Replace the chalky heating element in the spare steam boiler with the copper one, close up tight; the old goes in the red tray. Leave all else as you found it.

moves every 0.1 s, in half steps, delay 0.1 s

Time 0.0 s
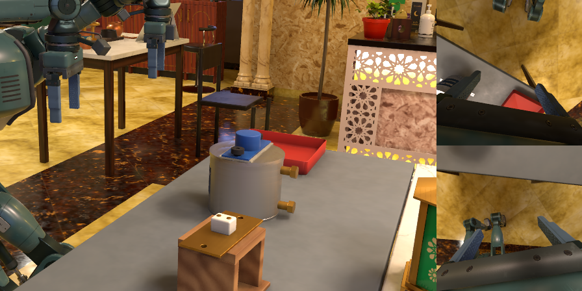C517 R425575537501600500496500400110e359527500 L460566618500600500503500600110e418525678

hold
R500494500 L500494500
R500480500e500482500 L500480500e500482500
R500464500e500464500 L500464500e500464500
R500454500e500454500 L500452500e499454498
R500450500e499454503 L500450500e499454498
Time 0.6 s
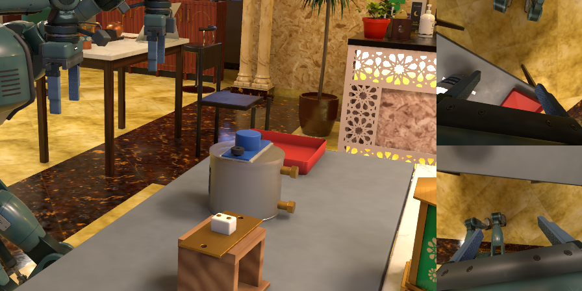C517 R425567537501600500496500400110e359520500 L460559619500600500503500600110e417519678

R500454500e499456503 L500454500e499458498
R500462500e500460500 L500464500e501460502
R500478500e501470496 L500480500e503468503
hold
hold
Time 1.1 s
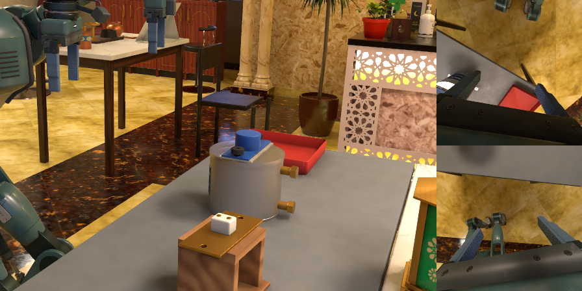C517 R425559537501600499496500400110e359511500 L460551618500600500503500600110e418510678

L500500500
hold
hold
R500500500 B503499498
B511497494
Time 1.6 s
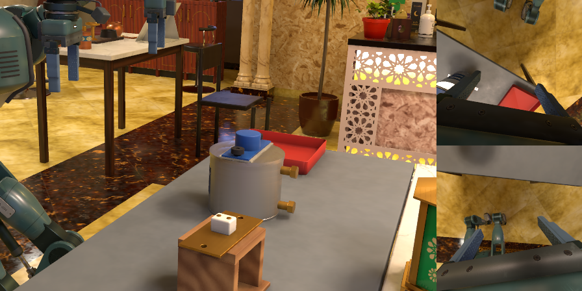C517 R425559537501600500496500400110e359512500 L461551618500600500503500600110e418510678

B522495487
B532492480
B541489475
B549486471
B556485467
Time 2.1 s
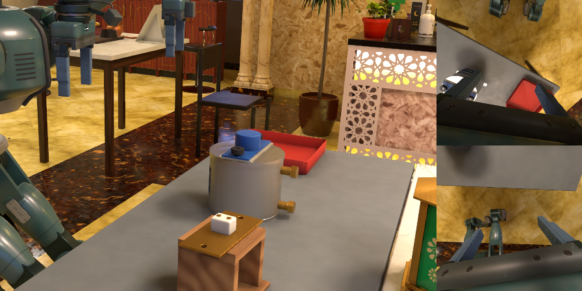C517 R436559525501600499488499401110e368512492 L478551603500600500511500599110e440510666

B560483464
B564482461
B565482461
B563483462
B559483464
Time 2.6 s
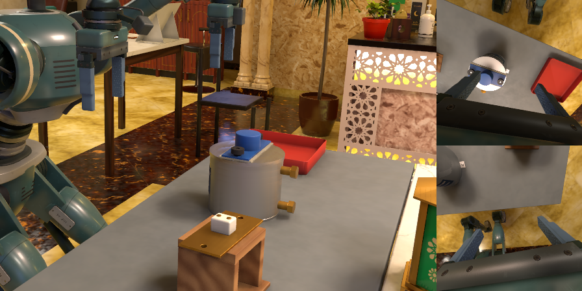C517 R455560500500600500474500403110e382512478 L508551571500600500525500597110e479510639

B554484466
B548487471
B541489475
B532492480
B521495487
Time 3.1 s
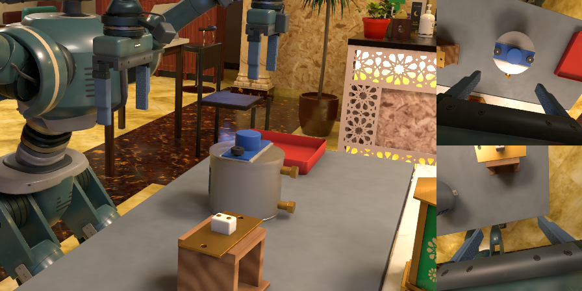C517 R466560479500600500463500407110e391512466 L527552544500600500536500593110e504510616

B511497494
hold
hold
hold
hold
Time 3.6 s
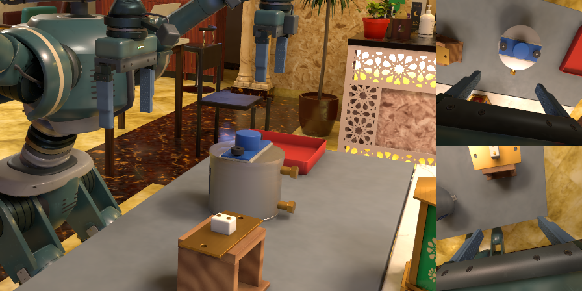C517 R466559478501600499463500407110e392512464 L527551543500600500536500593110e507510613

hold
hold
hold
E510505
E534517
E562532
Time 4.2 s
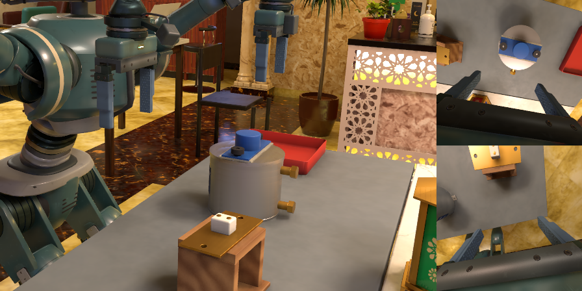C517 R466560478500600499463500407110e392512464 L527551542500600500536500593110e507510613

E577540
E570536
E546523
hold
hold
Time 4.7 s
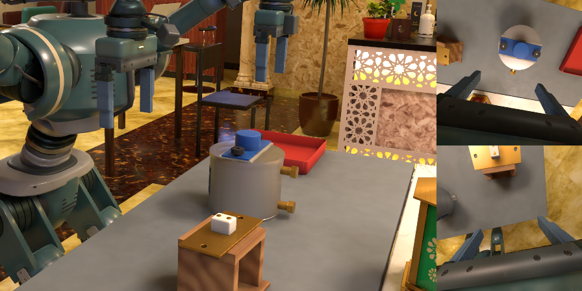C517 R466560478500600499463500407110e392512464 L527551542500600500536500593110e507510613

hold
hold
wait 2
L498516513500514500460
L495532529500532500460
L494550546500556500460
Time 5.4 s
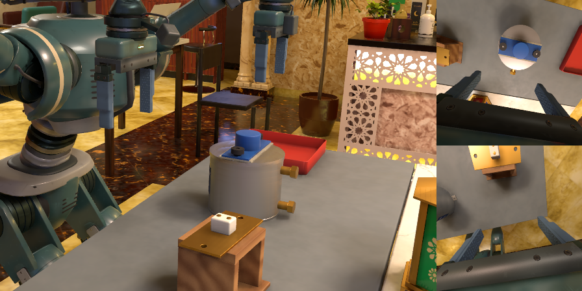C517 R466560477501600499463500407110e392512464 L527554544500600500543500590100e509511617

L494562557500574500460
L494572563500582500460e531534572
L491570562501578502460e525534570
L491568560501558502468
L493562555500532500500
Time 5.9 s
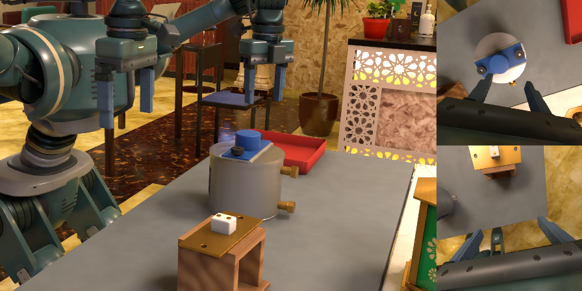C517 R466559478501600499463500407110e392512464 L525571560500600500590500545055e516520636

L494548544500514500500
L495532529500506500500
L498518513
hold
hold
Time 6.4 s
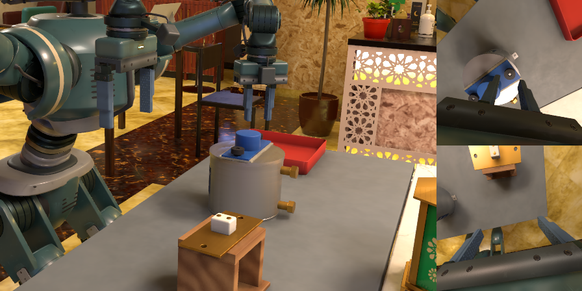C517 R466560478500600499463500407110e392512464 L524581568500600499594500534037e518524643

L500498500
hold
hold
L500522500500506500500
L501542502500512500500
L501550502
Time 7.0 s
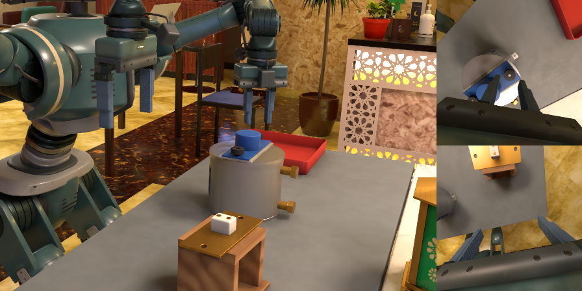C517 R466560478500600499463500407110e392512464 L524585568500600500595500531037e519526643

L500544500e505514496
L500524500
hold
L500500500
hold
L500500500500500500463
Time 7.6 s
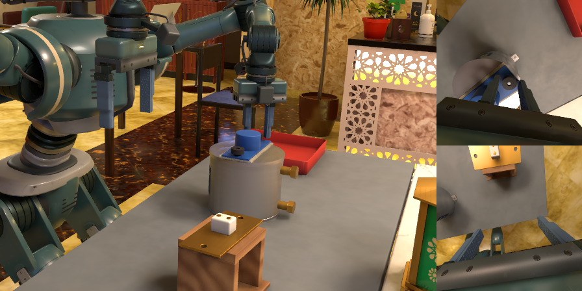C517 R466560478500600499463500407110e392512464 L524591568500600500595500530037e519528643

hold
hold
hold
L500500500500494500500
L500500500500454500500
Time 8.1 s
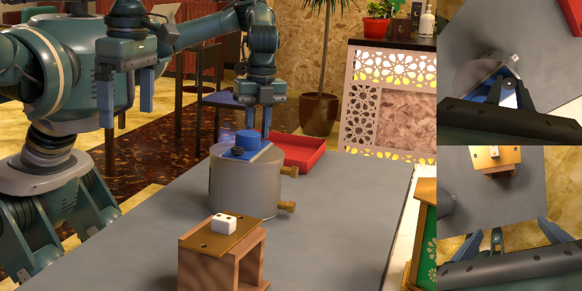C517 R466560478500600499463500407110e392512464 L524591568500600500595500531026e519528643

L500500500500412500500e494484496
L500500500500392500500
L500500500501388502500
L500500500501388502500e491478492
L500500500500388500500
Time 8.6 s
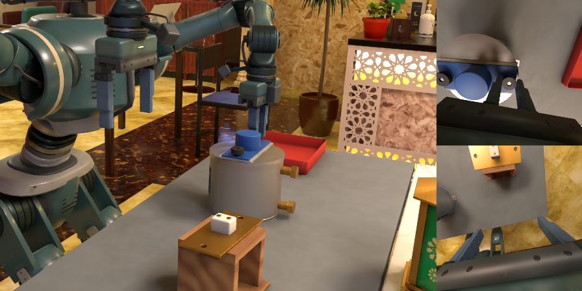C517 R466560478500600499463500407110e392512464 L524591568500600500531500595026e518523642

L500500500502388499500
L500500500502388499500e489476491
L500500500502388499500
L500500500502388499500e486472490
L500500500502388499500
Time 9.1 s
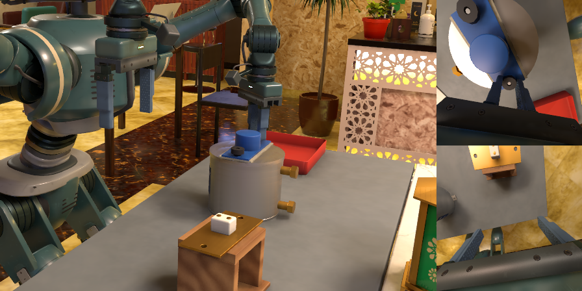C517 R466560478500600499463500407110e392512464 L524591568500600500433500575026e515517640

L501500502500386500500
L501502502500388500500e484472489
L501502502501386502500
L501502502503388501500
L501502502503388501500e490486491
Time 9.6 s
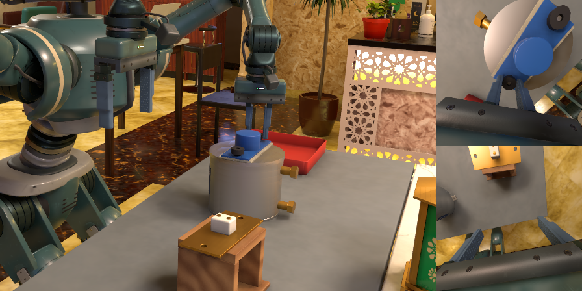C517 R466560478501600499463500407110e392512464 L524591568500600500402500480026e510510637

L501502502500386500500e494492496
L501502502500388500500e499498498
L501502502500388500500e502502499
L501502502500388500500e499500498
L501502502500386500500e502502499
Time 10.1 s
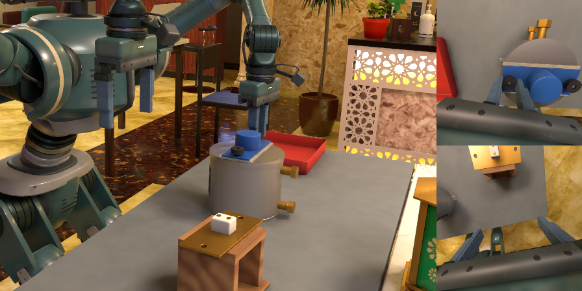C517 R466560478500600499463500407110e392512464 L524591568500600500470500405026e509509636

L501502502500388500500e500500500
L501502502502388499500e501502497
L501502502502388499500e502504499
L501502502500388500500
L501502502500394500500e490486491
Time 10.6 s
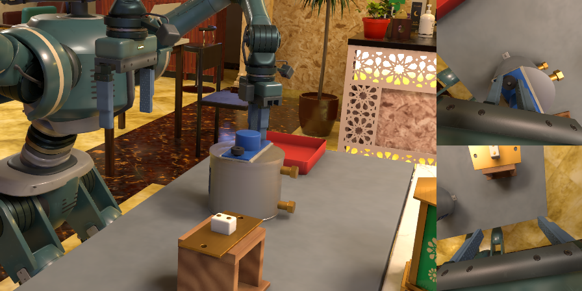C517 R466560478500600499463500407110e392512464 L524591568500600499567500426026e509508636

L501502502502434499500
hold
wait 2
L500500500500500500500
hold
hold
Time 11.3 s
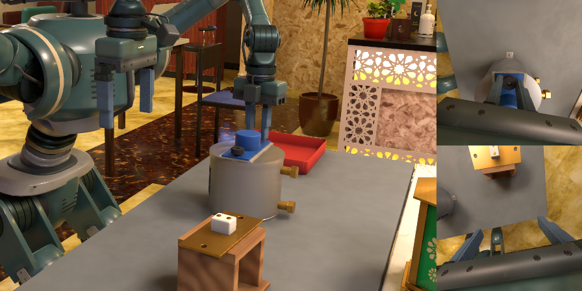C517 R466560478500600499463500407110e392512464 L524591568500600500586500449026e508507635

hold
L500502500500508500510
L501502502501520502509
L501502502501554502500
L500500500500590500500
L499500498500608500500
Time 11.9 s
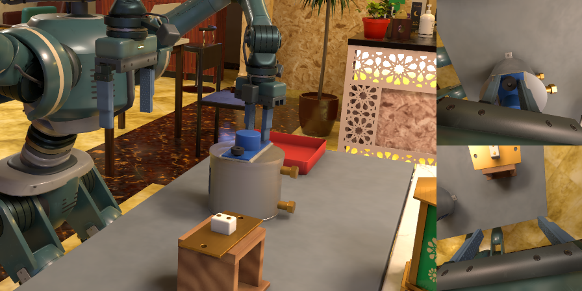C517 R466560478500600499463500407110e392512464 L524591568500600500560500420035e510510637

L499500498500610500500
L500500500498610501500
L500500500498608501500e512522511
L500500500500610500500
L499500498500610500500
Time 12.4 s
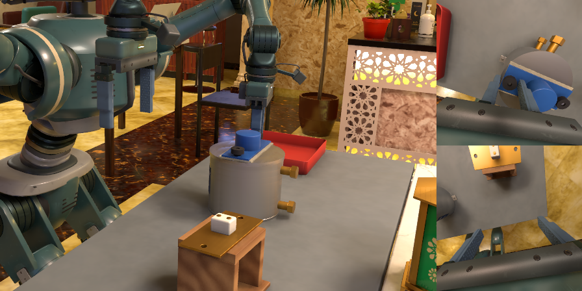C517 R466560478500600499463500407110e392512464 L524591568500600500463500407035e515517640

L500500500500610500500
L500500500498610501500e509520508
L500500500498610501500
L500500500500610500500
L500502500500608500500
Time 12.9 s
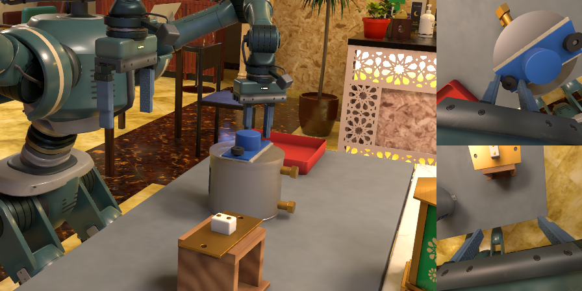C517 R466560478500600499463500407110e392512464 L524591568500600500401500484035e518524642

L500500500500608500500e507516502
L500500500500608500500
L500500500500608500500
L500500500500608500500
L500500500500610500500e505514503
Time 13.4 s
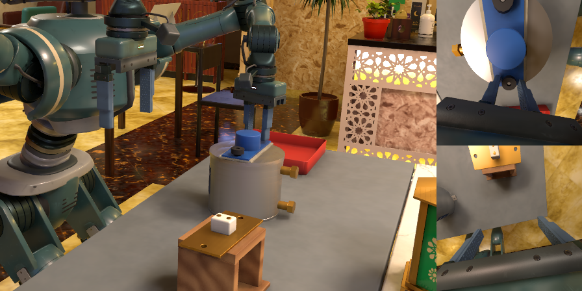C517 R466560478500600499463500407110e392512464 L524591568500600500442500582035e520529642

L500500500500610500500
L500500500500608500500
L500500500500610500500e504514499
L499500498501608502500
L500500500500608500500
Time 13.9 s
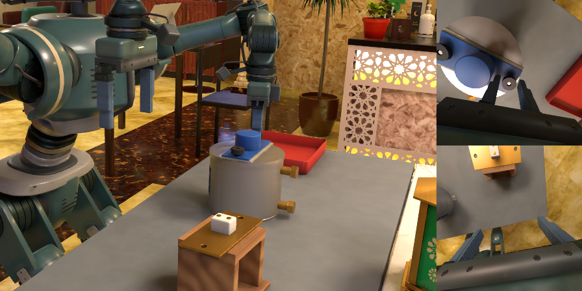C517 R466560478500600499463500407110e392512464 L524591568500600500530500595035e521533643

L500500500500602500500e503512503
L500500500500564500500
L499500498500524500500
hold
hold
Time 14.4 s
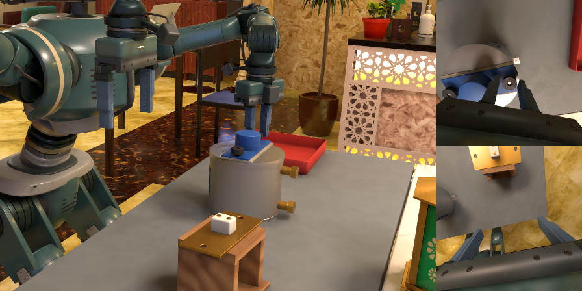C517 R466560478500600499463500407110e392512464 L524591568500600500572500570035e521535643

L500500500500496500485
L500500500500486500500
L500500500500450500500
L498500501500414500500
L498500501500396500500e496482499
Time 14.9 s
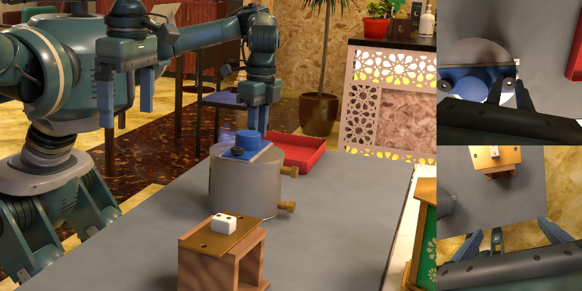C517 R466560478500600499463500407110e392512464 L524591568500600500543500590025e521534643

L498500501500392500494
L498500501500392500500
L498500501500394500500e494484500
L498500501500394500500
L498500501500392500500
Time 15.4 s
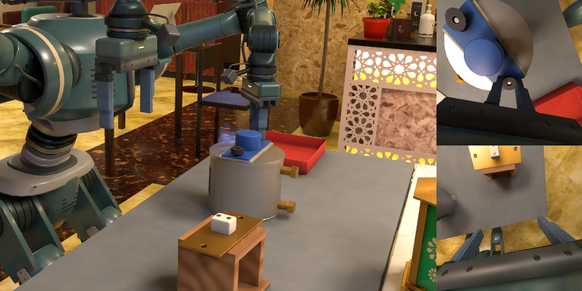C517 R466560478500600499463500407110e392512464 L524591568500600500447500585025e520529642

L498500501500394500500e493480498
L498500501500392500500
L498500501500392500500
L500500500500392500500
L500500500500394500500e492478494
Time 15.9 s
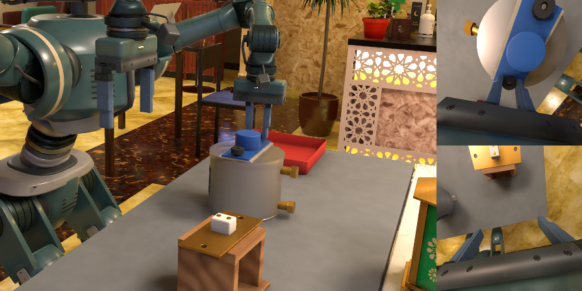C517 R466560478500600499463500407110e392512464 L524591568500600500400500501025e518525642

L500500500500394500500
L500500500500392500500
L500500500500394500500e489476493
L500500500500394500500
L500500500500394500500
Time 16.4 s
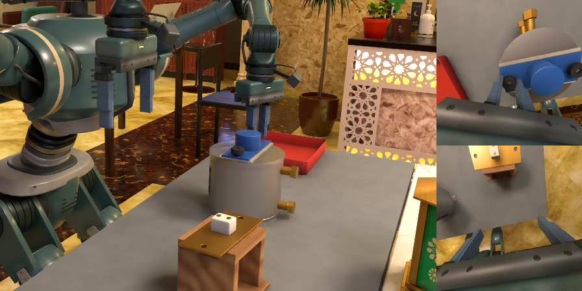C517 R466560478500600499463500407110e392512464 L524591568500600500444500417025e515519641

L500500500500392500500
L500500500502392499500e485472488
L501500502502392499500
L501500502502392499500
L501500502502394499500
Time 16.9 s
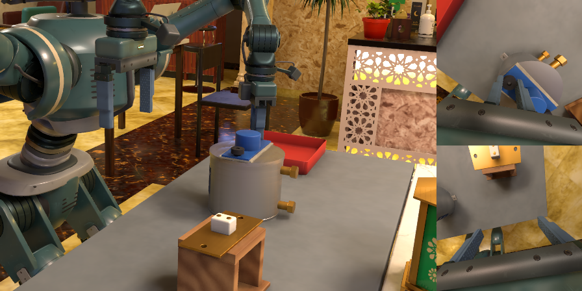C517 R466560478500600499463500407110e392512464 L524591568500600500541499409025e512512638

L501500502503394501500e480470484
L501500502501392502500
L501500502502400499500
L501500502502438499500
hold
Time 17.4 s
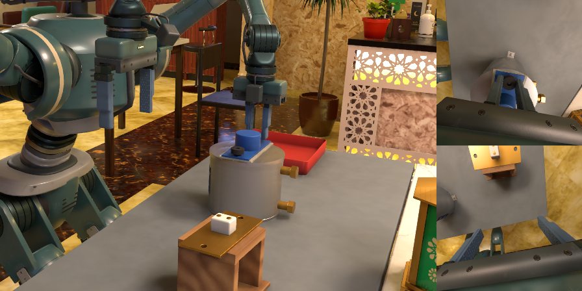C517 R466560478500600499463500407110e392512464 L524591568500600500596500471025e507505634

L501502502500496500500
hold
hold
L501502502500510500510
L501502502500526500500
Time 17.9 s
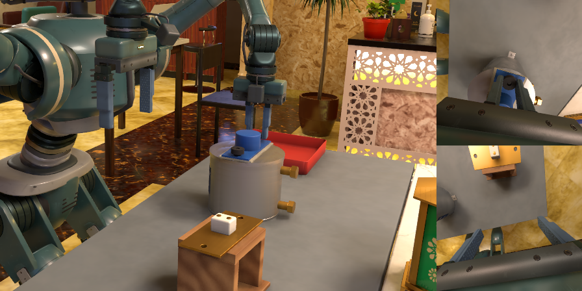C517 R466560478501600499463500407110e392512464 L524591568500600500596500471027e507505634

L501500502500562500500
L500500500500596500500
L499500498500608500500
L499500498500612500500
L500498500500612500500
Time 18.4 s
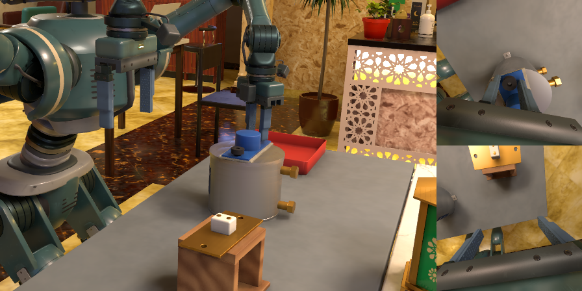C517 R466560478500600499463500407110e392512464 L524591568500600500543500410035e512512638

L500500500500612500500e513522508
L500500500500610500500
L500500500500612500500
L500500500500614500500
L500500500500612500500
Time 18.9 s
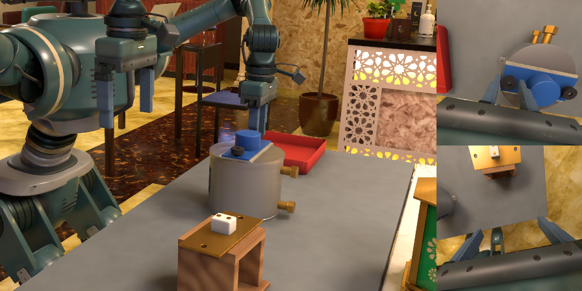C517 R466560478500600499463500407110e392512464 L524591568500600500444500417035e516519641

L500500500500612500500e508520506
L500500500498612501500
L500500500501614502500
L500500500500612500500e509518501
L499500498500612500500
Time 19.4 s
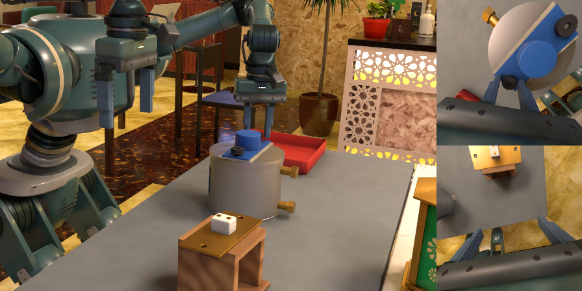C517 R467559478500600499463500407110e392512464 L524591568500600500400500507035e518525642

L499500498500612500500
L500502500500610500500
L500500500500610500500e504514505
L500500500500612500500
L500500500501614502500
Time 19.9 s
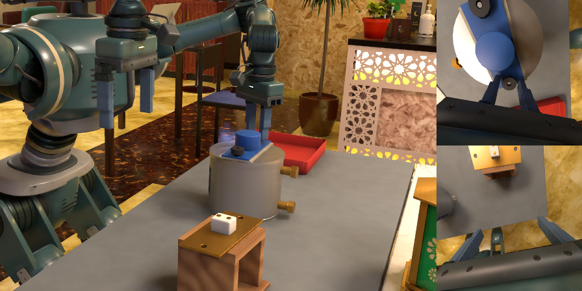C517 R466560478500600499463500407110e392512464 L524591568500600500456500590035e520530642

L500500500501612502500e505514503
L500500500498612501500
L500500500500612500500
L500500500500612500500
L500500500500612500500e502510499
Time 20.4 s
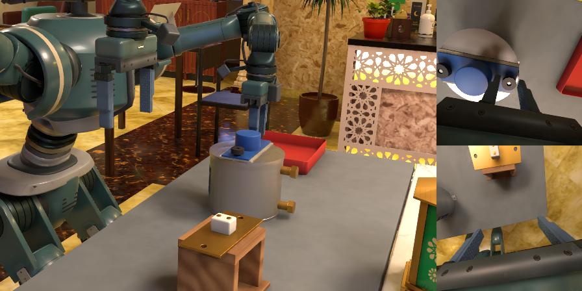C517 R466560478500600499463500407110e392512464 L524591568500600500556500583035e521535643

L500500500500604500500
L500500500500566500500
hold
L500500500
hold
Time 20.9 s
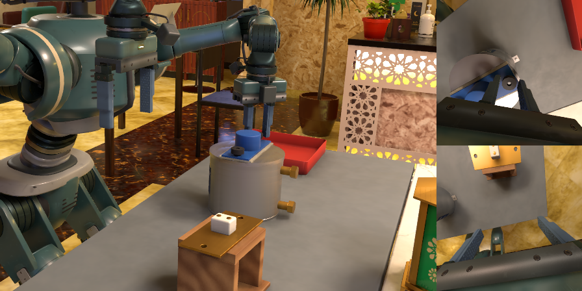C517 R466560478500600499463500407110e392512464 L524591568500600500589500546035e522536643

L500500500500498500485
L500500500500488500500
L500500500500472500500
L500500500500440500500
L500500500500406500500e496482499
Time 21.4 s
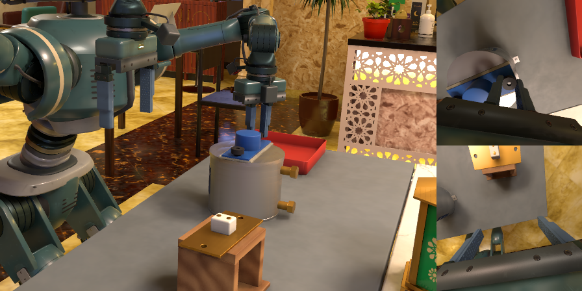C517 R466560478500600499463500407110e392512464 L524591568500600500575500566025e522536643

L500500500500390500495
L500500500500390500500
L500500500500390500500
L500500500500388500500e495482497
L500500500502386499500
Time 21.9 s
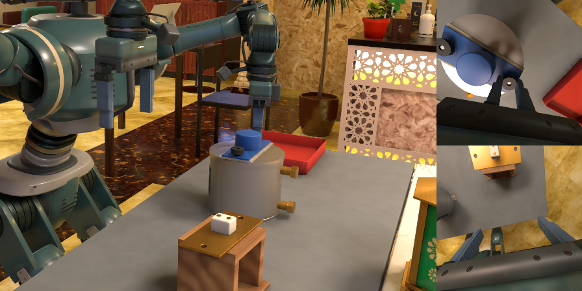C517 R466560478500600499463500407110e392512464 L524591568500600500482500598025e520531643

L500500500502388499500
L500500500500388500500
L500500500500388500500e493480498
L500500500500388500500
L500500500500388500500
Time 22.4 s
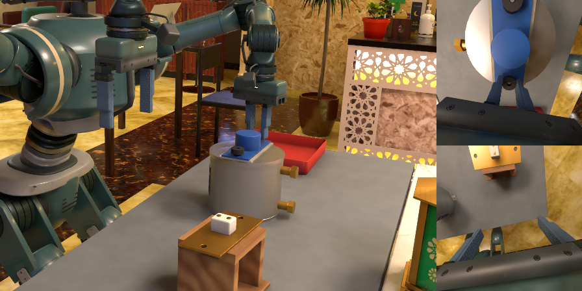C517 R466560478500600499463500407110e392512464 L524591568500600500406500534025e519527642

L500500500500388500500e492478494
L500500500500388500500
L500500500500388500500
L498500501501386502500e489476493
L498500501501390502500
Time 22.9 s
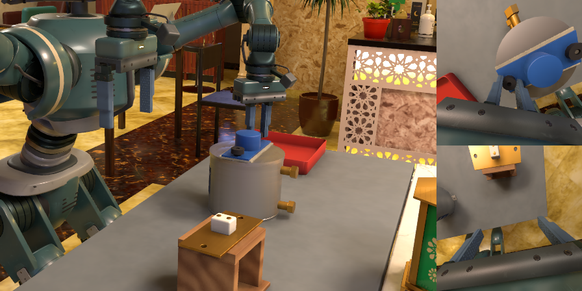C517 R466560478500600499463500407110e392512464 L524590568500600500424500435025e516521641

L498500501500388500500
L498500501500386500500
L498500501501388502500e486474490
L500500500501388502500
L500500500502388499500
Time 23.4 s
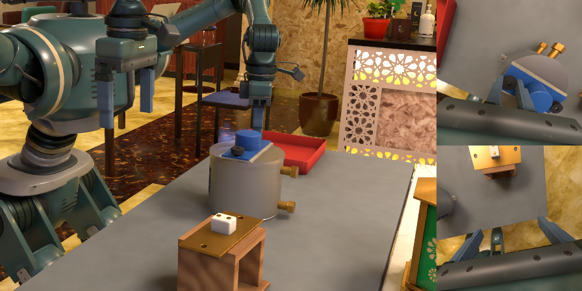C517 R466560478500600499463500407110e392512464 L524590568500600500517500402025e513514639

L501500502502388499500
L501500502500388500500
L501500502500388500500e477468482
L501500502503396501500
L501500502502434499500
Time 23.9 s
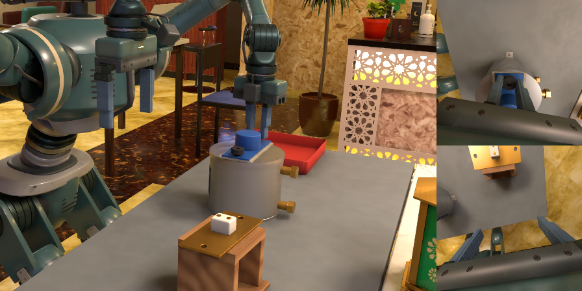C517 R466560478500600499463500407110e392512464 L524590568500600500593500464025e508506635

L501500502500476500500
hold
hold
L501500502500510500510
L501500502500524500500
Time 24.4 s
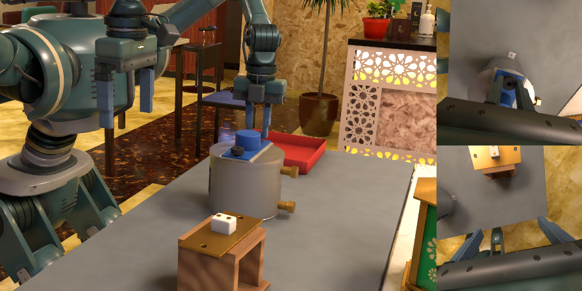C517 R466560478500600499463500407110e392512464 L524590568500600500596500472028e507506635

L500500500500560500500
L499500498500594500500
L499500498500608500500
L500500500500612500500
L500500500500612500500
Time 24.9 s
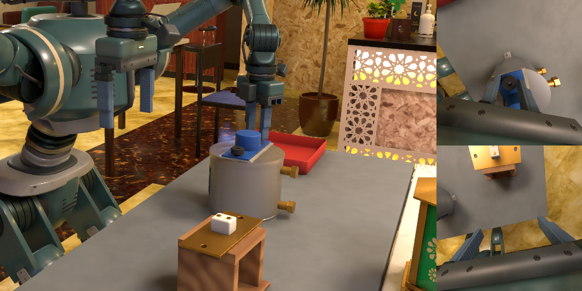C517 R466560478500600499463500407110e392512464 L524590568500600500546500411035e512512638

L500500500500612500500e513524508
L500500500500612500500
L500500500500612500500
L500500500500612500500
L500500500500612500500e511520507
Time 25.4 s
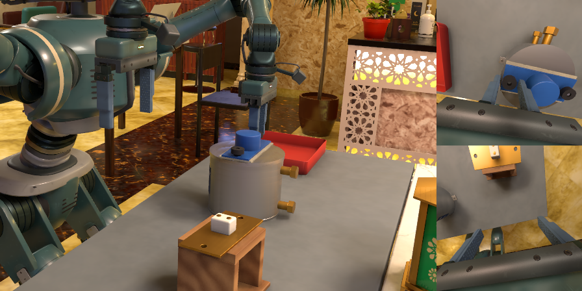C517 R466560478500600499463500407110e392512464 L524590568500600500447500415035e516520641

L500500500500614500500
L500500500500612500500
L500502500499610503500e508520504
L500500500501612502500
L500500500500612500500
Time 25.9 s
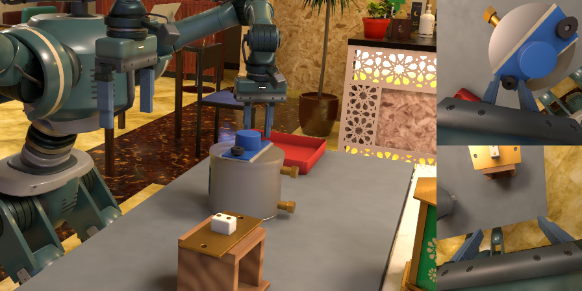C517 R466560478500600499463500407110e392512464 L524590568500600500400500504035e518525642

L499500498498612501500
L500500500498610501500e506516500
L500500500500610500500
L500500500500610500500
L500502500500612500500
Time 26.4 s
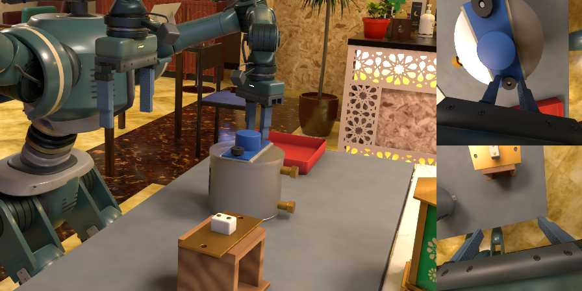C517 R466560478501600499463500407110e392512464 L524590568500600500453500588035e520530643

L500500500500614500500e503512503
L500500500500612500500
L500498500500612500500
L500500500500612500500
L500502500500612500500e503512503
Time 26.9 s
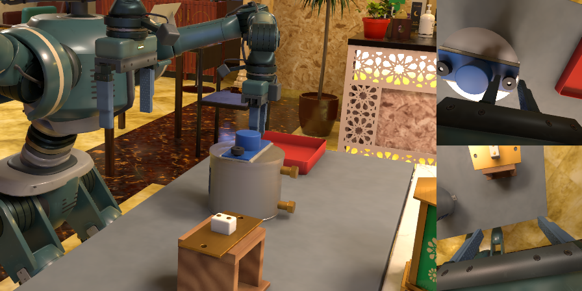C517 R466560478500600499463500407110e392512464 L524590568500600500553500585035e521535643

L500500500500604500500
L499500498500566500500
L499500498500524500500
L500500500
L500500500500500500500
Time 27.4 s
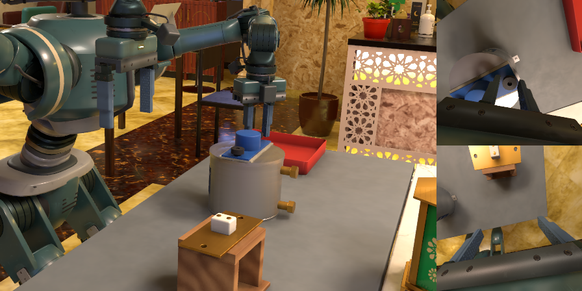C517 R466560478500600499463500407110e392512464 L524590568500600500588500548035e522536643

L500500500500498500485
L500500500500492500500
L500500500500478500500
L500500500500442500500
L498500501500406500500e496484499
L498500501500390500494
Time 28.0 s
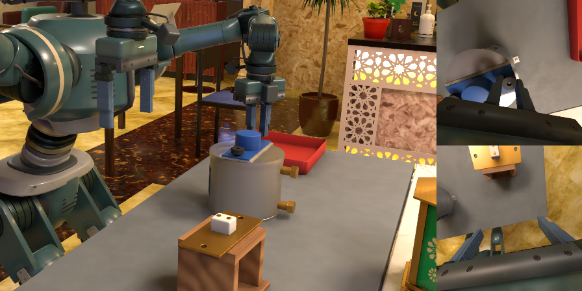C517 R466560478500600499463500407110e392512464 L524590568500600500568500573025e521535643

L498500501500390500500
L498500501500388500500e496484499
L498500501500386500500
L498500501500386500500
L498500501500390500500e495482497
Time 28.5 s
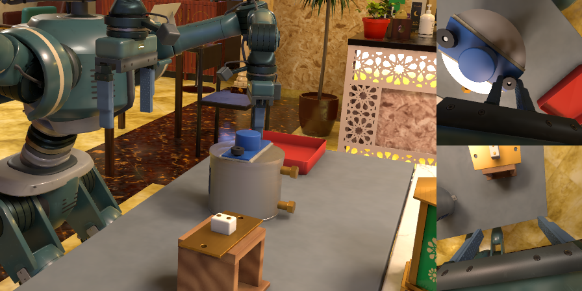C517 R466560478500600499463500407110e392512464 L524590568500600500471500596025e520531643

L498500501500390500500
L500500500500386500500
L500500500500386500500e493480498
L500500500500388500500
L500500500500388500500
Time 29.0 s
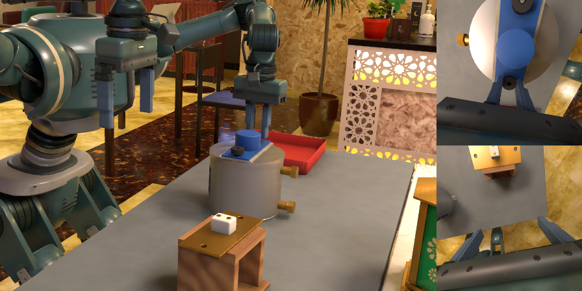C517 R466560478500600499463500407110e392511464 L524590568500600500403500523025e519526642

L500500500500388500500e490478495
L500500500500388500500
L500500500500388500500
L500500500500386500500
L500500500502388499500e489472491
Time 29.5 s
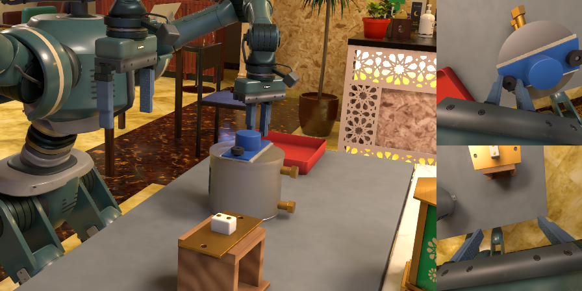C517 R466560478500600499463500407110e392512464 L524590568500600500431500428025e516520641

L500500500502386499500
L500500500500388500500
L500500500500388500500e484474491
L501500502502390499500
L501500502503388501500
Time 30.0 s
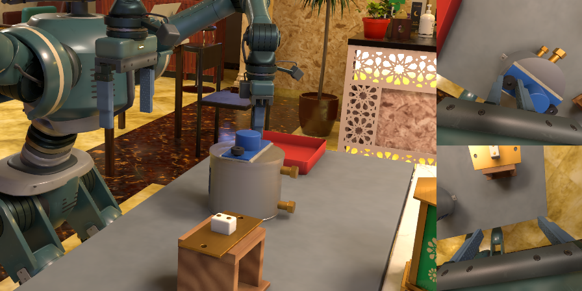C517 R466560478500600499463500407110e392512464 L524590568500600500528499404025e512513639

L501500502500388500500
L501500502502388499500e477468482
L501500502503396501500
L501500502500434500500
hold
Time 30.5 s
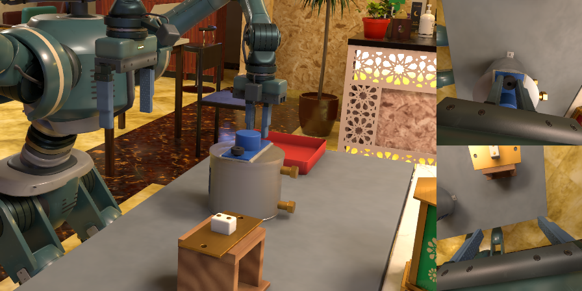C517 R466560477500600499463500407110e392512464 L524590568500600499596500473025e507506635

hold
hold
L501500502503516501510
L501500502503536501500
L500500500500568500500
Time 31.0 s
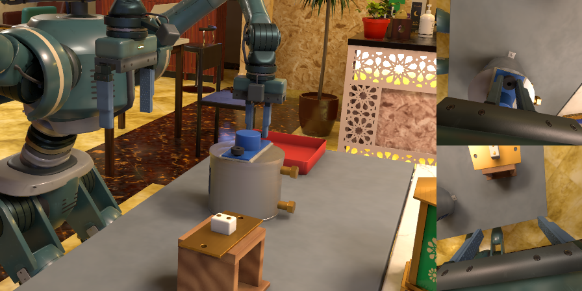C517 R466560478500600499463500407110e392512464 L524590568500600500595500467033e508507635

L500500500498596501500
L500500500500608500500
L500500500500610500500
L499500498500612500500e516524509
L500500500500612500500
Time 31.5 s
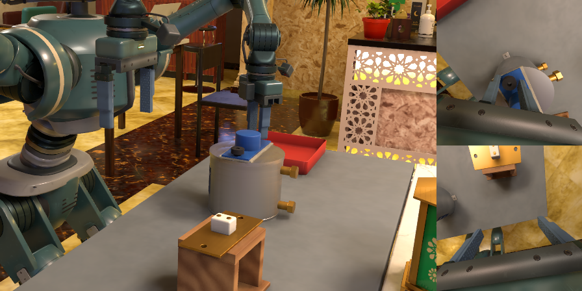C517 R466560478500600499463500407110e392512464 L524590568500600500532500405035e513515639

L500500500500612500500
L499502498499612503500
L500500500498610501500e510520505
L500500500500612500500
L497500499500614500500
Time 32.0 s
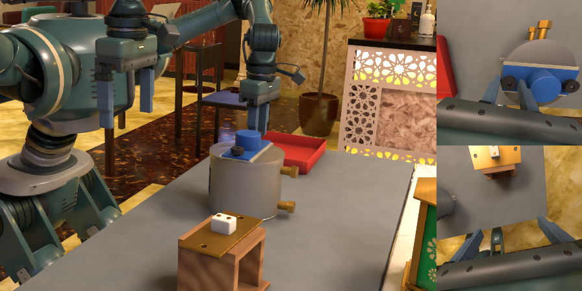C517 R467560478500600499463500407110e392512464 L524590568500600500434500425035e517521641

L500500500500612500500
L500500500500612500500e506518506
L500500500500612500500
L500500500498612501500
L500500500498614501500e507518502
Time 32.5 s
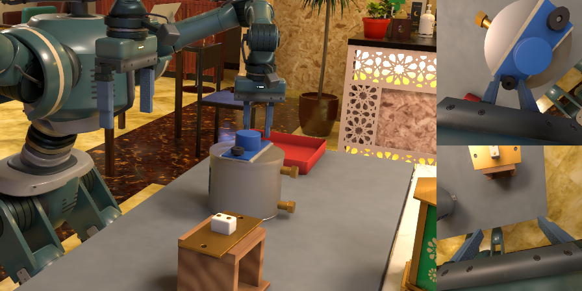C517 R466560478500600499463500407110e392512464 L524590568500600500402500520035e519527642

L500500500500612500500
L500500500500610500500
L500500500500612500500
L500500500500614500500e504512499
L500500500500612500500
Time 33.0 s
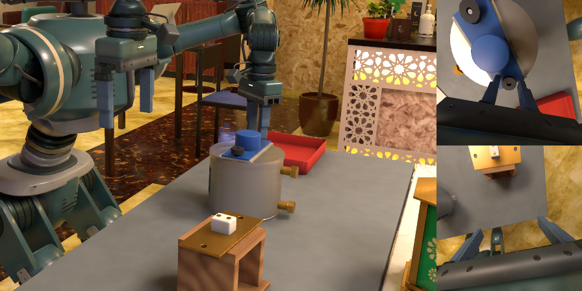C517 R466560478500600499463500407110e392512464 L524590568500600500468500595035e520532643

L500500500500604500500
L500500500500566500500
hold
hold
L500500500500500500500
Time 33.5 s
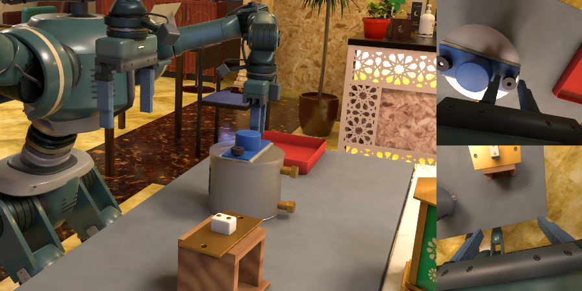C517 R466560478500600499463500407110e392512464 L524590568500600500528500596035e521534643

hold
hold
L500500500500496500485
L500500500500486500500
L500500500500450500500
L500500500500414500500e496484499
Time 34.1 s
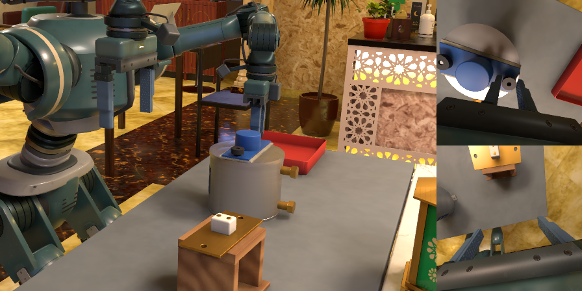C517 R466560478500600499463500407110e392512464 L524590568500600500519500598026e521533643

L500500500500400500500
L500500500500396500494
L500500500500396500500e494482496
L500500500500394500500
L500500500500394500500
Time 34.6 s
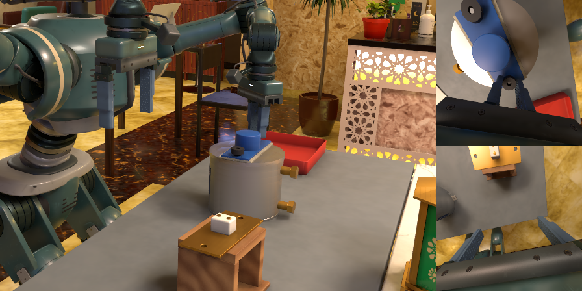C517 R466560478500600499463500407110e392512464 L524590568500600500432500573025e520529643

L500500500500394500500
L500500500500394500500e492478496
L500500500500396500500
L501500502500396500500
L499500503501396502500
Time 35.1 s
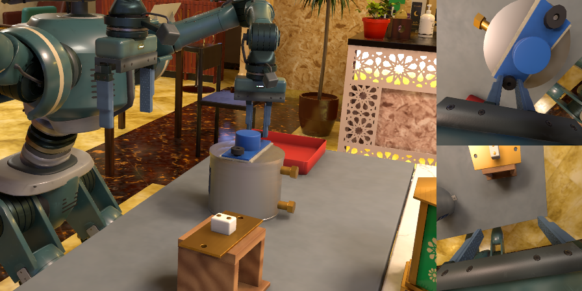C517 R466560478500600499463500407110e392512464 L524590568500600500401500484025e518524642

L498500501501394502500e490476495
L498500501501394502500
L498500501500394500500
L498500501500394500500
L498500501501394502500e487476492
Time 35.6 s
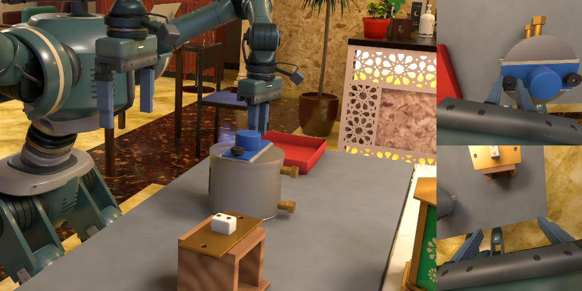C517 R466560478500600499463500407110e392512464 L524590568500600500459500409025e515518641

L498500501500396500500
L498498501500394500500
L498498501501396502500
L500496500500394500500
L500496500502400499500e481470487
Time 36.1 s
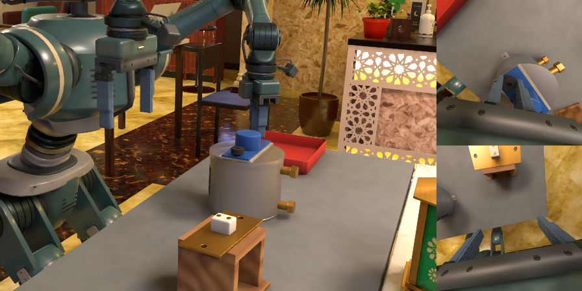C517 R467560478500600499463500407110e392512464 L524590568500600500561500421025e511512638

L500496500500438500500
L500498500500478500500
hold
hold
L500494500
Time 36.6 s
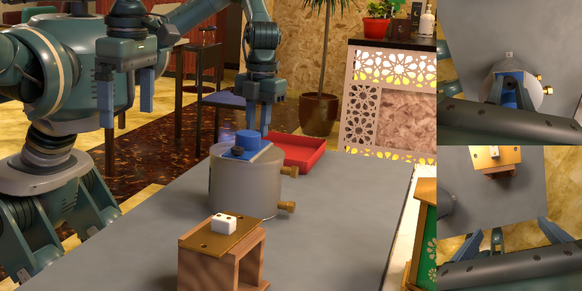C517 R466560478500600499463500407110e392512464 L524589568500600500580500441025e510509637

L500488500
L500484500
L500486500
L500492500
hold
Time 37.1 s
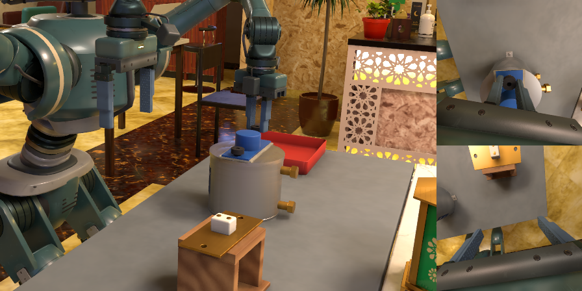C517 R466560478500600499463500407110e392512464 L524586568500600500580500440025e509508638

hold
L510496511500498500500
L523498526500496500500
L539518542500492500500
L549542551500488500500e520538542
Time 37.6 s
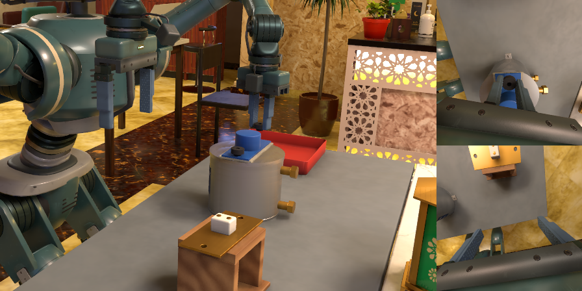C517 R466560478500600499463500407110e392512464 L527586572500600500582500442025e510509642

L549560551500486500500e530560547
L546572548500484500500e530564539
L538580538500486500500e527564529
L530588532500488500500e524564521
L522592522499492498500e520558510
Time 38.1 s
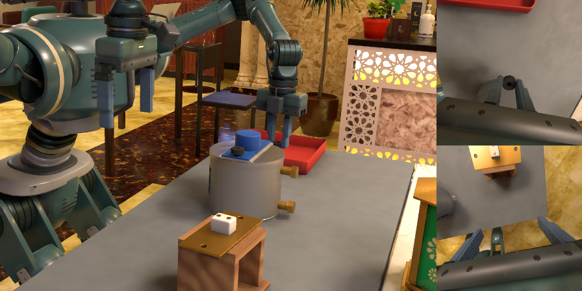C517 R466560478501600499463500407110e392512464 L539605584499600500588501453025e517526652

L516592516499494498500e520564504
L509578508e516556503
L504562505500500500500e511540496
L501540502e506520494
L500524500
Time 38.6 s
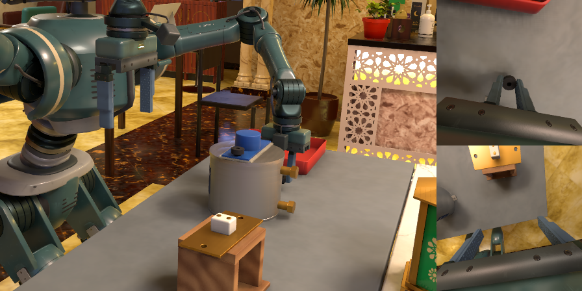C517 R466559478501600499463500407110e392512464 L542625588500600500590500456025e521538651

hold
hold
hold
R500500500500500500460 L498502501500500500520
R500500500500500500460 L498500501
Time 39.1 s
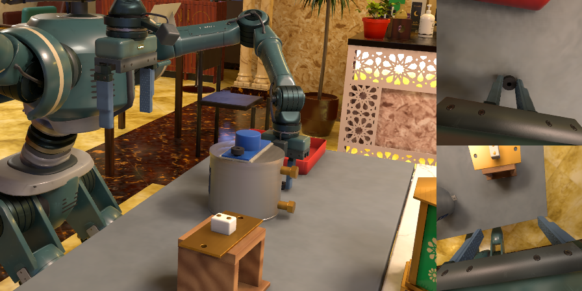C517 R466560478500600499463500407108e392512464 L542627588500600500590500456030e521539651

R500500500500500500460 L500498500
R500500500500500500460 L500494500
R500500500500500500460 L500478500
R500500500500500500460 L501456502500506500500
R500500500500500500465 L501434510500532500500
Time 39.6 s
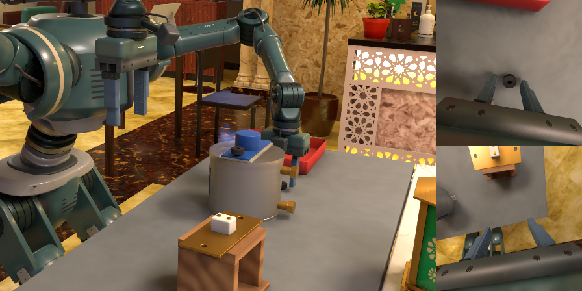C517 R466560478500600499463500407059e392512464 L542620588500600500588500452045e520537653

L498418520500562500500
L497410528500582500500
L498404532500594500500
L497406535500600500500e475476540
L498408537500600500500e475476538
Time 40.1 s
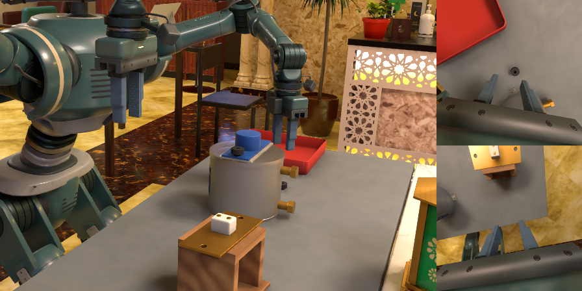C517 R466560478500600499463500407037e392512464 L542598595500600499535499406045e514530664

L498410537503594501500
L499414536502586499500
L499434528500564500500
L498454520501540502500
L499478511501520502500
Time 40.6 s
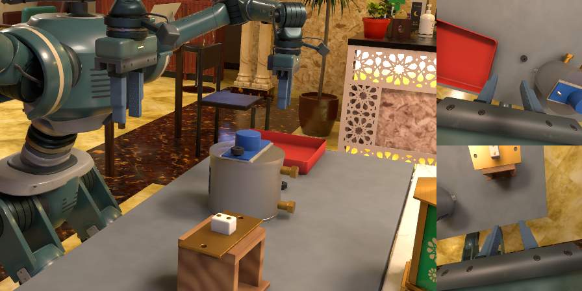C517 R466560478500600499463500407037e392512464 L541578604500600500468500405045e509527671

L501494502500506500500
hold
hold
hold
R500500500500502500500
R497500499500504500500
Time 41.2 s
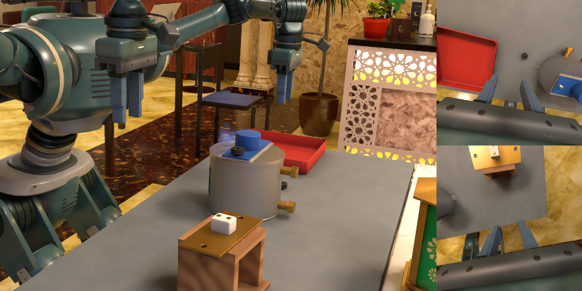C517 R466560478500600499463500407037e392512464 L541577604500600500466500406045e509527671

R497500497502508499500
R494502494504514499500
R491504492504518499500
R489504493504522499500
R487504492506528498500
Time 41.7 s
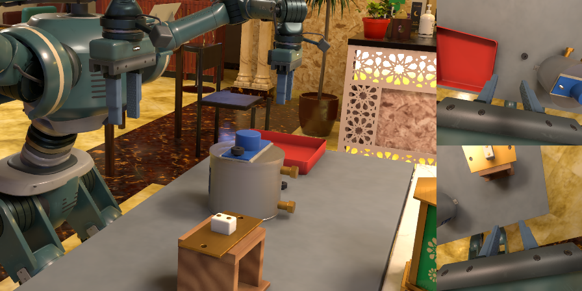C517 R465560476501600502452502412037e389514463 L541577604500600500466500406045e509527671

R486506490508532499500
R486508490511534501500
R485510492511538501500
R483512493511542501500
R483514493513546502500
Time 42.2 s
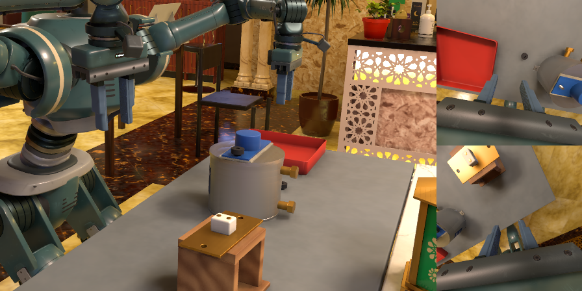C517 R461562474504599510426509433037e384520461 L541577604500600500466500406045e509527671

R484516495516548503500
R487518498516548503500
R487520500518550504500
R489522504520554508500
R492522509523554511500
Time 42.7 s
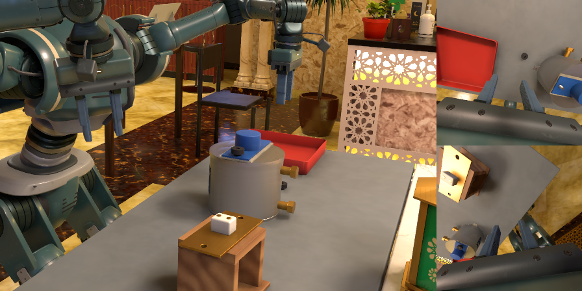C517 R457567473509597523404514476037e378531458 L541577604500600500466500406045e509527671

R494524513523554513500e492548490
R497524516524554515500e496556489
R501526521525552517500e503556489
R505526528526550521500e511556488
R508522531527548525500e516556486
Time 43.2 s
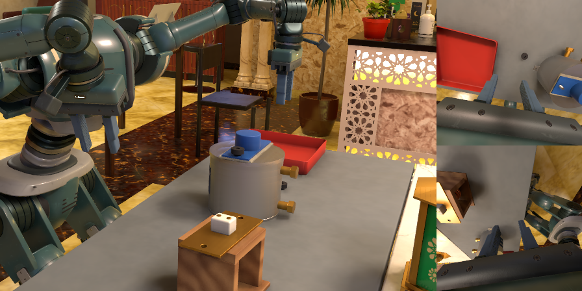C517 R456574477512591539404500527037e378546456 L541577604500600500466500406045e509527671

R512522536527548529500
R519518538525548530500e528554489 Le500500500
R523518539523546532500e528542490
R528512539522544533500e537540492 L501500502
R533512542520542535500e548546492
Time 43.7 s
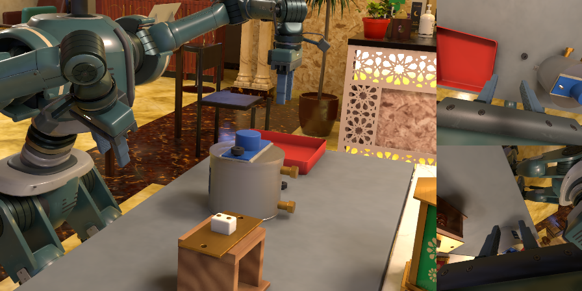C517 R460579487509582556429466562037e386560453 L541577604500600500466500406045e509527671

R539508542517542539500e557544494
R543504540516542541500e564534495
R549502540511542540500e565528497
R552500542508542542500e570520500
R554498543504540543500e572510501
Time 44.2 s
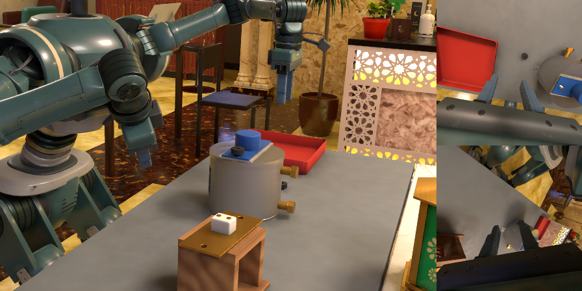C517 R472581498504576565474438574037e404569452 L541577604500600500466500406045e509527672

R555496545502540544500e578506506
R552494548498540543500e577498508
R548494549493538542500e575488511
R546492550491538541500e577480514
R544492550487538538500e573476518
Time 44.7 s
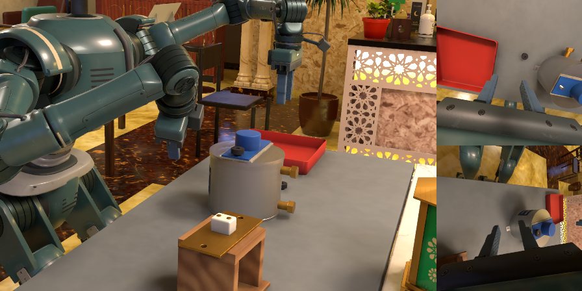C517 R486579511497576564528439574037e426567454 L541577604500600500466500406045e509527671

R542492549483538537500e570472521
R539492548480540534500e569460523
R537494547477540531500e563458525
R532494544476540529500e558456527
R529492541475540525500e554454528
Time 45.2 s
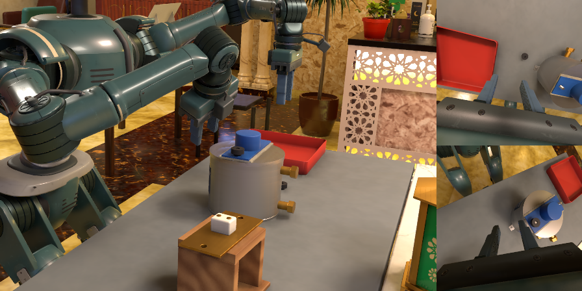C517 R497578524492585552570468564037e444557461 L541577604500600500466500406045e509527671

R527494537473542522500e549454532
R526494533475542519500e542452532
R525496530473540515500e536452532
R522496527472540511500e532452533
R520494521475538508500e528454533
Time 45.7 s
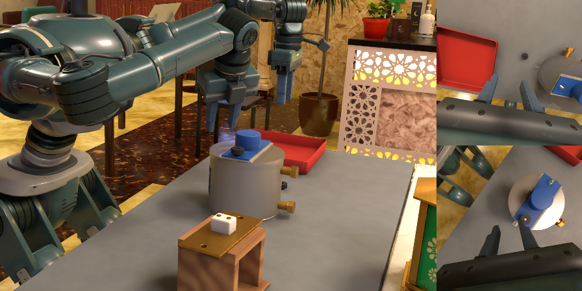C517 R505576533491594534593496536037e455544470 L541577604500600500466500406045e509527672

R518496517477536506500e523456532
R518496515476536504500e522458533
R517496513477534501500e517460530
R514494510481530500500e514464529
R513494506482528498500e508466525
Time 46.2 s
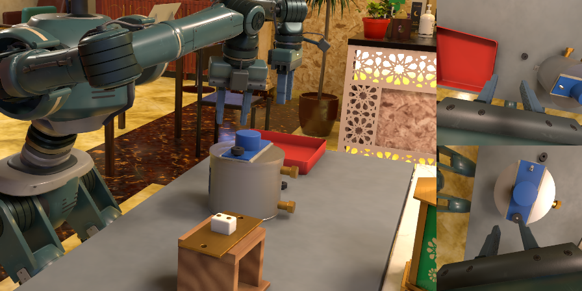C517 R509575538495599515600505504037e461533479 L541577604500600500466500406045e509527671

R512496504484526497500e508472523
R512496504486522496500e507476521
R509496503489518497500e504478518
R507496502491514497500
R505496503493512498500
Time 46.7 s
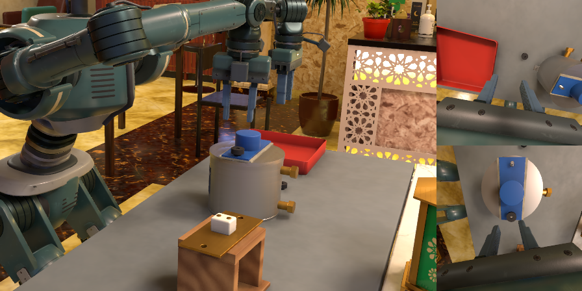C517 R512573539499600503598502482037e462526484 L541577604500600500466500406045e509527672

R504498501496508499500
R502500499497504499500
hold
hold
hold
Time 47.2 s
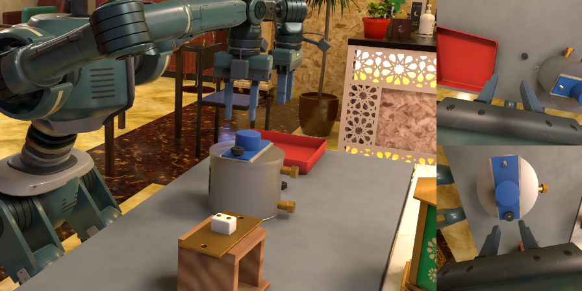C517 R513573539500600500597500477037e463526485 L541577604500600500466500406045e509527672

R499522498500502500500
R496544495500504500500
R496560495
R499560496
R500556500
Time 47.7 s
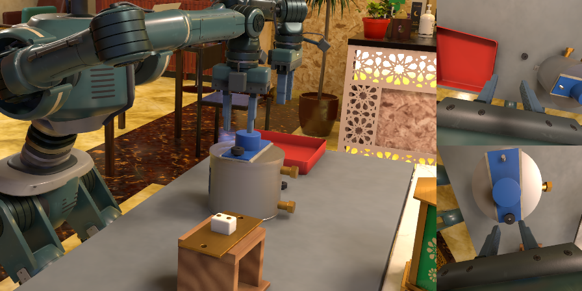C517 R513583538500600500597500475037e463530483 L541577604500600500466500406045e509527672

R500546500502500499500
R500528500
hold
hold
hold
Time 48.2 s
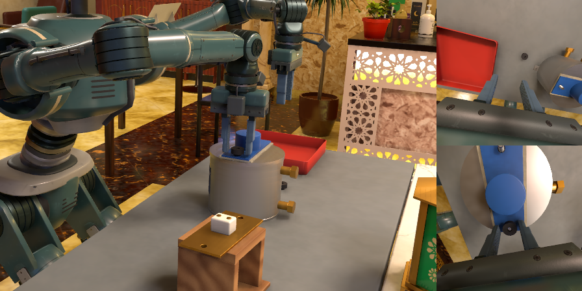C517 R513591538500600500597500475037e464534482 L541577604500600500466500406045e509527672

R500500500500500500463
hold
hold
hold
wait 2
R498500501500476500500
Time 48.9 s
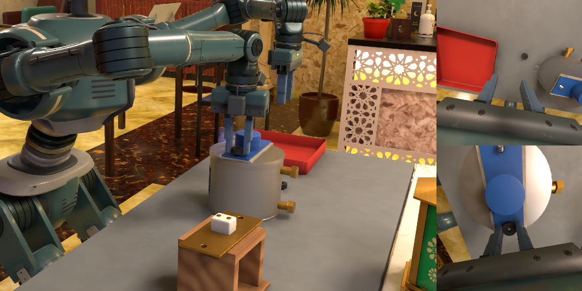C517 R513591538500600500597500475026e464534482 L541577604500600500466500406045e509527672

R498500501501430502500
R498500501501398502500
R498500501501390502500
R498500501499390503500
R498500501499388503500
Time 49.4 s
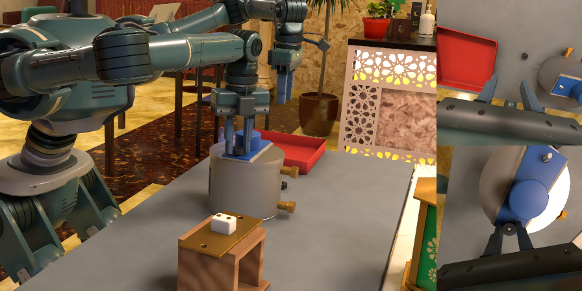C517 R513591538501600500583499556026e464537481 L541577604500600500466500406045e509527672

R499500503499386503500
R501500502499388503500
R501500502499390503500
R501500502499388503500
R501500502499386503500e503504503
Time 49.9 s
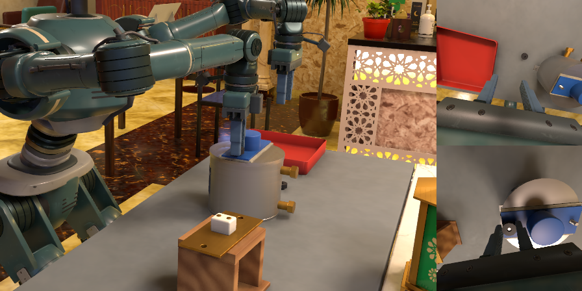C517 R513591538501600500503499600026e465541481 L541577604500600500466500406045e509527671

R501500502499388503500
R501500502499388503500
R501500502500388500500
R501500504500386500500
R499500504501388502500
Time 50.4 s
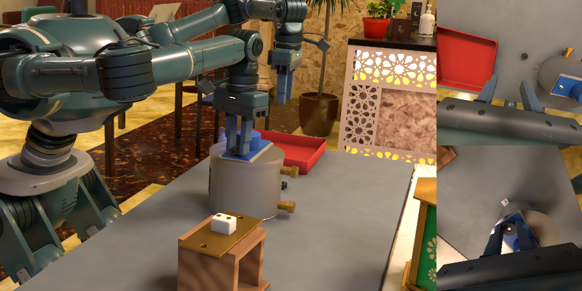C517 R513591538500600500415500552026e465543481 L541577604500600500466500406045e509527672

R499500504501390502500
R499500504501386502500
R499500504501386502500
R499500504501388502500
R499500504501388504500
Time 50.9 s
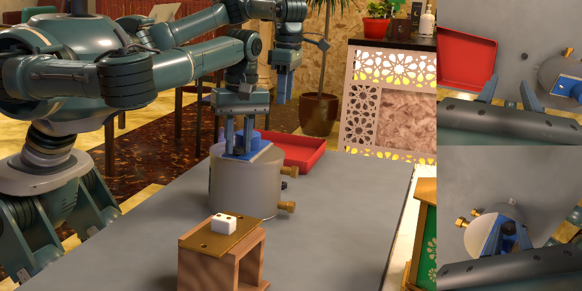C517 R513591538501600500412501453026e466546481 L541577604500600500466500406045e509527671

R499500504499388504500
R499500504499388503500
R499500503501386502500
R499500503499388503500e500500500
R499500503499386503500
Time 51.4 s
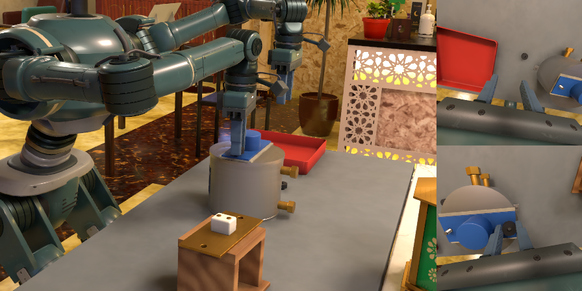C517 R513591538501600500507500400026e466547481 L541577604500600500466500406045e509527672

R499500503499412503500
R499500503499458503500
hold
R499500503500498500500
hold
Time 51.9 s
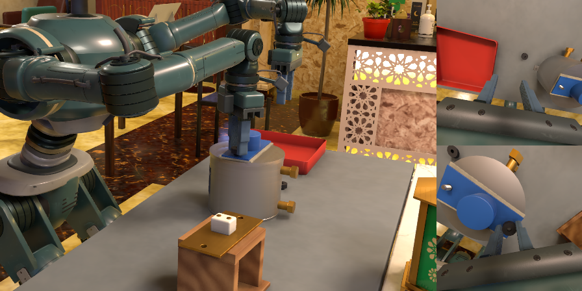C517 R513591538500600500546500411026e466548481 L541577604500600500466500406045e509527672

hold
R500500500
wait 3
R499500503500508500510
R499500503500520500509
R499500503500554500500
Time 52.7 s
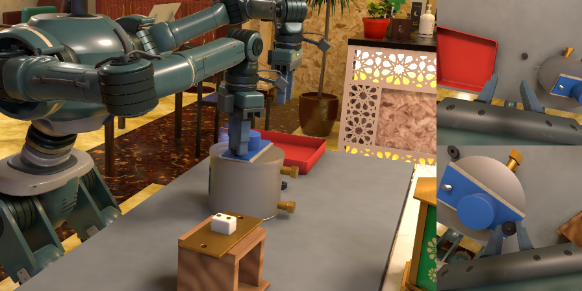C517 R513591538500600500542500409026e466548481 L541577604500600500466500406045e509527672

R499500503500588500500
R499500503499604498500
R500500500499608498500
R501500497500608500500
R502500499500606500500
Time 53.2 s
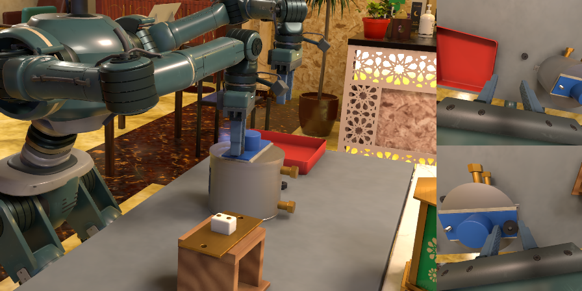C517 R513591538500600500460500408035e466547481 L541577604500600500466500406045e509527672

R500500500499606498500
R500500500499606498500
R500500500502608499500
R500500500502608499500e497488499
R499500498499606498500
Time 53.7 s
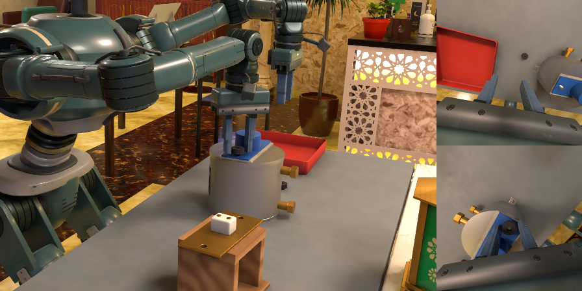C517 R513591538500600501401500483035e466545481 L541577604500600500466500406045e509527672

R500500500499608498500
R500500500500608500500
R500500500500606500500
R500500500499606498500
R500500500499608498500
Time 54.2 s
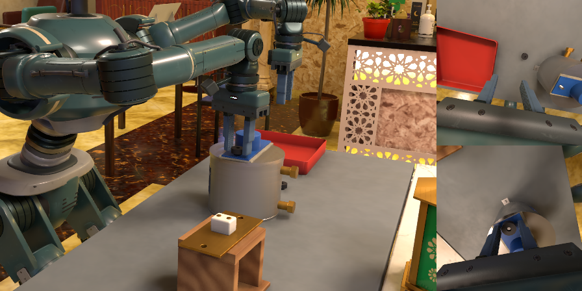C517 R513591538500600500433500574035e465543481 L541577604500600500466500406045e509527672

R500500500500608500500
R500500500500606500500e499486503
R500500500499606498500
R500500500499606498500
R500500500500608500500
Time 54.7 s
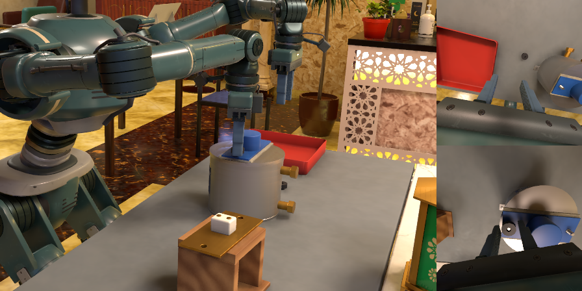C517 R513591538500600500526500597035e465540481 L541577604500600500466500406045e509527672

R500500500500608500500
R500500500499606498500
R500500500499606498500
R499500498499606498500e496482501
R500500500500600500500
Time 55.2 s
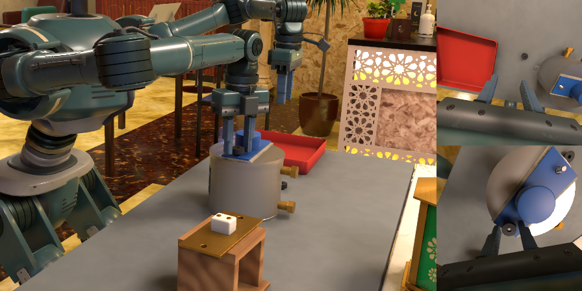C517 R513591538500600500595500531035e464537482 L541577604500600500466500406045e509527672

R500500500500564500500
R500500500500524500500
hold
hold
R500500500500494500485
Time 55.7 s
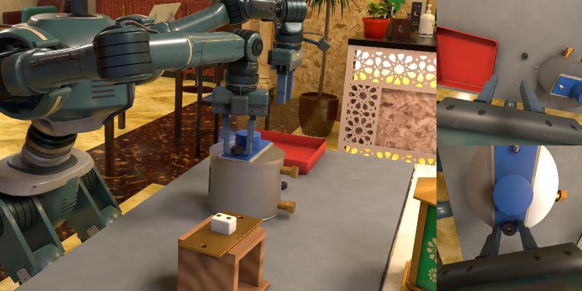C517 R513591538500600500600500492035e464535482 L541577604500600500466500406045e509527672

R500500500500484500500
R500500500500450500500
R500500500501412502500
R500500500501394502500
R500500500501390502493
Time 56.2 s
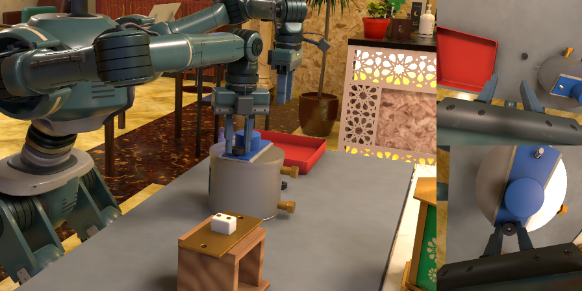C517 R513591538500600500588500547027e465538481 L541577604500600500466500406045e509527672

R500500500501388502500
R500500500500390500500
R501500502500390500500
R501500502501390502500
R501500502501390502500
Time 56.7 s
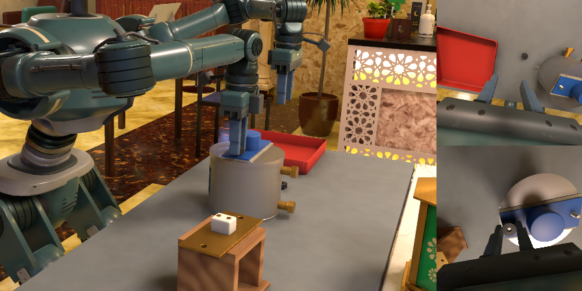C517 R513591538500600500515500599026e465541481 L541577604500600500466500406045e509527672

R501500502500392500500 L500500500
R501500502500388500500
R501500502500390500500
R501500502501390502500e500502500
R501500502501388502500
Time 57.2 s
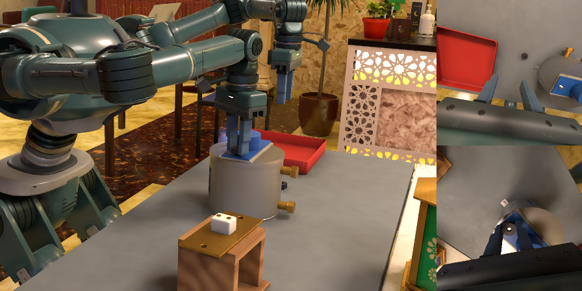C517 R513591538500600500423500564026e465543481 L541577604500600500466500406045e509527671

R501500502501390502500
R499500503501390502500
R499500503501390502500
R499500503501390502500
R499500503501390502500
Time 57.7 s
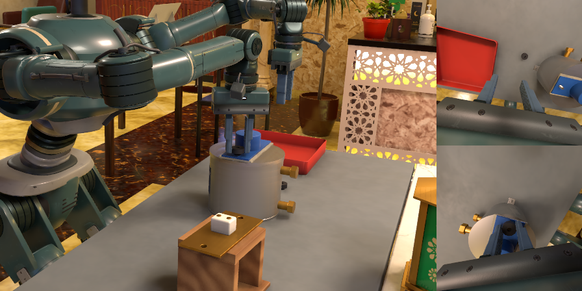C517 R513591538501600500405501467026e466546481 L541577604500600500466500406045e509527671

R499500503499390503500
R499500503499390503500
R499500503499390503500
R499500503499390503500
R499498503499388503500
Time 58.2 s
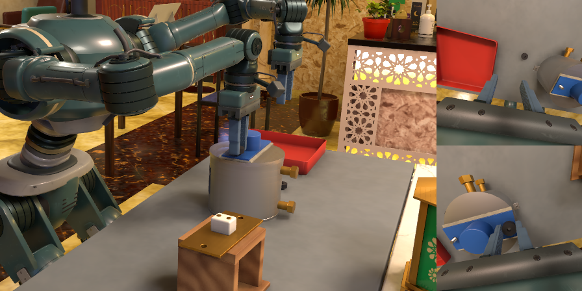C517 R513591538501600500488500401026e466548481 L541577604500600500466500406045e509527671

R499498503499388503500
R499498503499398503500
R499498503500434500500
hold
hold
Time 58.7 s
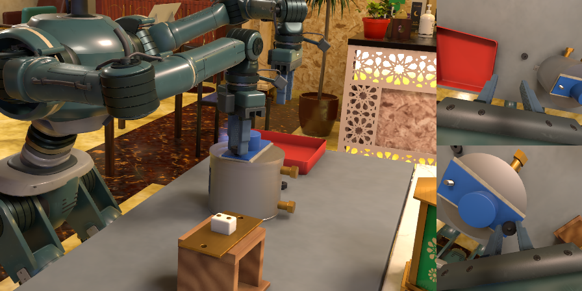C517 R513591538500600500555500417026e466549481 L541577604500600500466500406045e509527671

hold
R499500503500506500510
R499500503500520500509
R500500500500556500500
R502500499500590500500e497486499
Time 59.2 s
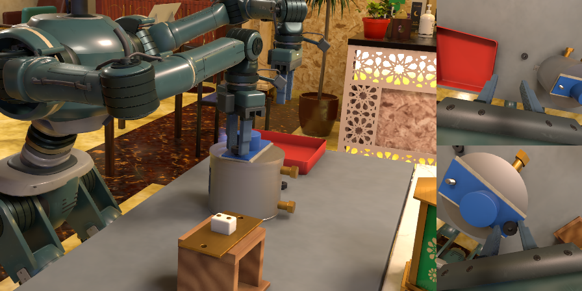C517 R513591538500600500538500408035e466549481 L541577604500600500466500406045e509527672

R500500500499604498500
R500498500499608498500
R499500498500608500500
R499500498502608499500
R500500500501608497500
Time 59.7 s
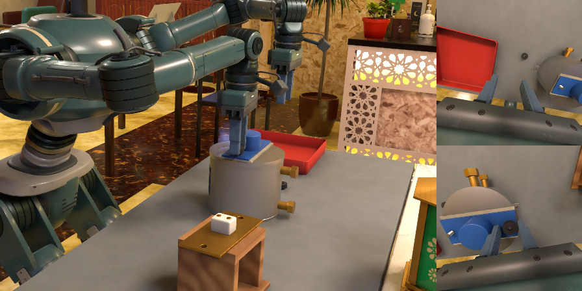C517 R513591538500600500443500418035e466546481 L541577604500600500466500406045e509527671

R500500500499606498500
R500500500500608500500
R500500500500608500500
R500500500499610498500
R500500500499608498500
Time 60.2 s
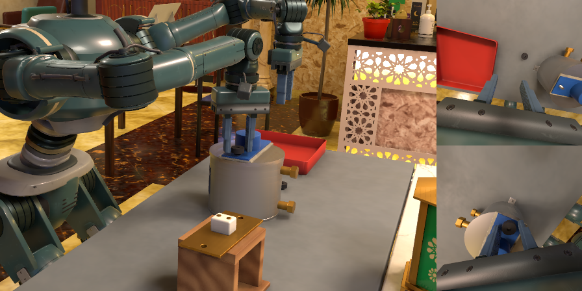C517 R513591538500600500400500504035e466545481 L541577604500600500466500406045e509527671

R500500500500608500500
R500500500500608500500
R500500500499608498500e498486501
R500500500499608498500
R500500500499608498500
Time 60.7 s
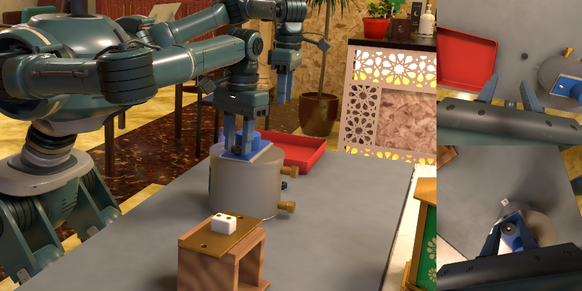C517 R513591538500600500441500581035e465542481 L541577604500600500466500406045e509527671

R500500500500608500500
R500500500500608500500
R500500500499608498500
R500500500499608498500
R500500500499608498500
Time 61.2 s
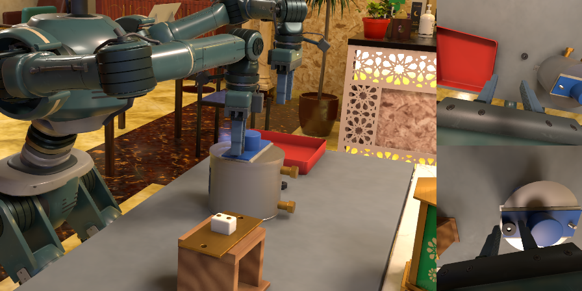C517 R513590538500600500537500593035e465540481 L541577604500600500466500406045e509527671

R500500500499610498500e496482501
R500500500499608498500
R500500500500608500500
R500500500502608499500
R500500500499606498500
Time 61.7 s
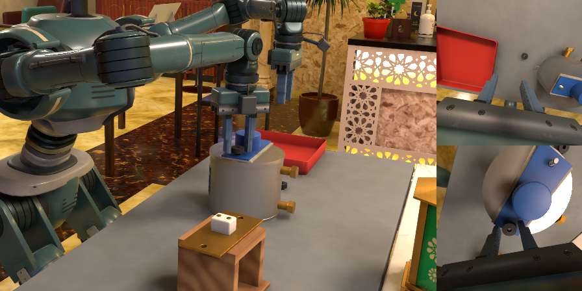C517 R513591538500600500598500518035e464536482 L541577604500600500466500406045e509527671

R499500498499600498500
R500500500500564500500
hold
hold
hold
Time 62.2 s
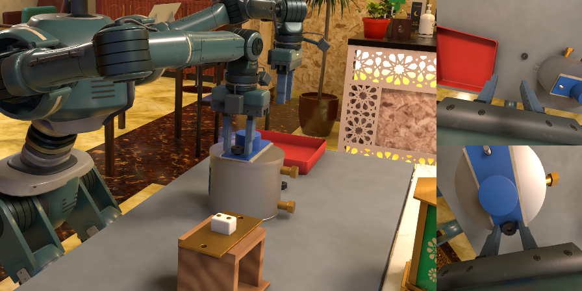C517 R513591538500600500592500461035e464535482 L541577604500600500466500406045e509527671

R500500500500488500485
R500500500500472500500
R500500500500438500500
R500500500501406502500
R500500500501390502500
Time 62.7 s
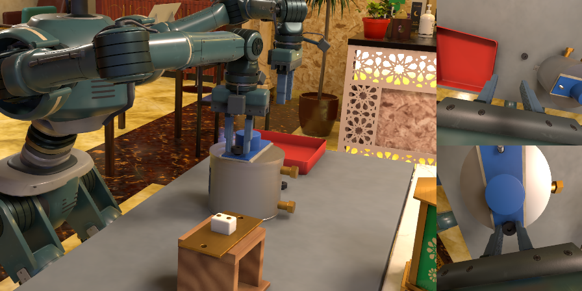C517 R513591538500600500600500494026e464536482 L541577604500600500466500406045e509527671

R500500500500390500493
R500500500500388500504
R500500500501386502500
R500500500501388502500e503506501
R500500500501388502500
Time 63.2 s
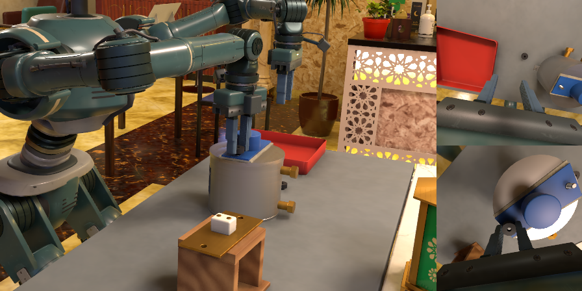C517 R513591538500600500556500583025e465540481 L541577604500600500466500406045e509527671

R501500502500388500500
R501500502500388500500
R501500502501386502500
R501500502501388502500
R501500502501388502500
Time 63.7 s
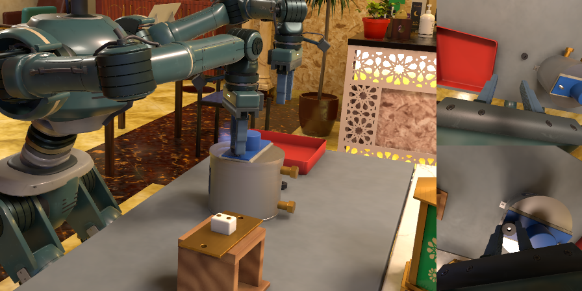C517 R513590538500600500456500590025e465543481 L541577604500600500466500406045e509527671

R501498502501388502500
R501498502501388502500
R501498502501388502500
R501498502501388502500
R501498502501388502500
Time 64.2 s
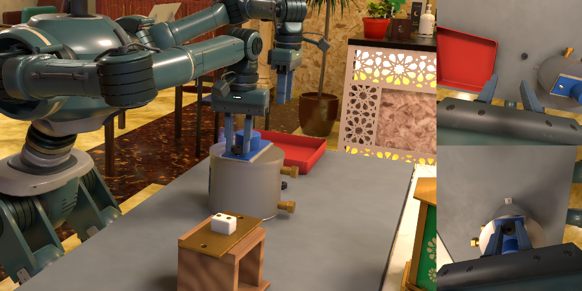C517 R513590538501600500400501507025e466545481 L541577604500600500466500406045e509527671

R501498502501388502500
R501498502501386502500e500500500
R501498502499388503500
R501498502499388503500
R501498502499388503500
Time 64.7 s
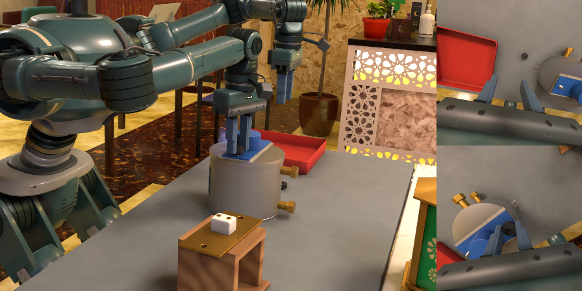C517 R513590538501600500443501418025e466547481 L541577604500600500466500406045e509527671

R501498502499386503500
R501498502500388500500
R501498502500396500500
R501498502500434500500
R501498502500476500500
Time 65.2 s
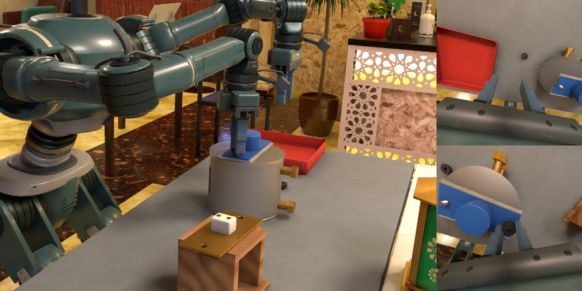C517 R513590538500600500537500407025e466548481 L541577604500600500466500406045e509527671

hold
hold
R500500500500500500500
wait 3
R501500502500510500510
R501498502500526500500
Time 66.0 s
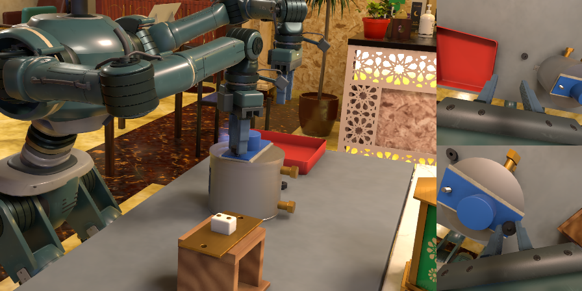C517 R513590538500600500541500409025e466548481 L541577604500600500466500406045e509527671

R501498502500560500500
R500500500500592500500
R500500500499610498500
R500500500499612498500
R500500500501612497500
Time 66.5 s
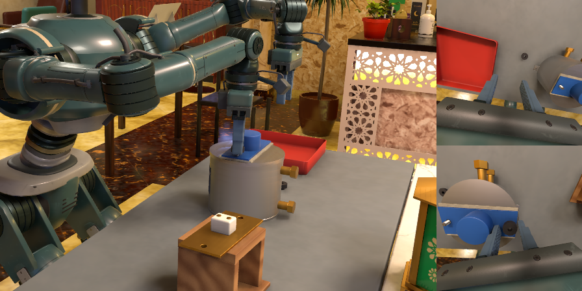C517 R513590538500600500470500405035e466547482 L541577604500600500466500406045e509527671

R499500498502612499500
R499500498500614500500
R500500500500612500500
R501500502499612498500
R500500500499610498500e498484501
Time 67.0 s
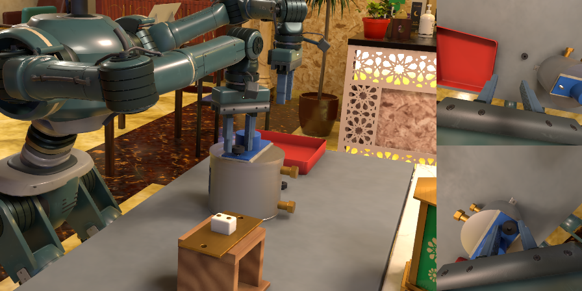C517 R513590538500600500402500478035e466546481 L541577604500600500466500406045e509527671

R500500500500612500500
R500500500500612500500
R500500500499612498500
R500500500499612498500
R499500498499612498500
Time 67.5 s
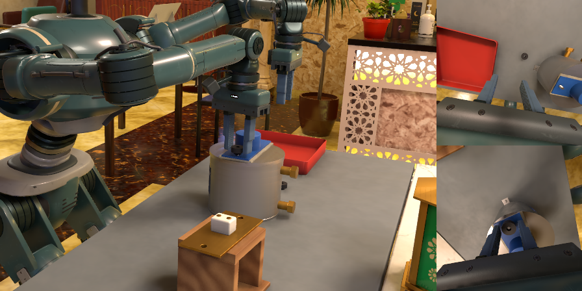C517 R513590538500600500432500573035e466543481 L541577604500600500466500406045e509527671

R499500498499612498500
R500500500499612498500
R500500500502612499500
R500500500502612499500
R500500500499612498500
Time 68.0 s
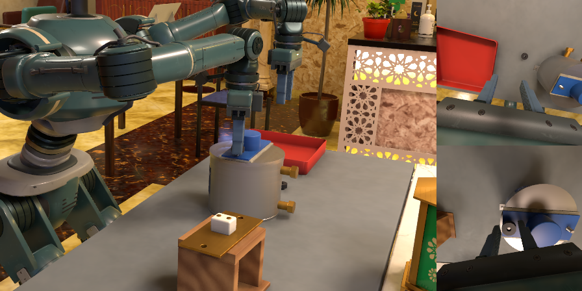C517 R513590538500600501530499596035e465541481 L541577604500600500466500406045e509527671

R500500500497612499500e499482504
R498500501500610500500
R500500500500612500500
R500500500499614498500
R500500500499610498500
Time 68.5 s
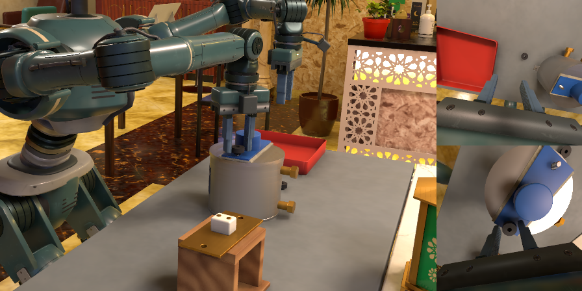C517 R513590538500600500599500512035e465537482 L541577604500600500466500406045e509527671

R500500500500604500500
R500500500500566500500
hold
R500500500500504500500
hold
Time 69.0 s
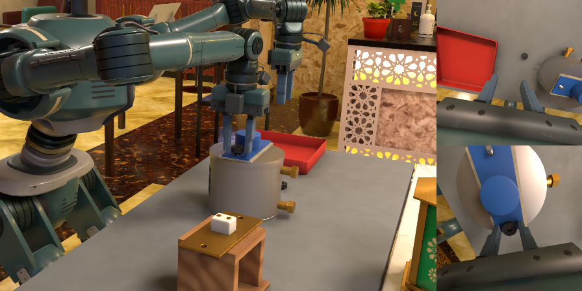C517 R513590538500600500593500462035e464536482 L541577604500600500466500406045e509527671

R500500500500498500485
R500500500500488500500
R500500500500472500500
R500500500500438500500
R500500500500406500500
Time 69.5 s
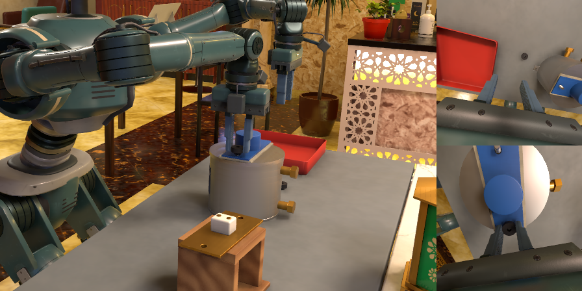C517 R513590538500600500599500486025e464537482 L541577604500600500466500406045e509527671

R500500500501390502494
R500500500501388502500
R500500500501390502500
R500500500501386502500
R500500500499388503500e503504503
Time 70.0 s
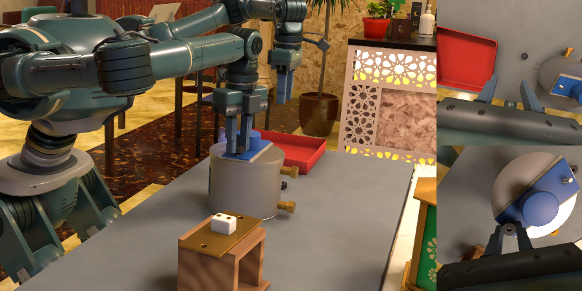C517 R513590538500600500563499578025e465541481 L541577604500600500466500406045e509527671

R500500500499388503500
R501500502500388500500
R501500502500388500500
R501500502501388502500
R501500502501386502500
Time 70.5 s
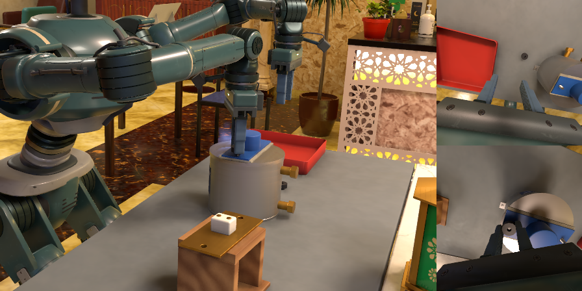C517 R513590538500600500455500589025e465543481 L541577604500600500466500406045e509527671

R501500502500386500500
R501500502500388500500
R501500502501388502500
R501500502501386502500
R501498502501388502500
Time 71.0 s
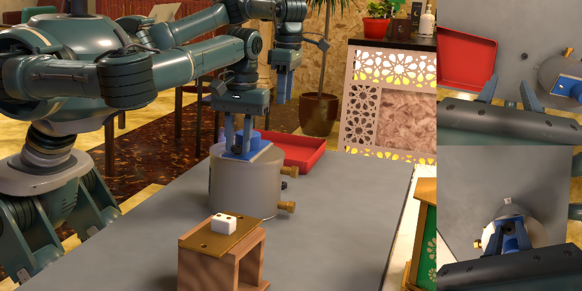C517 R513590538501600500401501516025e466545481 L541577604500600500466500406045e509527671

R501498502501388502500
R501498502499388503500
R501498502499388503500
R499498503499388503500
R499498503499388503500
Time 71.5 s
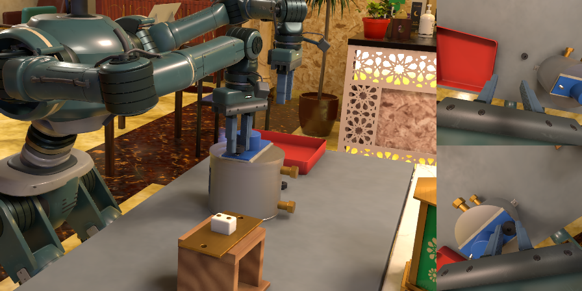C517 R513590538501600500437501422025e466548481 L541577604500600500466500406045e509527671

R499498503499388503500e500500500
R499498503499388503500
R501498502499388503500
R501498502499396503500
R501498502500434500500
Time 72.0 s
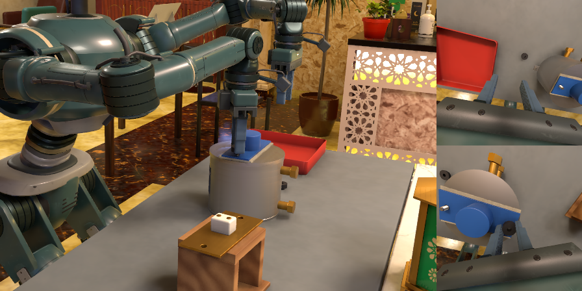C517 R513590538500600500534500406025e466549481 L541577604500600500466500406045e509527671

R501498502500476500500
hold
hold
R501498502500514500510
R501498502500534500500
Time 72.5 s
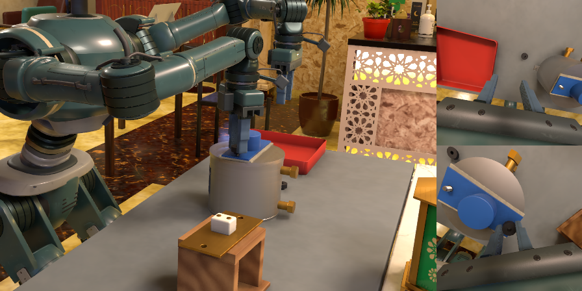C517 R513590538500600500541500409029e467549482 L541577604500600500466500406045e509527671

R500500500500568500500
R499502498499596498500
R499500498499608498500
R500500500501612497500
R500500500502614499500e497488499
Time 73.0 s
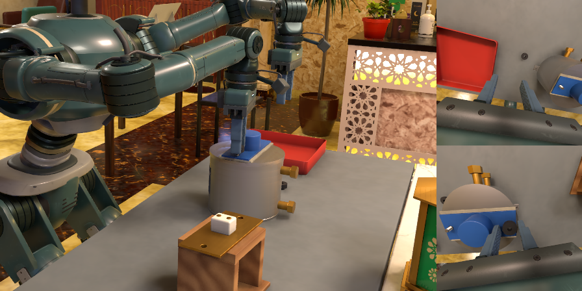C517 R513590538500600500459500409035e466548481 L541577604500600500466500406045e509527671

R500500500500612500500
R500498500499610498500
R500500500499612498500
R500500500500614500500
R500500500500612500500
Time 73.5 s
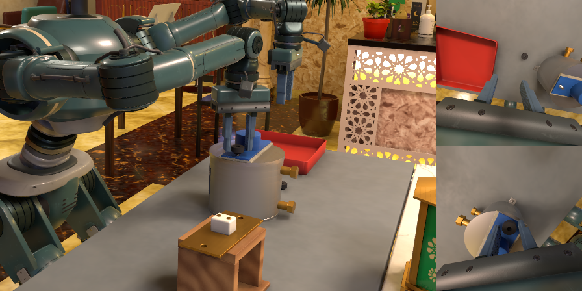C517 R513590538500600500400500501035e466545481 L541577604500600500466500406045e509527671

R500500500499612498500
R500500500499612498500
R500500500501612497500
R500500500501612497500
R500500500500614500500
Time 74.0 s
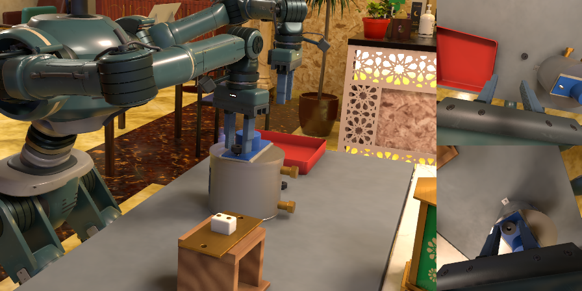C517 R513590538500600500442500582035e465544481 L541577604500600500466500406045e509527671

R500500500500612500500e498484501
R500500500499612498500
R498500501499612498500
R498502501500612500500
R500500500500612500500
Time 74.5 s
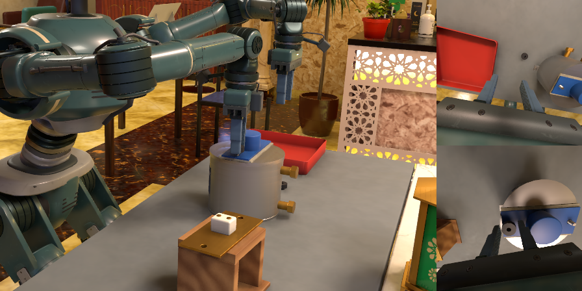C517 R513590538500600500541500591035e465541481 L541577604500600500466500406045e509527671

R502500499499612498500
R500500500499604498500
R498500501500564500500
R500500500500524500500
hold
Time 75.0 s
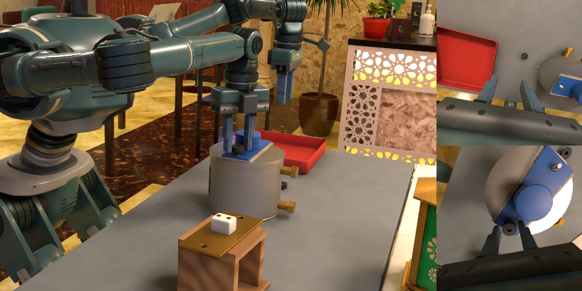C517 R513590538500600500591500542035e465539481 L541577604500600500466500406045e509527672

hold
R500500500500496500485
R500500500500486500500
R500500500501450502500
R500498500501414502500
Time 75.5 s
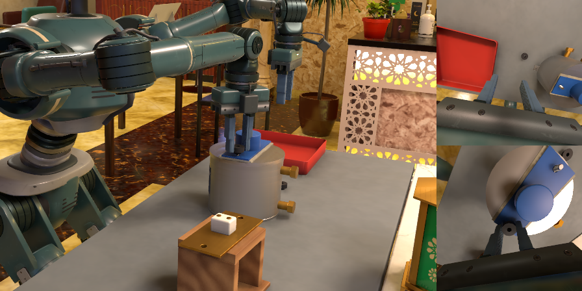C517 R513590538500600500582500557026e465539481 L541577604500600500466500406045e509527672

R500498500500398500500
R500498500500394500494
R500498500501392502500
R501498502501394502500
R501498502500396500500
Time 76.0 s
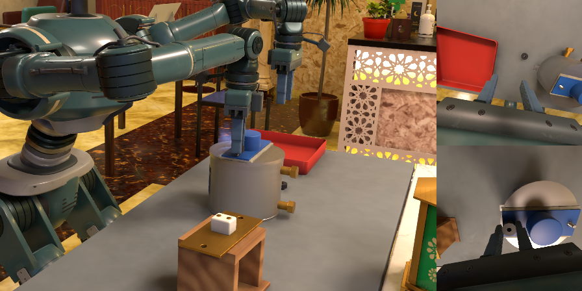C517 R513590538500600500500500600025e465542481 L541577604500600500466500406045e509527671

R501498502500392500500
R501498502501394502500e500502500
R501498502501392502500
R501498502501394502500
R501498502501392502500
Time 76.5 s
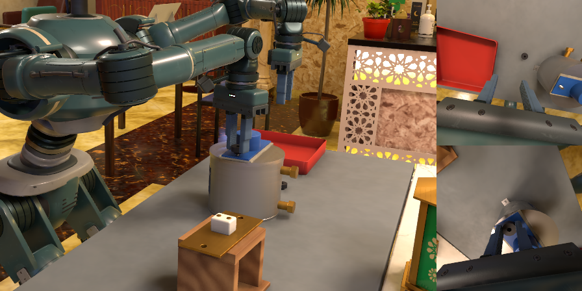C517 R513590538500600500416501554025e466544481 L541577604500600500466500406045e509527671

R501498502501394502500
R501498502501394502500
R501498502501394502500
R501498502501392502500
R501498502499394503500
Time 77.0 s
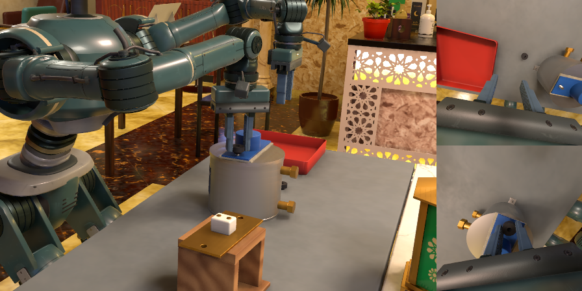C517 R513590538501600500409501459025e466546481 L541577604500600500466500406045e509527671

R499498503499394503500
R499496503499394503500
R499496503499392503500
R501496502501394502500
R500496500501402502500
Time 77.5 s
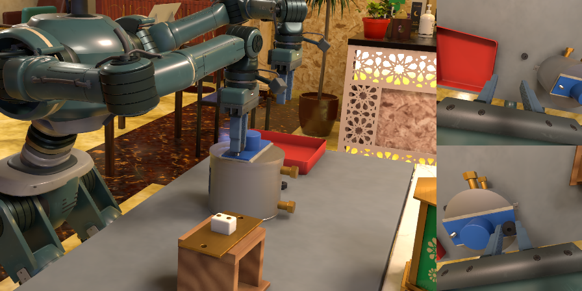C517 R513589538500600500485500401025e466548481 L541577604500600500466500406045e509527671

R500498500500438500500
hold
hold
hold
R500494500
R500488500
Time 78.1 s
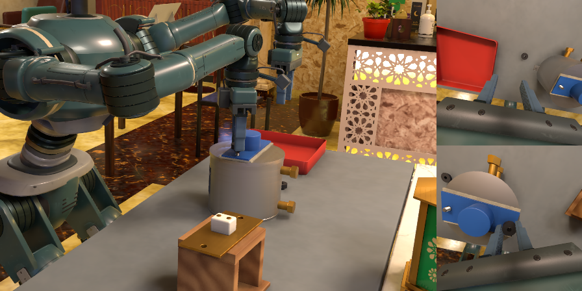C517 R513589538501600500512500401025e466548481 L541577604500600500466500406045e509527671

R500484500
R500486500
R501492502
hold
R500500500
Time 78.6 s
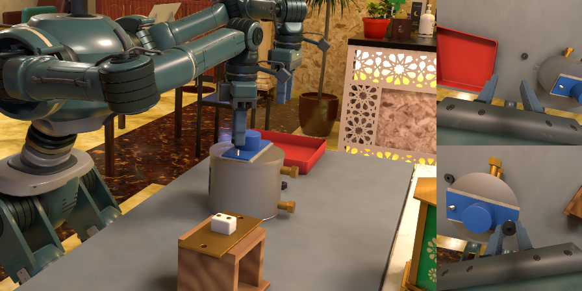C517 R513586538501600500512500401025e467547482 L541577604500600500466500406045e509527671

hold
R497498497500498500500e497492497
R487496487500494500500e487480487
R475498475500490500500e473480471
R456516458501482502500e459494455
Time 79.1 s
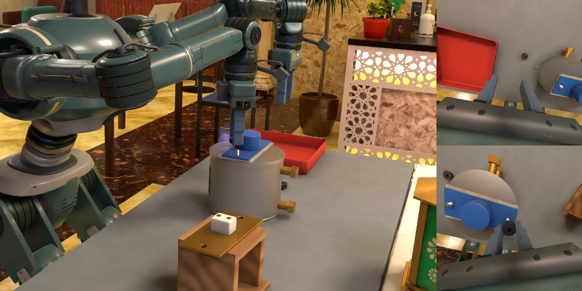C517 R510585535501600500516500401025e464544479 L541577604500600500466500406045e509527671

R444538447501474502500e449518443
R444558445501470502500
R447568450500472500500
R454578456500482500500
R463586464
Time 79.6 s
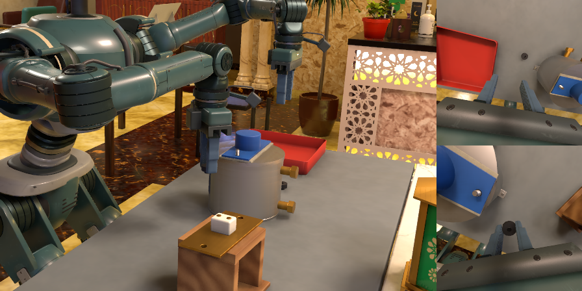C517 R496601522501600500538500408025e449552464 L541577604500600500466500406045e509527672

R472594473
R482594483
R490580491
R496564495
R499542498
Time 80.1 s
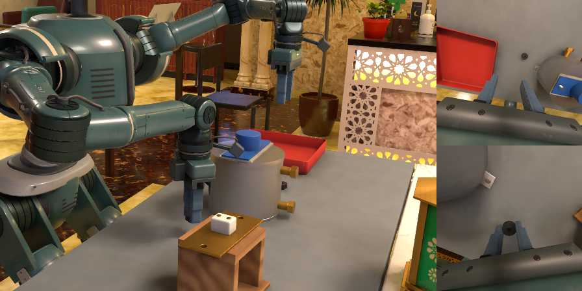C517 R491625517500600500539500408025e443563461 L541577604500600500466500406045e509527672

R500524500
R501510502
hold
R500500500
hold
R500500500500500500540
R500500500500500500540
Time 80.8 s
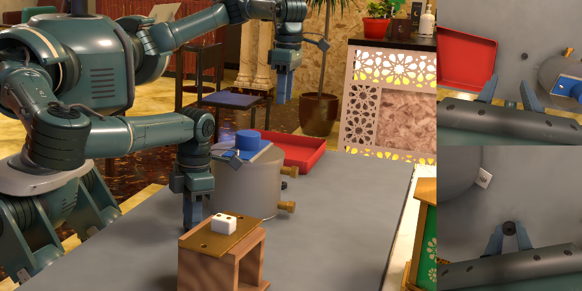C517 R491627517500600500539500408025e443565461 L541577604500600500466500406045e509527671

R500500500500500500540
R500500500500500500537
hold
hold
hold
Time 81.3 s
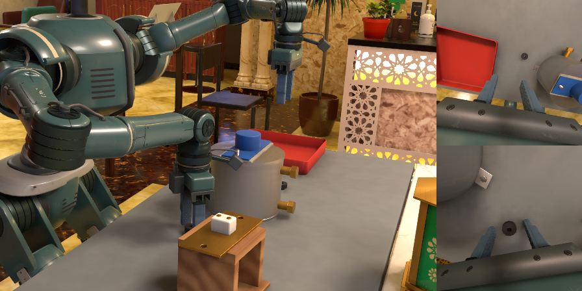C517 R491627517500600500539500408066e443565461 L541577604500600500466500406045e509527671

hold
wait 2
R500496500
R500478500
R500458500
R501434502e504464499
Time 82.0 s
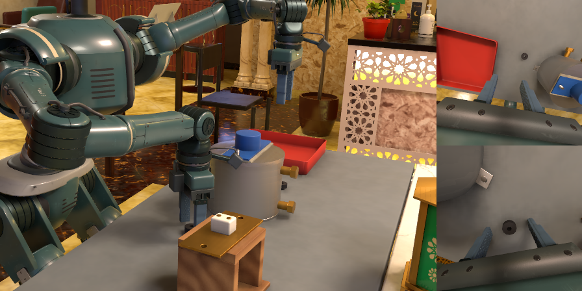C517 R491624517501600500538500408072e443563461 L541577604500600500466500406045e509527671

R504416507e512454504
R511406513
R518406521
R525410532
R534414544498504501500
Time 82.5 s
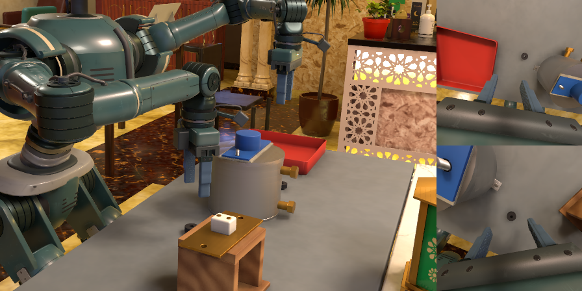C517 R494600521501600500539500408072e449551464 L541577604500600500466500406045e509527671

R541426554498520501500
R546434561500538500500
R552446567500556500500
R556456572500566500500e554458573
R556468574499568498500
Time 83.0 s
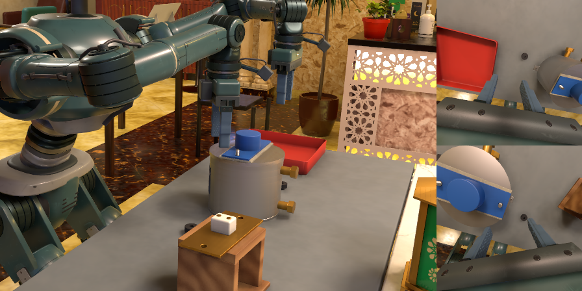C517 R508581539499600500501500400072e464540481 L541577604500600500466500406045e509527671

R554476573499564498500
R543488557501546497500
R530494540501530497500
R517498520
R506500506500504500500
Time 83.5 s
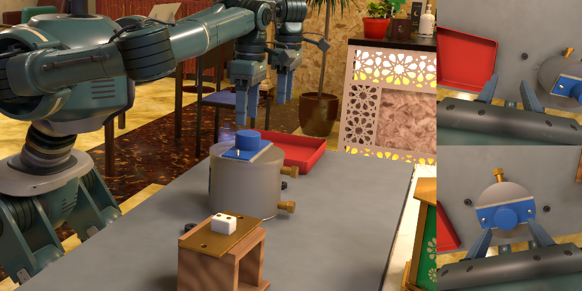C517 R518577553500600500463500407072e472535496 L541577604500600500466500406045e509527671

hold
hold
R499518498
R499534498
R499546498
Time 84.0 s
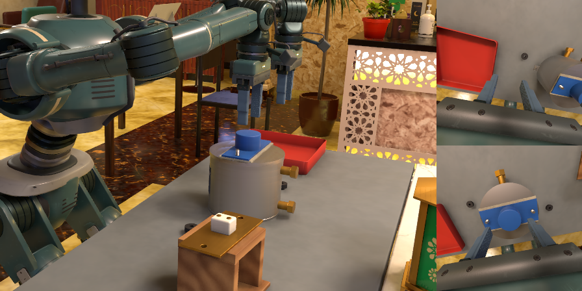C517 R518580553500600500463500407072e473537495 L541577604500600500466500406045e509527671

R499546498
R500542500
R500534500
R500518500
R500506500
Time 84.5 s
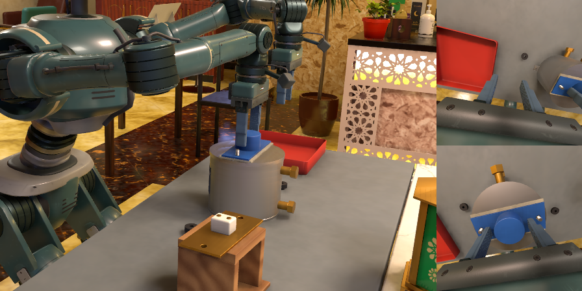C517 R518590552500600500463500407072e473542494 L541577604500600500466500406045e509527671

hold
hold
R500500500500500500475
hold
hold
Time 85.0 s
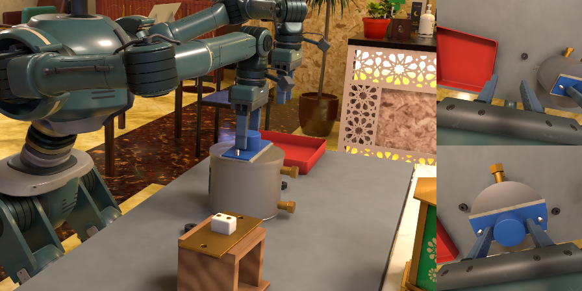C517 R518591552500600500463500407059e473542494 L541577604500600500466500406045e509527671

hold
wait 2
R500498500
R500488500500500500490
R500476500
R500470500
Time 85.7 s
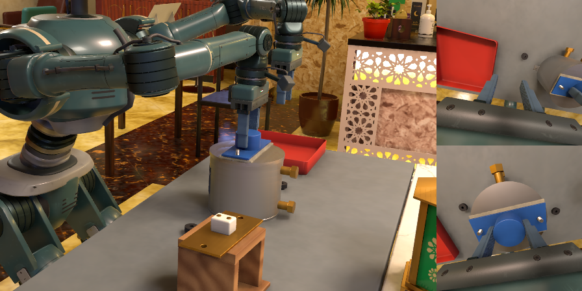C517 R518589552500600500463500407054e473541494 L541577604500600500466500406045e509527671

R500470500
R500472500
R500476500
R500486500
hold
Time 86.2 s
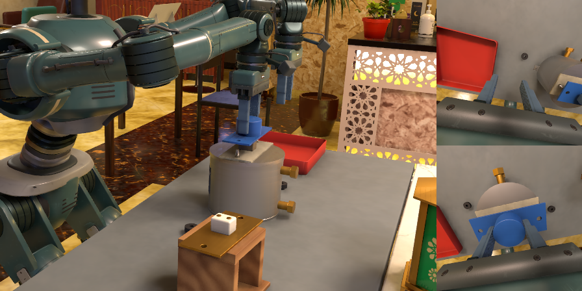C517 R518582552500600500463500407054e473538495 L541577604500600500466500406045e509527671

hold
R508490478
R516480453
R526476426
R531480411
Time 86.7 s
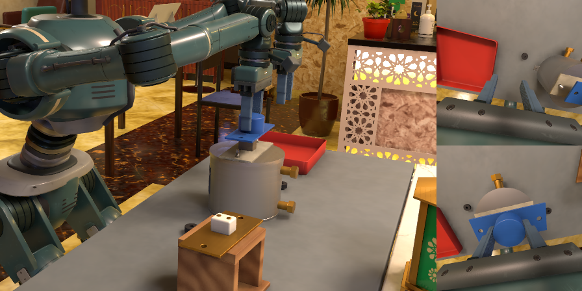C517 R521579546500600500463500407054e470537491 L541577604500600500466500406045e509527671

R535492402
R534508400500498500500
R533530404
R532548413
R526568428
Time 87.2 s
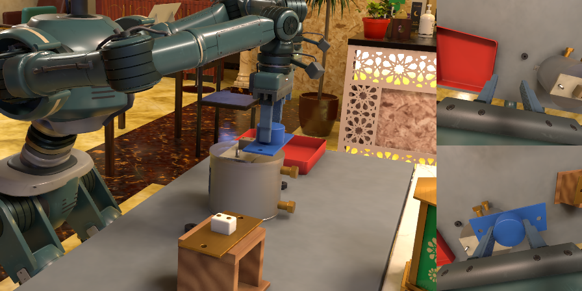C517 R529581520500600501464500407054e466541482 L541577604500600500466500406045e509527671

R521582442500498500500
R515594457
R513600468499498498500
R508602480
R504602488500498500500
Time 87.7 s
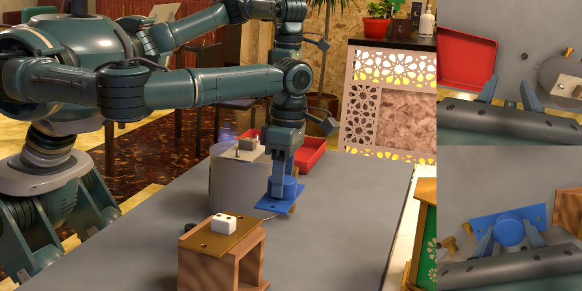C517 R534606506500600500465500406054e465554479 L541577604500600500466500406045e509527671

R502590493
R501572497
R500546500
R500526500
hold
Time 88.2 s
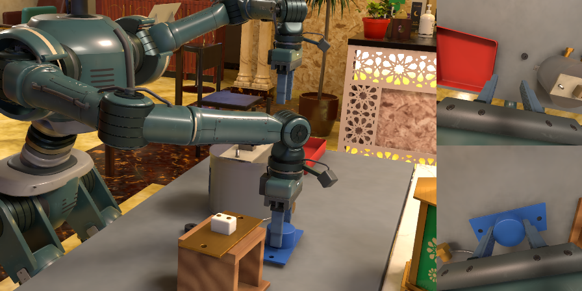C517 R534626505500600500466500406054e465562480 L541577604500600500466500406045e509527671

R501502502
hold
hold
R500502500502500499518 L490502478500500500503
R500500500 L480502454
L468502429
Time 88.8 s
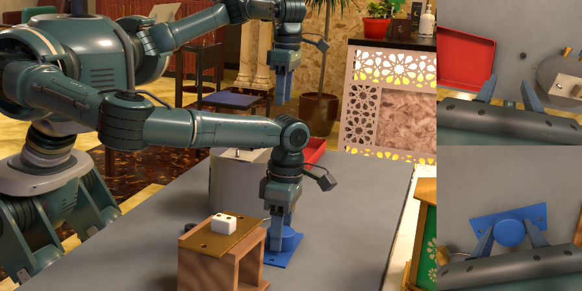C517 R534626505500600500466500406068e465562480 L539578599500600500466500406048e510526668

R500494500 L461504414
R500478500 L459506408e519476426
R499460498500502500500 L458504406
R496452495500516500500 L458504406
R492452490500534500500 L458506406
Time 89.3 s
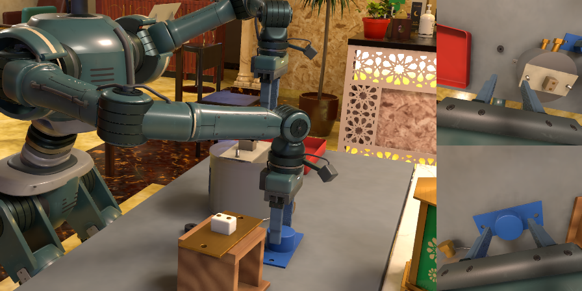C517 R534618505501600500461501408072e464559479 L528579575500600500466500406048e515521648

R484452478498560501500 L459504410
R478450465500584500500e476468472 L461504414e502496455
R473450458500596500500 L468504430e495490434
R471456459500598500500 L480502454
R471462459500600500500 L490500476
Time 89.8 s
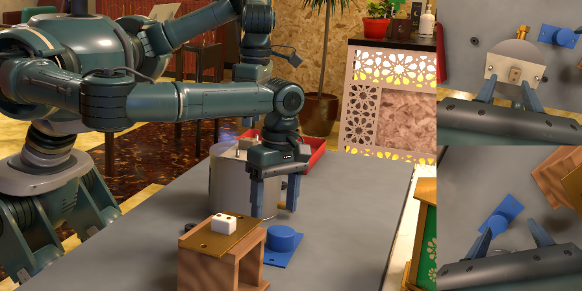C517 R528605496500600500409500459072e458551472 L519580555500600500466500406048e515518629

R471464459500602500500
R472464461500600500500
R472466461500600500500
R471468459498600501500
R473468458498600501500
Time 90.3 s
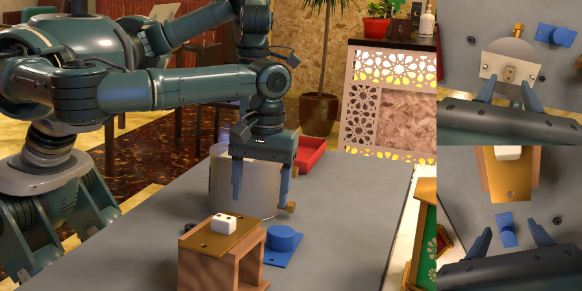C517 R520596485500600500413500550072e449547465 L519580554500600500466500406048e515518628

R471468459500598500500
R471468457499600498500
R470468453499602498500e466482482
R468470454500600500500e467482484
R467470452500596500500e465486484
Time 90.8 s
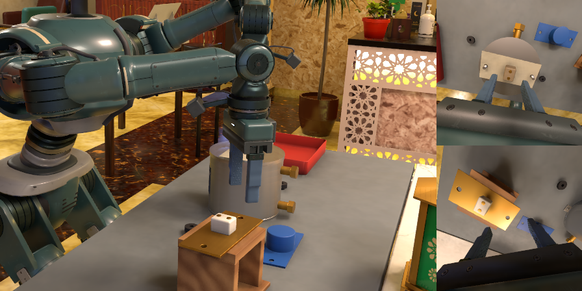C517 R512587473500600500489500599072e440544459 L519580554500600500466500406048e515518628

R467474452500590500500e468490486
R471484459500572500500e468492487
R480494471498550501500
R490500484498526501500
R498500494500508500500
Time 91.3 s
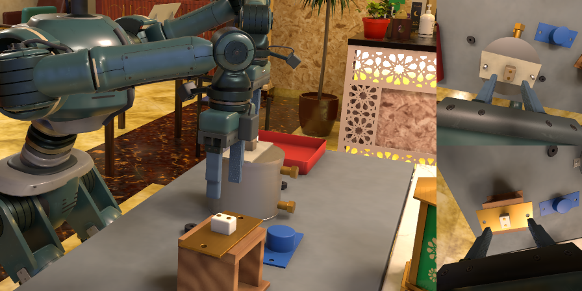C517 R506584464500600500544500590072e433542457 L519580554500600500466500406048e515519628

R500500500
hold
L500502500
L500516500
L498532501
L498542501
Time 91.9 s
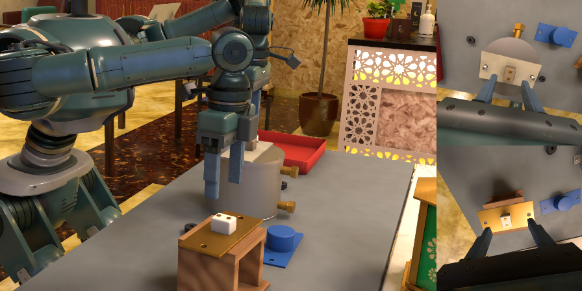C517 R505584464500600500545500589072e433542457 L519582554500600500466500406048e516520628

L498544501
L500540500
L500532500
L500518500500502500500
hold
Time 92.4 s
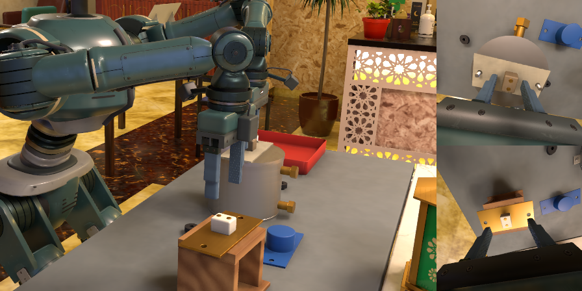C517 R506584464500600500545500589072e433542457 L518592554500600500466500406048e518524627

hold
hold
L500500500500500500460
L500500500500500500460
L500500500500500500460
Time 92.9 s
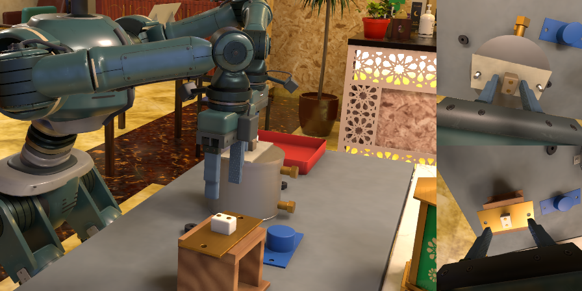C517 R506584464500600500545500589072e433542457 L518592554500600500465500406030e518524627

L500500500500500500466
hold
hold
L500490500
L500472500
L499452498
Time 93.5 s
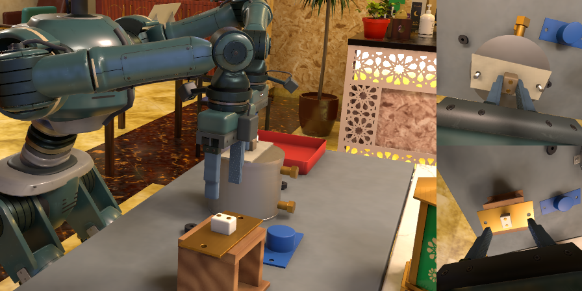C517 R506584464500600500545500589072e433542457 L518591554500600500465500406026e517523627

L500438500
L500436500
L502436499
L499436498
L500438500
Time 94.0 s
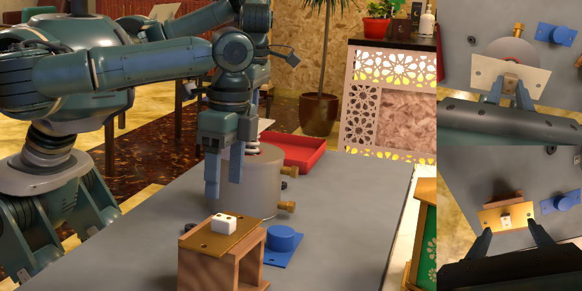C517 R506584464500600500545500589072e433542457 L518575554500600500465500406026e514517628

L500446500
L500454500
L499468498
hold
L500496500
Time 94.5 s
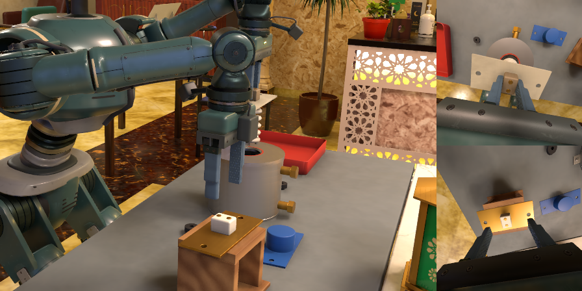C517 R506584464500600500545500589072e433542457 L518564554500600500465500406026e513514628

hold
hold
L503476509
L508458525
L514458554e491484549
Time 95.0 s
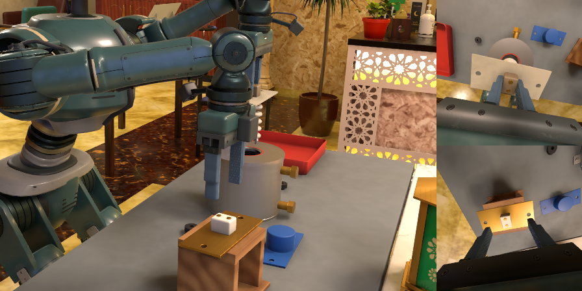C517 R506584464500600500545500589072e433542457 L519560556500600500465500406026e512512630

L521474582500498500500e496494575
L527492599e499508591
L527506601e498518594
L527516601e493524591
L527522601e490530590
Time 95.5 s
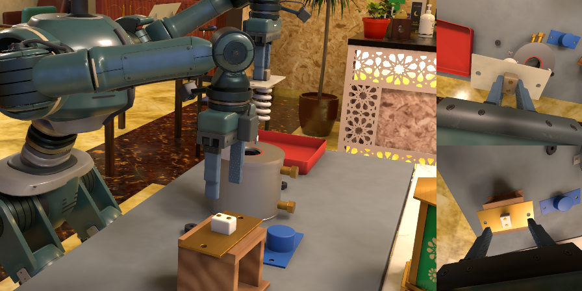C517 R506584464500600500545500589072e433542457 L526559581500600500466500406026e511515654

L527528599e487536587
L526530597e483538582
L526532597e478542579
L528534596e474542574
L527538594
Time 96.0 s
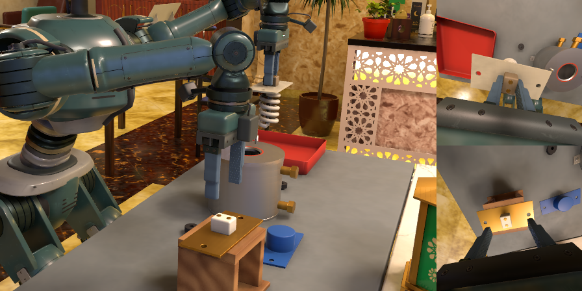C517 R506584464500600500545500589072e433542457 L533568608500600500466500406026e506526676

L526540595500498500500
L524542591
L524544591
L524548589
L525552588
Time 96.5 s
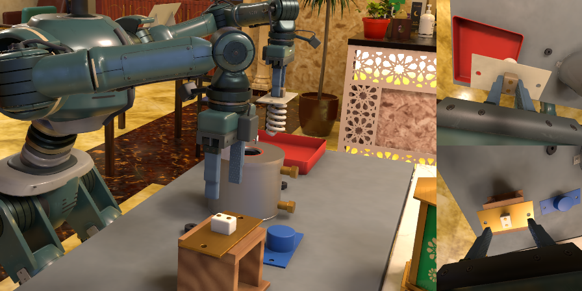C517 R506584464500600500545500589072e433542457 L540581633500600500467500406026e496540692

L524556583
L522560577
L515560556
L510554535
L505538515
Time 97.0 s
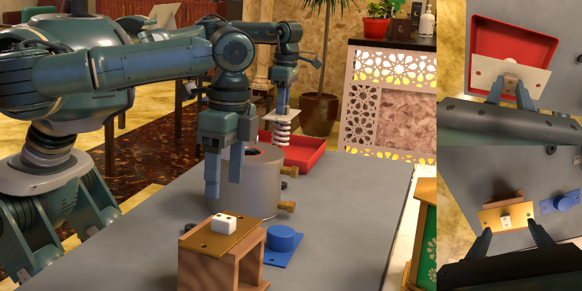C517 R506584464500600500545500589072e433542457 L545598651500600500467500406026e488549700

L501520504
L500506500
hold
hold
R501518491500502500476 L499502498500498500522
R503536484500504500500
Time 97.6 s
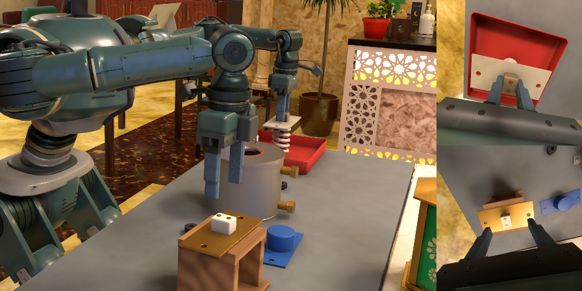C517 R506584464500600500545500589071e433543456 L545601652500600500467500406026e488549700

R503550484
R501554491500502500500 L500496500
R499550498 L500480500
R500540500 L500462500
R499524498 L500454494500492500500e504480494
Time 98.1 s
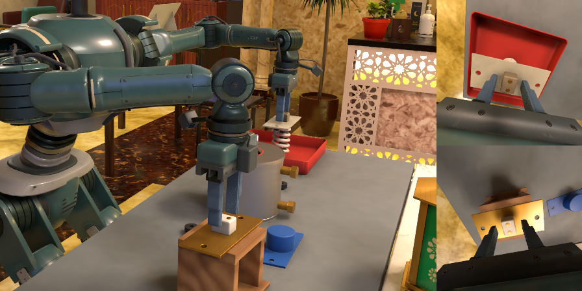C517 R506597461500600500547500588048e432548456 L545598651500600500468500405048e488549700

L497458480500478500500e511478490
R500500500 L497476453500460500500
L497500427500444500500
L497520410500428500500
L494532407500418500500
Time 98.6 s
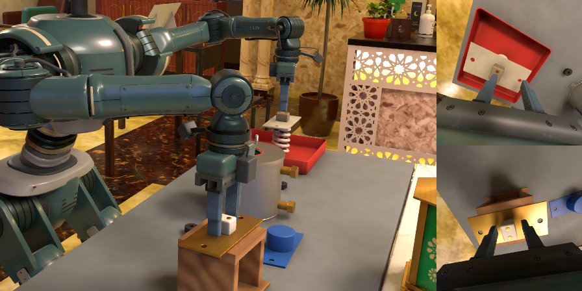C517 R506599461500600500547500588048e432548456 L545592639500600500502500400048e496543693

L494538407500414500500
L495540409500412500500e549478444
L495544409500414500500e549478437
L495546411500420500500e547486433
L495548411498432501500e546496430
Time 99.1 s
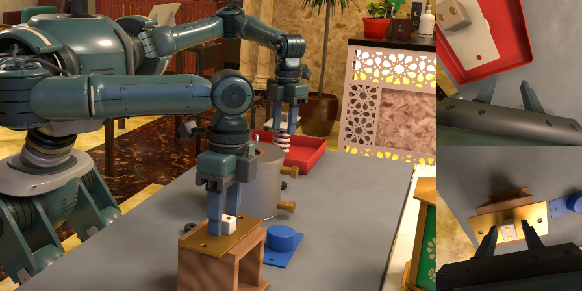C517 R506599461500600500547500588048e432548456 L543603614500600501572501431048e509537677

L494546413497448499500e542500429
L495546415499472498500
L495544422
L498536437498498501500
L499524458
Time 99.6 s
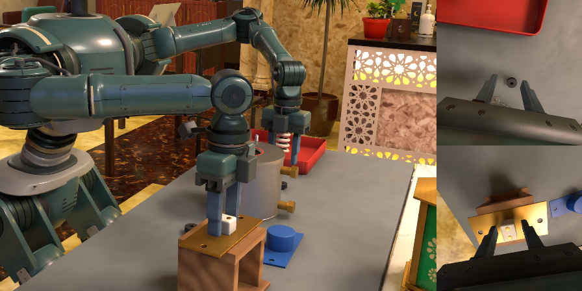C517 R506599461500600500547500588048e432548456 L542616591500600501590500456048e519539658

L498512482
L500504494
L500500500
hold
hold
hold
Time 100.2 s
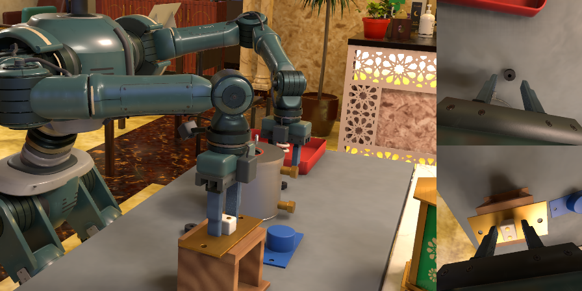C517 R506599461500600500547500588048e432548456 L542618588500600500590500457048e520540655

R500500500500500500460
R500500500500500500460
R500500500500500500460
R500500500500500500465
hold
hold
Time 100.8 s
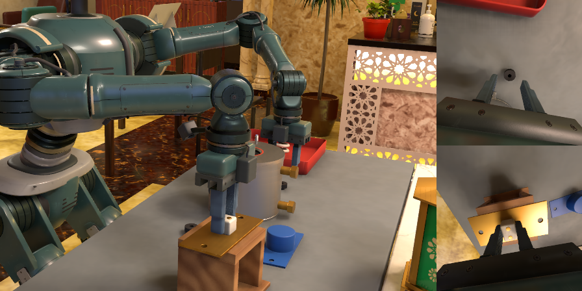C517 R506599461500600500547500588026e432548455 L542618588500600500590500457048e520540656

R500490500
R500472500
R500452500
R501438502
R500434500
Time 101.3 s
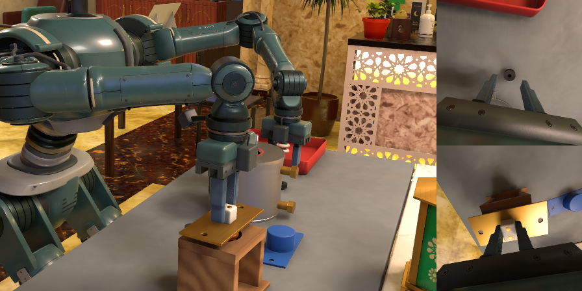C517 R506590461500600500547500588026e432545456 L542618588500600500590500457048e520540656

R500438500
R500438500
R503438501
R500444500
R500452500
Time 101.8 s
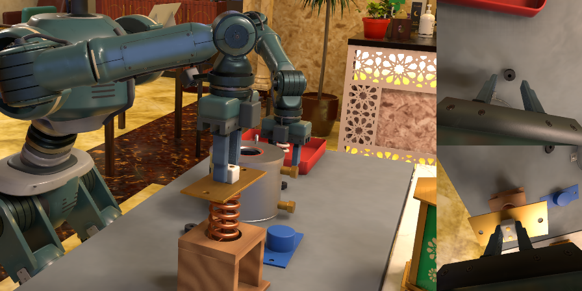C517 R506574461500600500547500588026e434539458 L542618588500600500590500457048e520540656

R500468500
R501486502
R500496500
hold
hold
R503486522500482500500
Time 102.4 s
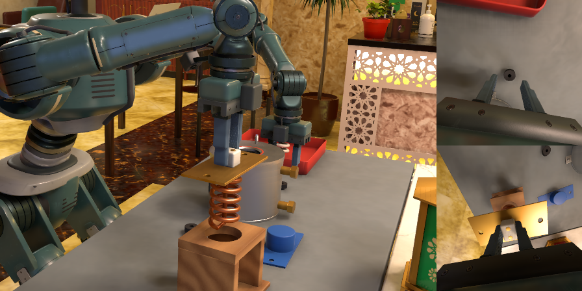C517 R506571461500600500547499589026e435538458 L542618588500600500590500457048e520540656

R505474547500458500500e512480511
R508468575498434501500e516466518
R510470594500414500500e524466521
R512472599501404502500e525466525
R512476599501400502500e530470528
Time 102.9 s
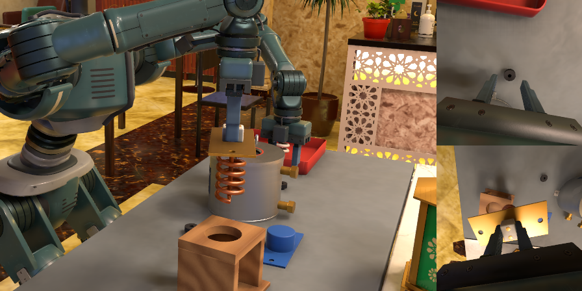C517 R509564481500600500484500599026e440530463 L542618588500600500590500457048e520540656

R512478597500398500500e535480528
R511480595502398499500e534474533
R512482591501398502500e534474537
R512482593501396502500e541482539
R512486593501396502500e541488541
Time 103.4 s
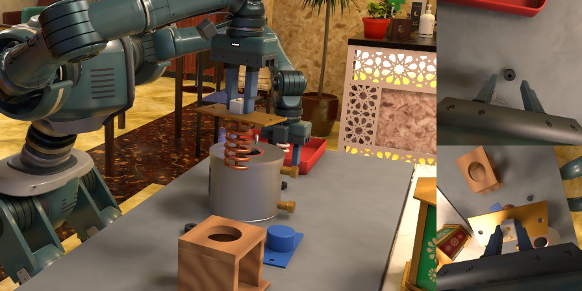C517 R512559507500600500410500543026e450524472 L542618588500600500590500457048e520540656

R512488593501398502500e537478547
R512488593501398502500e538482551
R513488595500398500500e542492551
R512496599502400499500e546502556
R514500603501400502500e546504563
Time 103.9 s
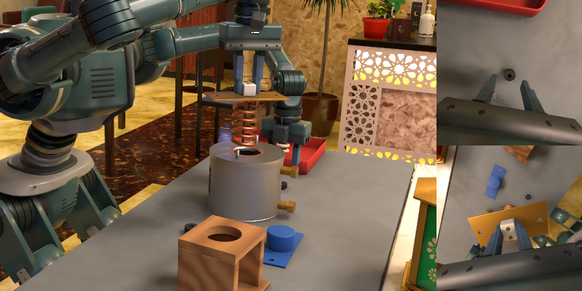C517 R516557533500600500413500451026e461522486 L542618588500600500590500457048e520540656

R512510599501406502500e547510564
R512520591500416500500e541514558
R507536559500440500500e527520535
R503548528500464500500
R501556508501484502500
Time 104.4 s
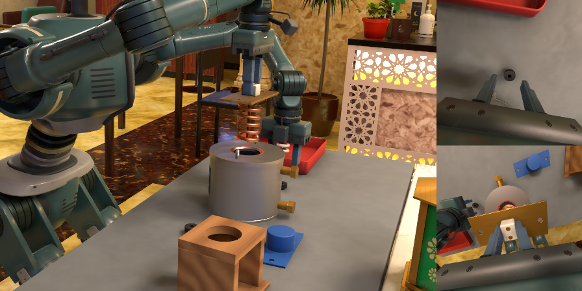C517 R519565552500600500460500408026e470526498 L542618588500600500590500457048e520540656

R499560503
R498564501500500500500
R499562498
R499552498
R500540500
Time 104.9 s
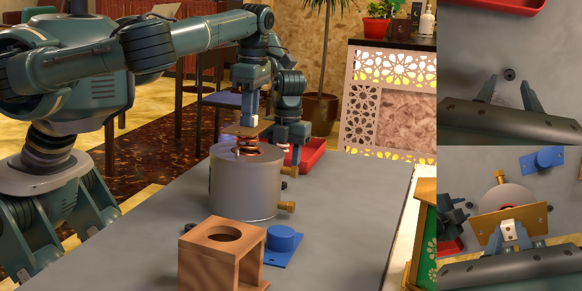C517 R519582552500600500462500407026e472535495 L542618588500600500590500457048e520540656

R498522501
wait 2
R500496500
hold
R501498502
R501502502
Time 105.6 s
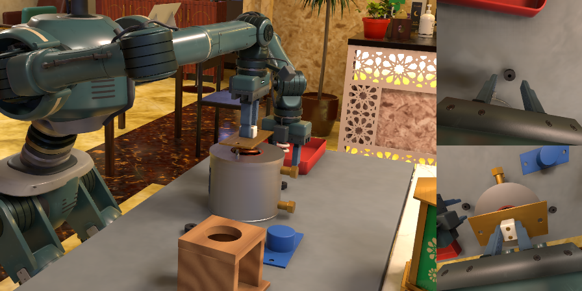C517 R519585552500600500462500407026e472536495 L542618588500600500590500457048e520540656

R501506502
R500508500
R500508500
R500508500
R500508500
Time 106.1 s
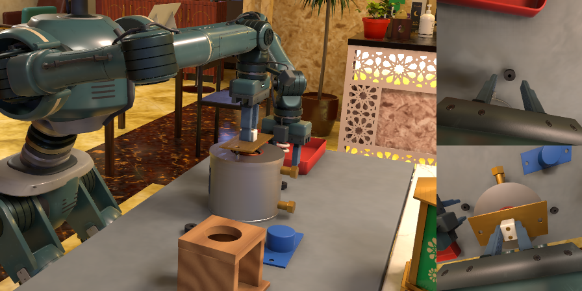C517 R519588553500600500462500407026e473537495 L542618588500600500590500457048e520540656

R500508500
R500508500
R500508500
R498508501
R498510501
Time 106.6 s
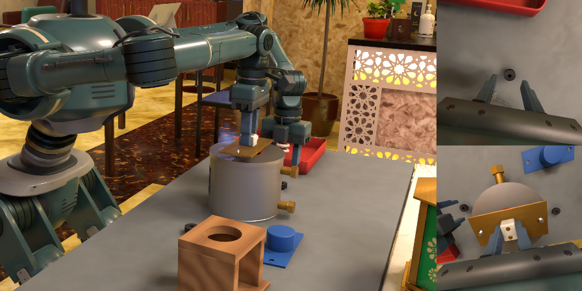C517 R519590553501600500462501407026e473539494 L542618588500600500590500457048e520540656

R498514501
R500516500
R500518500499500503500
R502498499500500500500
R500498500498500501500
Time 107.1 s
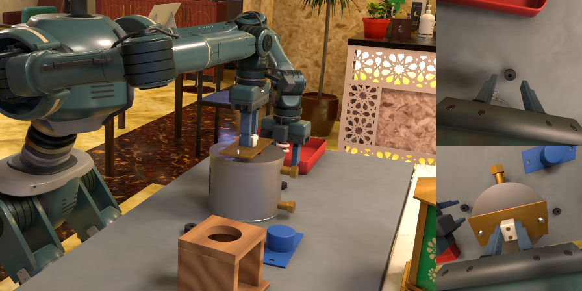C517 R519590552501600501462501408026e473539494 L542618588500600500590500457048e520540656

hold
hold
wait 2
R498494501
R498490501
hold
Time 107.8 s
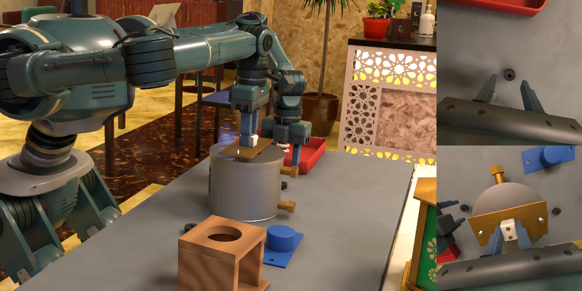C517 R519590552500600500462500408026e473539494 L542618588500600500590500457048e520540656

hold
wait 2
R500500500
R500502500
R500506500
R500506500
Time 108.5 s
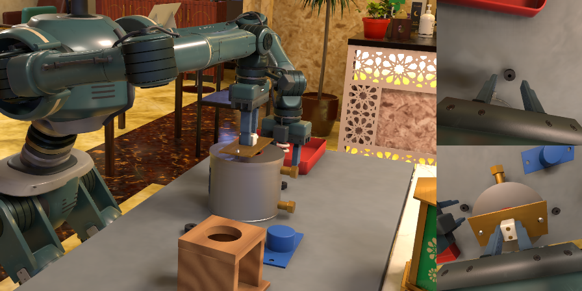C517 R519590553501600500462500408026e473539494 L542618588500600500590500457048e520540656

R500508500
R500512500
R500516500499500503500
R500518500
R502498499500500500500
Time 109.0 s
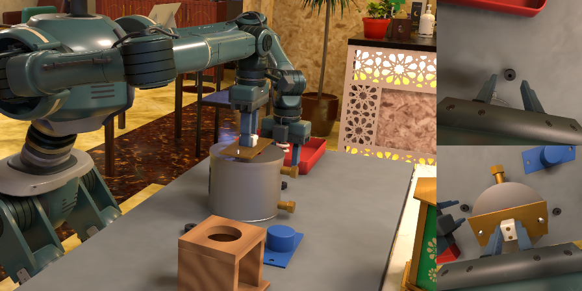C517 R519590552501600501462501408026e473539494 L542618588500600500590500457048e520540656

R500498500
hold
hold
hold
hold
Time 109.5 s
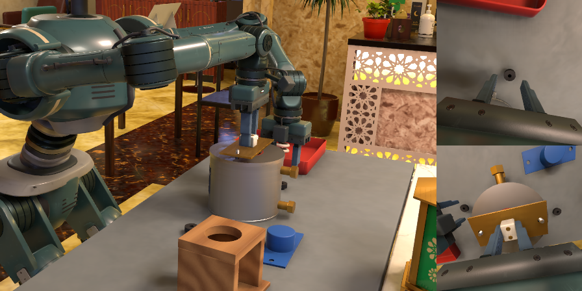C517 R519590552501600501462501408026e473539494 L542618588500600500590500457048e520540656

R500494500499500503500
R500490500
R500490500
hold
hold
hold
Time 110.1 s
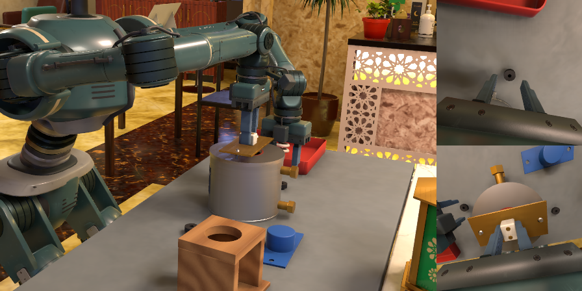C517 R519589552500600500462500408026e473539494 L542618588500600500590500457048e520540656

hold
R499500498
R497502499
R497506499
R500508500
R500508500
R501508502
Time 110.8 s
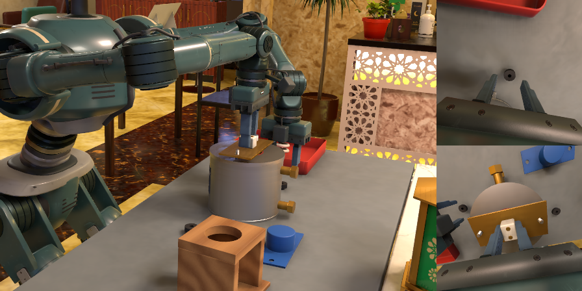C517 R519591552500600500462500408026e473540494 L542618588500600500590500457048e520540656

R498508501
R498506501
hold
hold
R500504500498500501540
R500502500498500501540
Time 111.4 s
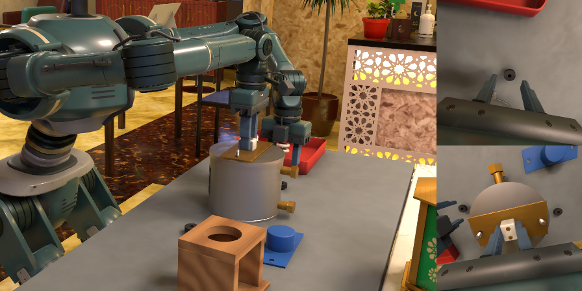C517 R519592552500600501462501408026e473540494 L542618588500600500590500457048e520540656

R500500500498500501540
R500494500500500500536
R500478500
R499460498
R503452491
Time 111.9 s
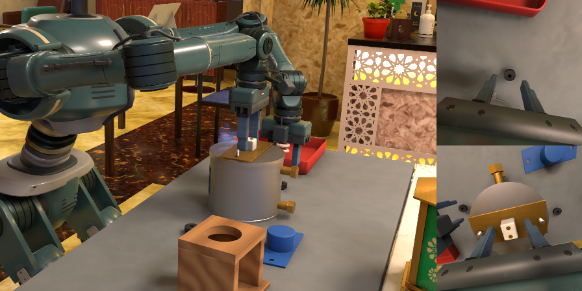C517 R519588552500600501462501408072e472538494 L542618588500600500590500457048e520540656

R509456476498498501500
R519476449
R527498423
R531520411
R533534409500498500500
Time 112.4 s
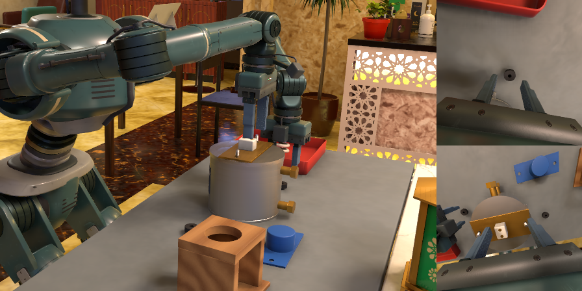C517 R523583539500600500463500407072e469538488 L542618588500600500590500457048e520540656

R531544411
R530550414500498500500
R530556418500498500500
R528562425
R524570433499498498500
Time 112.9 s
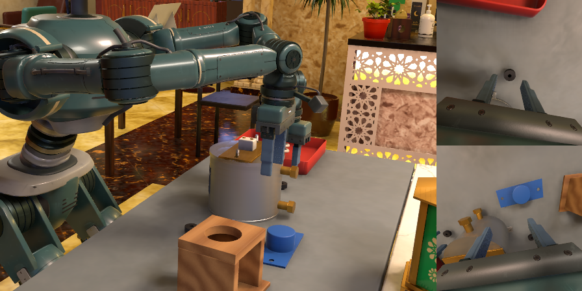C517 R531596516500600500464500407072e466546481 L542618588500600500590500457048e520540656

R519572445
R513564464500498500500
R507546483
R503524495
hold
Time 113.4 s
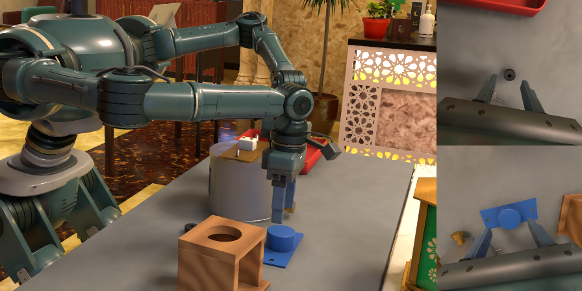C517 R535613505500600500466500406072e465554479 L542618588500600500590500457048e520540656

hold
hold
hold
R501516502
R501532502
R498544501
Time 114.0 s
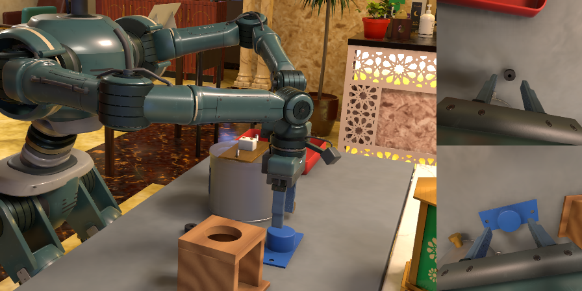C517 R535615505500600500466500406072e465555480 L542618588500600500590500457048e520540656

R498544501
R500540500
R500534500
R501518502
hold
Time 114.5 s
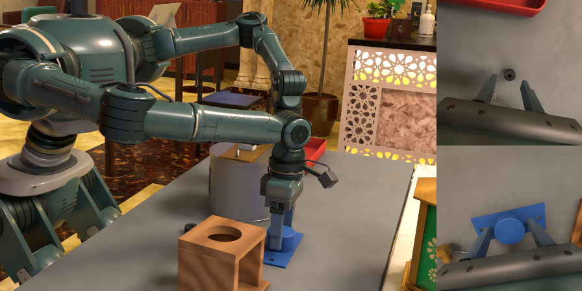C517 R535625505500600500465500406072e466560480 L542618588500600500590500457048e520540656

R500500500
hold
R500500500500500500475
hold
hold
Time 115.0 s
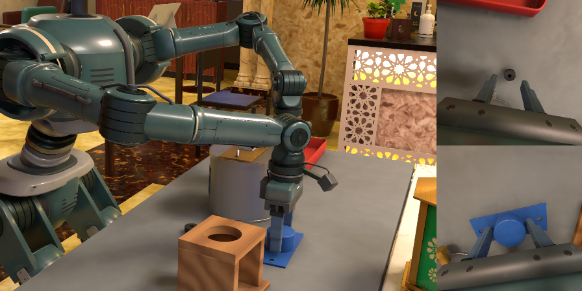C517 R535626505500600500465500406059e466560480 L542618588500600500590500457048e520540656

hold
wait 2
R500498500
R500484500
R500470500
R500464500
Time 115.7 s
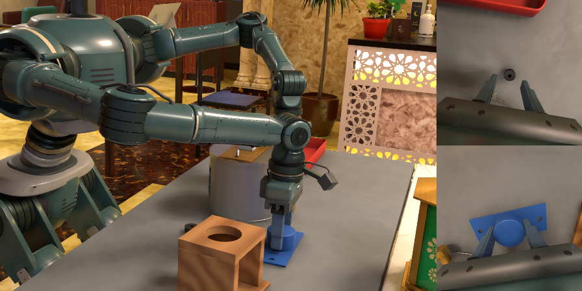C517 R535623505500600500465500406054e465558480 L542618588500600500590500457048e520540656

R500468500
R499480498
R499494498
hold
hold
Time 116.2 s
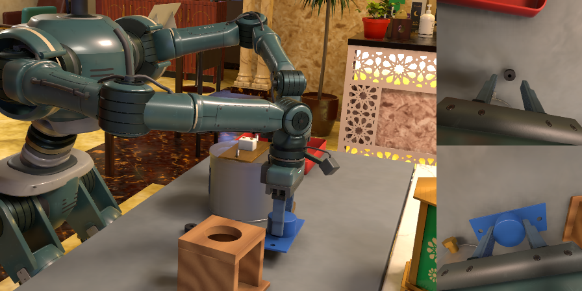C517 R535618505500600500465500406054e465556480 L542618588500600500590500457048e520540656

R501476502
R499448503
R498422507e498452501
R496406512500502500500e499448503
R491400522e500450506
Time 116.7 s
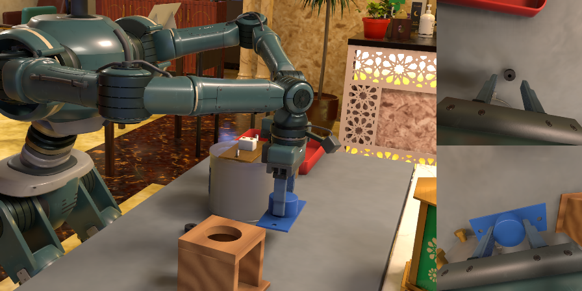C517 R534600507500600500465500406054e465548480 L542618588500600500590500457048e520541656

R487402532
R485410543
R481414557500502500500
R475428570
R471442577
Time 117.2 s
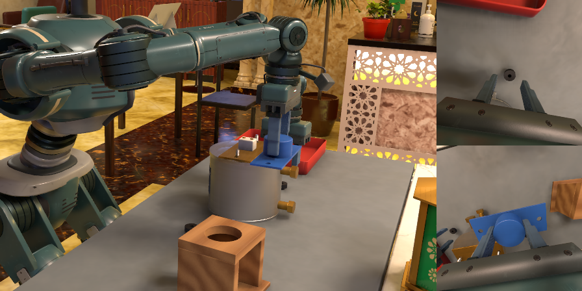C517 R530579520501600500464500407054e466536484 L542618588500600500590500457048e520540656

R467460589
R467478596500502500500
R465498598
R467514591
R474532574
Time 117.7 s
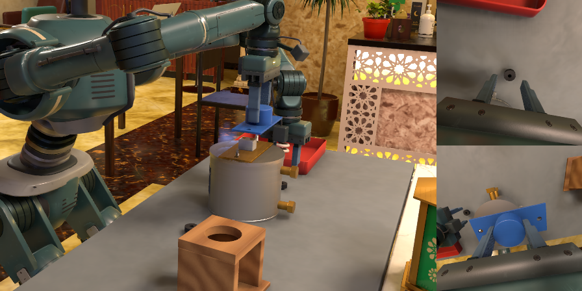C517 R521574545501600500463500407054e470532493 L542618588500600500590500457048e520540656

R482544553
R490548527
R496540508
R500524500
hold
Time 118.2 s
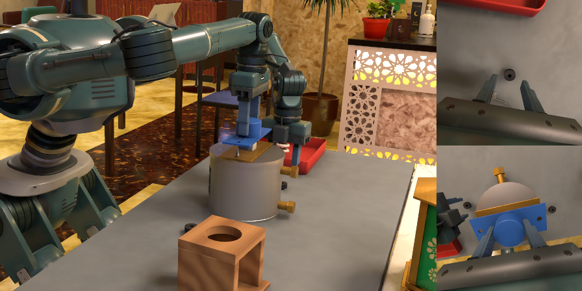C517 R518585553500600500463500407054e472537495 L542618588500600500590500457048e520540656

hold
hold
R501502497500502500500
R501504497
R500506500
R498508501
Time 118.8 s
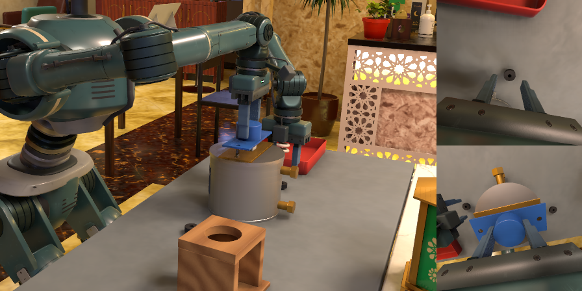C517 R519585552500600500462500407054e472537494 L542618588500600500590500457048e520540656

R500510500
R500512500
R500512500
R500510500
R500510500
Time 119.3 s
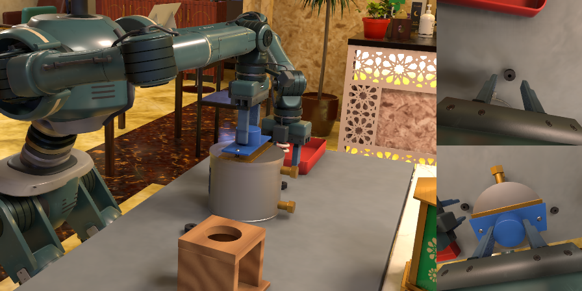C517 R518588552500600500462500407054e472538494 L542618588500600500590500457048e520540656

R500512500
R500512500
R500510500
R500508500
R500506500500500500492
hold
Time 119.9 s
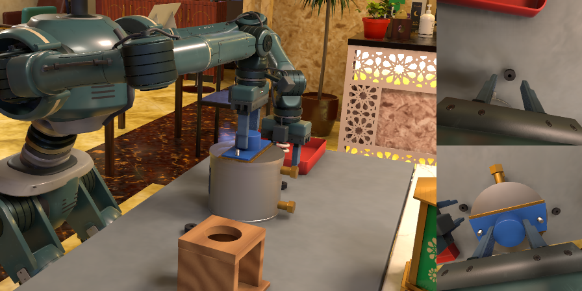C517 R518591552500600500462500407054e473540494 L542618588500600500590500457048e520540656

hold
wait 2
R500504500500500500516 L500520500500504500497
R500502500 L500538500500508500500
L500544500
R500494500 L502536499
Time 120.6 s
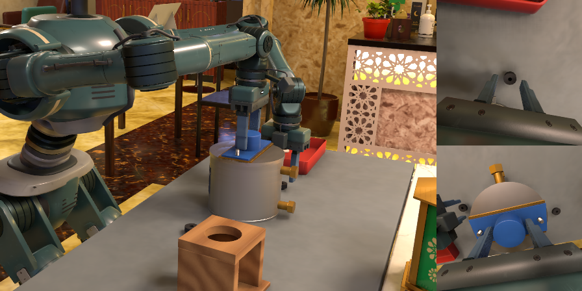C517 R519591552500600500462500407070e473540494 L542625588500600500589500454045e521543655

R500476500 L500524500
R500456500500498500500
R494442494500486500500e492466501
R486442484500474500500
R470466460500456500500
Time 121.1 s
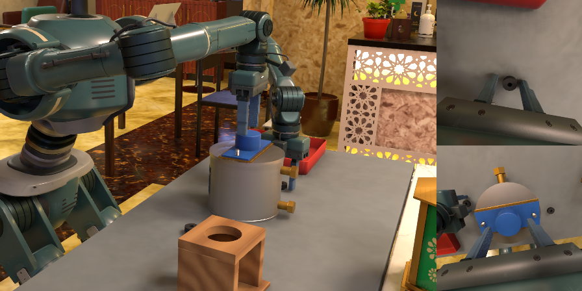C517 R517579551500600500472500404070e471534493 L542627588500600500589500454045e521545654

R454498437500440500500
R443526424499430503500
R441548425499428503500
R447562429501442502500
R451570434501460502500
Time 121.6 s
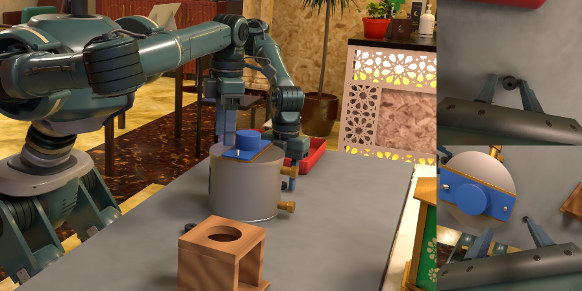C517 R503587532500600500530500405070e458542473 L542627588500600500589500454045e521545654

R452580440500478500500
R459584446e447536455
R466590456
R474590467
R483576480
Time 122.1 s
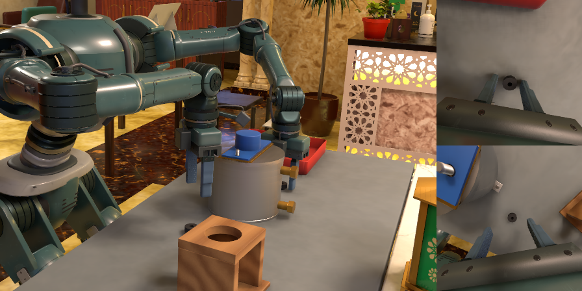C517 R492611519501600500539500408070e445553462 L542627588500600500589500454045e521545654

R490554491
R497528499
hold
R502500499
hold
L500500500500502500476
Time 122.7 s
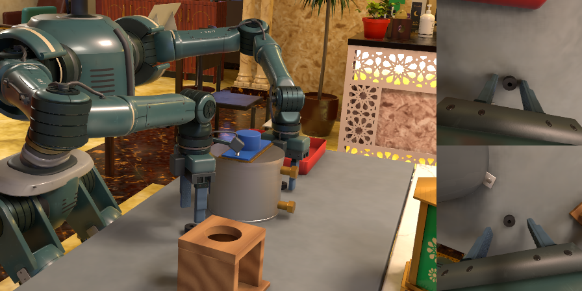C517 R491618518500600500539500408070e444557461 L542627588500600500589500454045e521545654

hold
L500500500500500500500
hold
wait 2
L500498500500500500494
L500488500
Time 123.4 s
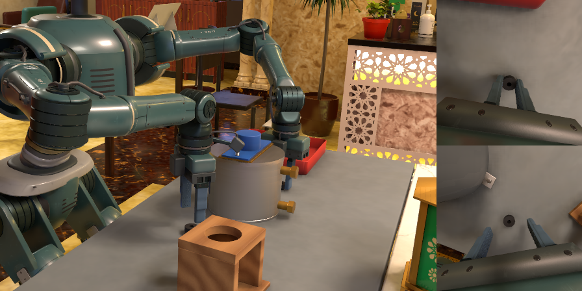C517 R491618518500600500539500408070e444557461 L542627588500600500588500453025e521545654

L500476500
L500470500
L502472499
L500484500
hold
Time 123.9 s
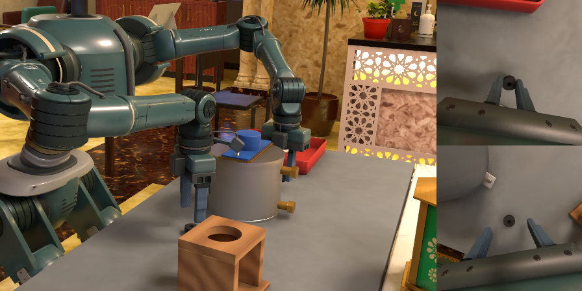C517 R491618518500600500539500408070e444557461 L542621588500600500588500453025e520542655

L500500500
hold
L500496500
L497476497500498500500
L494450494500496500500
L486426484500494500500
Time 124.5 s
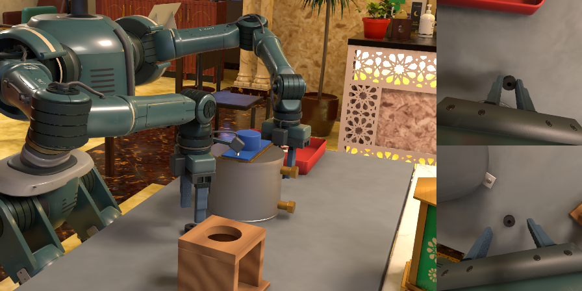C517 R491618518500600500539500408070e444557461 L542617587500600500589500454025e520540656

L477412474500492500500e492454490
L468406467500490500500e491448480
L461410460501490502500
L458418455501492502500
L456424450500492500500
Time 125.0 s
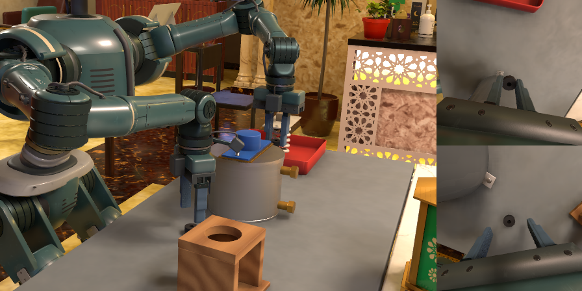C517 R491618518500600500539500408070e444557461 L534594579500600499592500461025e518528650

L454442452500492500500
L461466458
L474498473500496500500
L487520487
L496518495
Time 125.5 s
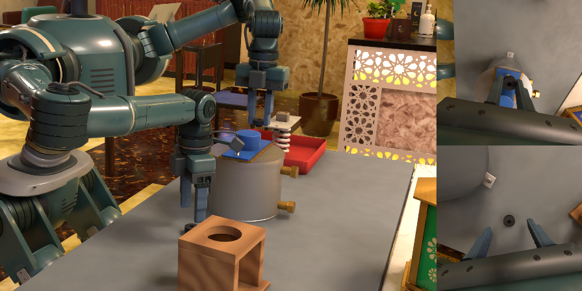C517 R491618518500600500539500408070e444557461 L524585568500600500594500467025e517523643

L499506498
hold
hold
L501502502500500500490
hold
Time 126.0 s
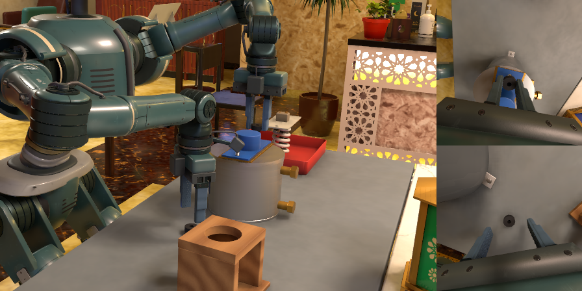C517 R491618518500600500539500408070e444557461 L524586568500600500594500466025e517523643

L500504500
L500506500
L500508500
L500510500
L500510500
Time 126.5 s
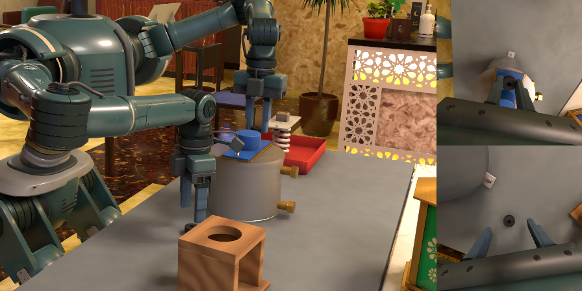C517 R491618518500600500539500408070e444557461 L524588568500600500594500466025e518524642

L500510500
L500510500
L500508500
L500508500
hold
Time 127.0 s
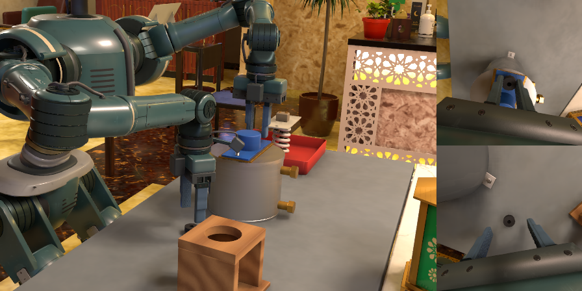C517 R491618518500600500539500408070e444557461 L524590568500600499594500467025e518525642

hold
hold
L500500500
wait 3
L500502500500546500504
L498504501500592500500
L498504501500610500500
L498504501500612500500
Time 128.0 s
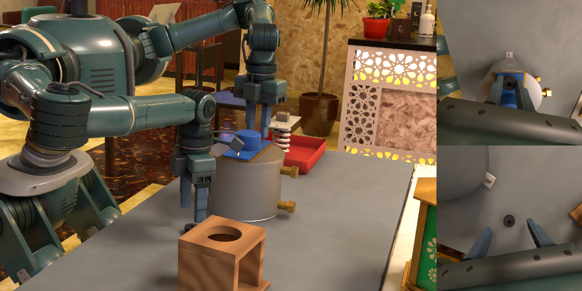C517 R491618518500600500539500408070e444557461 L524590568500600500572500430025e519528643

L498504501500614500500
L498504501500612500500e505514503
L499504503500612500500
L499504503500612500500
L499504503498614501500
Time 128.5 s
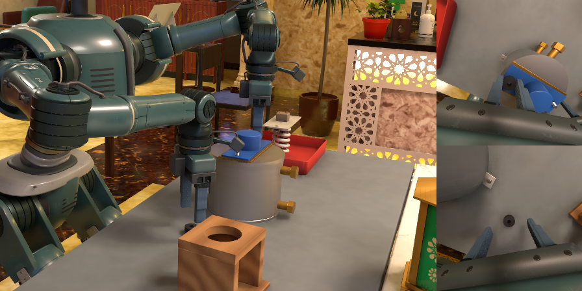C517 R491618517500600500539500408070e444557461 L524590568500600500476500403025e521533643

L499504503498614501500
L499504503500612500500e503512501
L499504503500612500500
L499502503500612500500
L499502503498612501500
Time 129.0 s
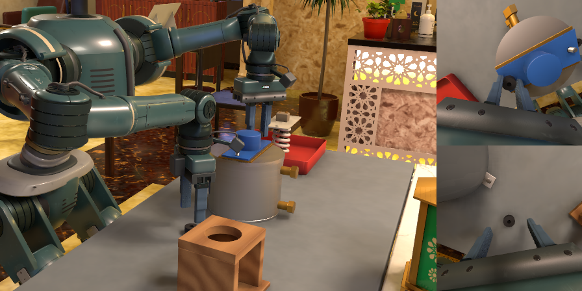C517 R491618517500600500539500408070e444557461 L524590568500600500404500473025e522537643

L499502503498612501500
L501502502500614500500e503510501
L501502502500612500500
L501502502500612500500
L501502502500612500500
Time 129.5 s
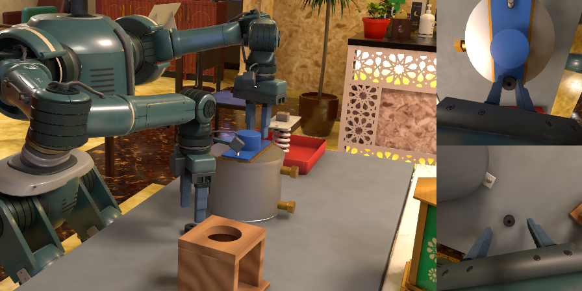C517 R491618518500600500539500408070e444557461 L524590568500600500429500570025e523540643

L501502502500612500500
L501502502500612500500e501506502
L501502502500612500500
L501502502500612500500
L500502500498612501500
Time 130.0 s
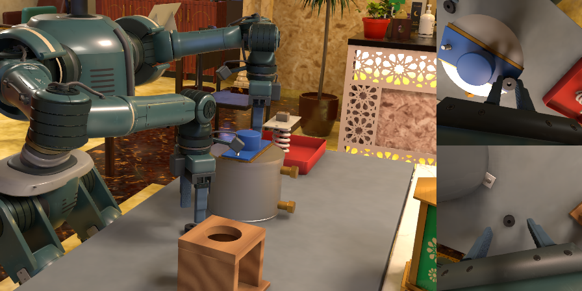C517 R491618517500600500539500408070e444557461 L524590568500600500525500597025e523543643

L500502500498612501500
L500502500498604501500
L500502500498566501500e499498504
hold
hold
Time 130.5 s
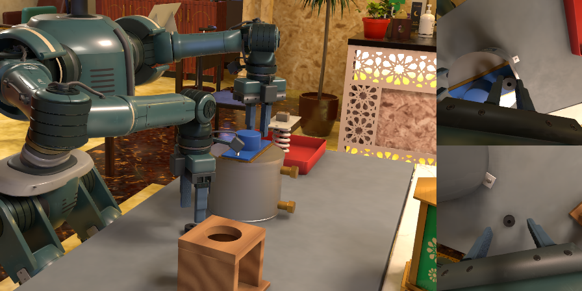C517 R491618518500600500539500408070e444557461 L524590568500600500587500549025e523544643

L500502500500500500500
hold
L500502500498498501510
L500502500498492501500
L500500500500480500500
L500498500500444500500
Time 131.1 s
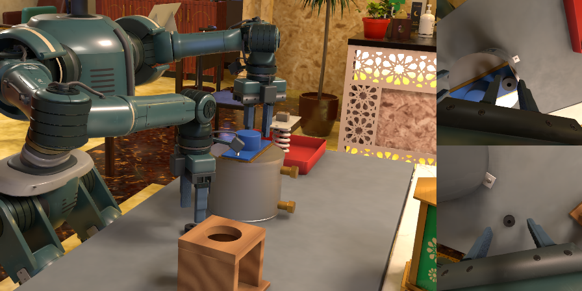C517 R491618518500600500539500408070e444557461 L524591568500600499586501552035e523544643

L500498500500408500500
L500500500501392502500
L500500500501388502500
L500500500500388500500
L500500500502388499500
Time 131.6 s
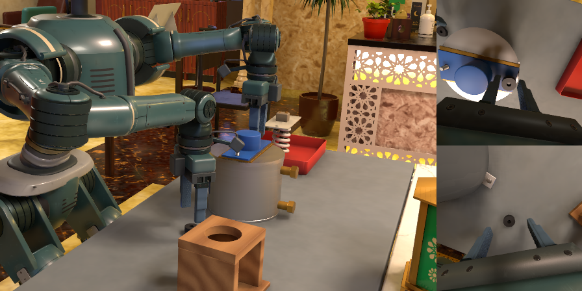C517 R491618518500600500539500408070e444557461 L524591568500600500514500599035e523543643

L500500500500388500500e497486499
L500500500500386500500
L501500502500388500500
L500500500501388502500e497486499
L500498500501388502500
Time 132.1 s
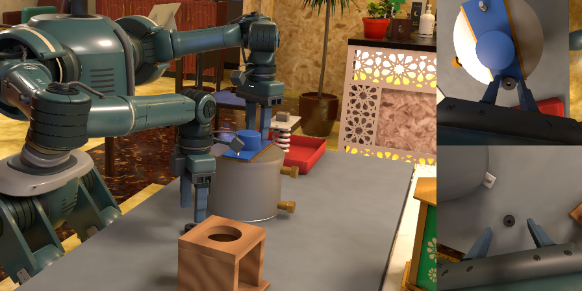C517 R491618518500600500539500408070e444557461 L524591568500600500422500562035e522539643

L500500500500388500500
L500500500500388500500
L500500500500388500500
L500500500502386499500e496482499
L500500500502386499500
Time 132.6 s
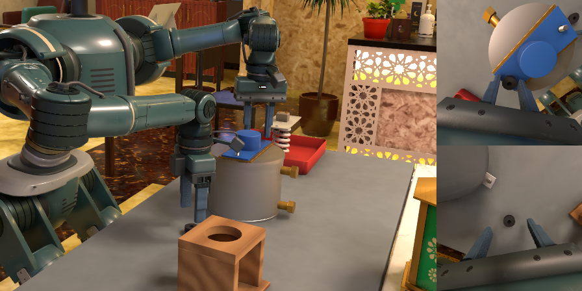C517 R491618518500600500539500408070e444557461 L524590568500600499407500463035e522536643

L500498500500388500500
L500500500501388502500
L500500500500388500500e496482499
L500500500500390500500
L500500500500388500500
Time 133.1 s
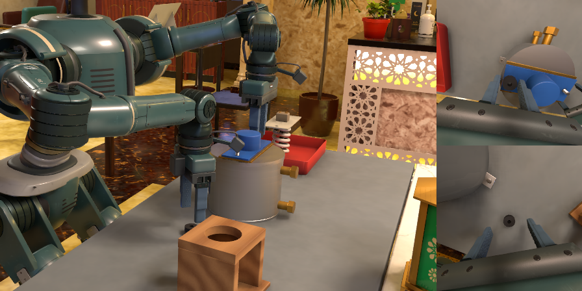C517 R491618518500600500539500408070e444557461 L524590568500600500485500401035e520532643

L500500500501388502500
L500500500501386502500e492478496
L500500500502388499500
L500500500502388499500
L500500500500396500500
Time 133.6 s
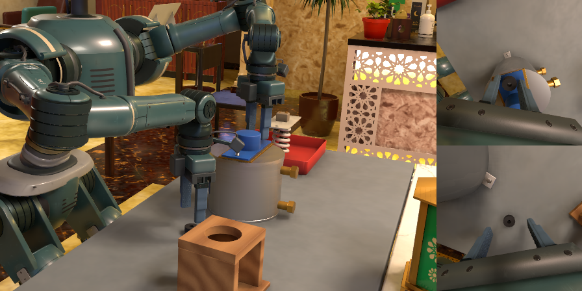C517 R491618518500600500539500408070e444557461 L524590568500600500578500437035e519527642

L500500500500434500500
hold
L500500500
hold
L500500500500502500486
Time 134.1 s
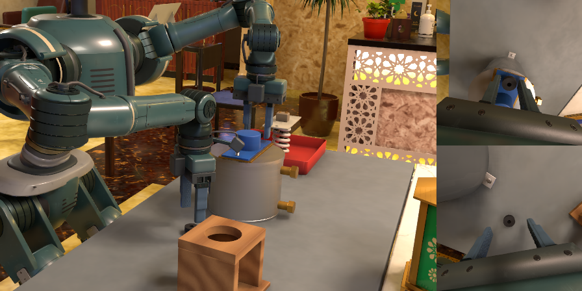C517 R491618518500600500539500408070e444557461 L524590568500600500596500473035e518525642

L500500500500512500500
L500500500500528500500
L500500500500560500500
L500500500500592500500
L500500500500608500495
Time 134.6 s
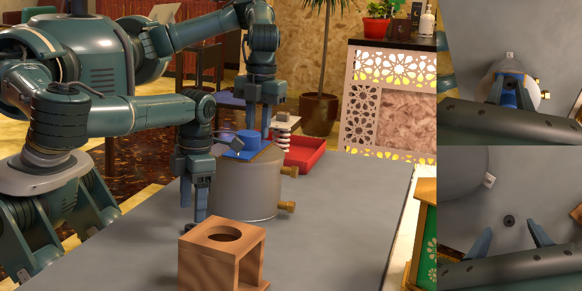C517 R491618518500600500539500408070e444557461 L524590568500600500576500435025e519528643

L498500501500612500500e505514503
L498500501498612501500
L498500501498614501500
L498500501500612500500
L498500501500612500500
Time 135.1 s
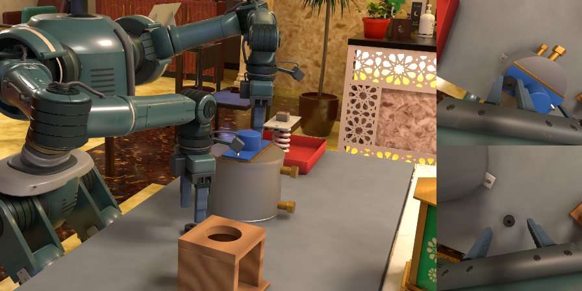C517 R491618517500600500539500408070e444557461 L524590568500600500481500402025e521533643

L499500503498612501500e503512501
L499500503498614501500
L499500503500614500500
L499500503500612500500
L499500503500612500500
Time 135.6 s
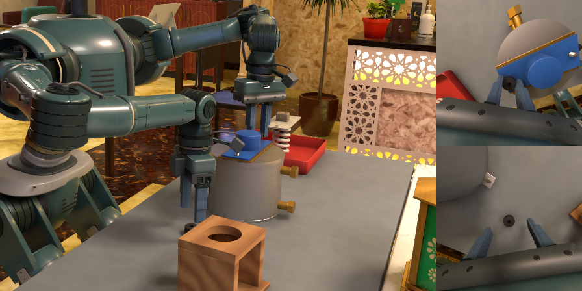C517 R491618517500600500539500408070e444557461 L524590568500600500406500467025e522537643

L499500503500612500500e502508499
L499500503500612500500
L499500503500614500500
L501500502500612500500
L501500502500612500500
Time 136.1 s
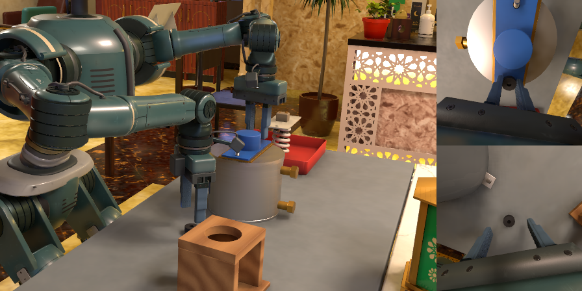C517 R491618517500600500539500408070e444557461 L524591568500600500424500565025e522540643

L501500502498614501500e501506502
L501500502498612501500
L501500502498610501500
L501500502497612499500
L501500502497614499500
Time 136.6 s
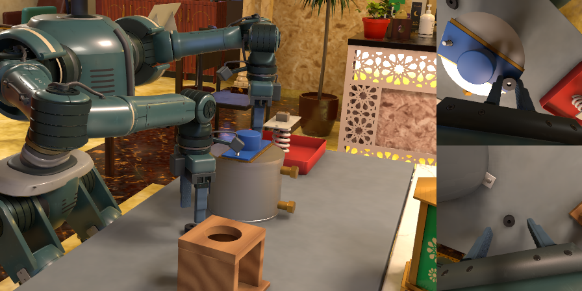C517 R491618517500600500539500408070e444557461 L524591568500600500518500598025e523543643

L500500500500612500500
L500500500500612500500e501504502
L500500500498604501500
L500500500500568500500
hold
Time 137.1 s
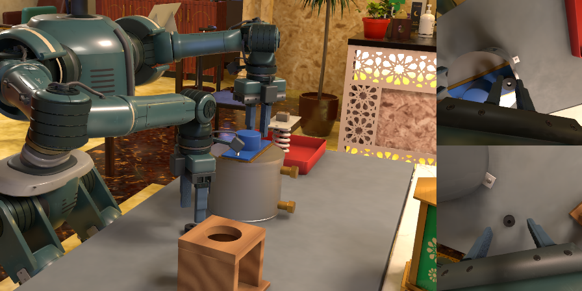C517 R491618518500600500539500408070e444557461 L524591568500600500589500546025e523545643

hold
hold
L500500500500492500510
L500500500500478500500
L500500500500442500500
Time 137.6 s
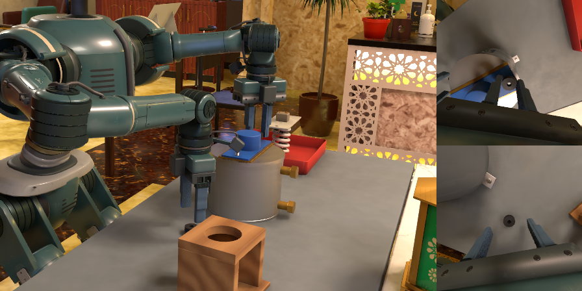C517 R491618518500600500539500408070e444557461 L524591568500600500586500551035e523545643

L500500500500408500500
L500500500500390500500
L500500500500388500500e498488501
L500500500500388500500
L500500500500388500500
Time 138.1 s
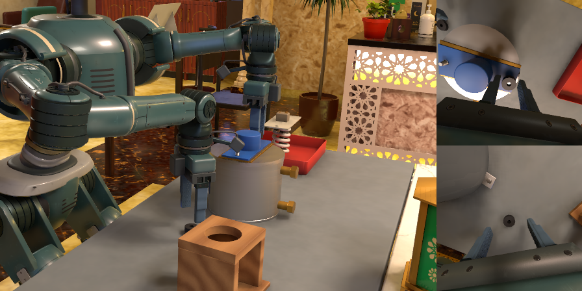C517 R491618518500600500539500408070e444557461 L524591568500600500507500600035e523542643

L500500500500388500500
L500498500500388500500e497484503
L500500500501386502500
L500500500501388502500
L500500500500390500500
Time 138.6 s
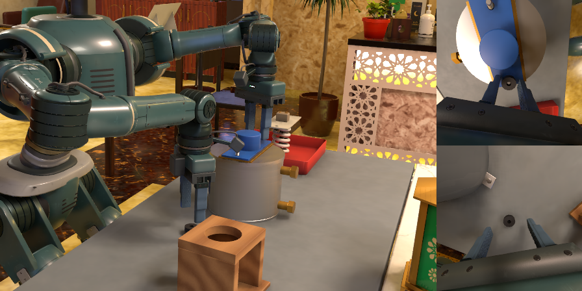C517 R491618518500600500539500408070e444557461 L524591568499600500417500556035e522540643

L500500500500388500500
L500500500500388500500e496484501
L500500500500386500500
L500500500500390500500
L500500500502390499500
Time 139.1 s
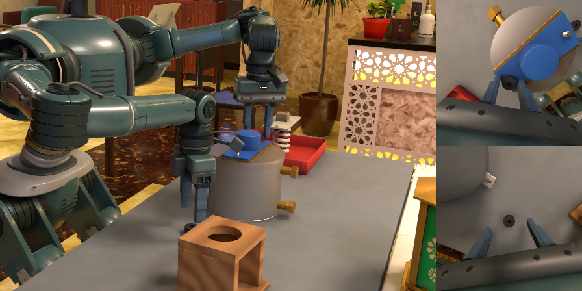C517 R491618518500600500539500408070e444557461 L524591568500600499410500456035e522536643

L500500500503388501500e496482499
L500500500500388500500
L500500500500388500500
L500500500500388500500
L500500500500388500500
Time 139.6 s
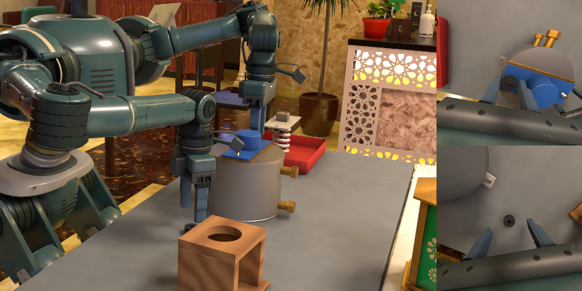C517 R491618518500600500539500408070e444557461 L524591568500600500493500400035e521532643

L500500500500388500500e495482497
L500500500501386502500
L500500500501388502500
L500500500500390500500
L500500500502398499500e492476496
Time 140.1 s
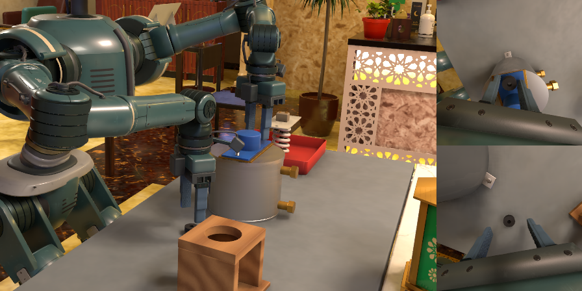C517 R491618518500600500539500408070e444557461 L524591568500600499588500452035e519528643

L500500500500436500500
L500500500500474500500
hold
hold
L500500500500512500485
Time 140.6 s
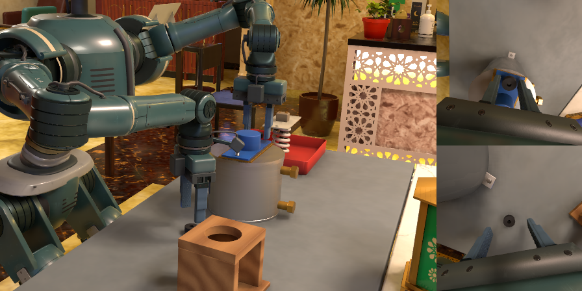C517 R491618518500600500539500408070e444557461 L524591568500600500595500469035e518526642

L500500500500530500500
L500500500500562500500
L500500500500594500500
L498500501500608500500
L498500501500612500493
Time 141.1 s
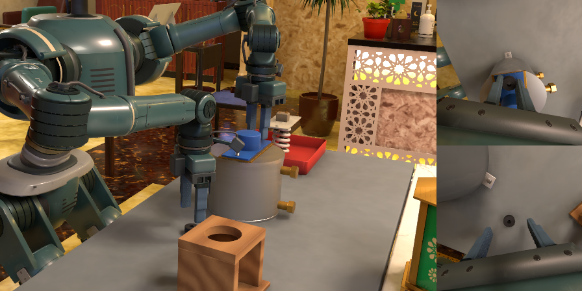C517 R491618518500600500539500408070e444557461 L524591568500600500558500419026e520529643

L498500501500612500504
L498500501500614500500e503512501
L499500503500612500500
L499500503500612500500
L499500503498610501500
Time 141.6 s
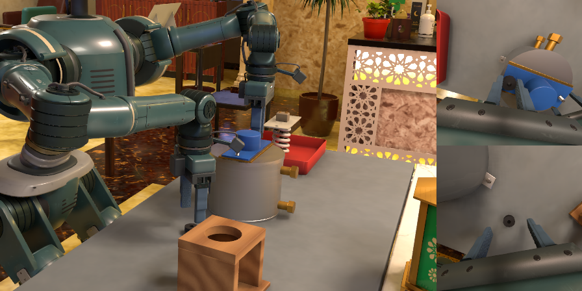C517 R491618517500600500539500408070e444557461 L524591568500600500459500409025e521534643

L499500503498612501500
L499500503500614500500e503510501
L499500503500612500500
L499500503500612500500
L499500503500612500500
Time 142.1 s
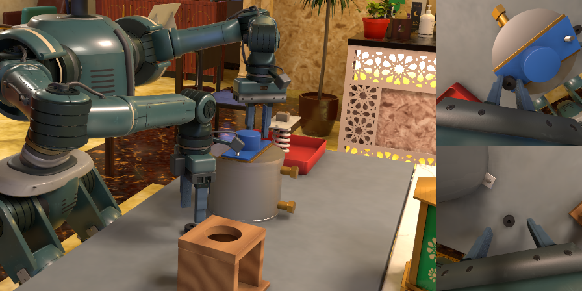C517 R491618517500600500539500408070e444557461 L524591568500600499400500501025e522538643

L501500502500612500500
L501500502500612500500e502506499
L501500502500612500500
L501500502500612500500
L501500502499612498500
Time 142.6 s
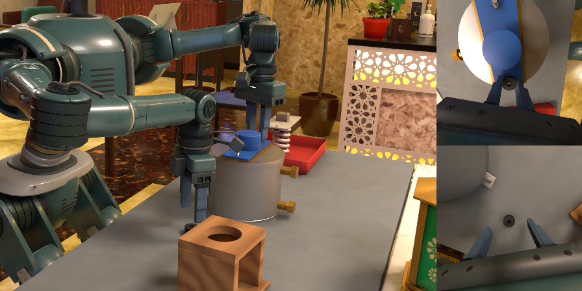C517 R491618517500600500539500408070e444557461 L524591568500600500441500581025e523541643

L501500502497614499500
L501500502498610501500
L501500502500612500500e501506502
L500500500500612500500
L500500500498612501500
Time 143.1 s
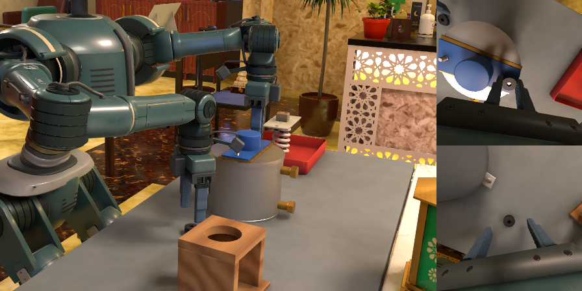C517 R491618518500600500539500408070e444557461 L524591568500600500540500591025e523543643

L500500500498614501500
L500500500498606501500
L500500500498566501500
hold
hold
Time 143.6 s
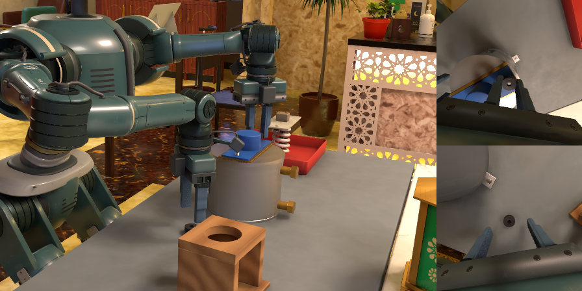C517 R491618518500600500539500408070e444557461 L524591568500600500591500542025e523546643

L500500500500500500500
L500500500500498500510
L500500500500488500500e499492503
L500500500500472500500
L500500500500440500500
L500500500500406500500
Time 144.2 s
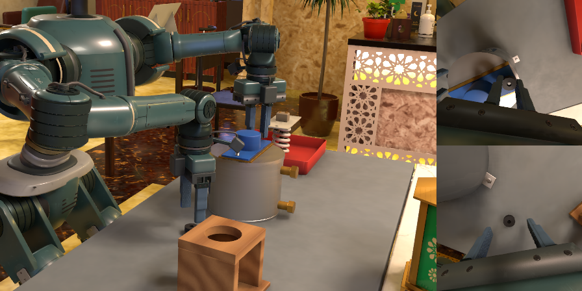C517 R491618518500600500539500408070e444557461 L524591568500600500578500563027e523545643

L500500500500392500500
L500500500501388502500e498488501
L500498500501388502500
L500498500500386500500
L500500500500388500500
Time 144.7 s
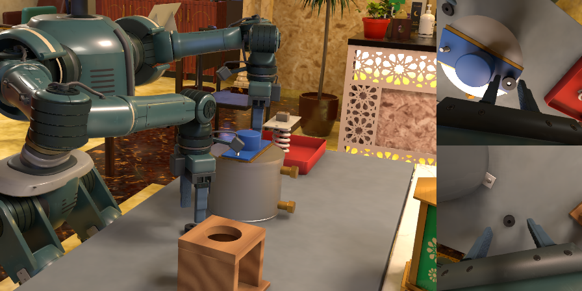C517 R491618518500600500539500408070e444557461 L524591568500600500486500599035e523542643

L500500500500388500500
L500500500500388500500e497484499
L500500500501388502500
L500500500501386502500
L501502502502388499500
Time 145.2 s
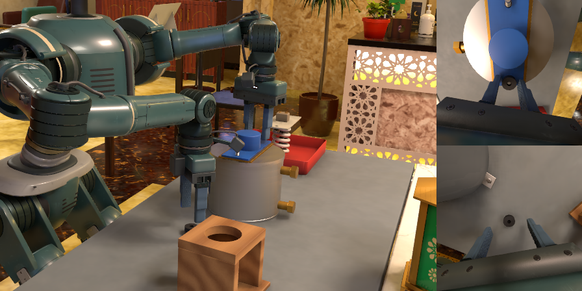C517 R491618518500600500539500408070e444557461 L524591568499600500407500537035e522539643

L500500500502388499500
L500500500500388500500e496484501
L500500500500388500500
L500500500500388500500
L500500500500388500500
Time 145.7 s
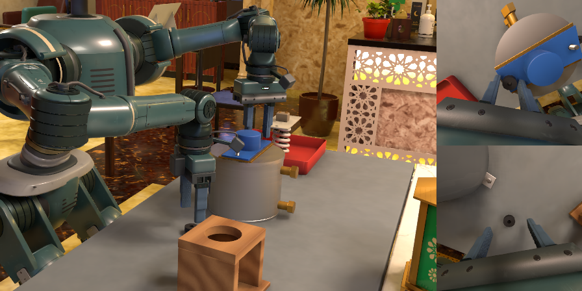C517 R491618518500600500539500408070e444557461 L524591568500600500421500438035e522536643

L500500500500388500500
L498500501500388500500e494478500
L498500501501388502500
L500498500501388502500
L502500499502390499500
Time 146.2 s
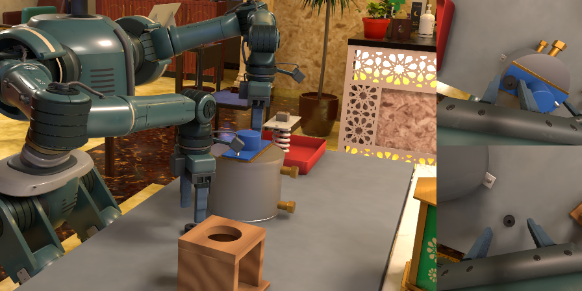C517 R491618518500600500539500408070e444557461 L524591568499600499514499401035e520532643

L500500500502390499500
L500500500500388500500
L500500500500388500500
L500500500501394502500e492478496
L500500500500432500500
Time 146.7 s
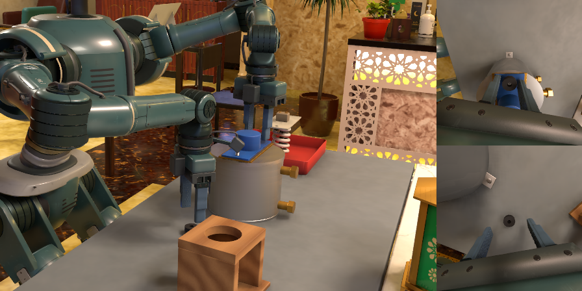C517 R491618518500600500539500408070e444557461 L524591568500600500592500460035e519527643

L500500500500476500500
hold
hold
L500500500500512500485
L500500500500530500500
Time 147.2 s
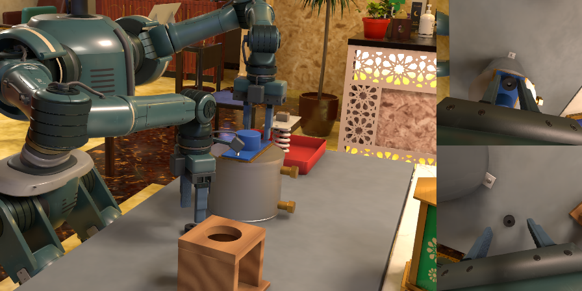C517 R491618518500600500539500408070e444557461 L524591568500600500595500468034e519526642

L500500500500564500500
L500500500500594500500
L498500501500608500500
L498500501500610500492
L498500501498614501500
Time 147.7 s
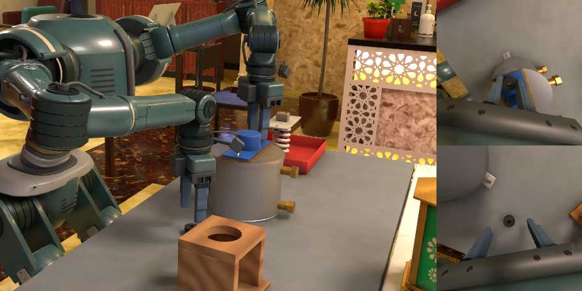C517 R491618517500600500539500408070e444557461 L524591568500600500540500408027e520531643

L498500501498612501500e503512503
L498500501498614501500
L498500501498614501500
L498500501498612501500
L499500503498612501500
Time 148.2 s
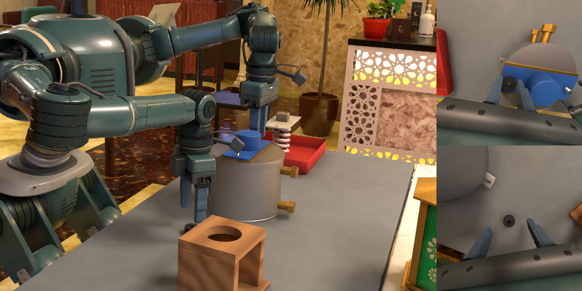C517 R491618517500600500539500408070e444557461 L524591568500600500441500419027e521535643

L499500503498612501500
L499500503500614500500e501506504
L499500503500612500500
L499500503500612500500
L499500503500612500500
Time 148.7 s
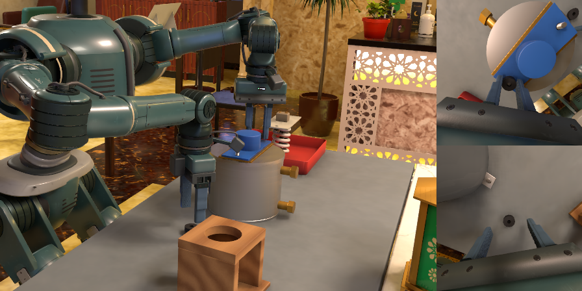C517 R491618517500600500539500408070e444557461 L524591568500600500401500511027e522538643

L499500503500612500500
L501500502500612500500
L501500502498612501500
L501500502498614501500e501506502
L501500502500612500500
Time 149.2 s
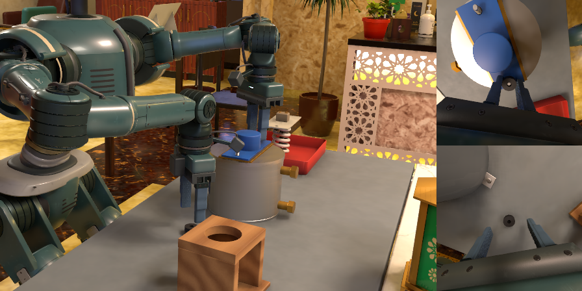C517 R491618518500600500539500408070e444557461 L524591568499600500460500592027e523542643

L501500502499612498500
L501500502497610499500
L501500502497610499500
L503500501498612501500e501504502
L502500499500612500500
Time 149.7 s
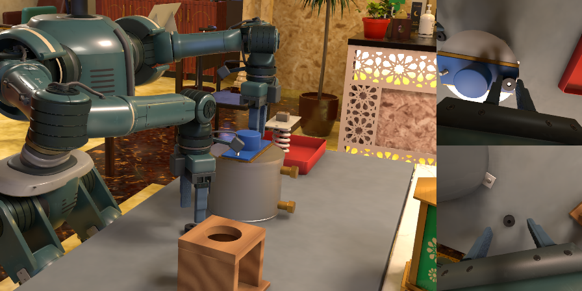C517 R491618518500600500539500408070e444557461 L524591568500600500559500581027e523544643

L500500500500606500500
L500500500498566501500
hold
L500500500500504500500
hold
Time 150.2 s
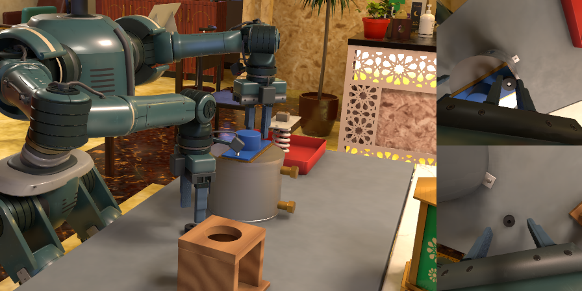C517 R491618518500600500539500408070e444557461 L524591568500600500591500542027e523545643

L500500500500498500510
L500500500500494500508
L500500500500482500500
L500500500500444500500
L500500500500408500500
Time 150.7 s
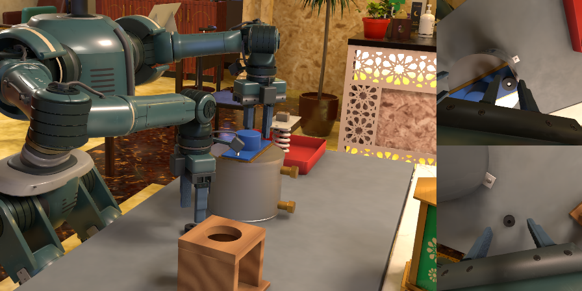C517 R491618518500600500539500408070e444557461 L524591568500600500581500559035e523545643

L500500500500392500500
L500500500500390500500e498488501
L500500500501388502500
L500498500501390502500
L500500500500388500500
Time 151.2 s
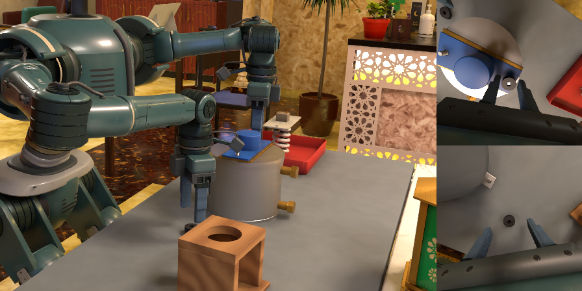C517 R491618518500600500539500408070e444557461 L524591568499600500491500600035e523543643

L500500500500390500500e497486499
L500500500500388500500
L500500500500388500500
L500500500500388500500
L500500500501388502500e497486499
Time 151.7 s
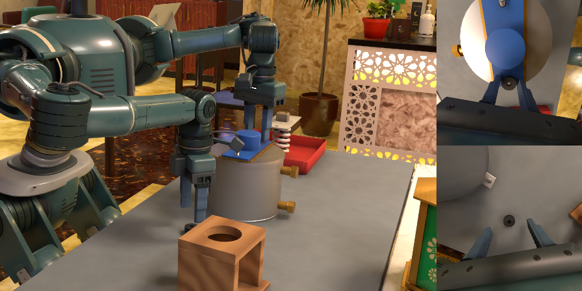C517 R491618518500600500539500408070e444557461 L524591568500600500410500543035e522540643

L500500500501388502500
L500500500500388500500
L500500500502390499500
L500500500502388499500e496482499
L500500500500388500500
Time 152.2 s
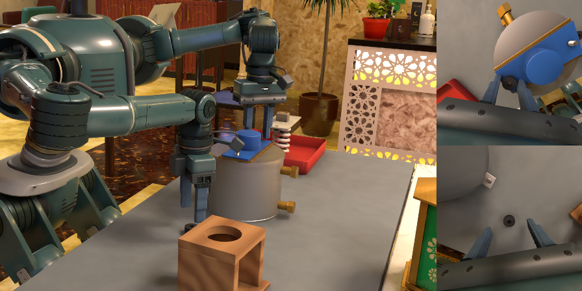C517 R491618518500600500539500408070e444557461 L524591568500600500424500435035e522536643

L500500500500390500500
L500500500501390502500
L500500500500398500500
L500500500500436500500
L500500500500476500500
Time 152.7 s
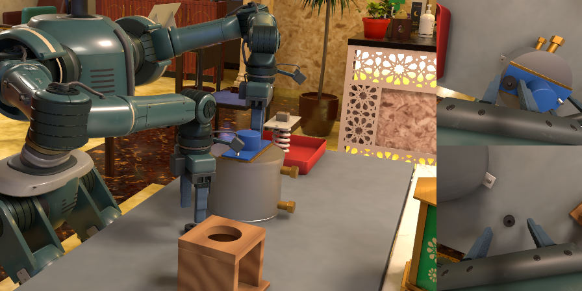C517 R491618518500600500539500408070e444557461 L524591568500600499492499400035e521534643

hold
hold
L500500500500502500465
hold
hold
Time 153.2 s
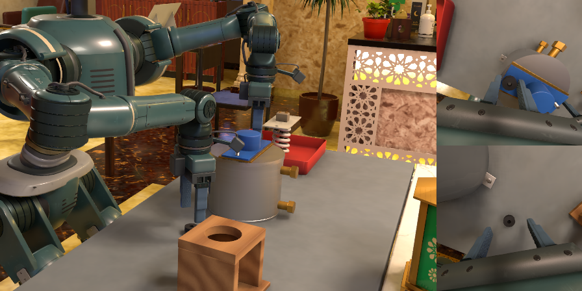C517 R491618518500600500539500408070e444557461 L524591568500600499494499400026e521534643

hold
L501500502502506499500
L501500502500544500500
L501500502500586500500e502504499
L501500502500606500500
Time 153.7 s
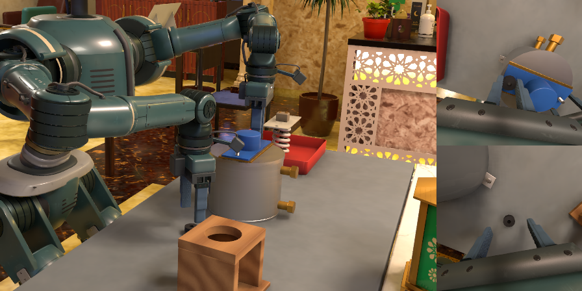C517 R491618517500600500539500408070e444557461 L524591568500600499463499407025e521534643

L501500502500608500500
L501500502500610500500
L501500502499610498500
L501500502499608498500
L501500502500608500500
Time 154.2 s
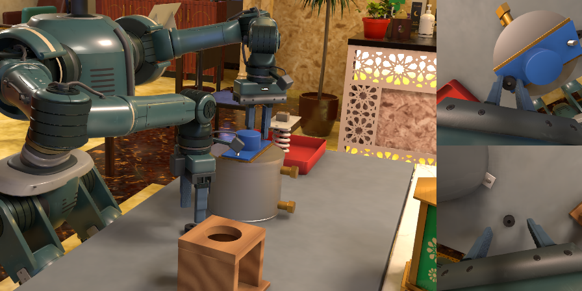C517 R491618517500600500539500408070e444557461 L524591568500600500402500482025e522538643

L501500502498610501500e501506502
L501500502498608501500
L501500502498610501500
L501500502498610501500
L501500502498610501500
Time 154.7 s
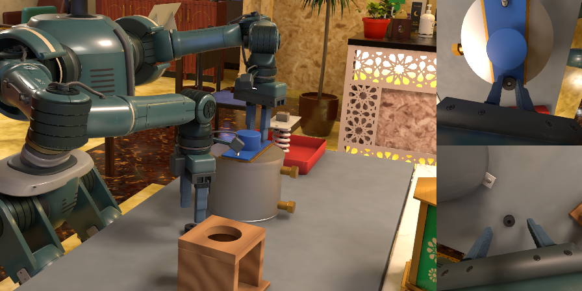C517 R491618517500600500539500408070e444557461 L524591568500600500433500574025e523541643

L500500500498610501500
L500500500498608501500e501504502
L500500500497604499500
L501500502497586499500
L501500502498568501500
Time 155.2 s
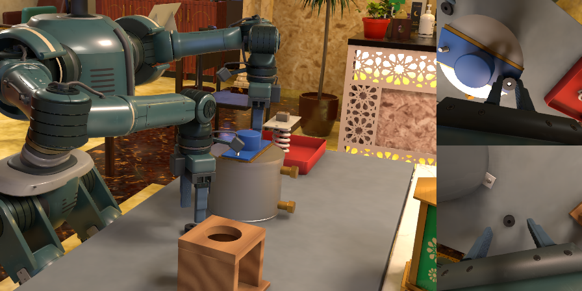C517 R491618517500600500539500408070e444557461 L524591568500600500521500598025e523543643

L500500500498560501500
L500500500500554500500
L500500500500536500500
hold
hold
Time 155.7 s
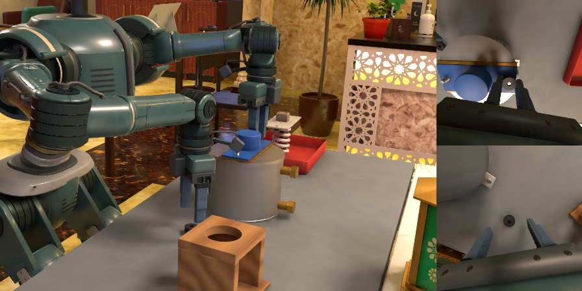C517 R491618518500600500539500408070e444557461 L524591568500600500553500584025e523544643

R500518500500502500475 L499500503500504500512
R498538501500506500500
R498544501
R500536500 L500496500
R500522500 L499478498
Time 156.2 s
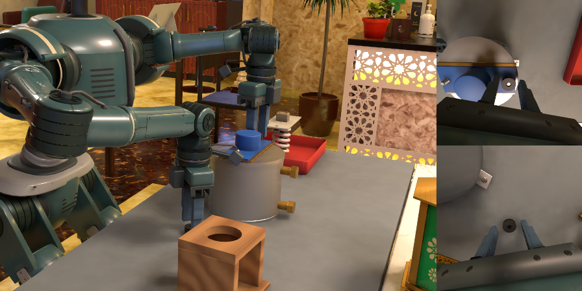C517 R491626517500600500536500407045e444561461 L524591569500600500555500584037e523544643

L500460500
L503454508500492500500
L507456521500480500500
L517460549500456500500
L526466578500434500500e482480572
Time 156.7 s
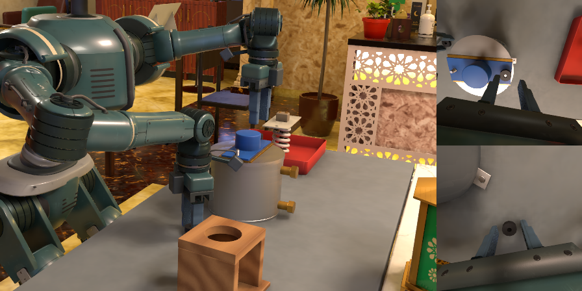C517 R491627517500600500536500407045e444561461 L526579576500600500534500594037e522540647

L531472593500422500500
L530476595500424500500
L531480597500440500500
L529484592500462500500
L522488573503480501500
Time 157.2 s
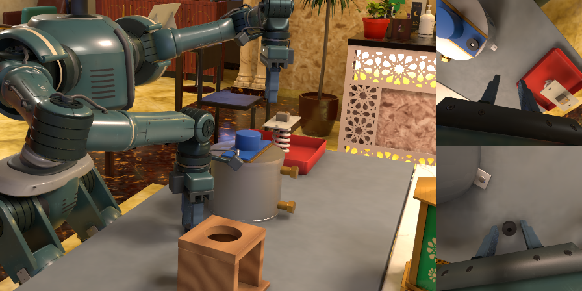C517 R491627517500600500536500407045e444561461 L534574599500600499482501598037e514539669

L517492549
L508496525
hold
hold
hold
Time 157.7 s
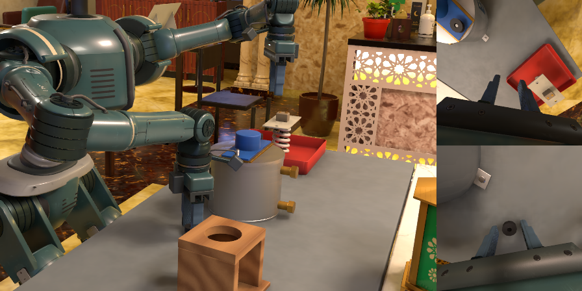C517 R491627517500600500536500407045e444561461 L536573606499600500479500598037e512540674

R500500500500500500475
hold
hold
hold
hold
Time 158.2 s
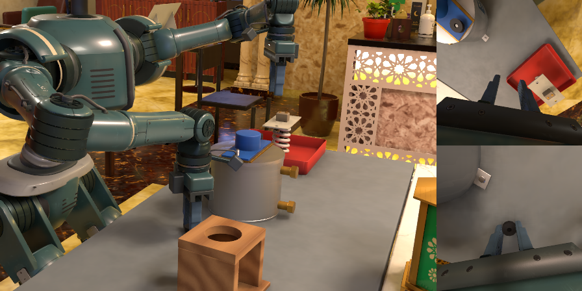C517 R491627517500600500536500407025e444561461 L536573606499600500479500598037e512540674

hold
R500492500500500500494
R500480500
R500472500
R500472500
R500480500
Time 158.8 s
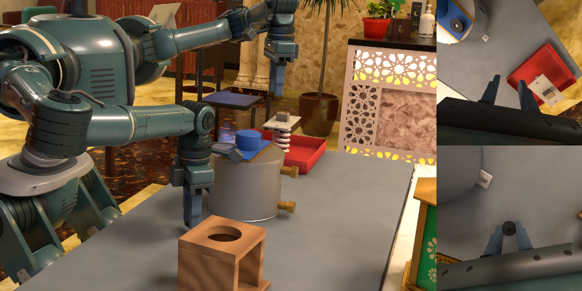C517 R491622517500600500536500407025e444559461 L536573606499600500480500598037e512540673

R500490500
hold
hold
hold
R503476501
R505450503500496500500
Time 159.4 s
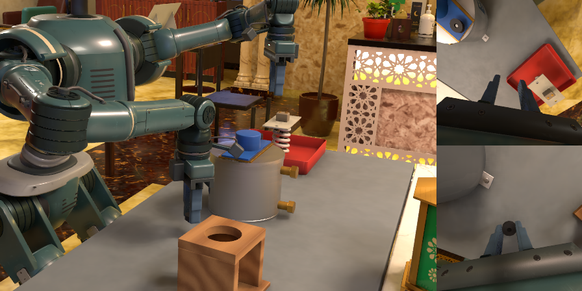C517 R491621517500600500536500407025e444558461 L536573606499600500480500598037e512540673

R515424512500494500500
R522412522501494502500
R534408533501492502500
R542414538500492500500e546454537
R549422547498492501500e554452549
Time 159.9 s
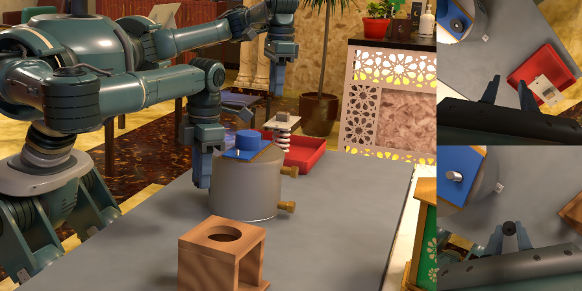C517 R497599523500600501542501409025e452547467 L536573606500600500480500598037e512539673

R553432552498492501500
R556446555500494500500
R553466550501494497500
R537492536
R519512519
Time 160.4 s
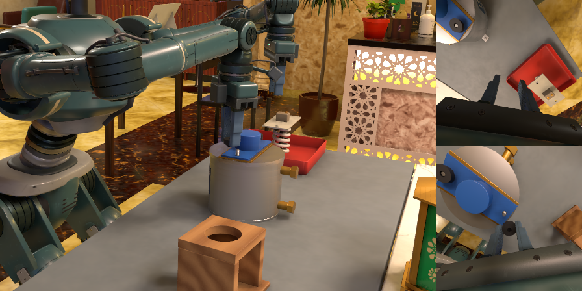C517 R511584536500600500547500412025e464540481 L536573606499600500480500598037e512539673

R508514506500500500500
hold
hold
hold
R499502498500500500490
R500504500
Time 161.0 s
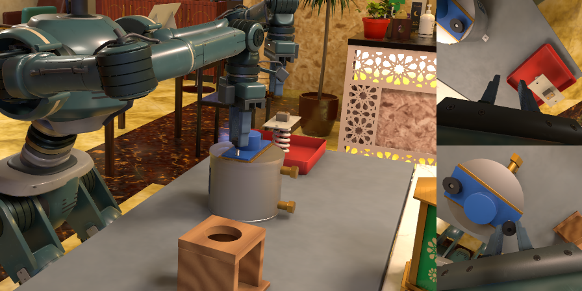C517 R513586538500600500548500412025e465541481 L536573606500600500480500598037e512539674

R500506500
R500508500
R500510500
R500512500
R498512501
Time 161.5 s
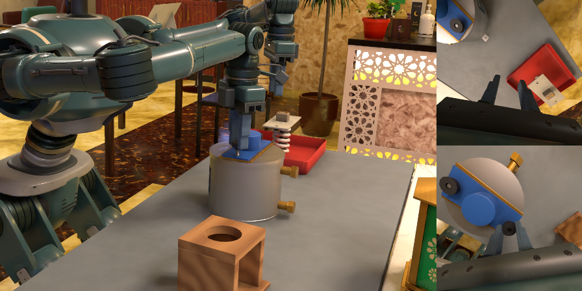C517 R513588538500600500548500412025e465542481 L536573606499600500480500598037e512539674

R500516500
R500508500
hold
hold
R500504500500546500504
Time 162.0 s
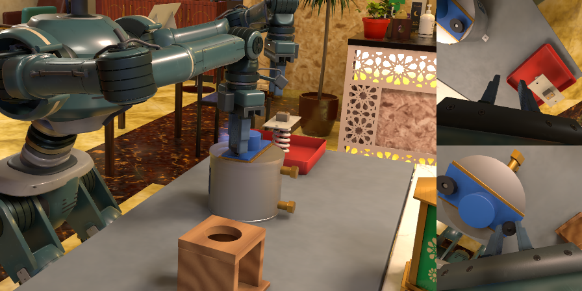C517 R513590538500600500548500412025e465543481 L536573606500600500480500598037e512539674

R500504500499592498500
R500504500499610498500e498488501
R500504500499614498500
R500504500499614498500
R500504500499614498500
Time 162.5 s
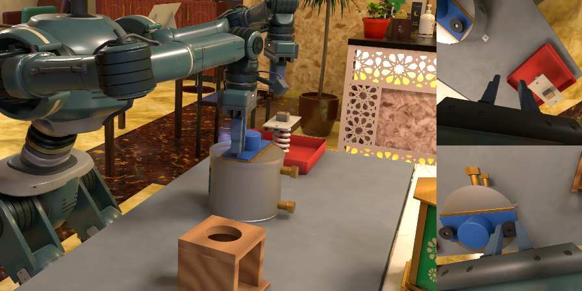C517 R513590538500600500456500410025e465541481 L536573606500600500480500598037e512539674

R500504500499614498500e496482501
R500504500499614498500
R500504500499612498500
R500504500499612498500
R500504500499614498500
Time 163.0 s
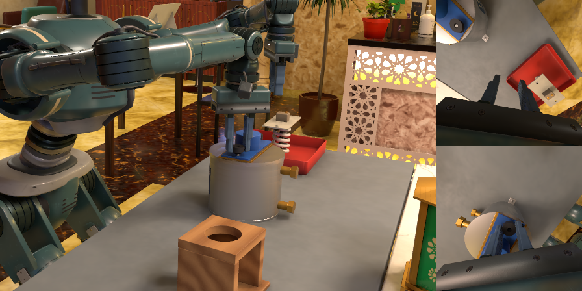C517 R513590538500600501400500493025e464537481 L536573606499600500479500598037e512540674

R500504500499616498500
R500504500497614499500
R500504500497614499500e497480505
R500504500497614499500
R500504500497614499500
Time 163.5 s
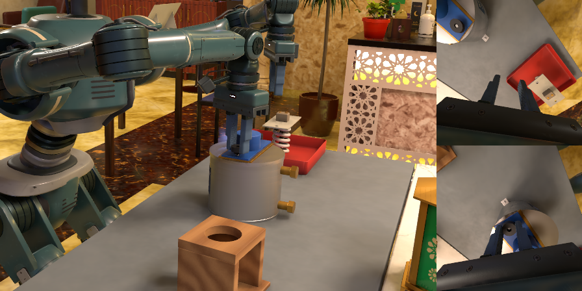C517 R513590538500600501444499583025e464533482 L536573606500600500480500598037e512539673

R500504500497614499500
R500504500497614499500
R500504500497612499500e496476508
R500504500497614499500
R499504498497614499500
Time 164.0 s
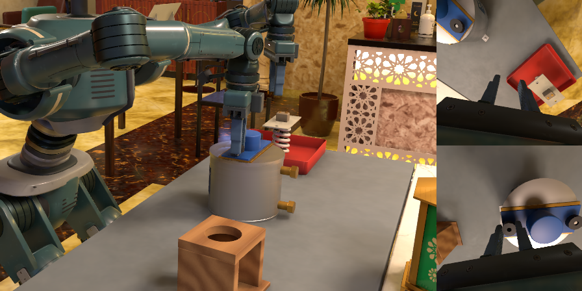C517 R513590538500600501544499590025e462528483 L535573606500600500480500598037e512539674

R499504498497614499500
R499504498496614499500
R499504498496614499500
R499504498497612499500
R499504498497606499500e494472515
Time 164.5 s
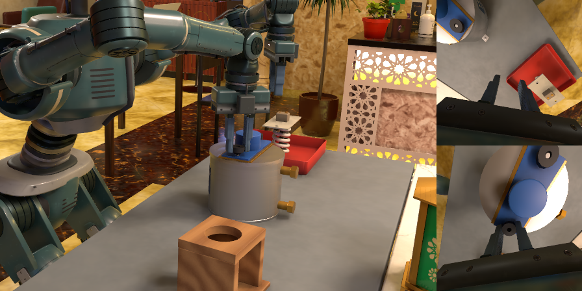C517 R513590538500600501600499506025e461523485 L536573606499600500480500598037e512539674

R499504498498566501500
R499504498498526501500
hold
hold
R500500500500500500500
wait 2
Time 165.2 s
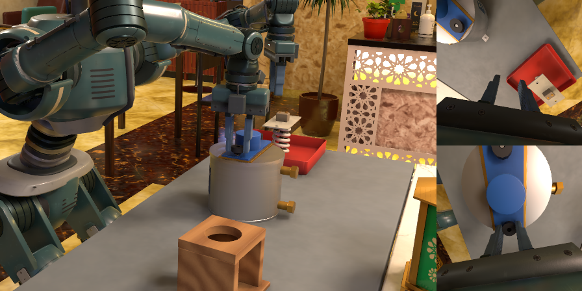C517 R513590538500600501597500477025e461521487 L536573606499600500480500598037e512540673

hold
R499502498500494500510
R499504498498480501500
R499502498498444501500
R501500502501408502500
R500500500501392502500
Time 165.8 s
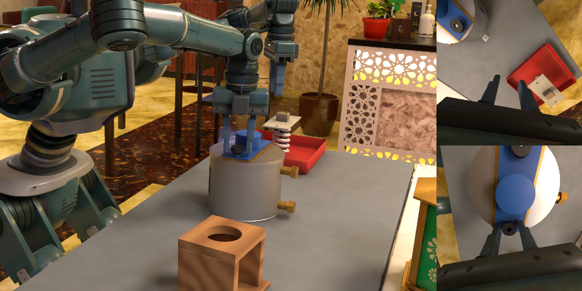C517 R513590538500600500598500517035e462523486 L536573606500600500480500598037e512540673

R500500500500390500500
R500500500500388500500
R501500502501388502500
R501500502501388502500
R500500500501388502500e503514495
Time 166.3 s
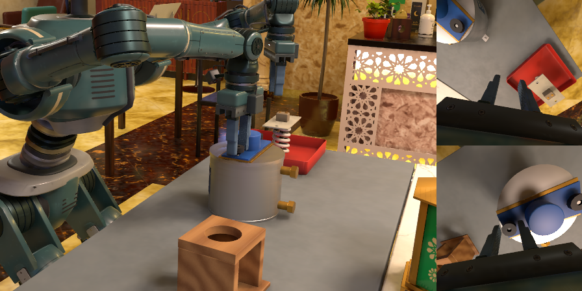C517 R513590538500600500535500594035e463530483 L536573606499600500480500598037e512540673

R500500500501388502500
R500500500501388502500
R500500500500388500500
R500500500500388500500
R500498500501388502500
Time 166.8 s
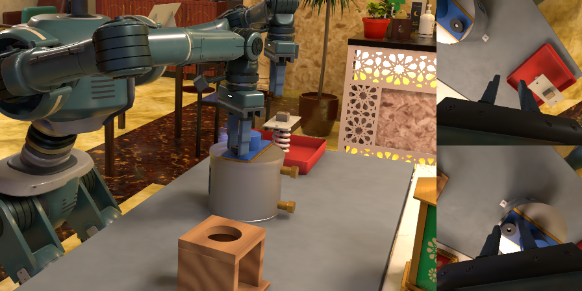C517 R513590538501600500437500578035e464534482 L536573606499600500480500598037e512540674

R500500500501386502500
R500500500501388502500e502508499
R500500500501388502500
R501500502501390502500
R501500502500388500500
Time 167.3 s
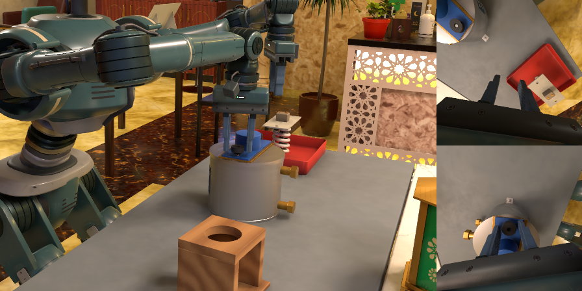C517 R513590538500600500401500484035e465538482 L536573606499600500479500598037e512540674

R500500500500388500500
R500500500501388502500
R500500500501388502500
R500500500500388500500e503506501
R500500500500388500500
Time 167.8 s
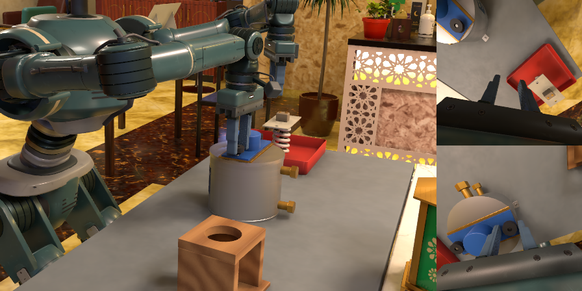C517 R513590538500600500464500407035e465541481 L536573606499600500480500598037e512540674

R500498500500388500500
R500500500499388503500
R500500500499396503500
R501500502500434500500
R500500500500476500500
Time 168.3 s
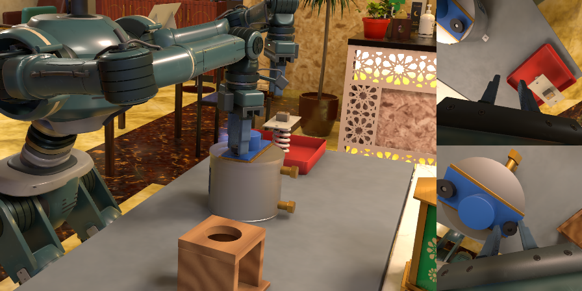C517 R513590538500600500551500414035e466544481 L536573606499600500480500598037e512540674

R500500500500496500500
R500500500
R500500500500502500486
R500500500500512500500
R500500500500528500500
R499500503500562500500
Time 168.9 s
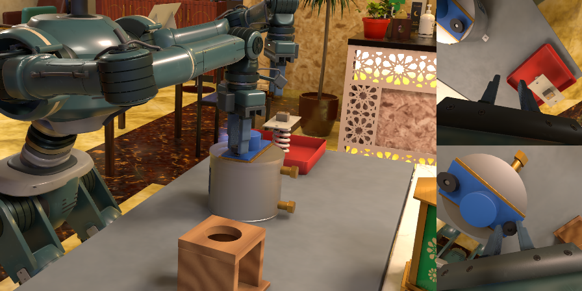C517 R513590538500600500548500412026e466544481 L536573606499600500480500598037e512540673

R499500503500594500500e498488501
R499500503499608498495
R499500503499614498500
R499500503501614497500
R499500503501612497500e496484499
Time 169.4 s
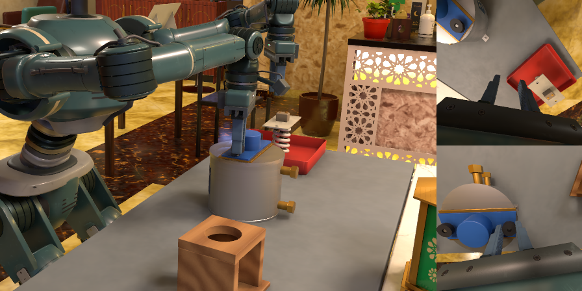C517 R513590538500600500451500413025e465541481 L536573606499600500480500598037e512540673

R499500503499612498500
R499500503499612498500
R499500503501612497500
R499500503501614497500
R499502503501614497500
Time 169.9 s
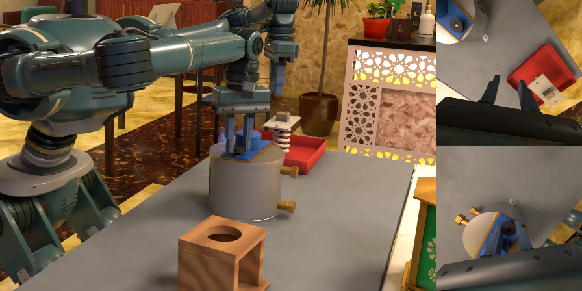C517 R513590538500600500401500488025e464538482 L536573606499600500479500598037e512540673

R499502503499612498500e497482503
R501502502499612498500
R501502502499614498500
R501502502499612498500
R501502502499612496500
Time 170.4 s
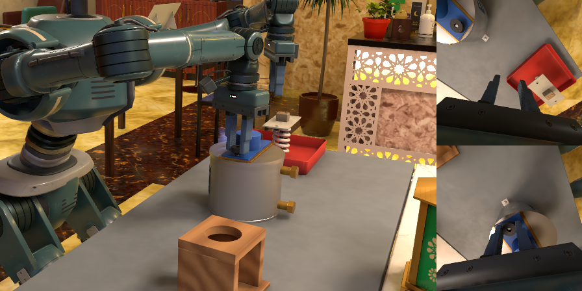C517 R513590538499600500440499580025e464534482 L536573606500600500480500598037e512540673

R501502502499612496500e496476506
R501502502499612498500
R500502500497614499500
R500502500497612499500
R500502500499612498500
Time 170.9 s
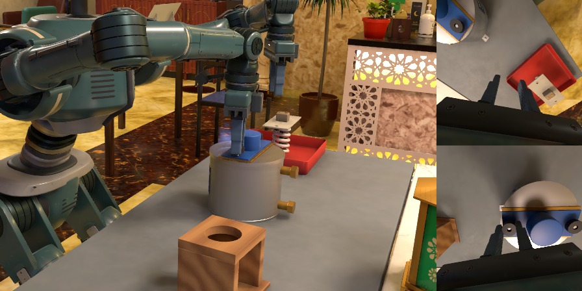C517 R513590538500600501539499592025e463529483 L536573606500600500480500598037e512540673

R500502500499612498500
R500502500497612499500
R499502498497612499500e496474512
R499502498499612498500
R499502498499604498500
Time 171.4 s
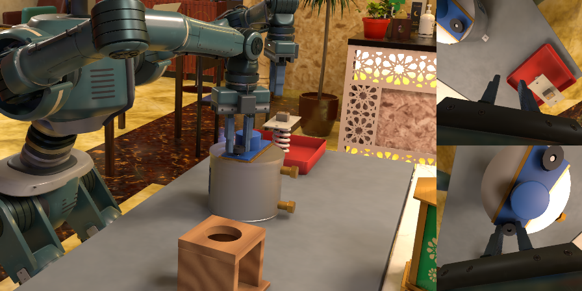C517 R513590538500600500599500512025e461523486 L536573606499600500480500598037e512540674

R499502498500566500500
R499502498500524500500
hold
hold
R500500500500500500500
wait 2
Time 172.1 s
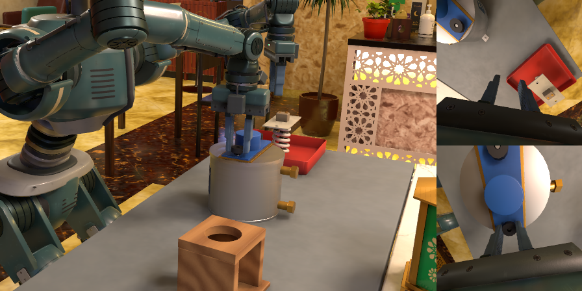C517 R513590538500600501596500473025e461521487 L536573606499600500480500598037e512540673

hold
R499502498500492500510
R499502498500478500500
R499502498500442500500
R500500500500406500500
R500500500501390502500
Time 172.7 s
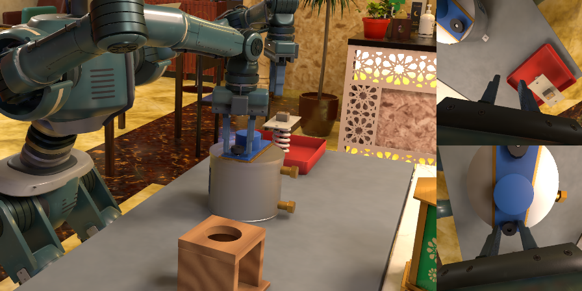C517 R513590538501600500599499513035e462524485 L536573606499600500480500598037e512540673

R500500500501388502500
R500500500500388500500
R501500502500388500500
R501500502501388502500
R500500500501388502500e503512497
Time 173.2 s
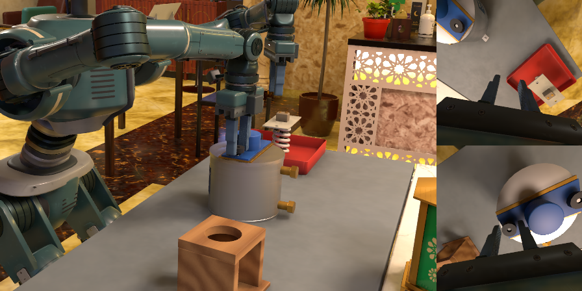C517 R513590538500600500538500593035e463530483 L536573606500600500480500598037e512540673

R500500500500390500500
R501498502500388500500
R500500500501386502500
R500500500501388502500
R500500500500390500500
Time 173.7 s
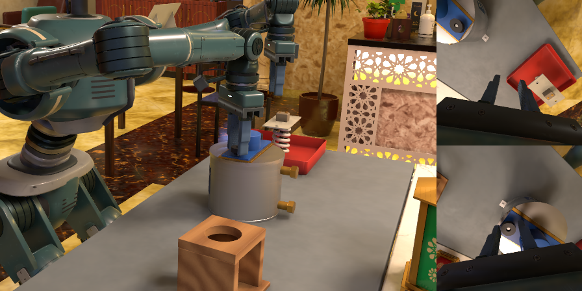C517 R513590538500600500432500573035e464534482 L536573606499600500480500598037e512539674

R500500500500386500500
R500500500501386502500
R500500500501388502500e502508499
R501500502501388502500
R500500500500388500500
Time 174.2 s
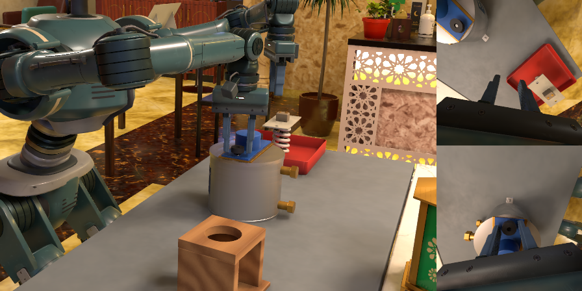C517 R513590538500600500401500487035e465538482 L536573606499600500480500598037e512539674

R500500500500388500500
R500500500501388502500
R501500502501388502500
R500500500500388500500
R500500500500386500500
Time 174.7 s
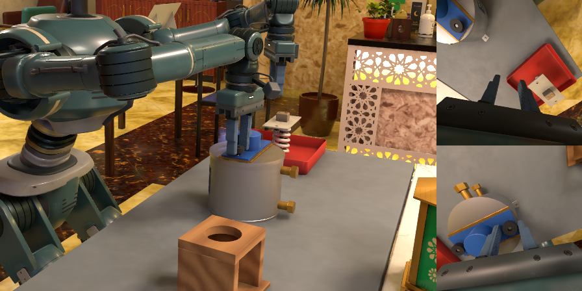C517 R513590538500600501462501408035e465542481 L536573606499600500480500598037e512539674

R500500500498388501500e500502500
R500500500499388503500
R500500500501396502500
R500500500500434500500
R500500500500476500500
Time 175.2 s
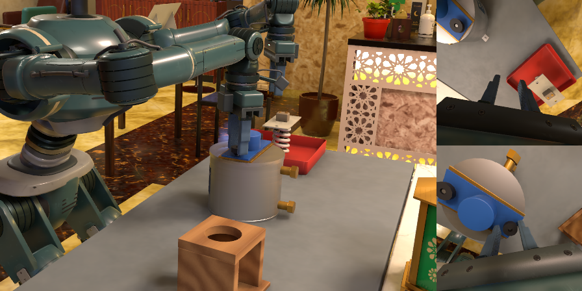C517 R513590538500600500549500413035e466544481 L536573606499600500479500598037e512540673

hold
hold
R500500500500512500485
R500500500500528500500
R500500500499562498500
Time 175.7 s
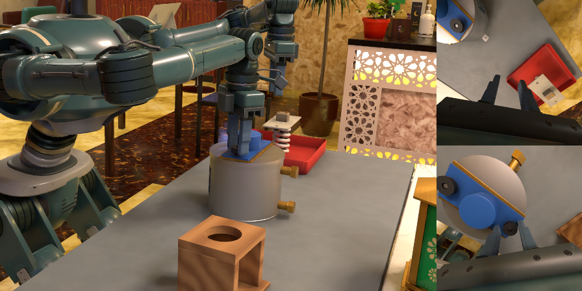C517 R513590538500600500542500409026e466544481 L536573606499600500480500598037e512540673

R499500503499594498500
R499500503500610500500
R499500503502614499494e498486501
R499500503501612497500
R499500503499614498500
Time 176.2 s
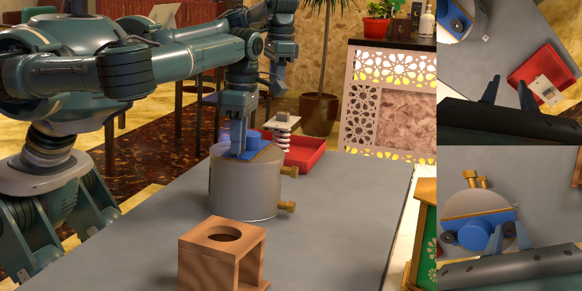C517 R513590538500600500449500414025e465541481 L536573606499600500480500598037e512539673

R499500503502614499500
R499500503501614497500
R499502503499612498500e496484501
R499502504499612498500
R499502504501612497500
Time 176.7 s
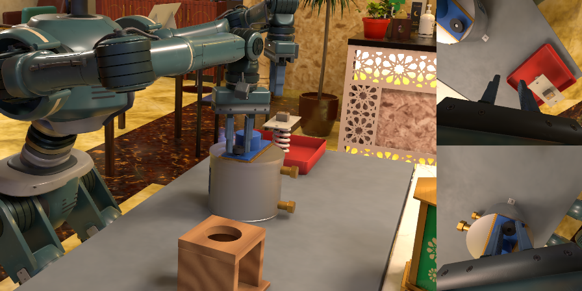C517 R513590538500600500401500511025e465538482 L536573606499600500480500598037e512540673

R499502503501612497500
R499502503499614498500
R501502502499614498500
R501502502499612498500e497480505
R501502502499612498500
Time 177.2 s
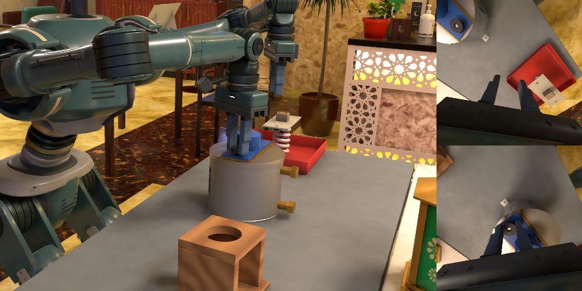C517 R513590538499600501451499587025e464534482 L536573606500600500480500598037e512540673

R501502502497614497500
R501502502497612499500
R501502502499612498500
R500502500499612498500
R500502500497612499500e496478508
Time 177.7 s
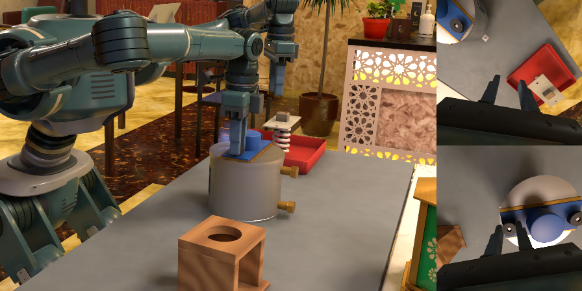C517 R513590538500600501551499586025e463530483 L536573606500600500480500598037e512540673

R500502500497612499500
R500502500499612498500
R500502500499612498500e495476510
R500502500499612498500
R499502498499606498500
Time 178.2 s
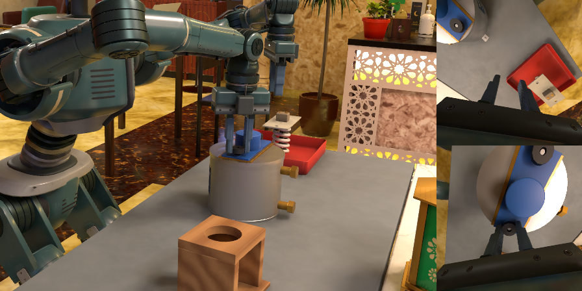C517 R513590538500600501600500499025e462524486 L536573606499600500479500598037e512540673

R499502498499566498500
R499502498497524499500
hold
hold
R499502498500490500510
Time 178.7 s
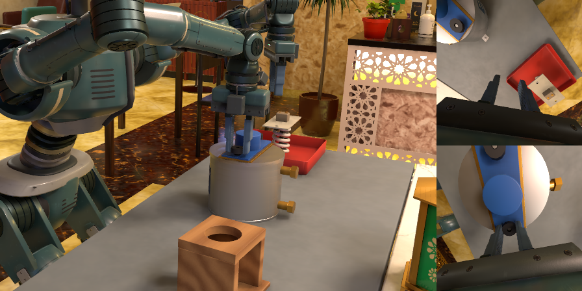C517 R513590538500600500595500470025e461522486 L536573606499600500480500598037e512540673

R499502498500476500500
R500502500500440500500
R500498500500406500500
R500500500500390500500
R500500500500390500500
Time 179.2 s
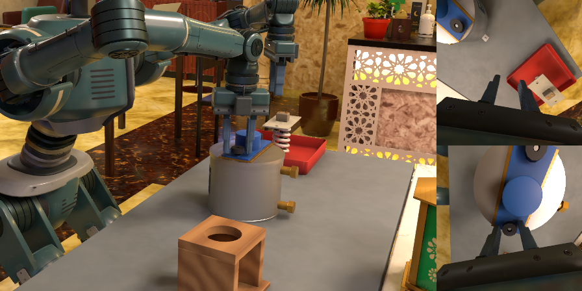C517 R513591538500600500595500531035e462526484 L536573606500600500480500598037e512540673

R501500502501388502500
R501500502501386502500e506514498
R500500500500388500500
R500498500500388500500
R500500500501388502500
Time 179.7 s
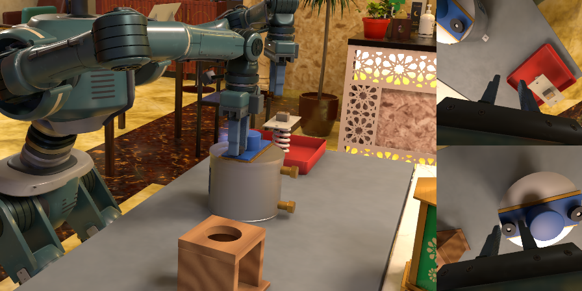C517 R513591538500600500520500598035e463531483 L536573606500600500480500598037e512540673

R500500500501388502500
R500500500500388500500
R500500500500386500500
R500500500501388502500
R500500500501388502500e502508499
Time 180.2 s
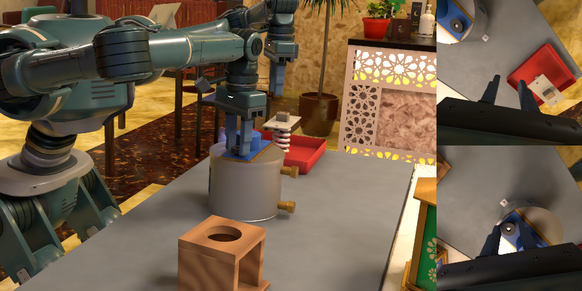C517 R513591538500600500425500566035e464536482 L536573606499600500480500598037e512540673

R500500500500390500500
R500500500500388500500
R500500500501386502500
R500500500501388502500
R500502500501388502500
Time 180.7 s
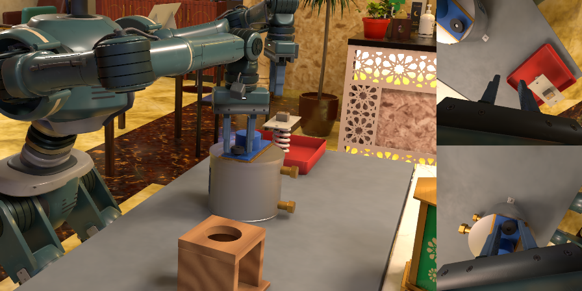C517 R513591538500600500405500469035e465539481 L536573606499600500479500598037e512540673

R501500502500388500500
R501500502500390500500
R500500500498388501500e503506501
R500500500499386503500
R500500500501388502500
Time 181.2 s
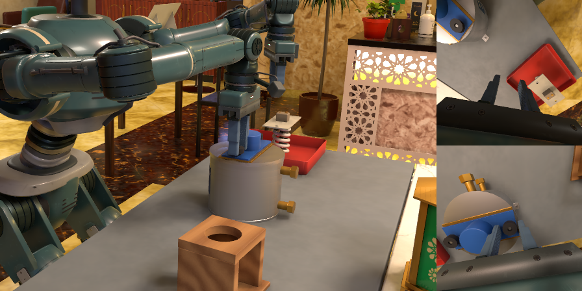C517 R513591538500600500480500402035e465542481 L536573606500600500480500598037e512539673

R500500500501388502500
R500500500500396500500
R500500500500436500500
R500500500500478500500
hold
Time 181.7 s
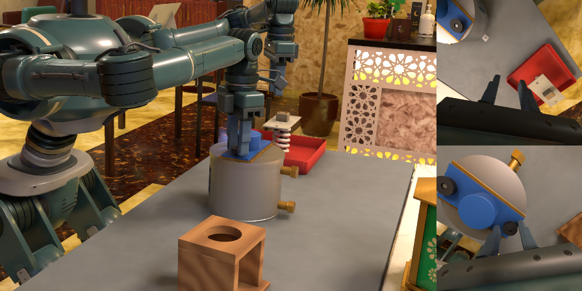C517 R513591538500600500549500413035e466544481 L536573606499600500480500598037e512540674

hold
R500500500500512500485
R500500500500528500500
R500500500500562500500e498488501
R499500503500594500500
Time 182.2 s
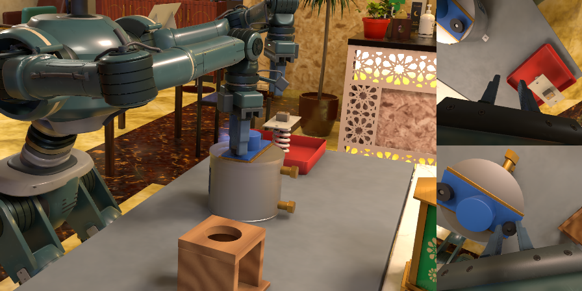C517 R513591538500600500527500404026e466543481 L536573606499600500480500598037e512540673

R499500503500608500500
R499500503499612498493
R499500503499614498504
R499500503501612497500
R499500503501612497500e496484499
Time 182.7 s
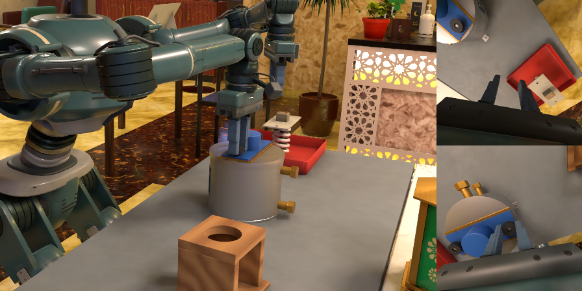C517 R513591538500600500432500427025e465541481 L536573606499600500480500598037e512540673

R499500503501614497500
R499502503501612497500
R499502503501612497500
R499502503499612498500
R499502503499614498500
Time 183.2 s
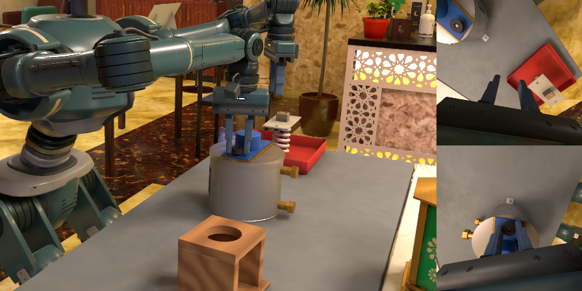C517 R513591538500600500403500523025e465538482 L536573606499600500480500598037e512540673

R499502503499614498500e497480503
R501502502499612498500
R501502502499612498500
R501502502499614498500
R501502502497614497500
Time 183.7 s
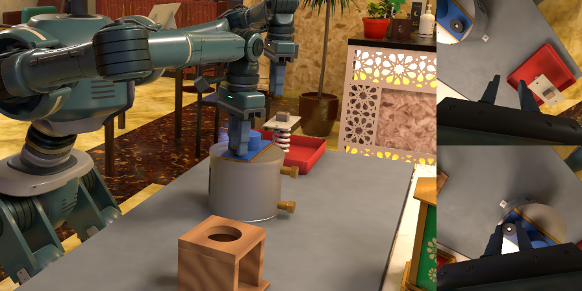C517 R513591538500600501472499596025e464534482 L536573606500600500480500598037e512540673

R501502502497612499500
R501502502499610498500e496476508
R500502500499612498500
R500502500497614499500
R500502500497614499500
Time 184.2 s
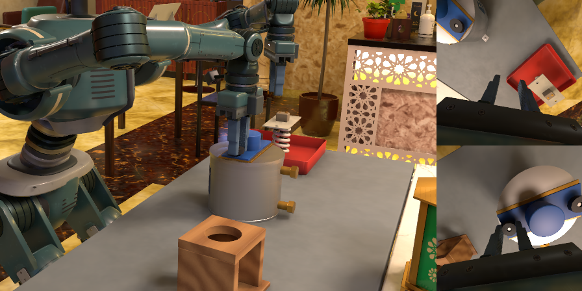C517 R513591538500600500569500572025e463528484 L536573606499600500479500598037e512540674

R500502500499612498500
R500502500499612498500
R500502500499612498500
R500502500499604498500
R500502500497564499500
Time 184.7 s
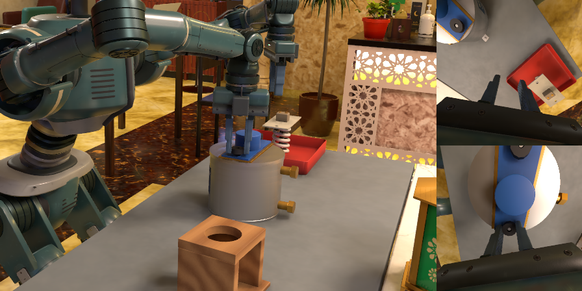C517 R513591538500600501598500479025e462524486 L536573606499600500479500598037e512540673

R500502500497524499500
hold
hold
R500500500500500500500
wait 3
R500502500500492500510
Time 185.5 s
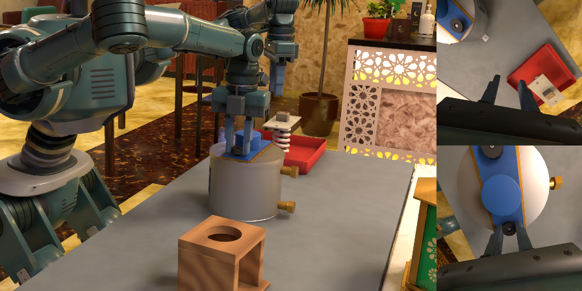C517 R513591538500600500595500468025e462523486 L536573606499600500480500598037e512540673

R500502500500480500500
R500502500500446500500
R500500500500414500500
R500500500500398500500
R500500500500398500500
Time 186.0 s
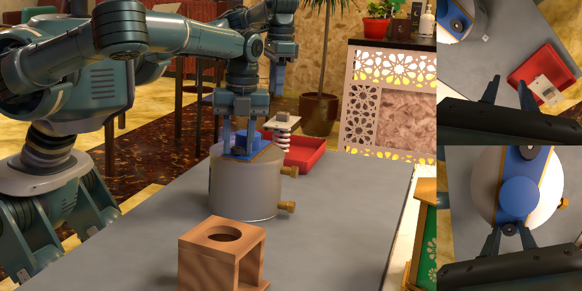C517 R513591538500600500594500533035e462527484 L536573606499600500480500598037e512540673

R500500500501396502500
R500500500501394502500
R500500500501396502500
R498500501501396502500
R501500502500396500500e501510497
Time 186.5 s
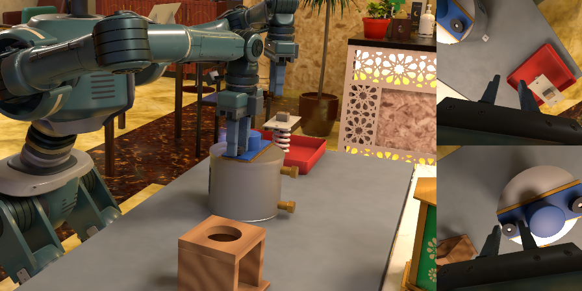C517 R513591538500600500525500597035e464532483 L536573606499600500480500598037e512540673

R500500500500396500500
R500500500501398502500
R500500500501398502500
R500500500501396502500
R500500500501396502500
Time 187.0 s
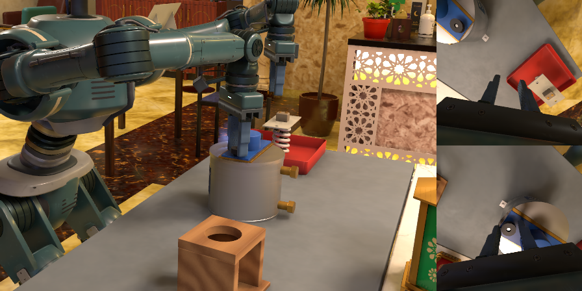C517 R513591538500600500442500581035e464536482 L536573606499600500479500598037e512540673

R502500499500398500500
R500500500500396500500e502506499
R500500500501394502500
R501500502501394502500
R501500502501396502500
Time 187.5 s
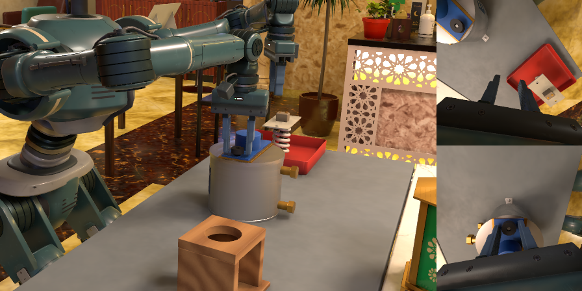C517 R513591538500600500400500498035e465539482 L536573606500600500480500598037e512540673

R500500500500402500500
R500500500500440500500
hold
hold
R500500500500500500500
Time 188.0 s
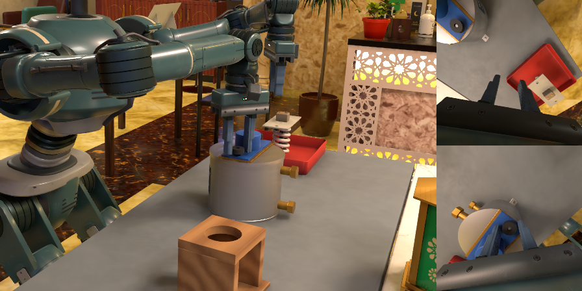C517 R513591538500600500412500453035e465541481 L536573606499600500480500598037e512540673

hold
R500500500500500500465
hold
hold
hold
R500500500500508500500
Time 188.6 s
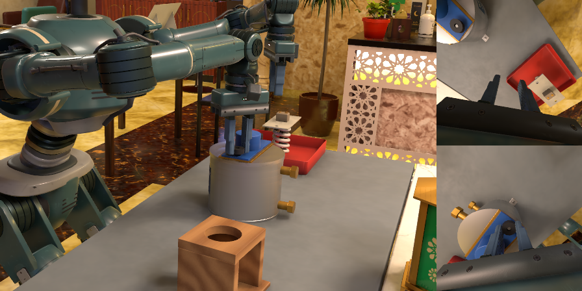C517 R513591538500600500412500453025e465541481 L536573606500600500480500598037e512540673

R500500500500542500500
R500500500500578500500
R500500500499594498500e496482501
R500500500499598498500
R500500500499600498500
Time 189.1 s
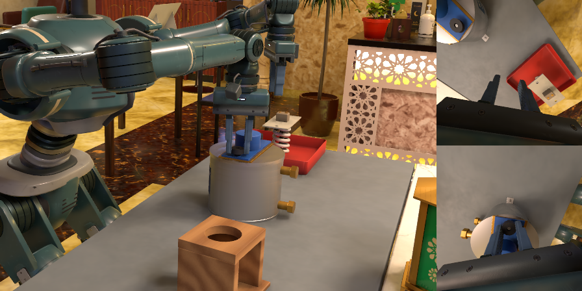C517 R513591538499600500402499518025e465538482 L536573606499600500479500598037e512540674

R500500500499600498500
R500500500499600496500
R498500501499600496500
R498500501497600499500
R498500501497600499500
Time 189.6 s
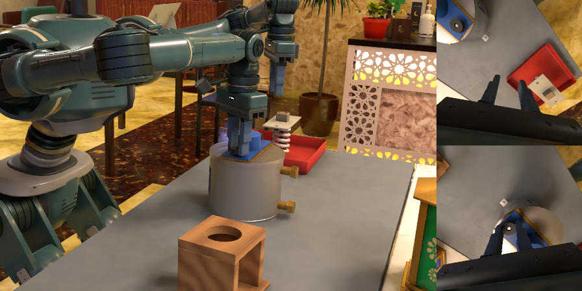C517 R513591538500600501455499590025e464536482 L536573606499600500480500598037e512540673

R498500501497600499500e497480505
R496500501497598499500
R496502501497598499500
R496502501497598499500
R496502501497600499500
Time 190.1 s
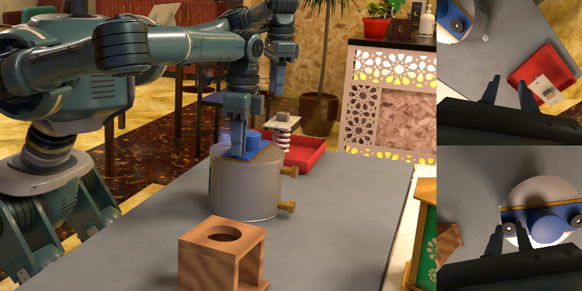C517 R513591538500600501545499589025e463532483 L536573606499600500480500598037e512540673

R497502503498596501500
R497502503498580501500e499482509
R497502503498566501500
R497502503500558500500
R497502503500554500500
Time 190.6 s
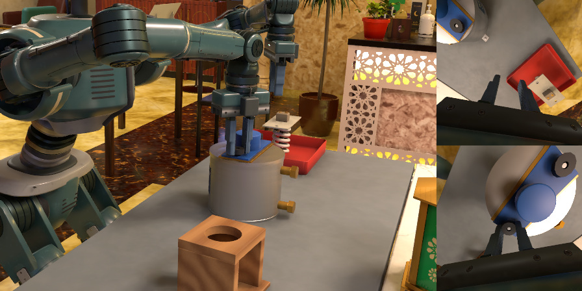C517 R513591538500600500594500534025e462528484 L536573606499600500479500598037e512540673

R499502503500536500500
hold
hold
R499502503500504500512
hold
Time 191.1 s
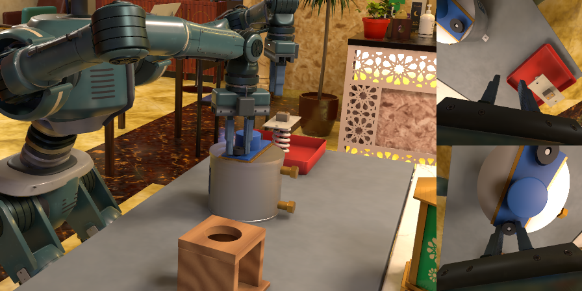C517 R513591538500600500597500524027e462527484 L536573606499600500479500598037e512540673

hold
hold
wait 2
R500496500
R500478500
R500460500500498500500
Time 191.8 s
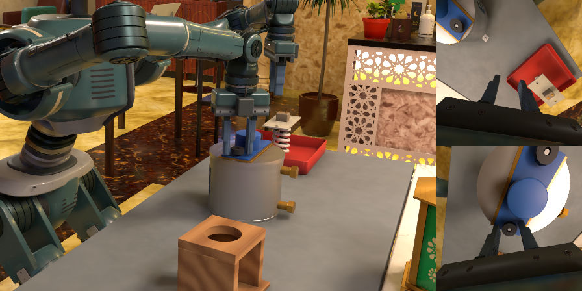C517 R513591538500600500597500523037e462526484 L536573606499600500480500598037e512540673

R497454492500492500500
R492456482500482500500
R480460454501458502500
R468466429501436502500
R461472414501424502500
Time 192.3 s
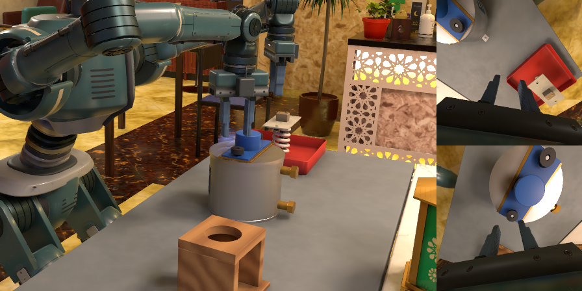C517 R510579531500600501589500545037e455524477 L536573606499600500480500598037e512540674

R459474410500422500500
R459480408498436501500
R461484414499458503500e433508453
R469488432501480502500
R478492455
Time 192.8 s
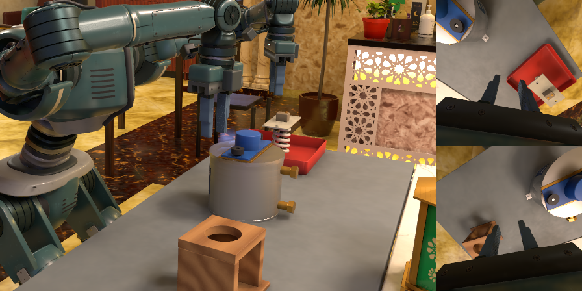C517 R499573508500600500553499585037e438527463 L536573606499600500480500598037e512540674

R490496478
R497498492
hold
hold
hold
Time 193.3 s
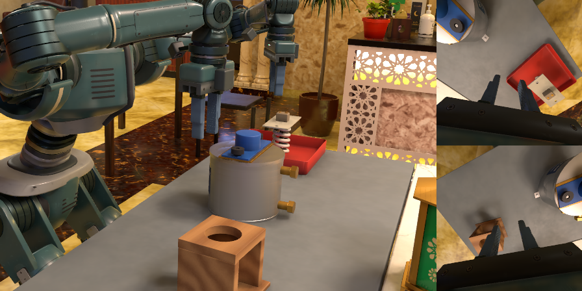C517 R496573503500600501552499585037e436528462 L536573606499600500479500598037e512540674

hold
hold
hold
hold
hold
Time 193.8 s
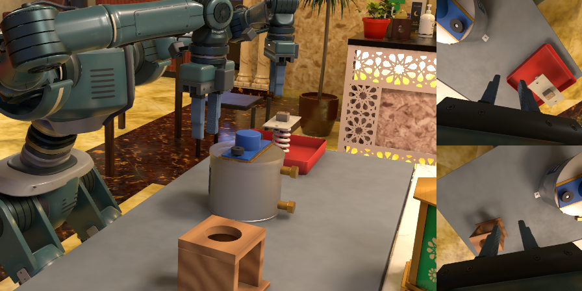C517 R497573503500600500552500585037e436528462 L536573606499600500480500598037e512540674

done
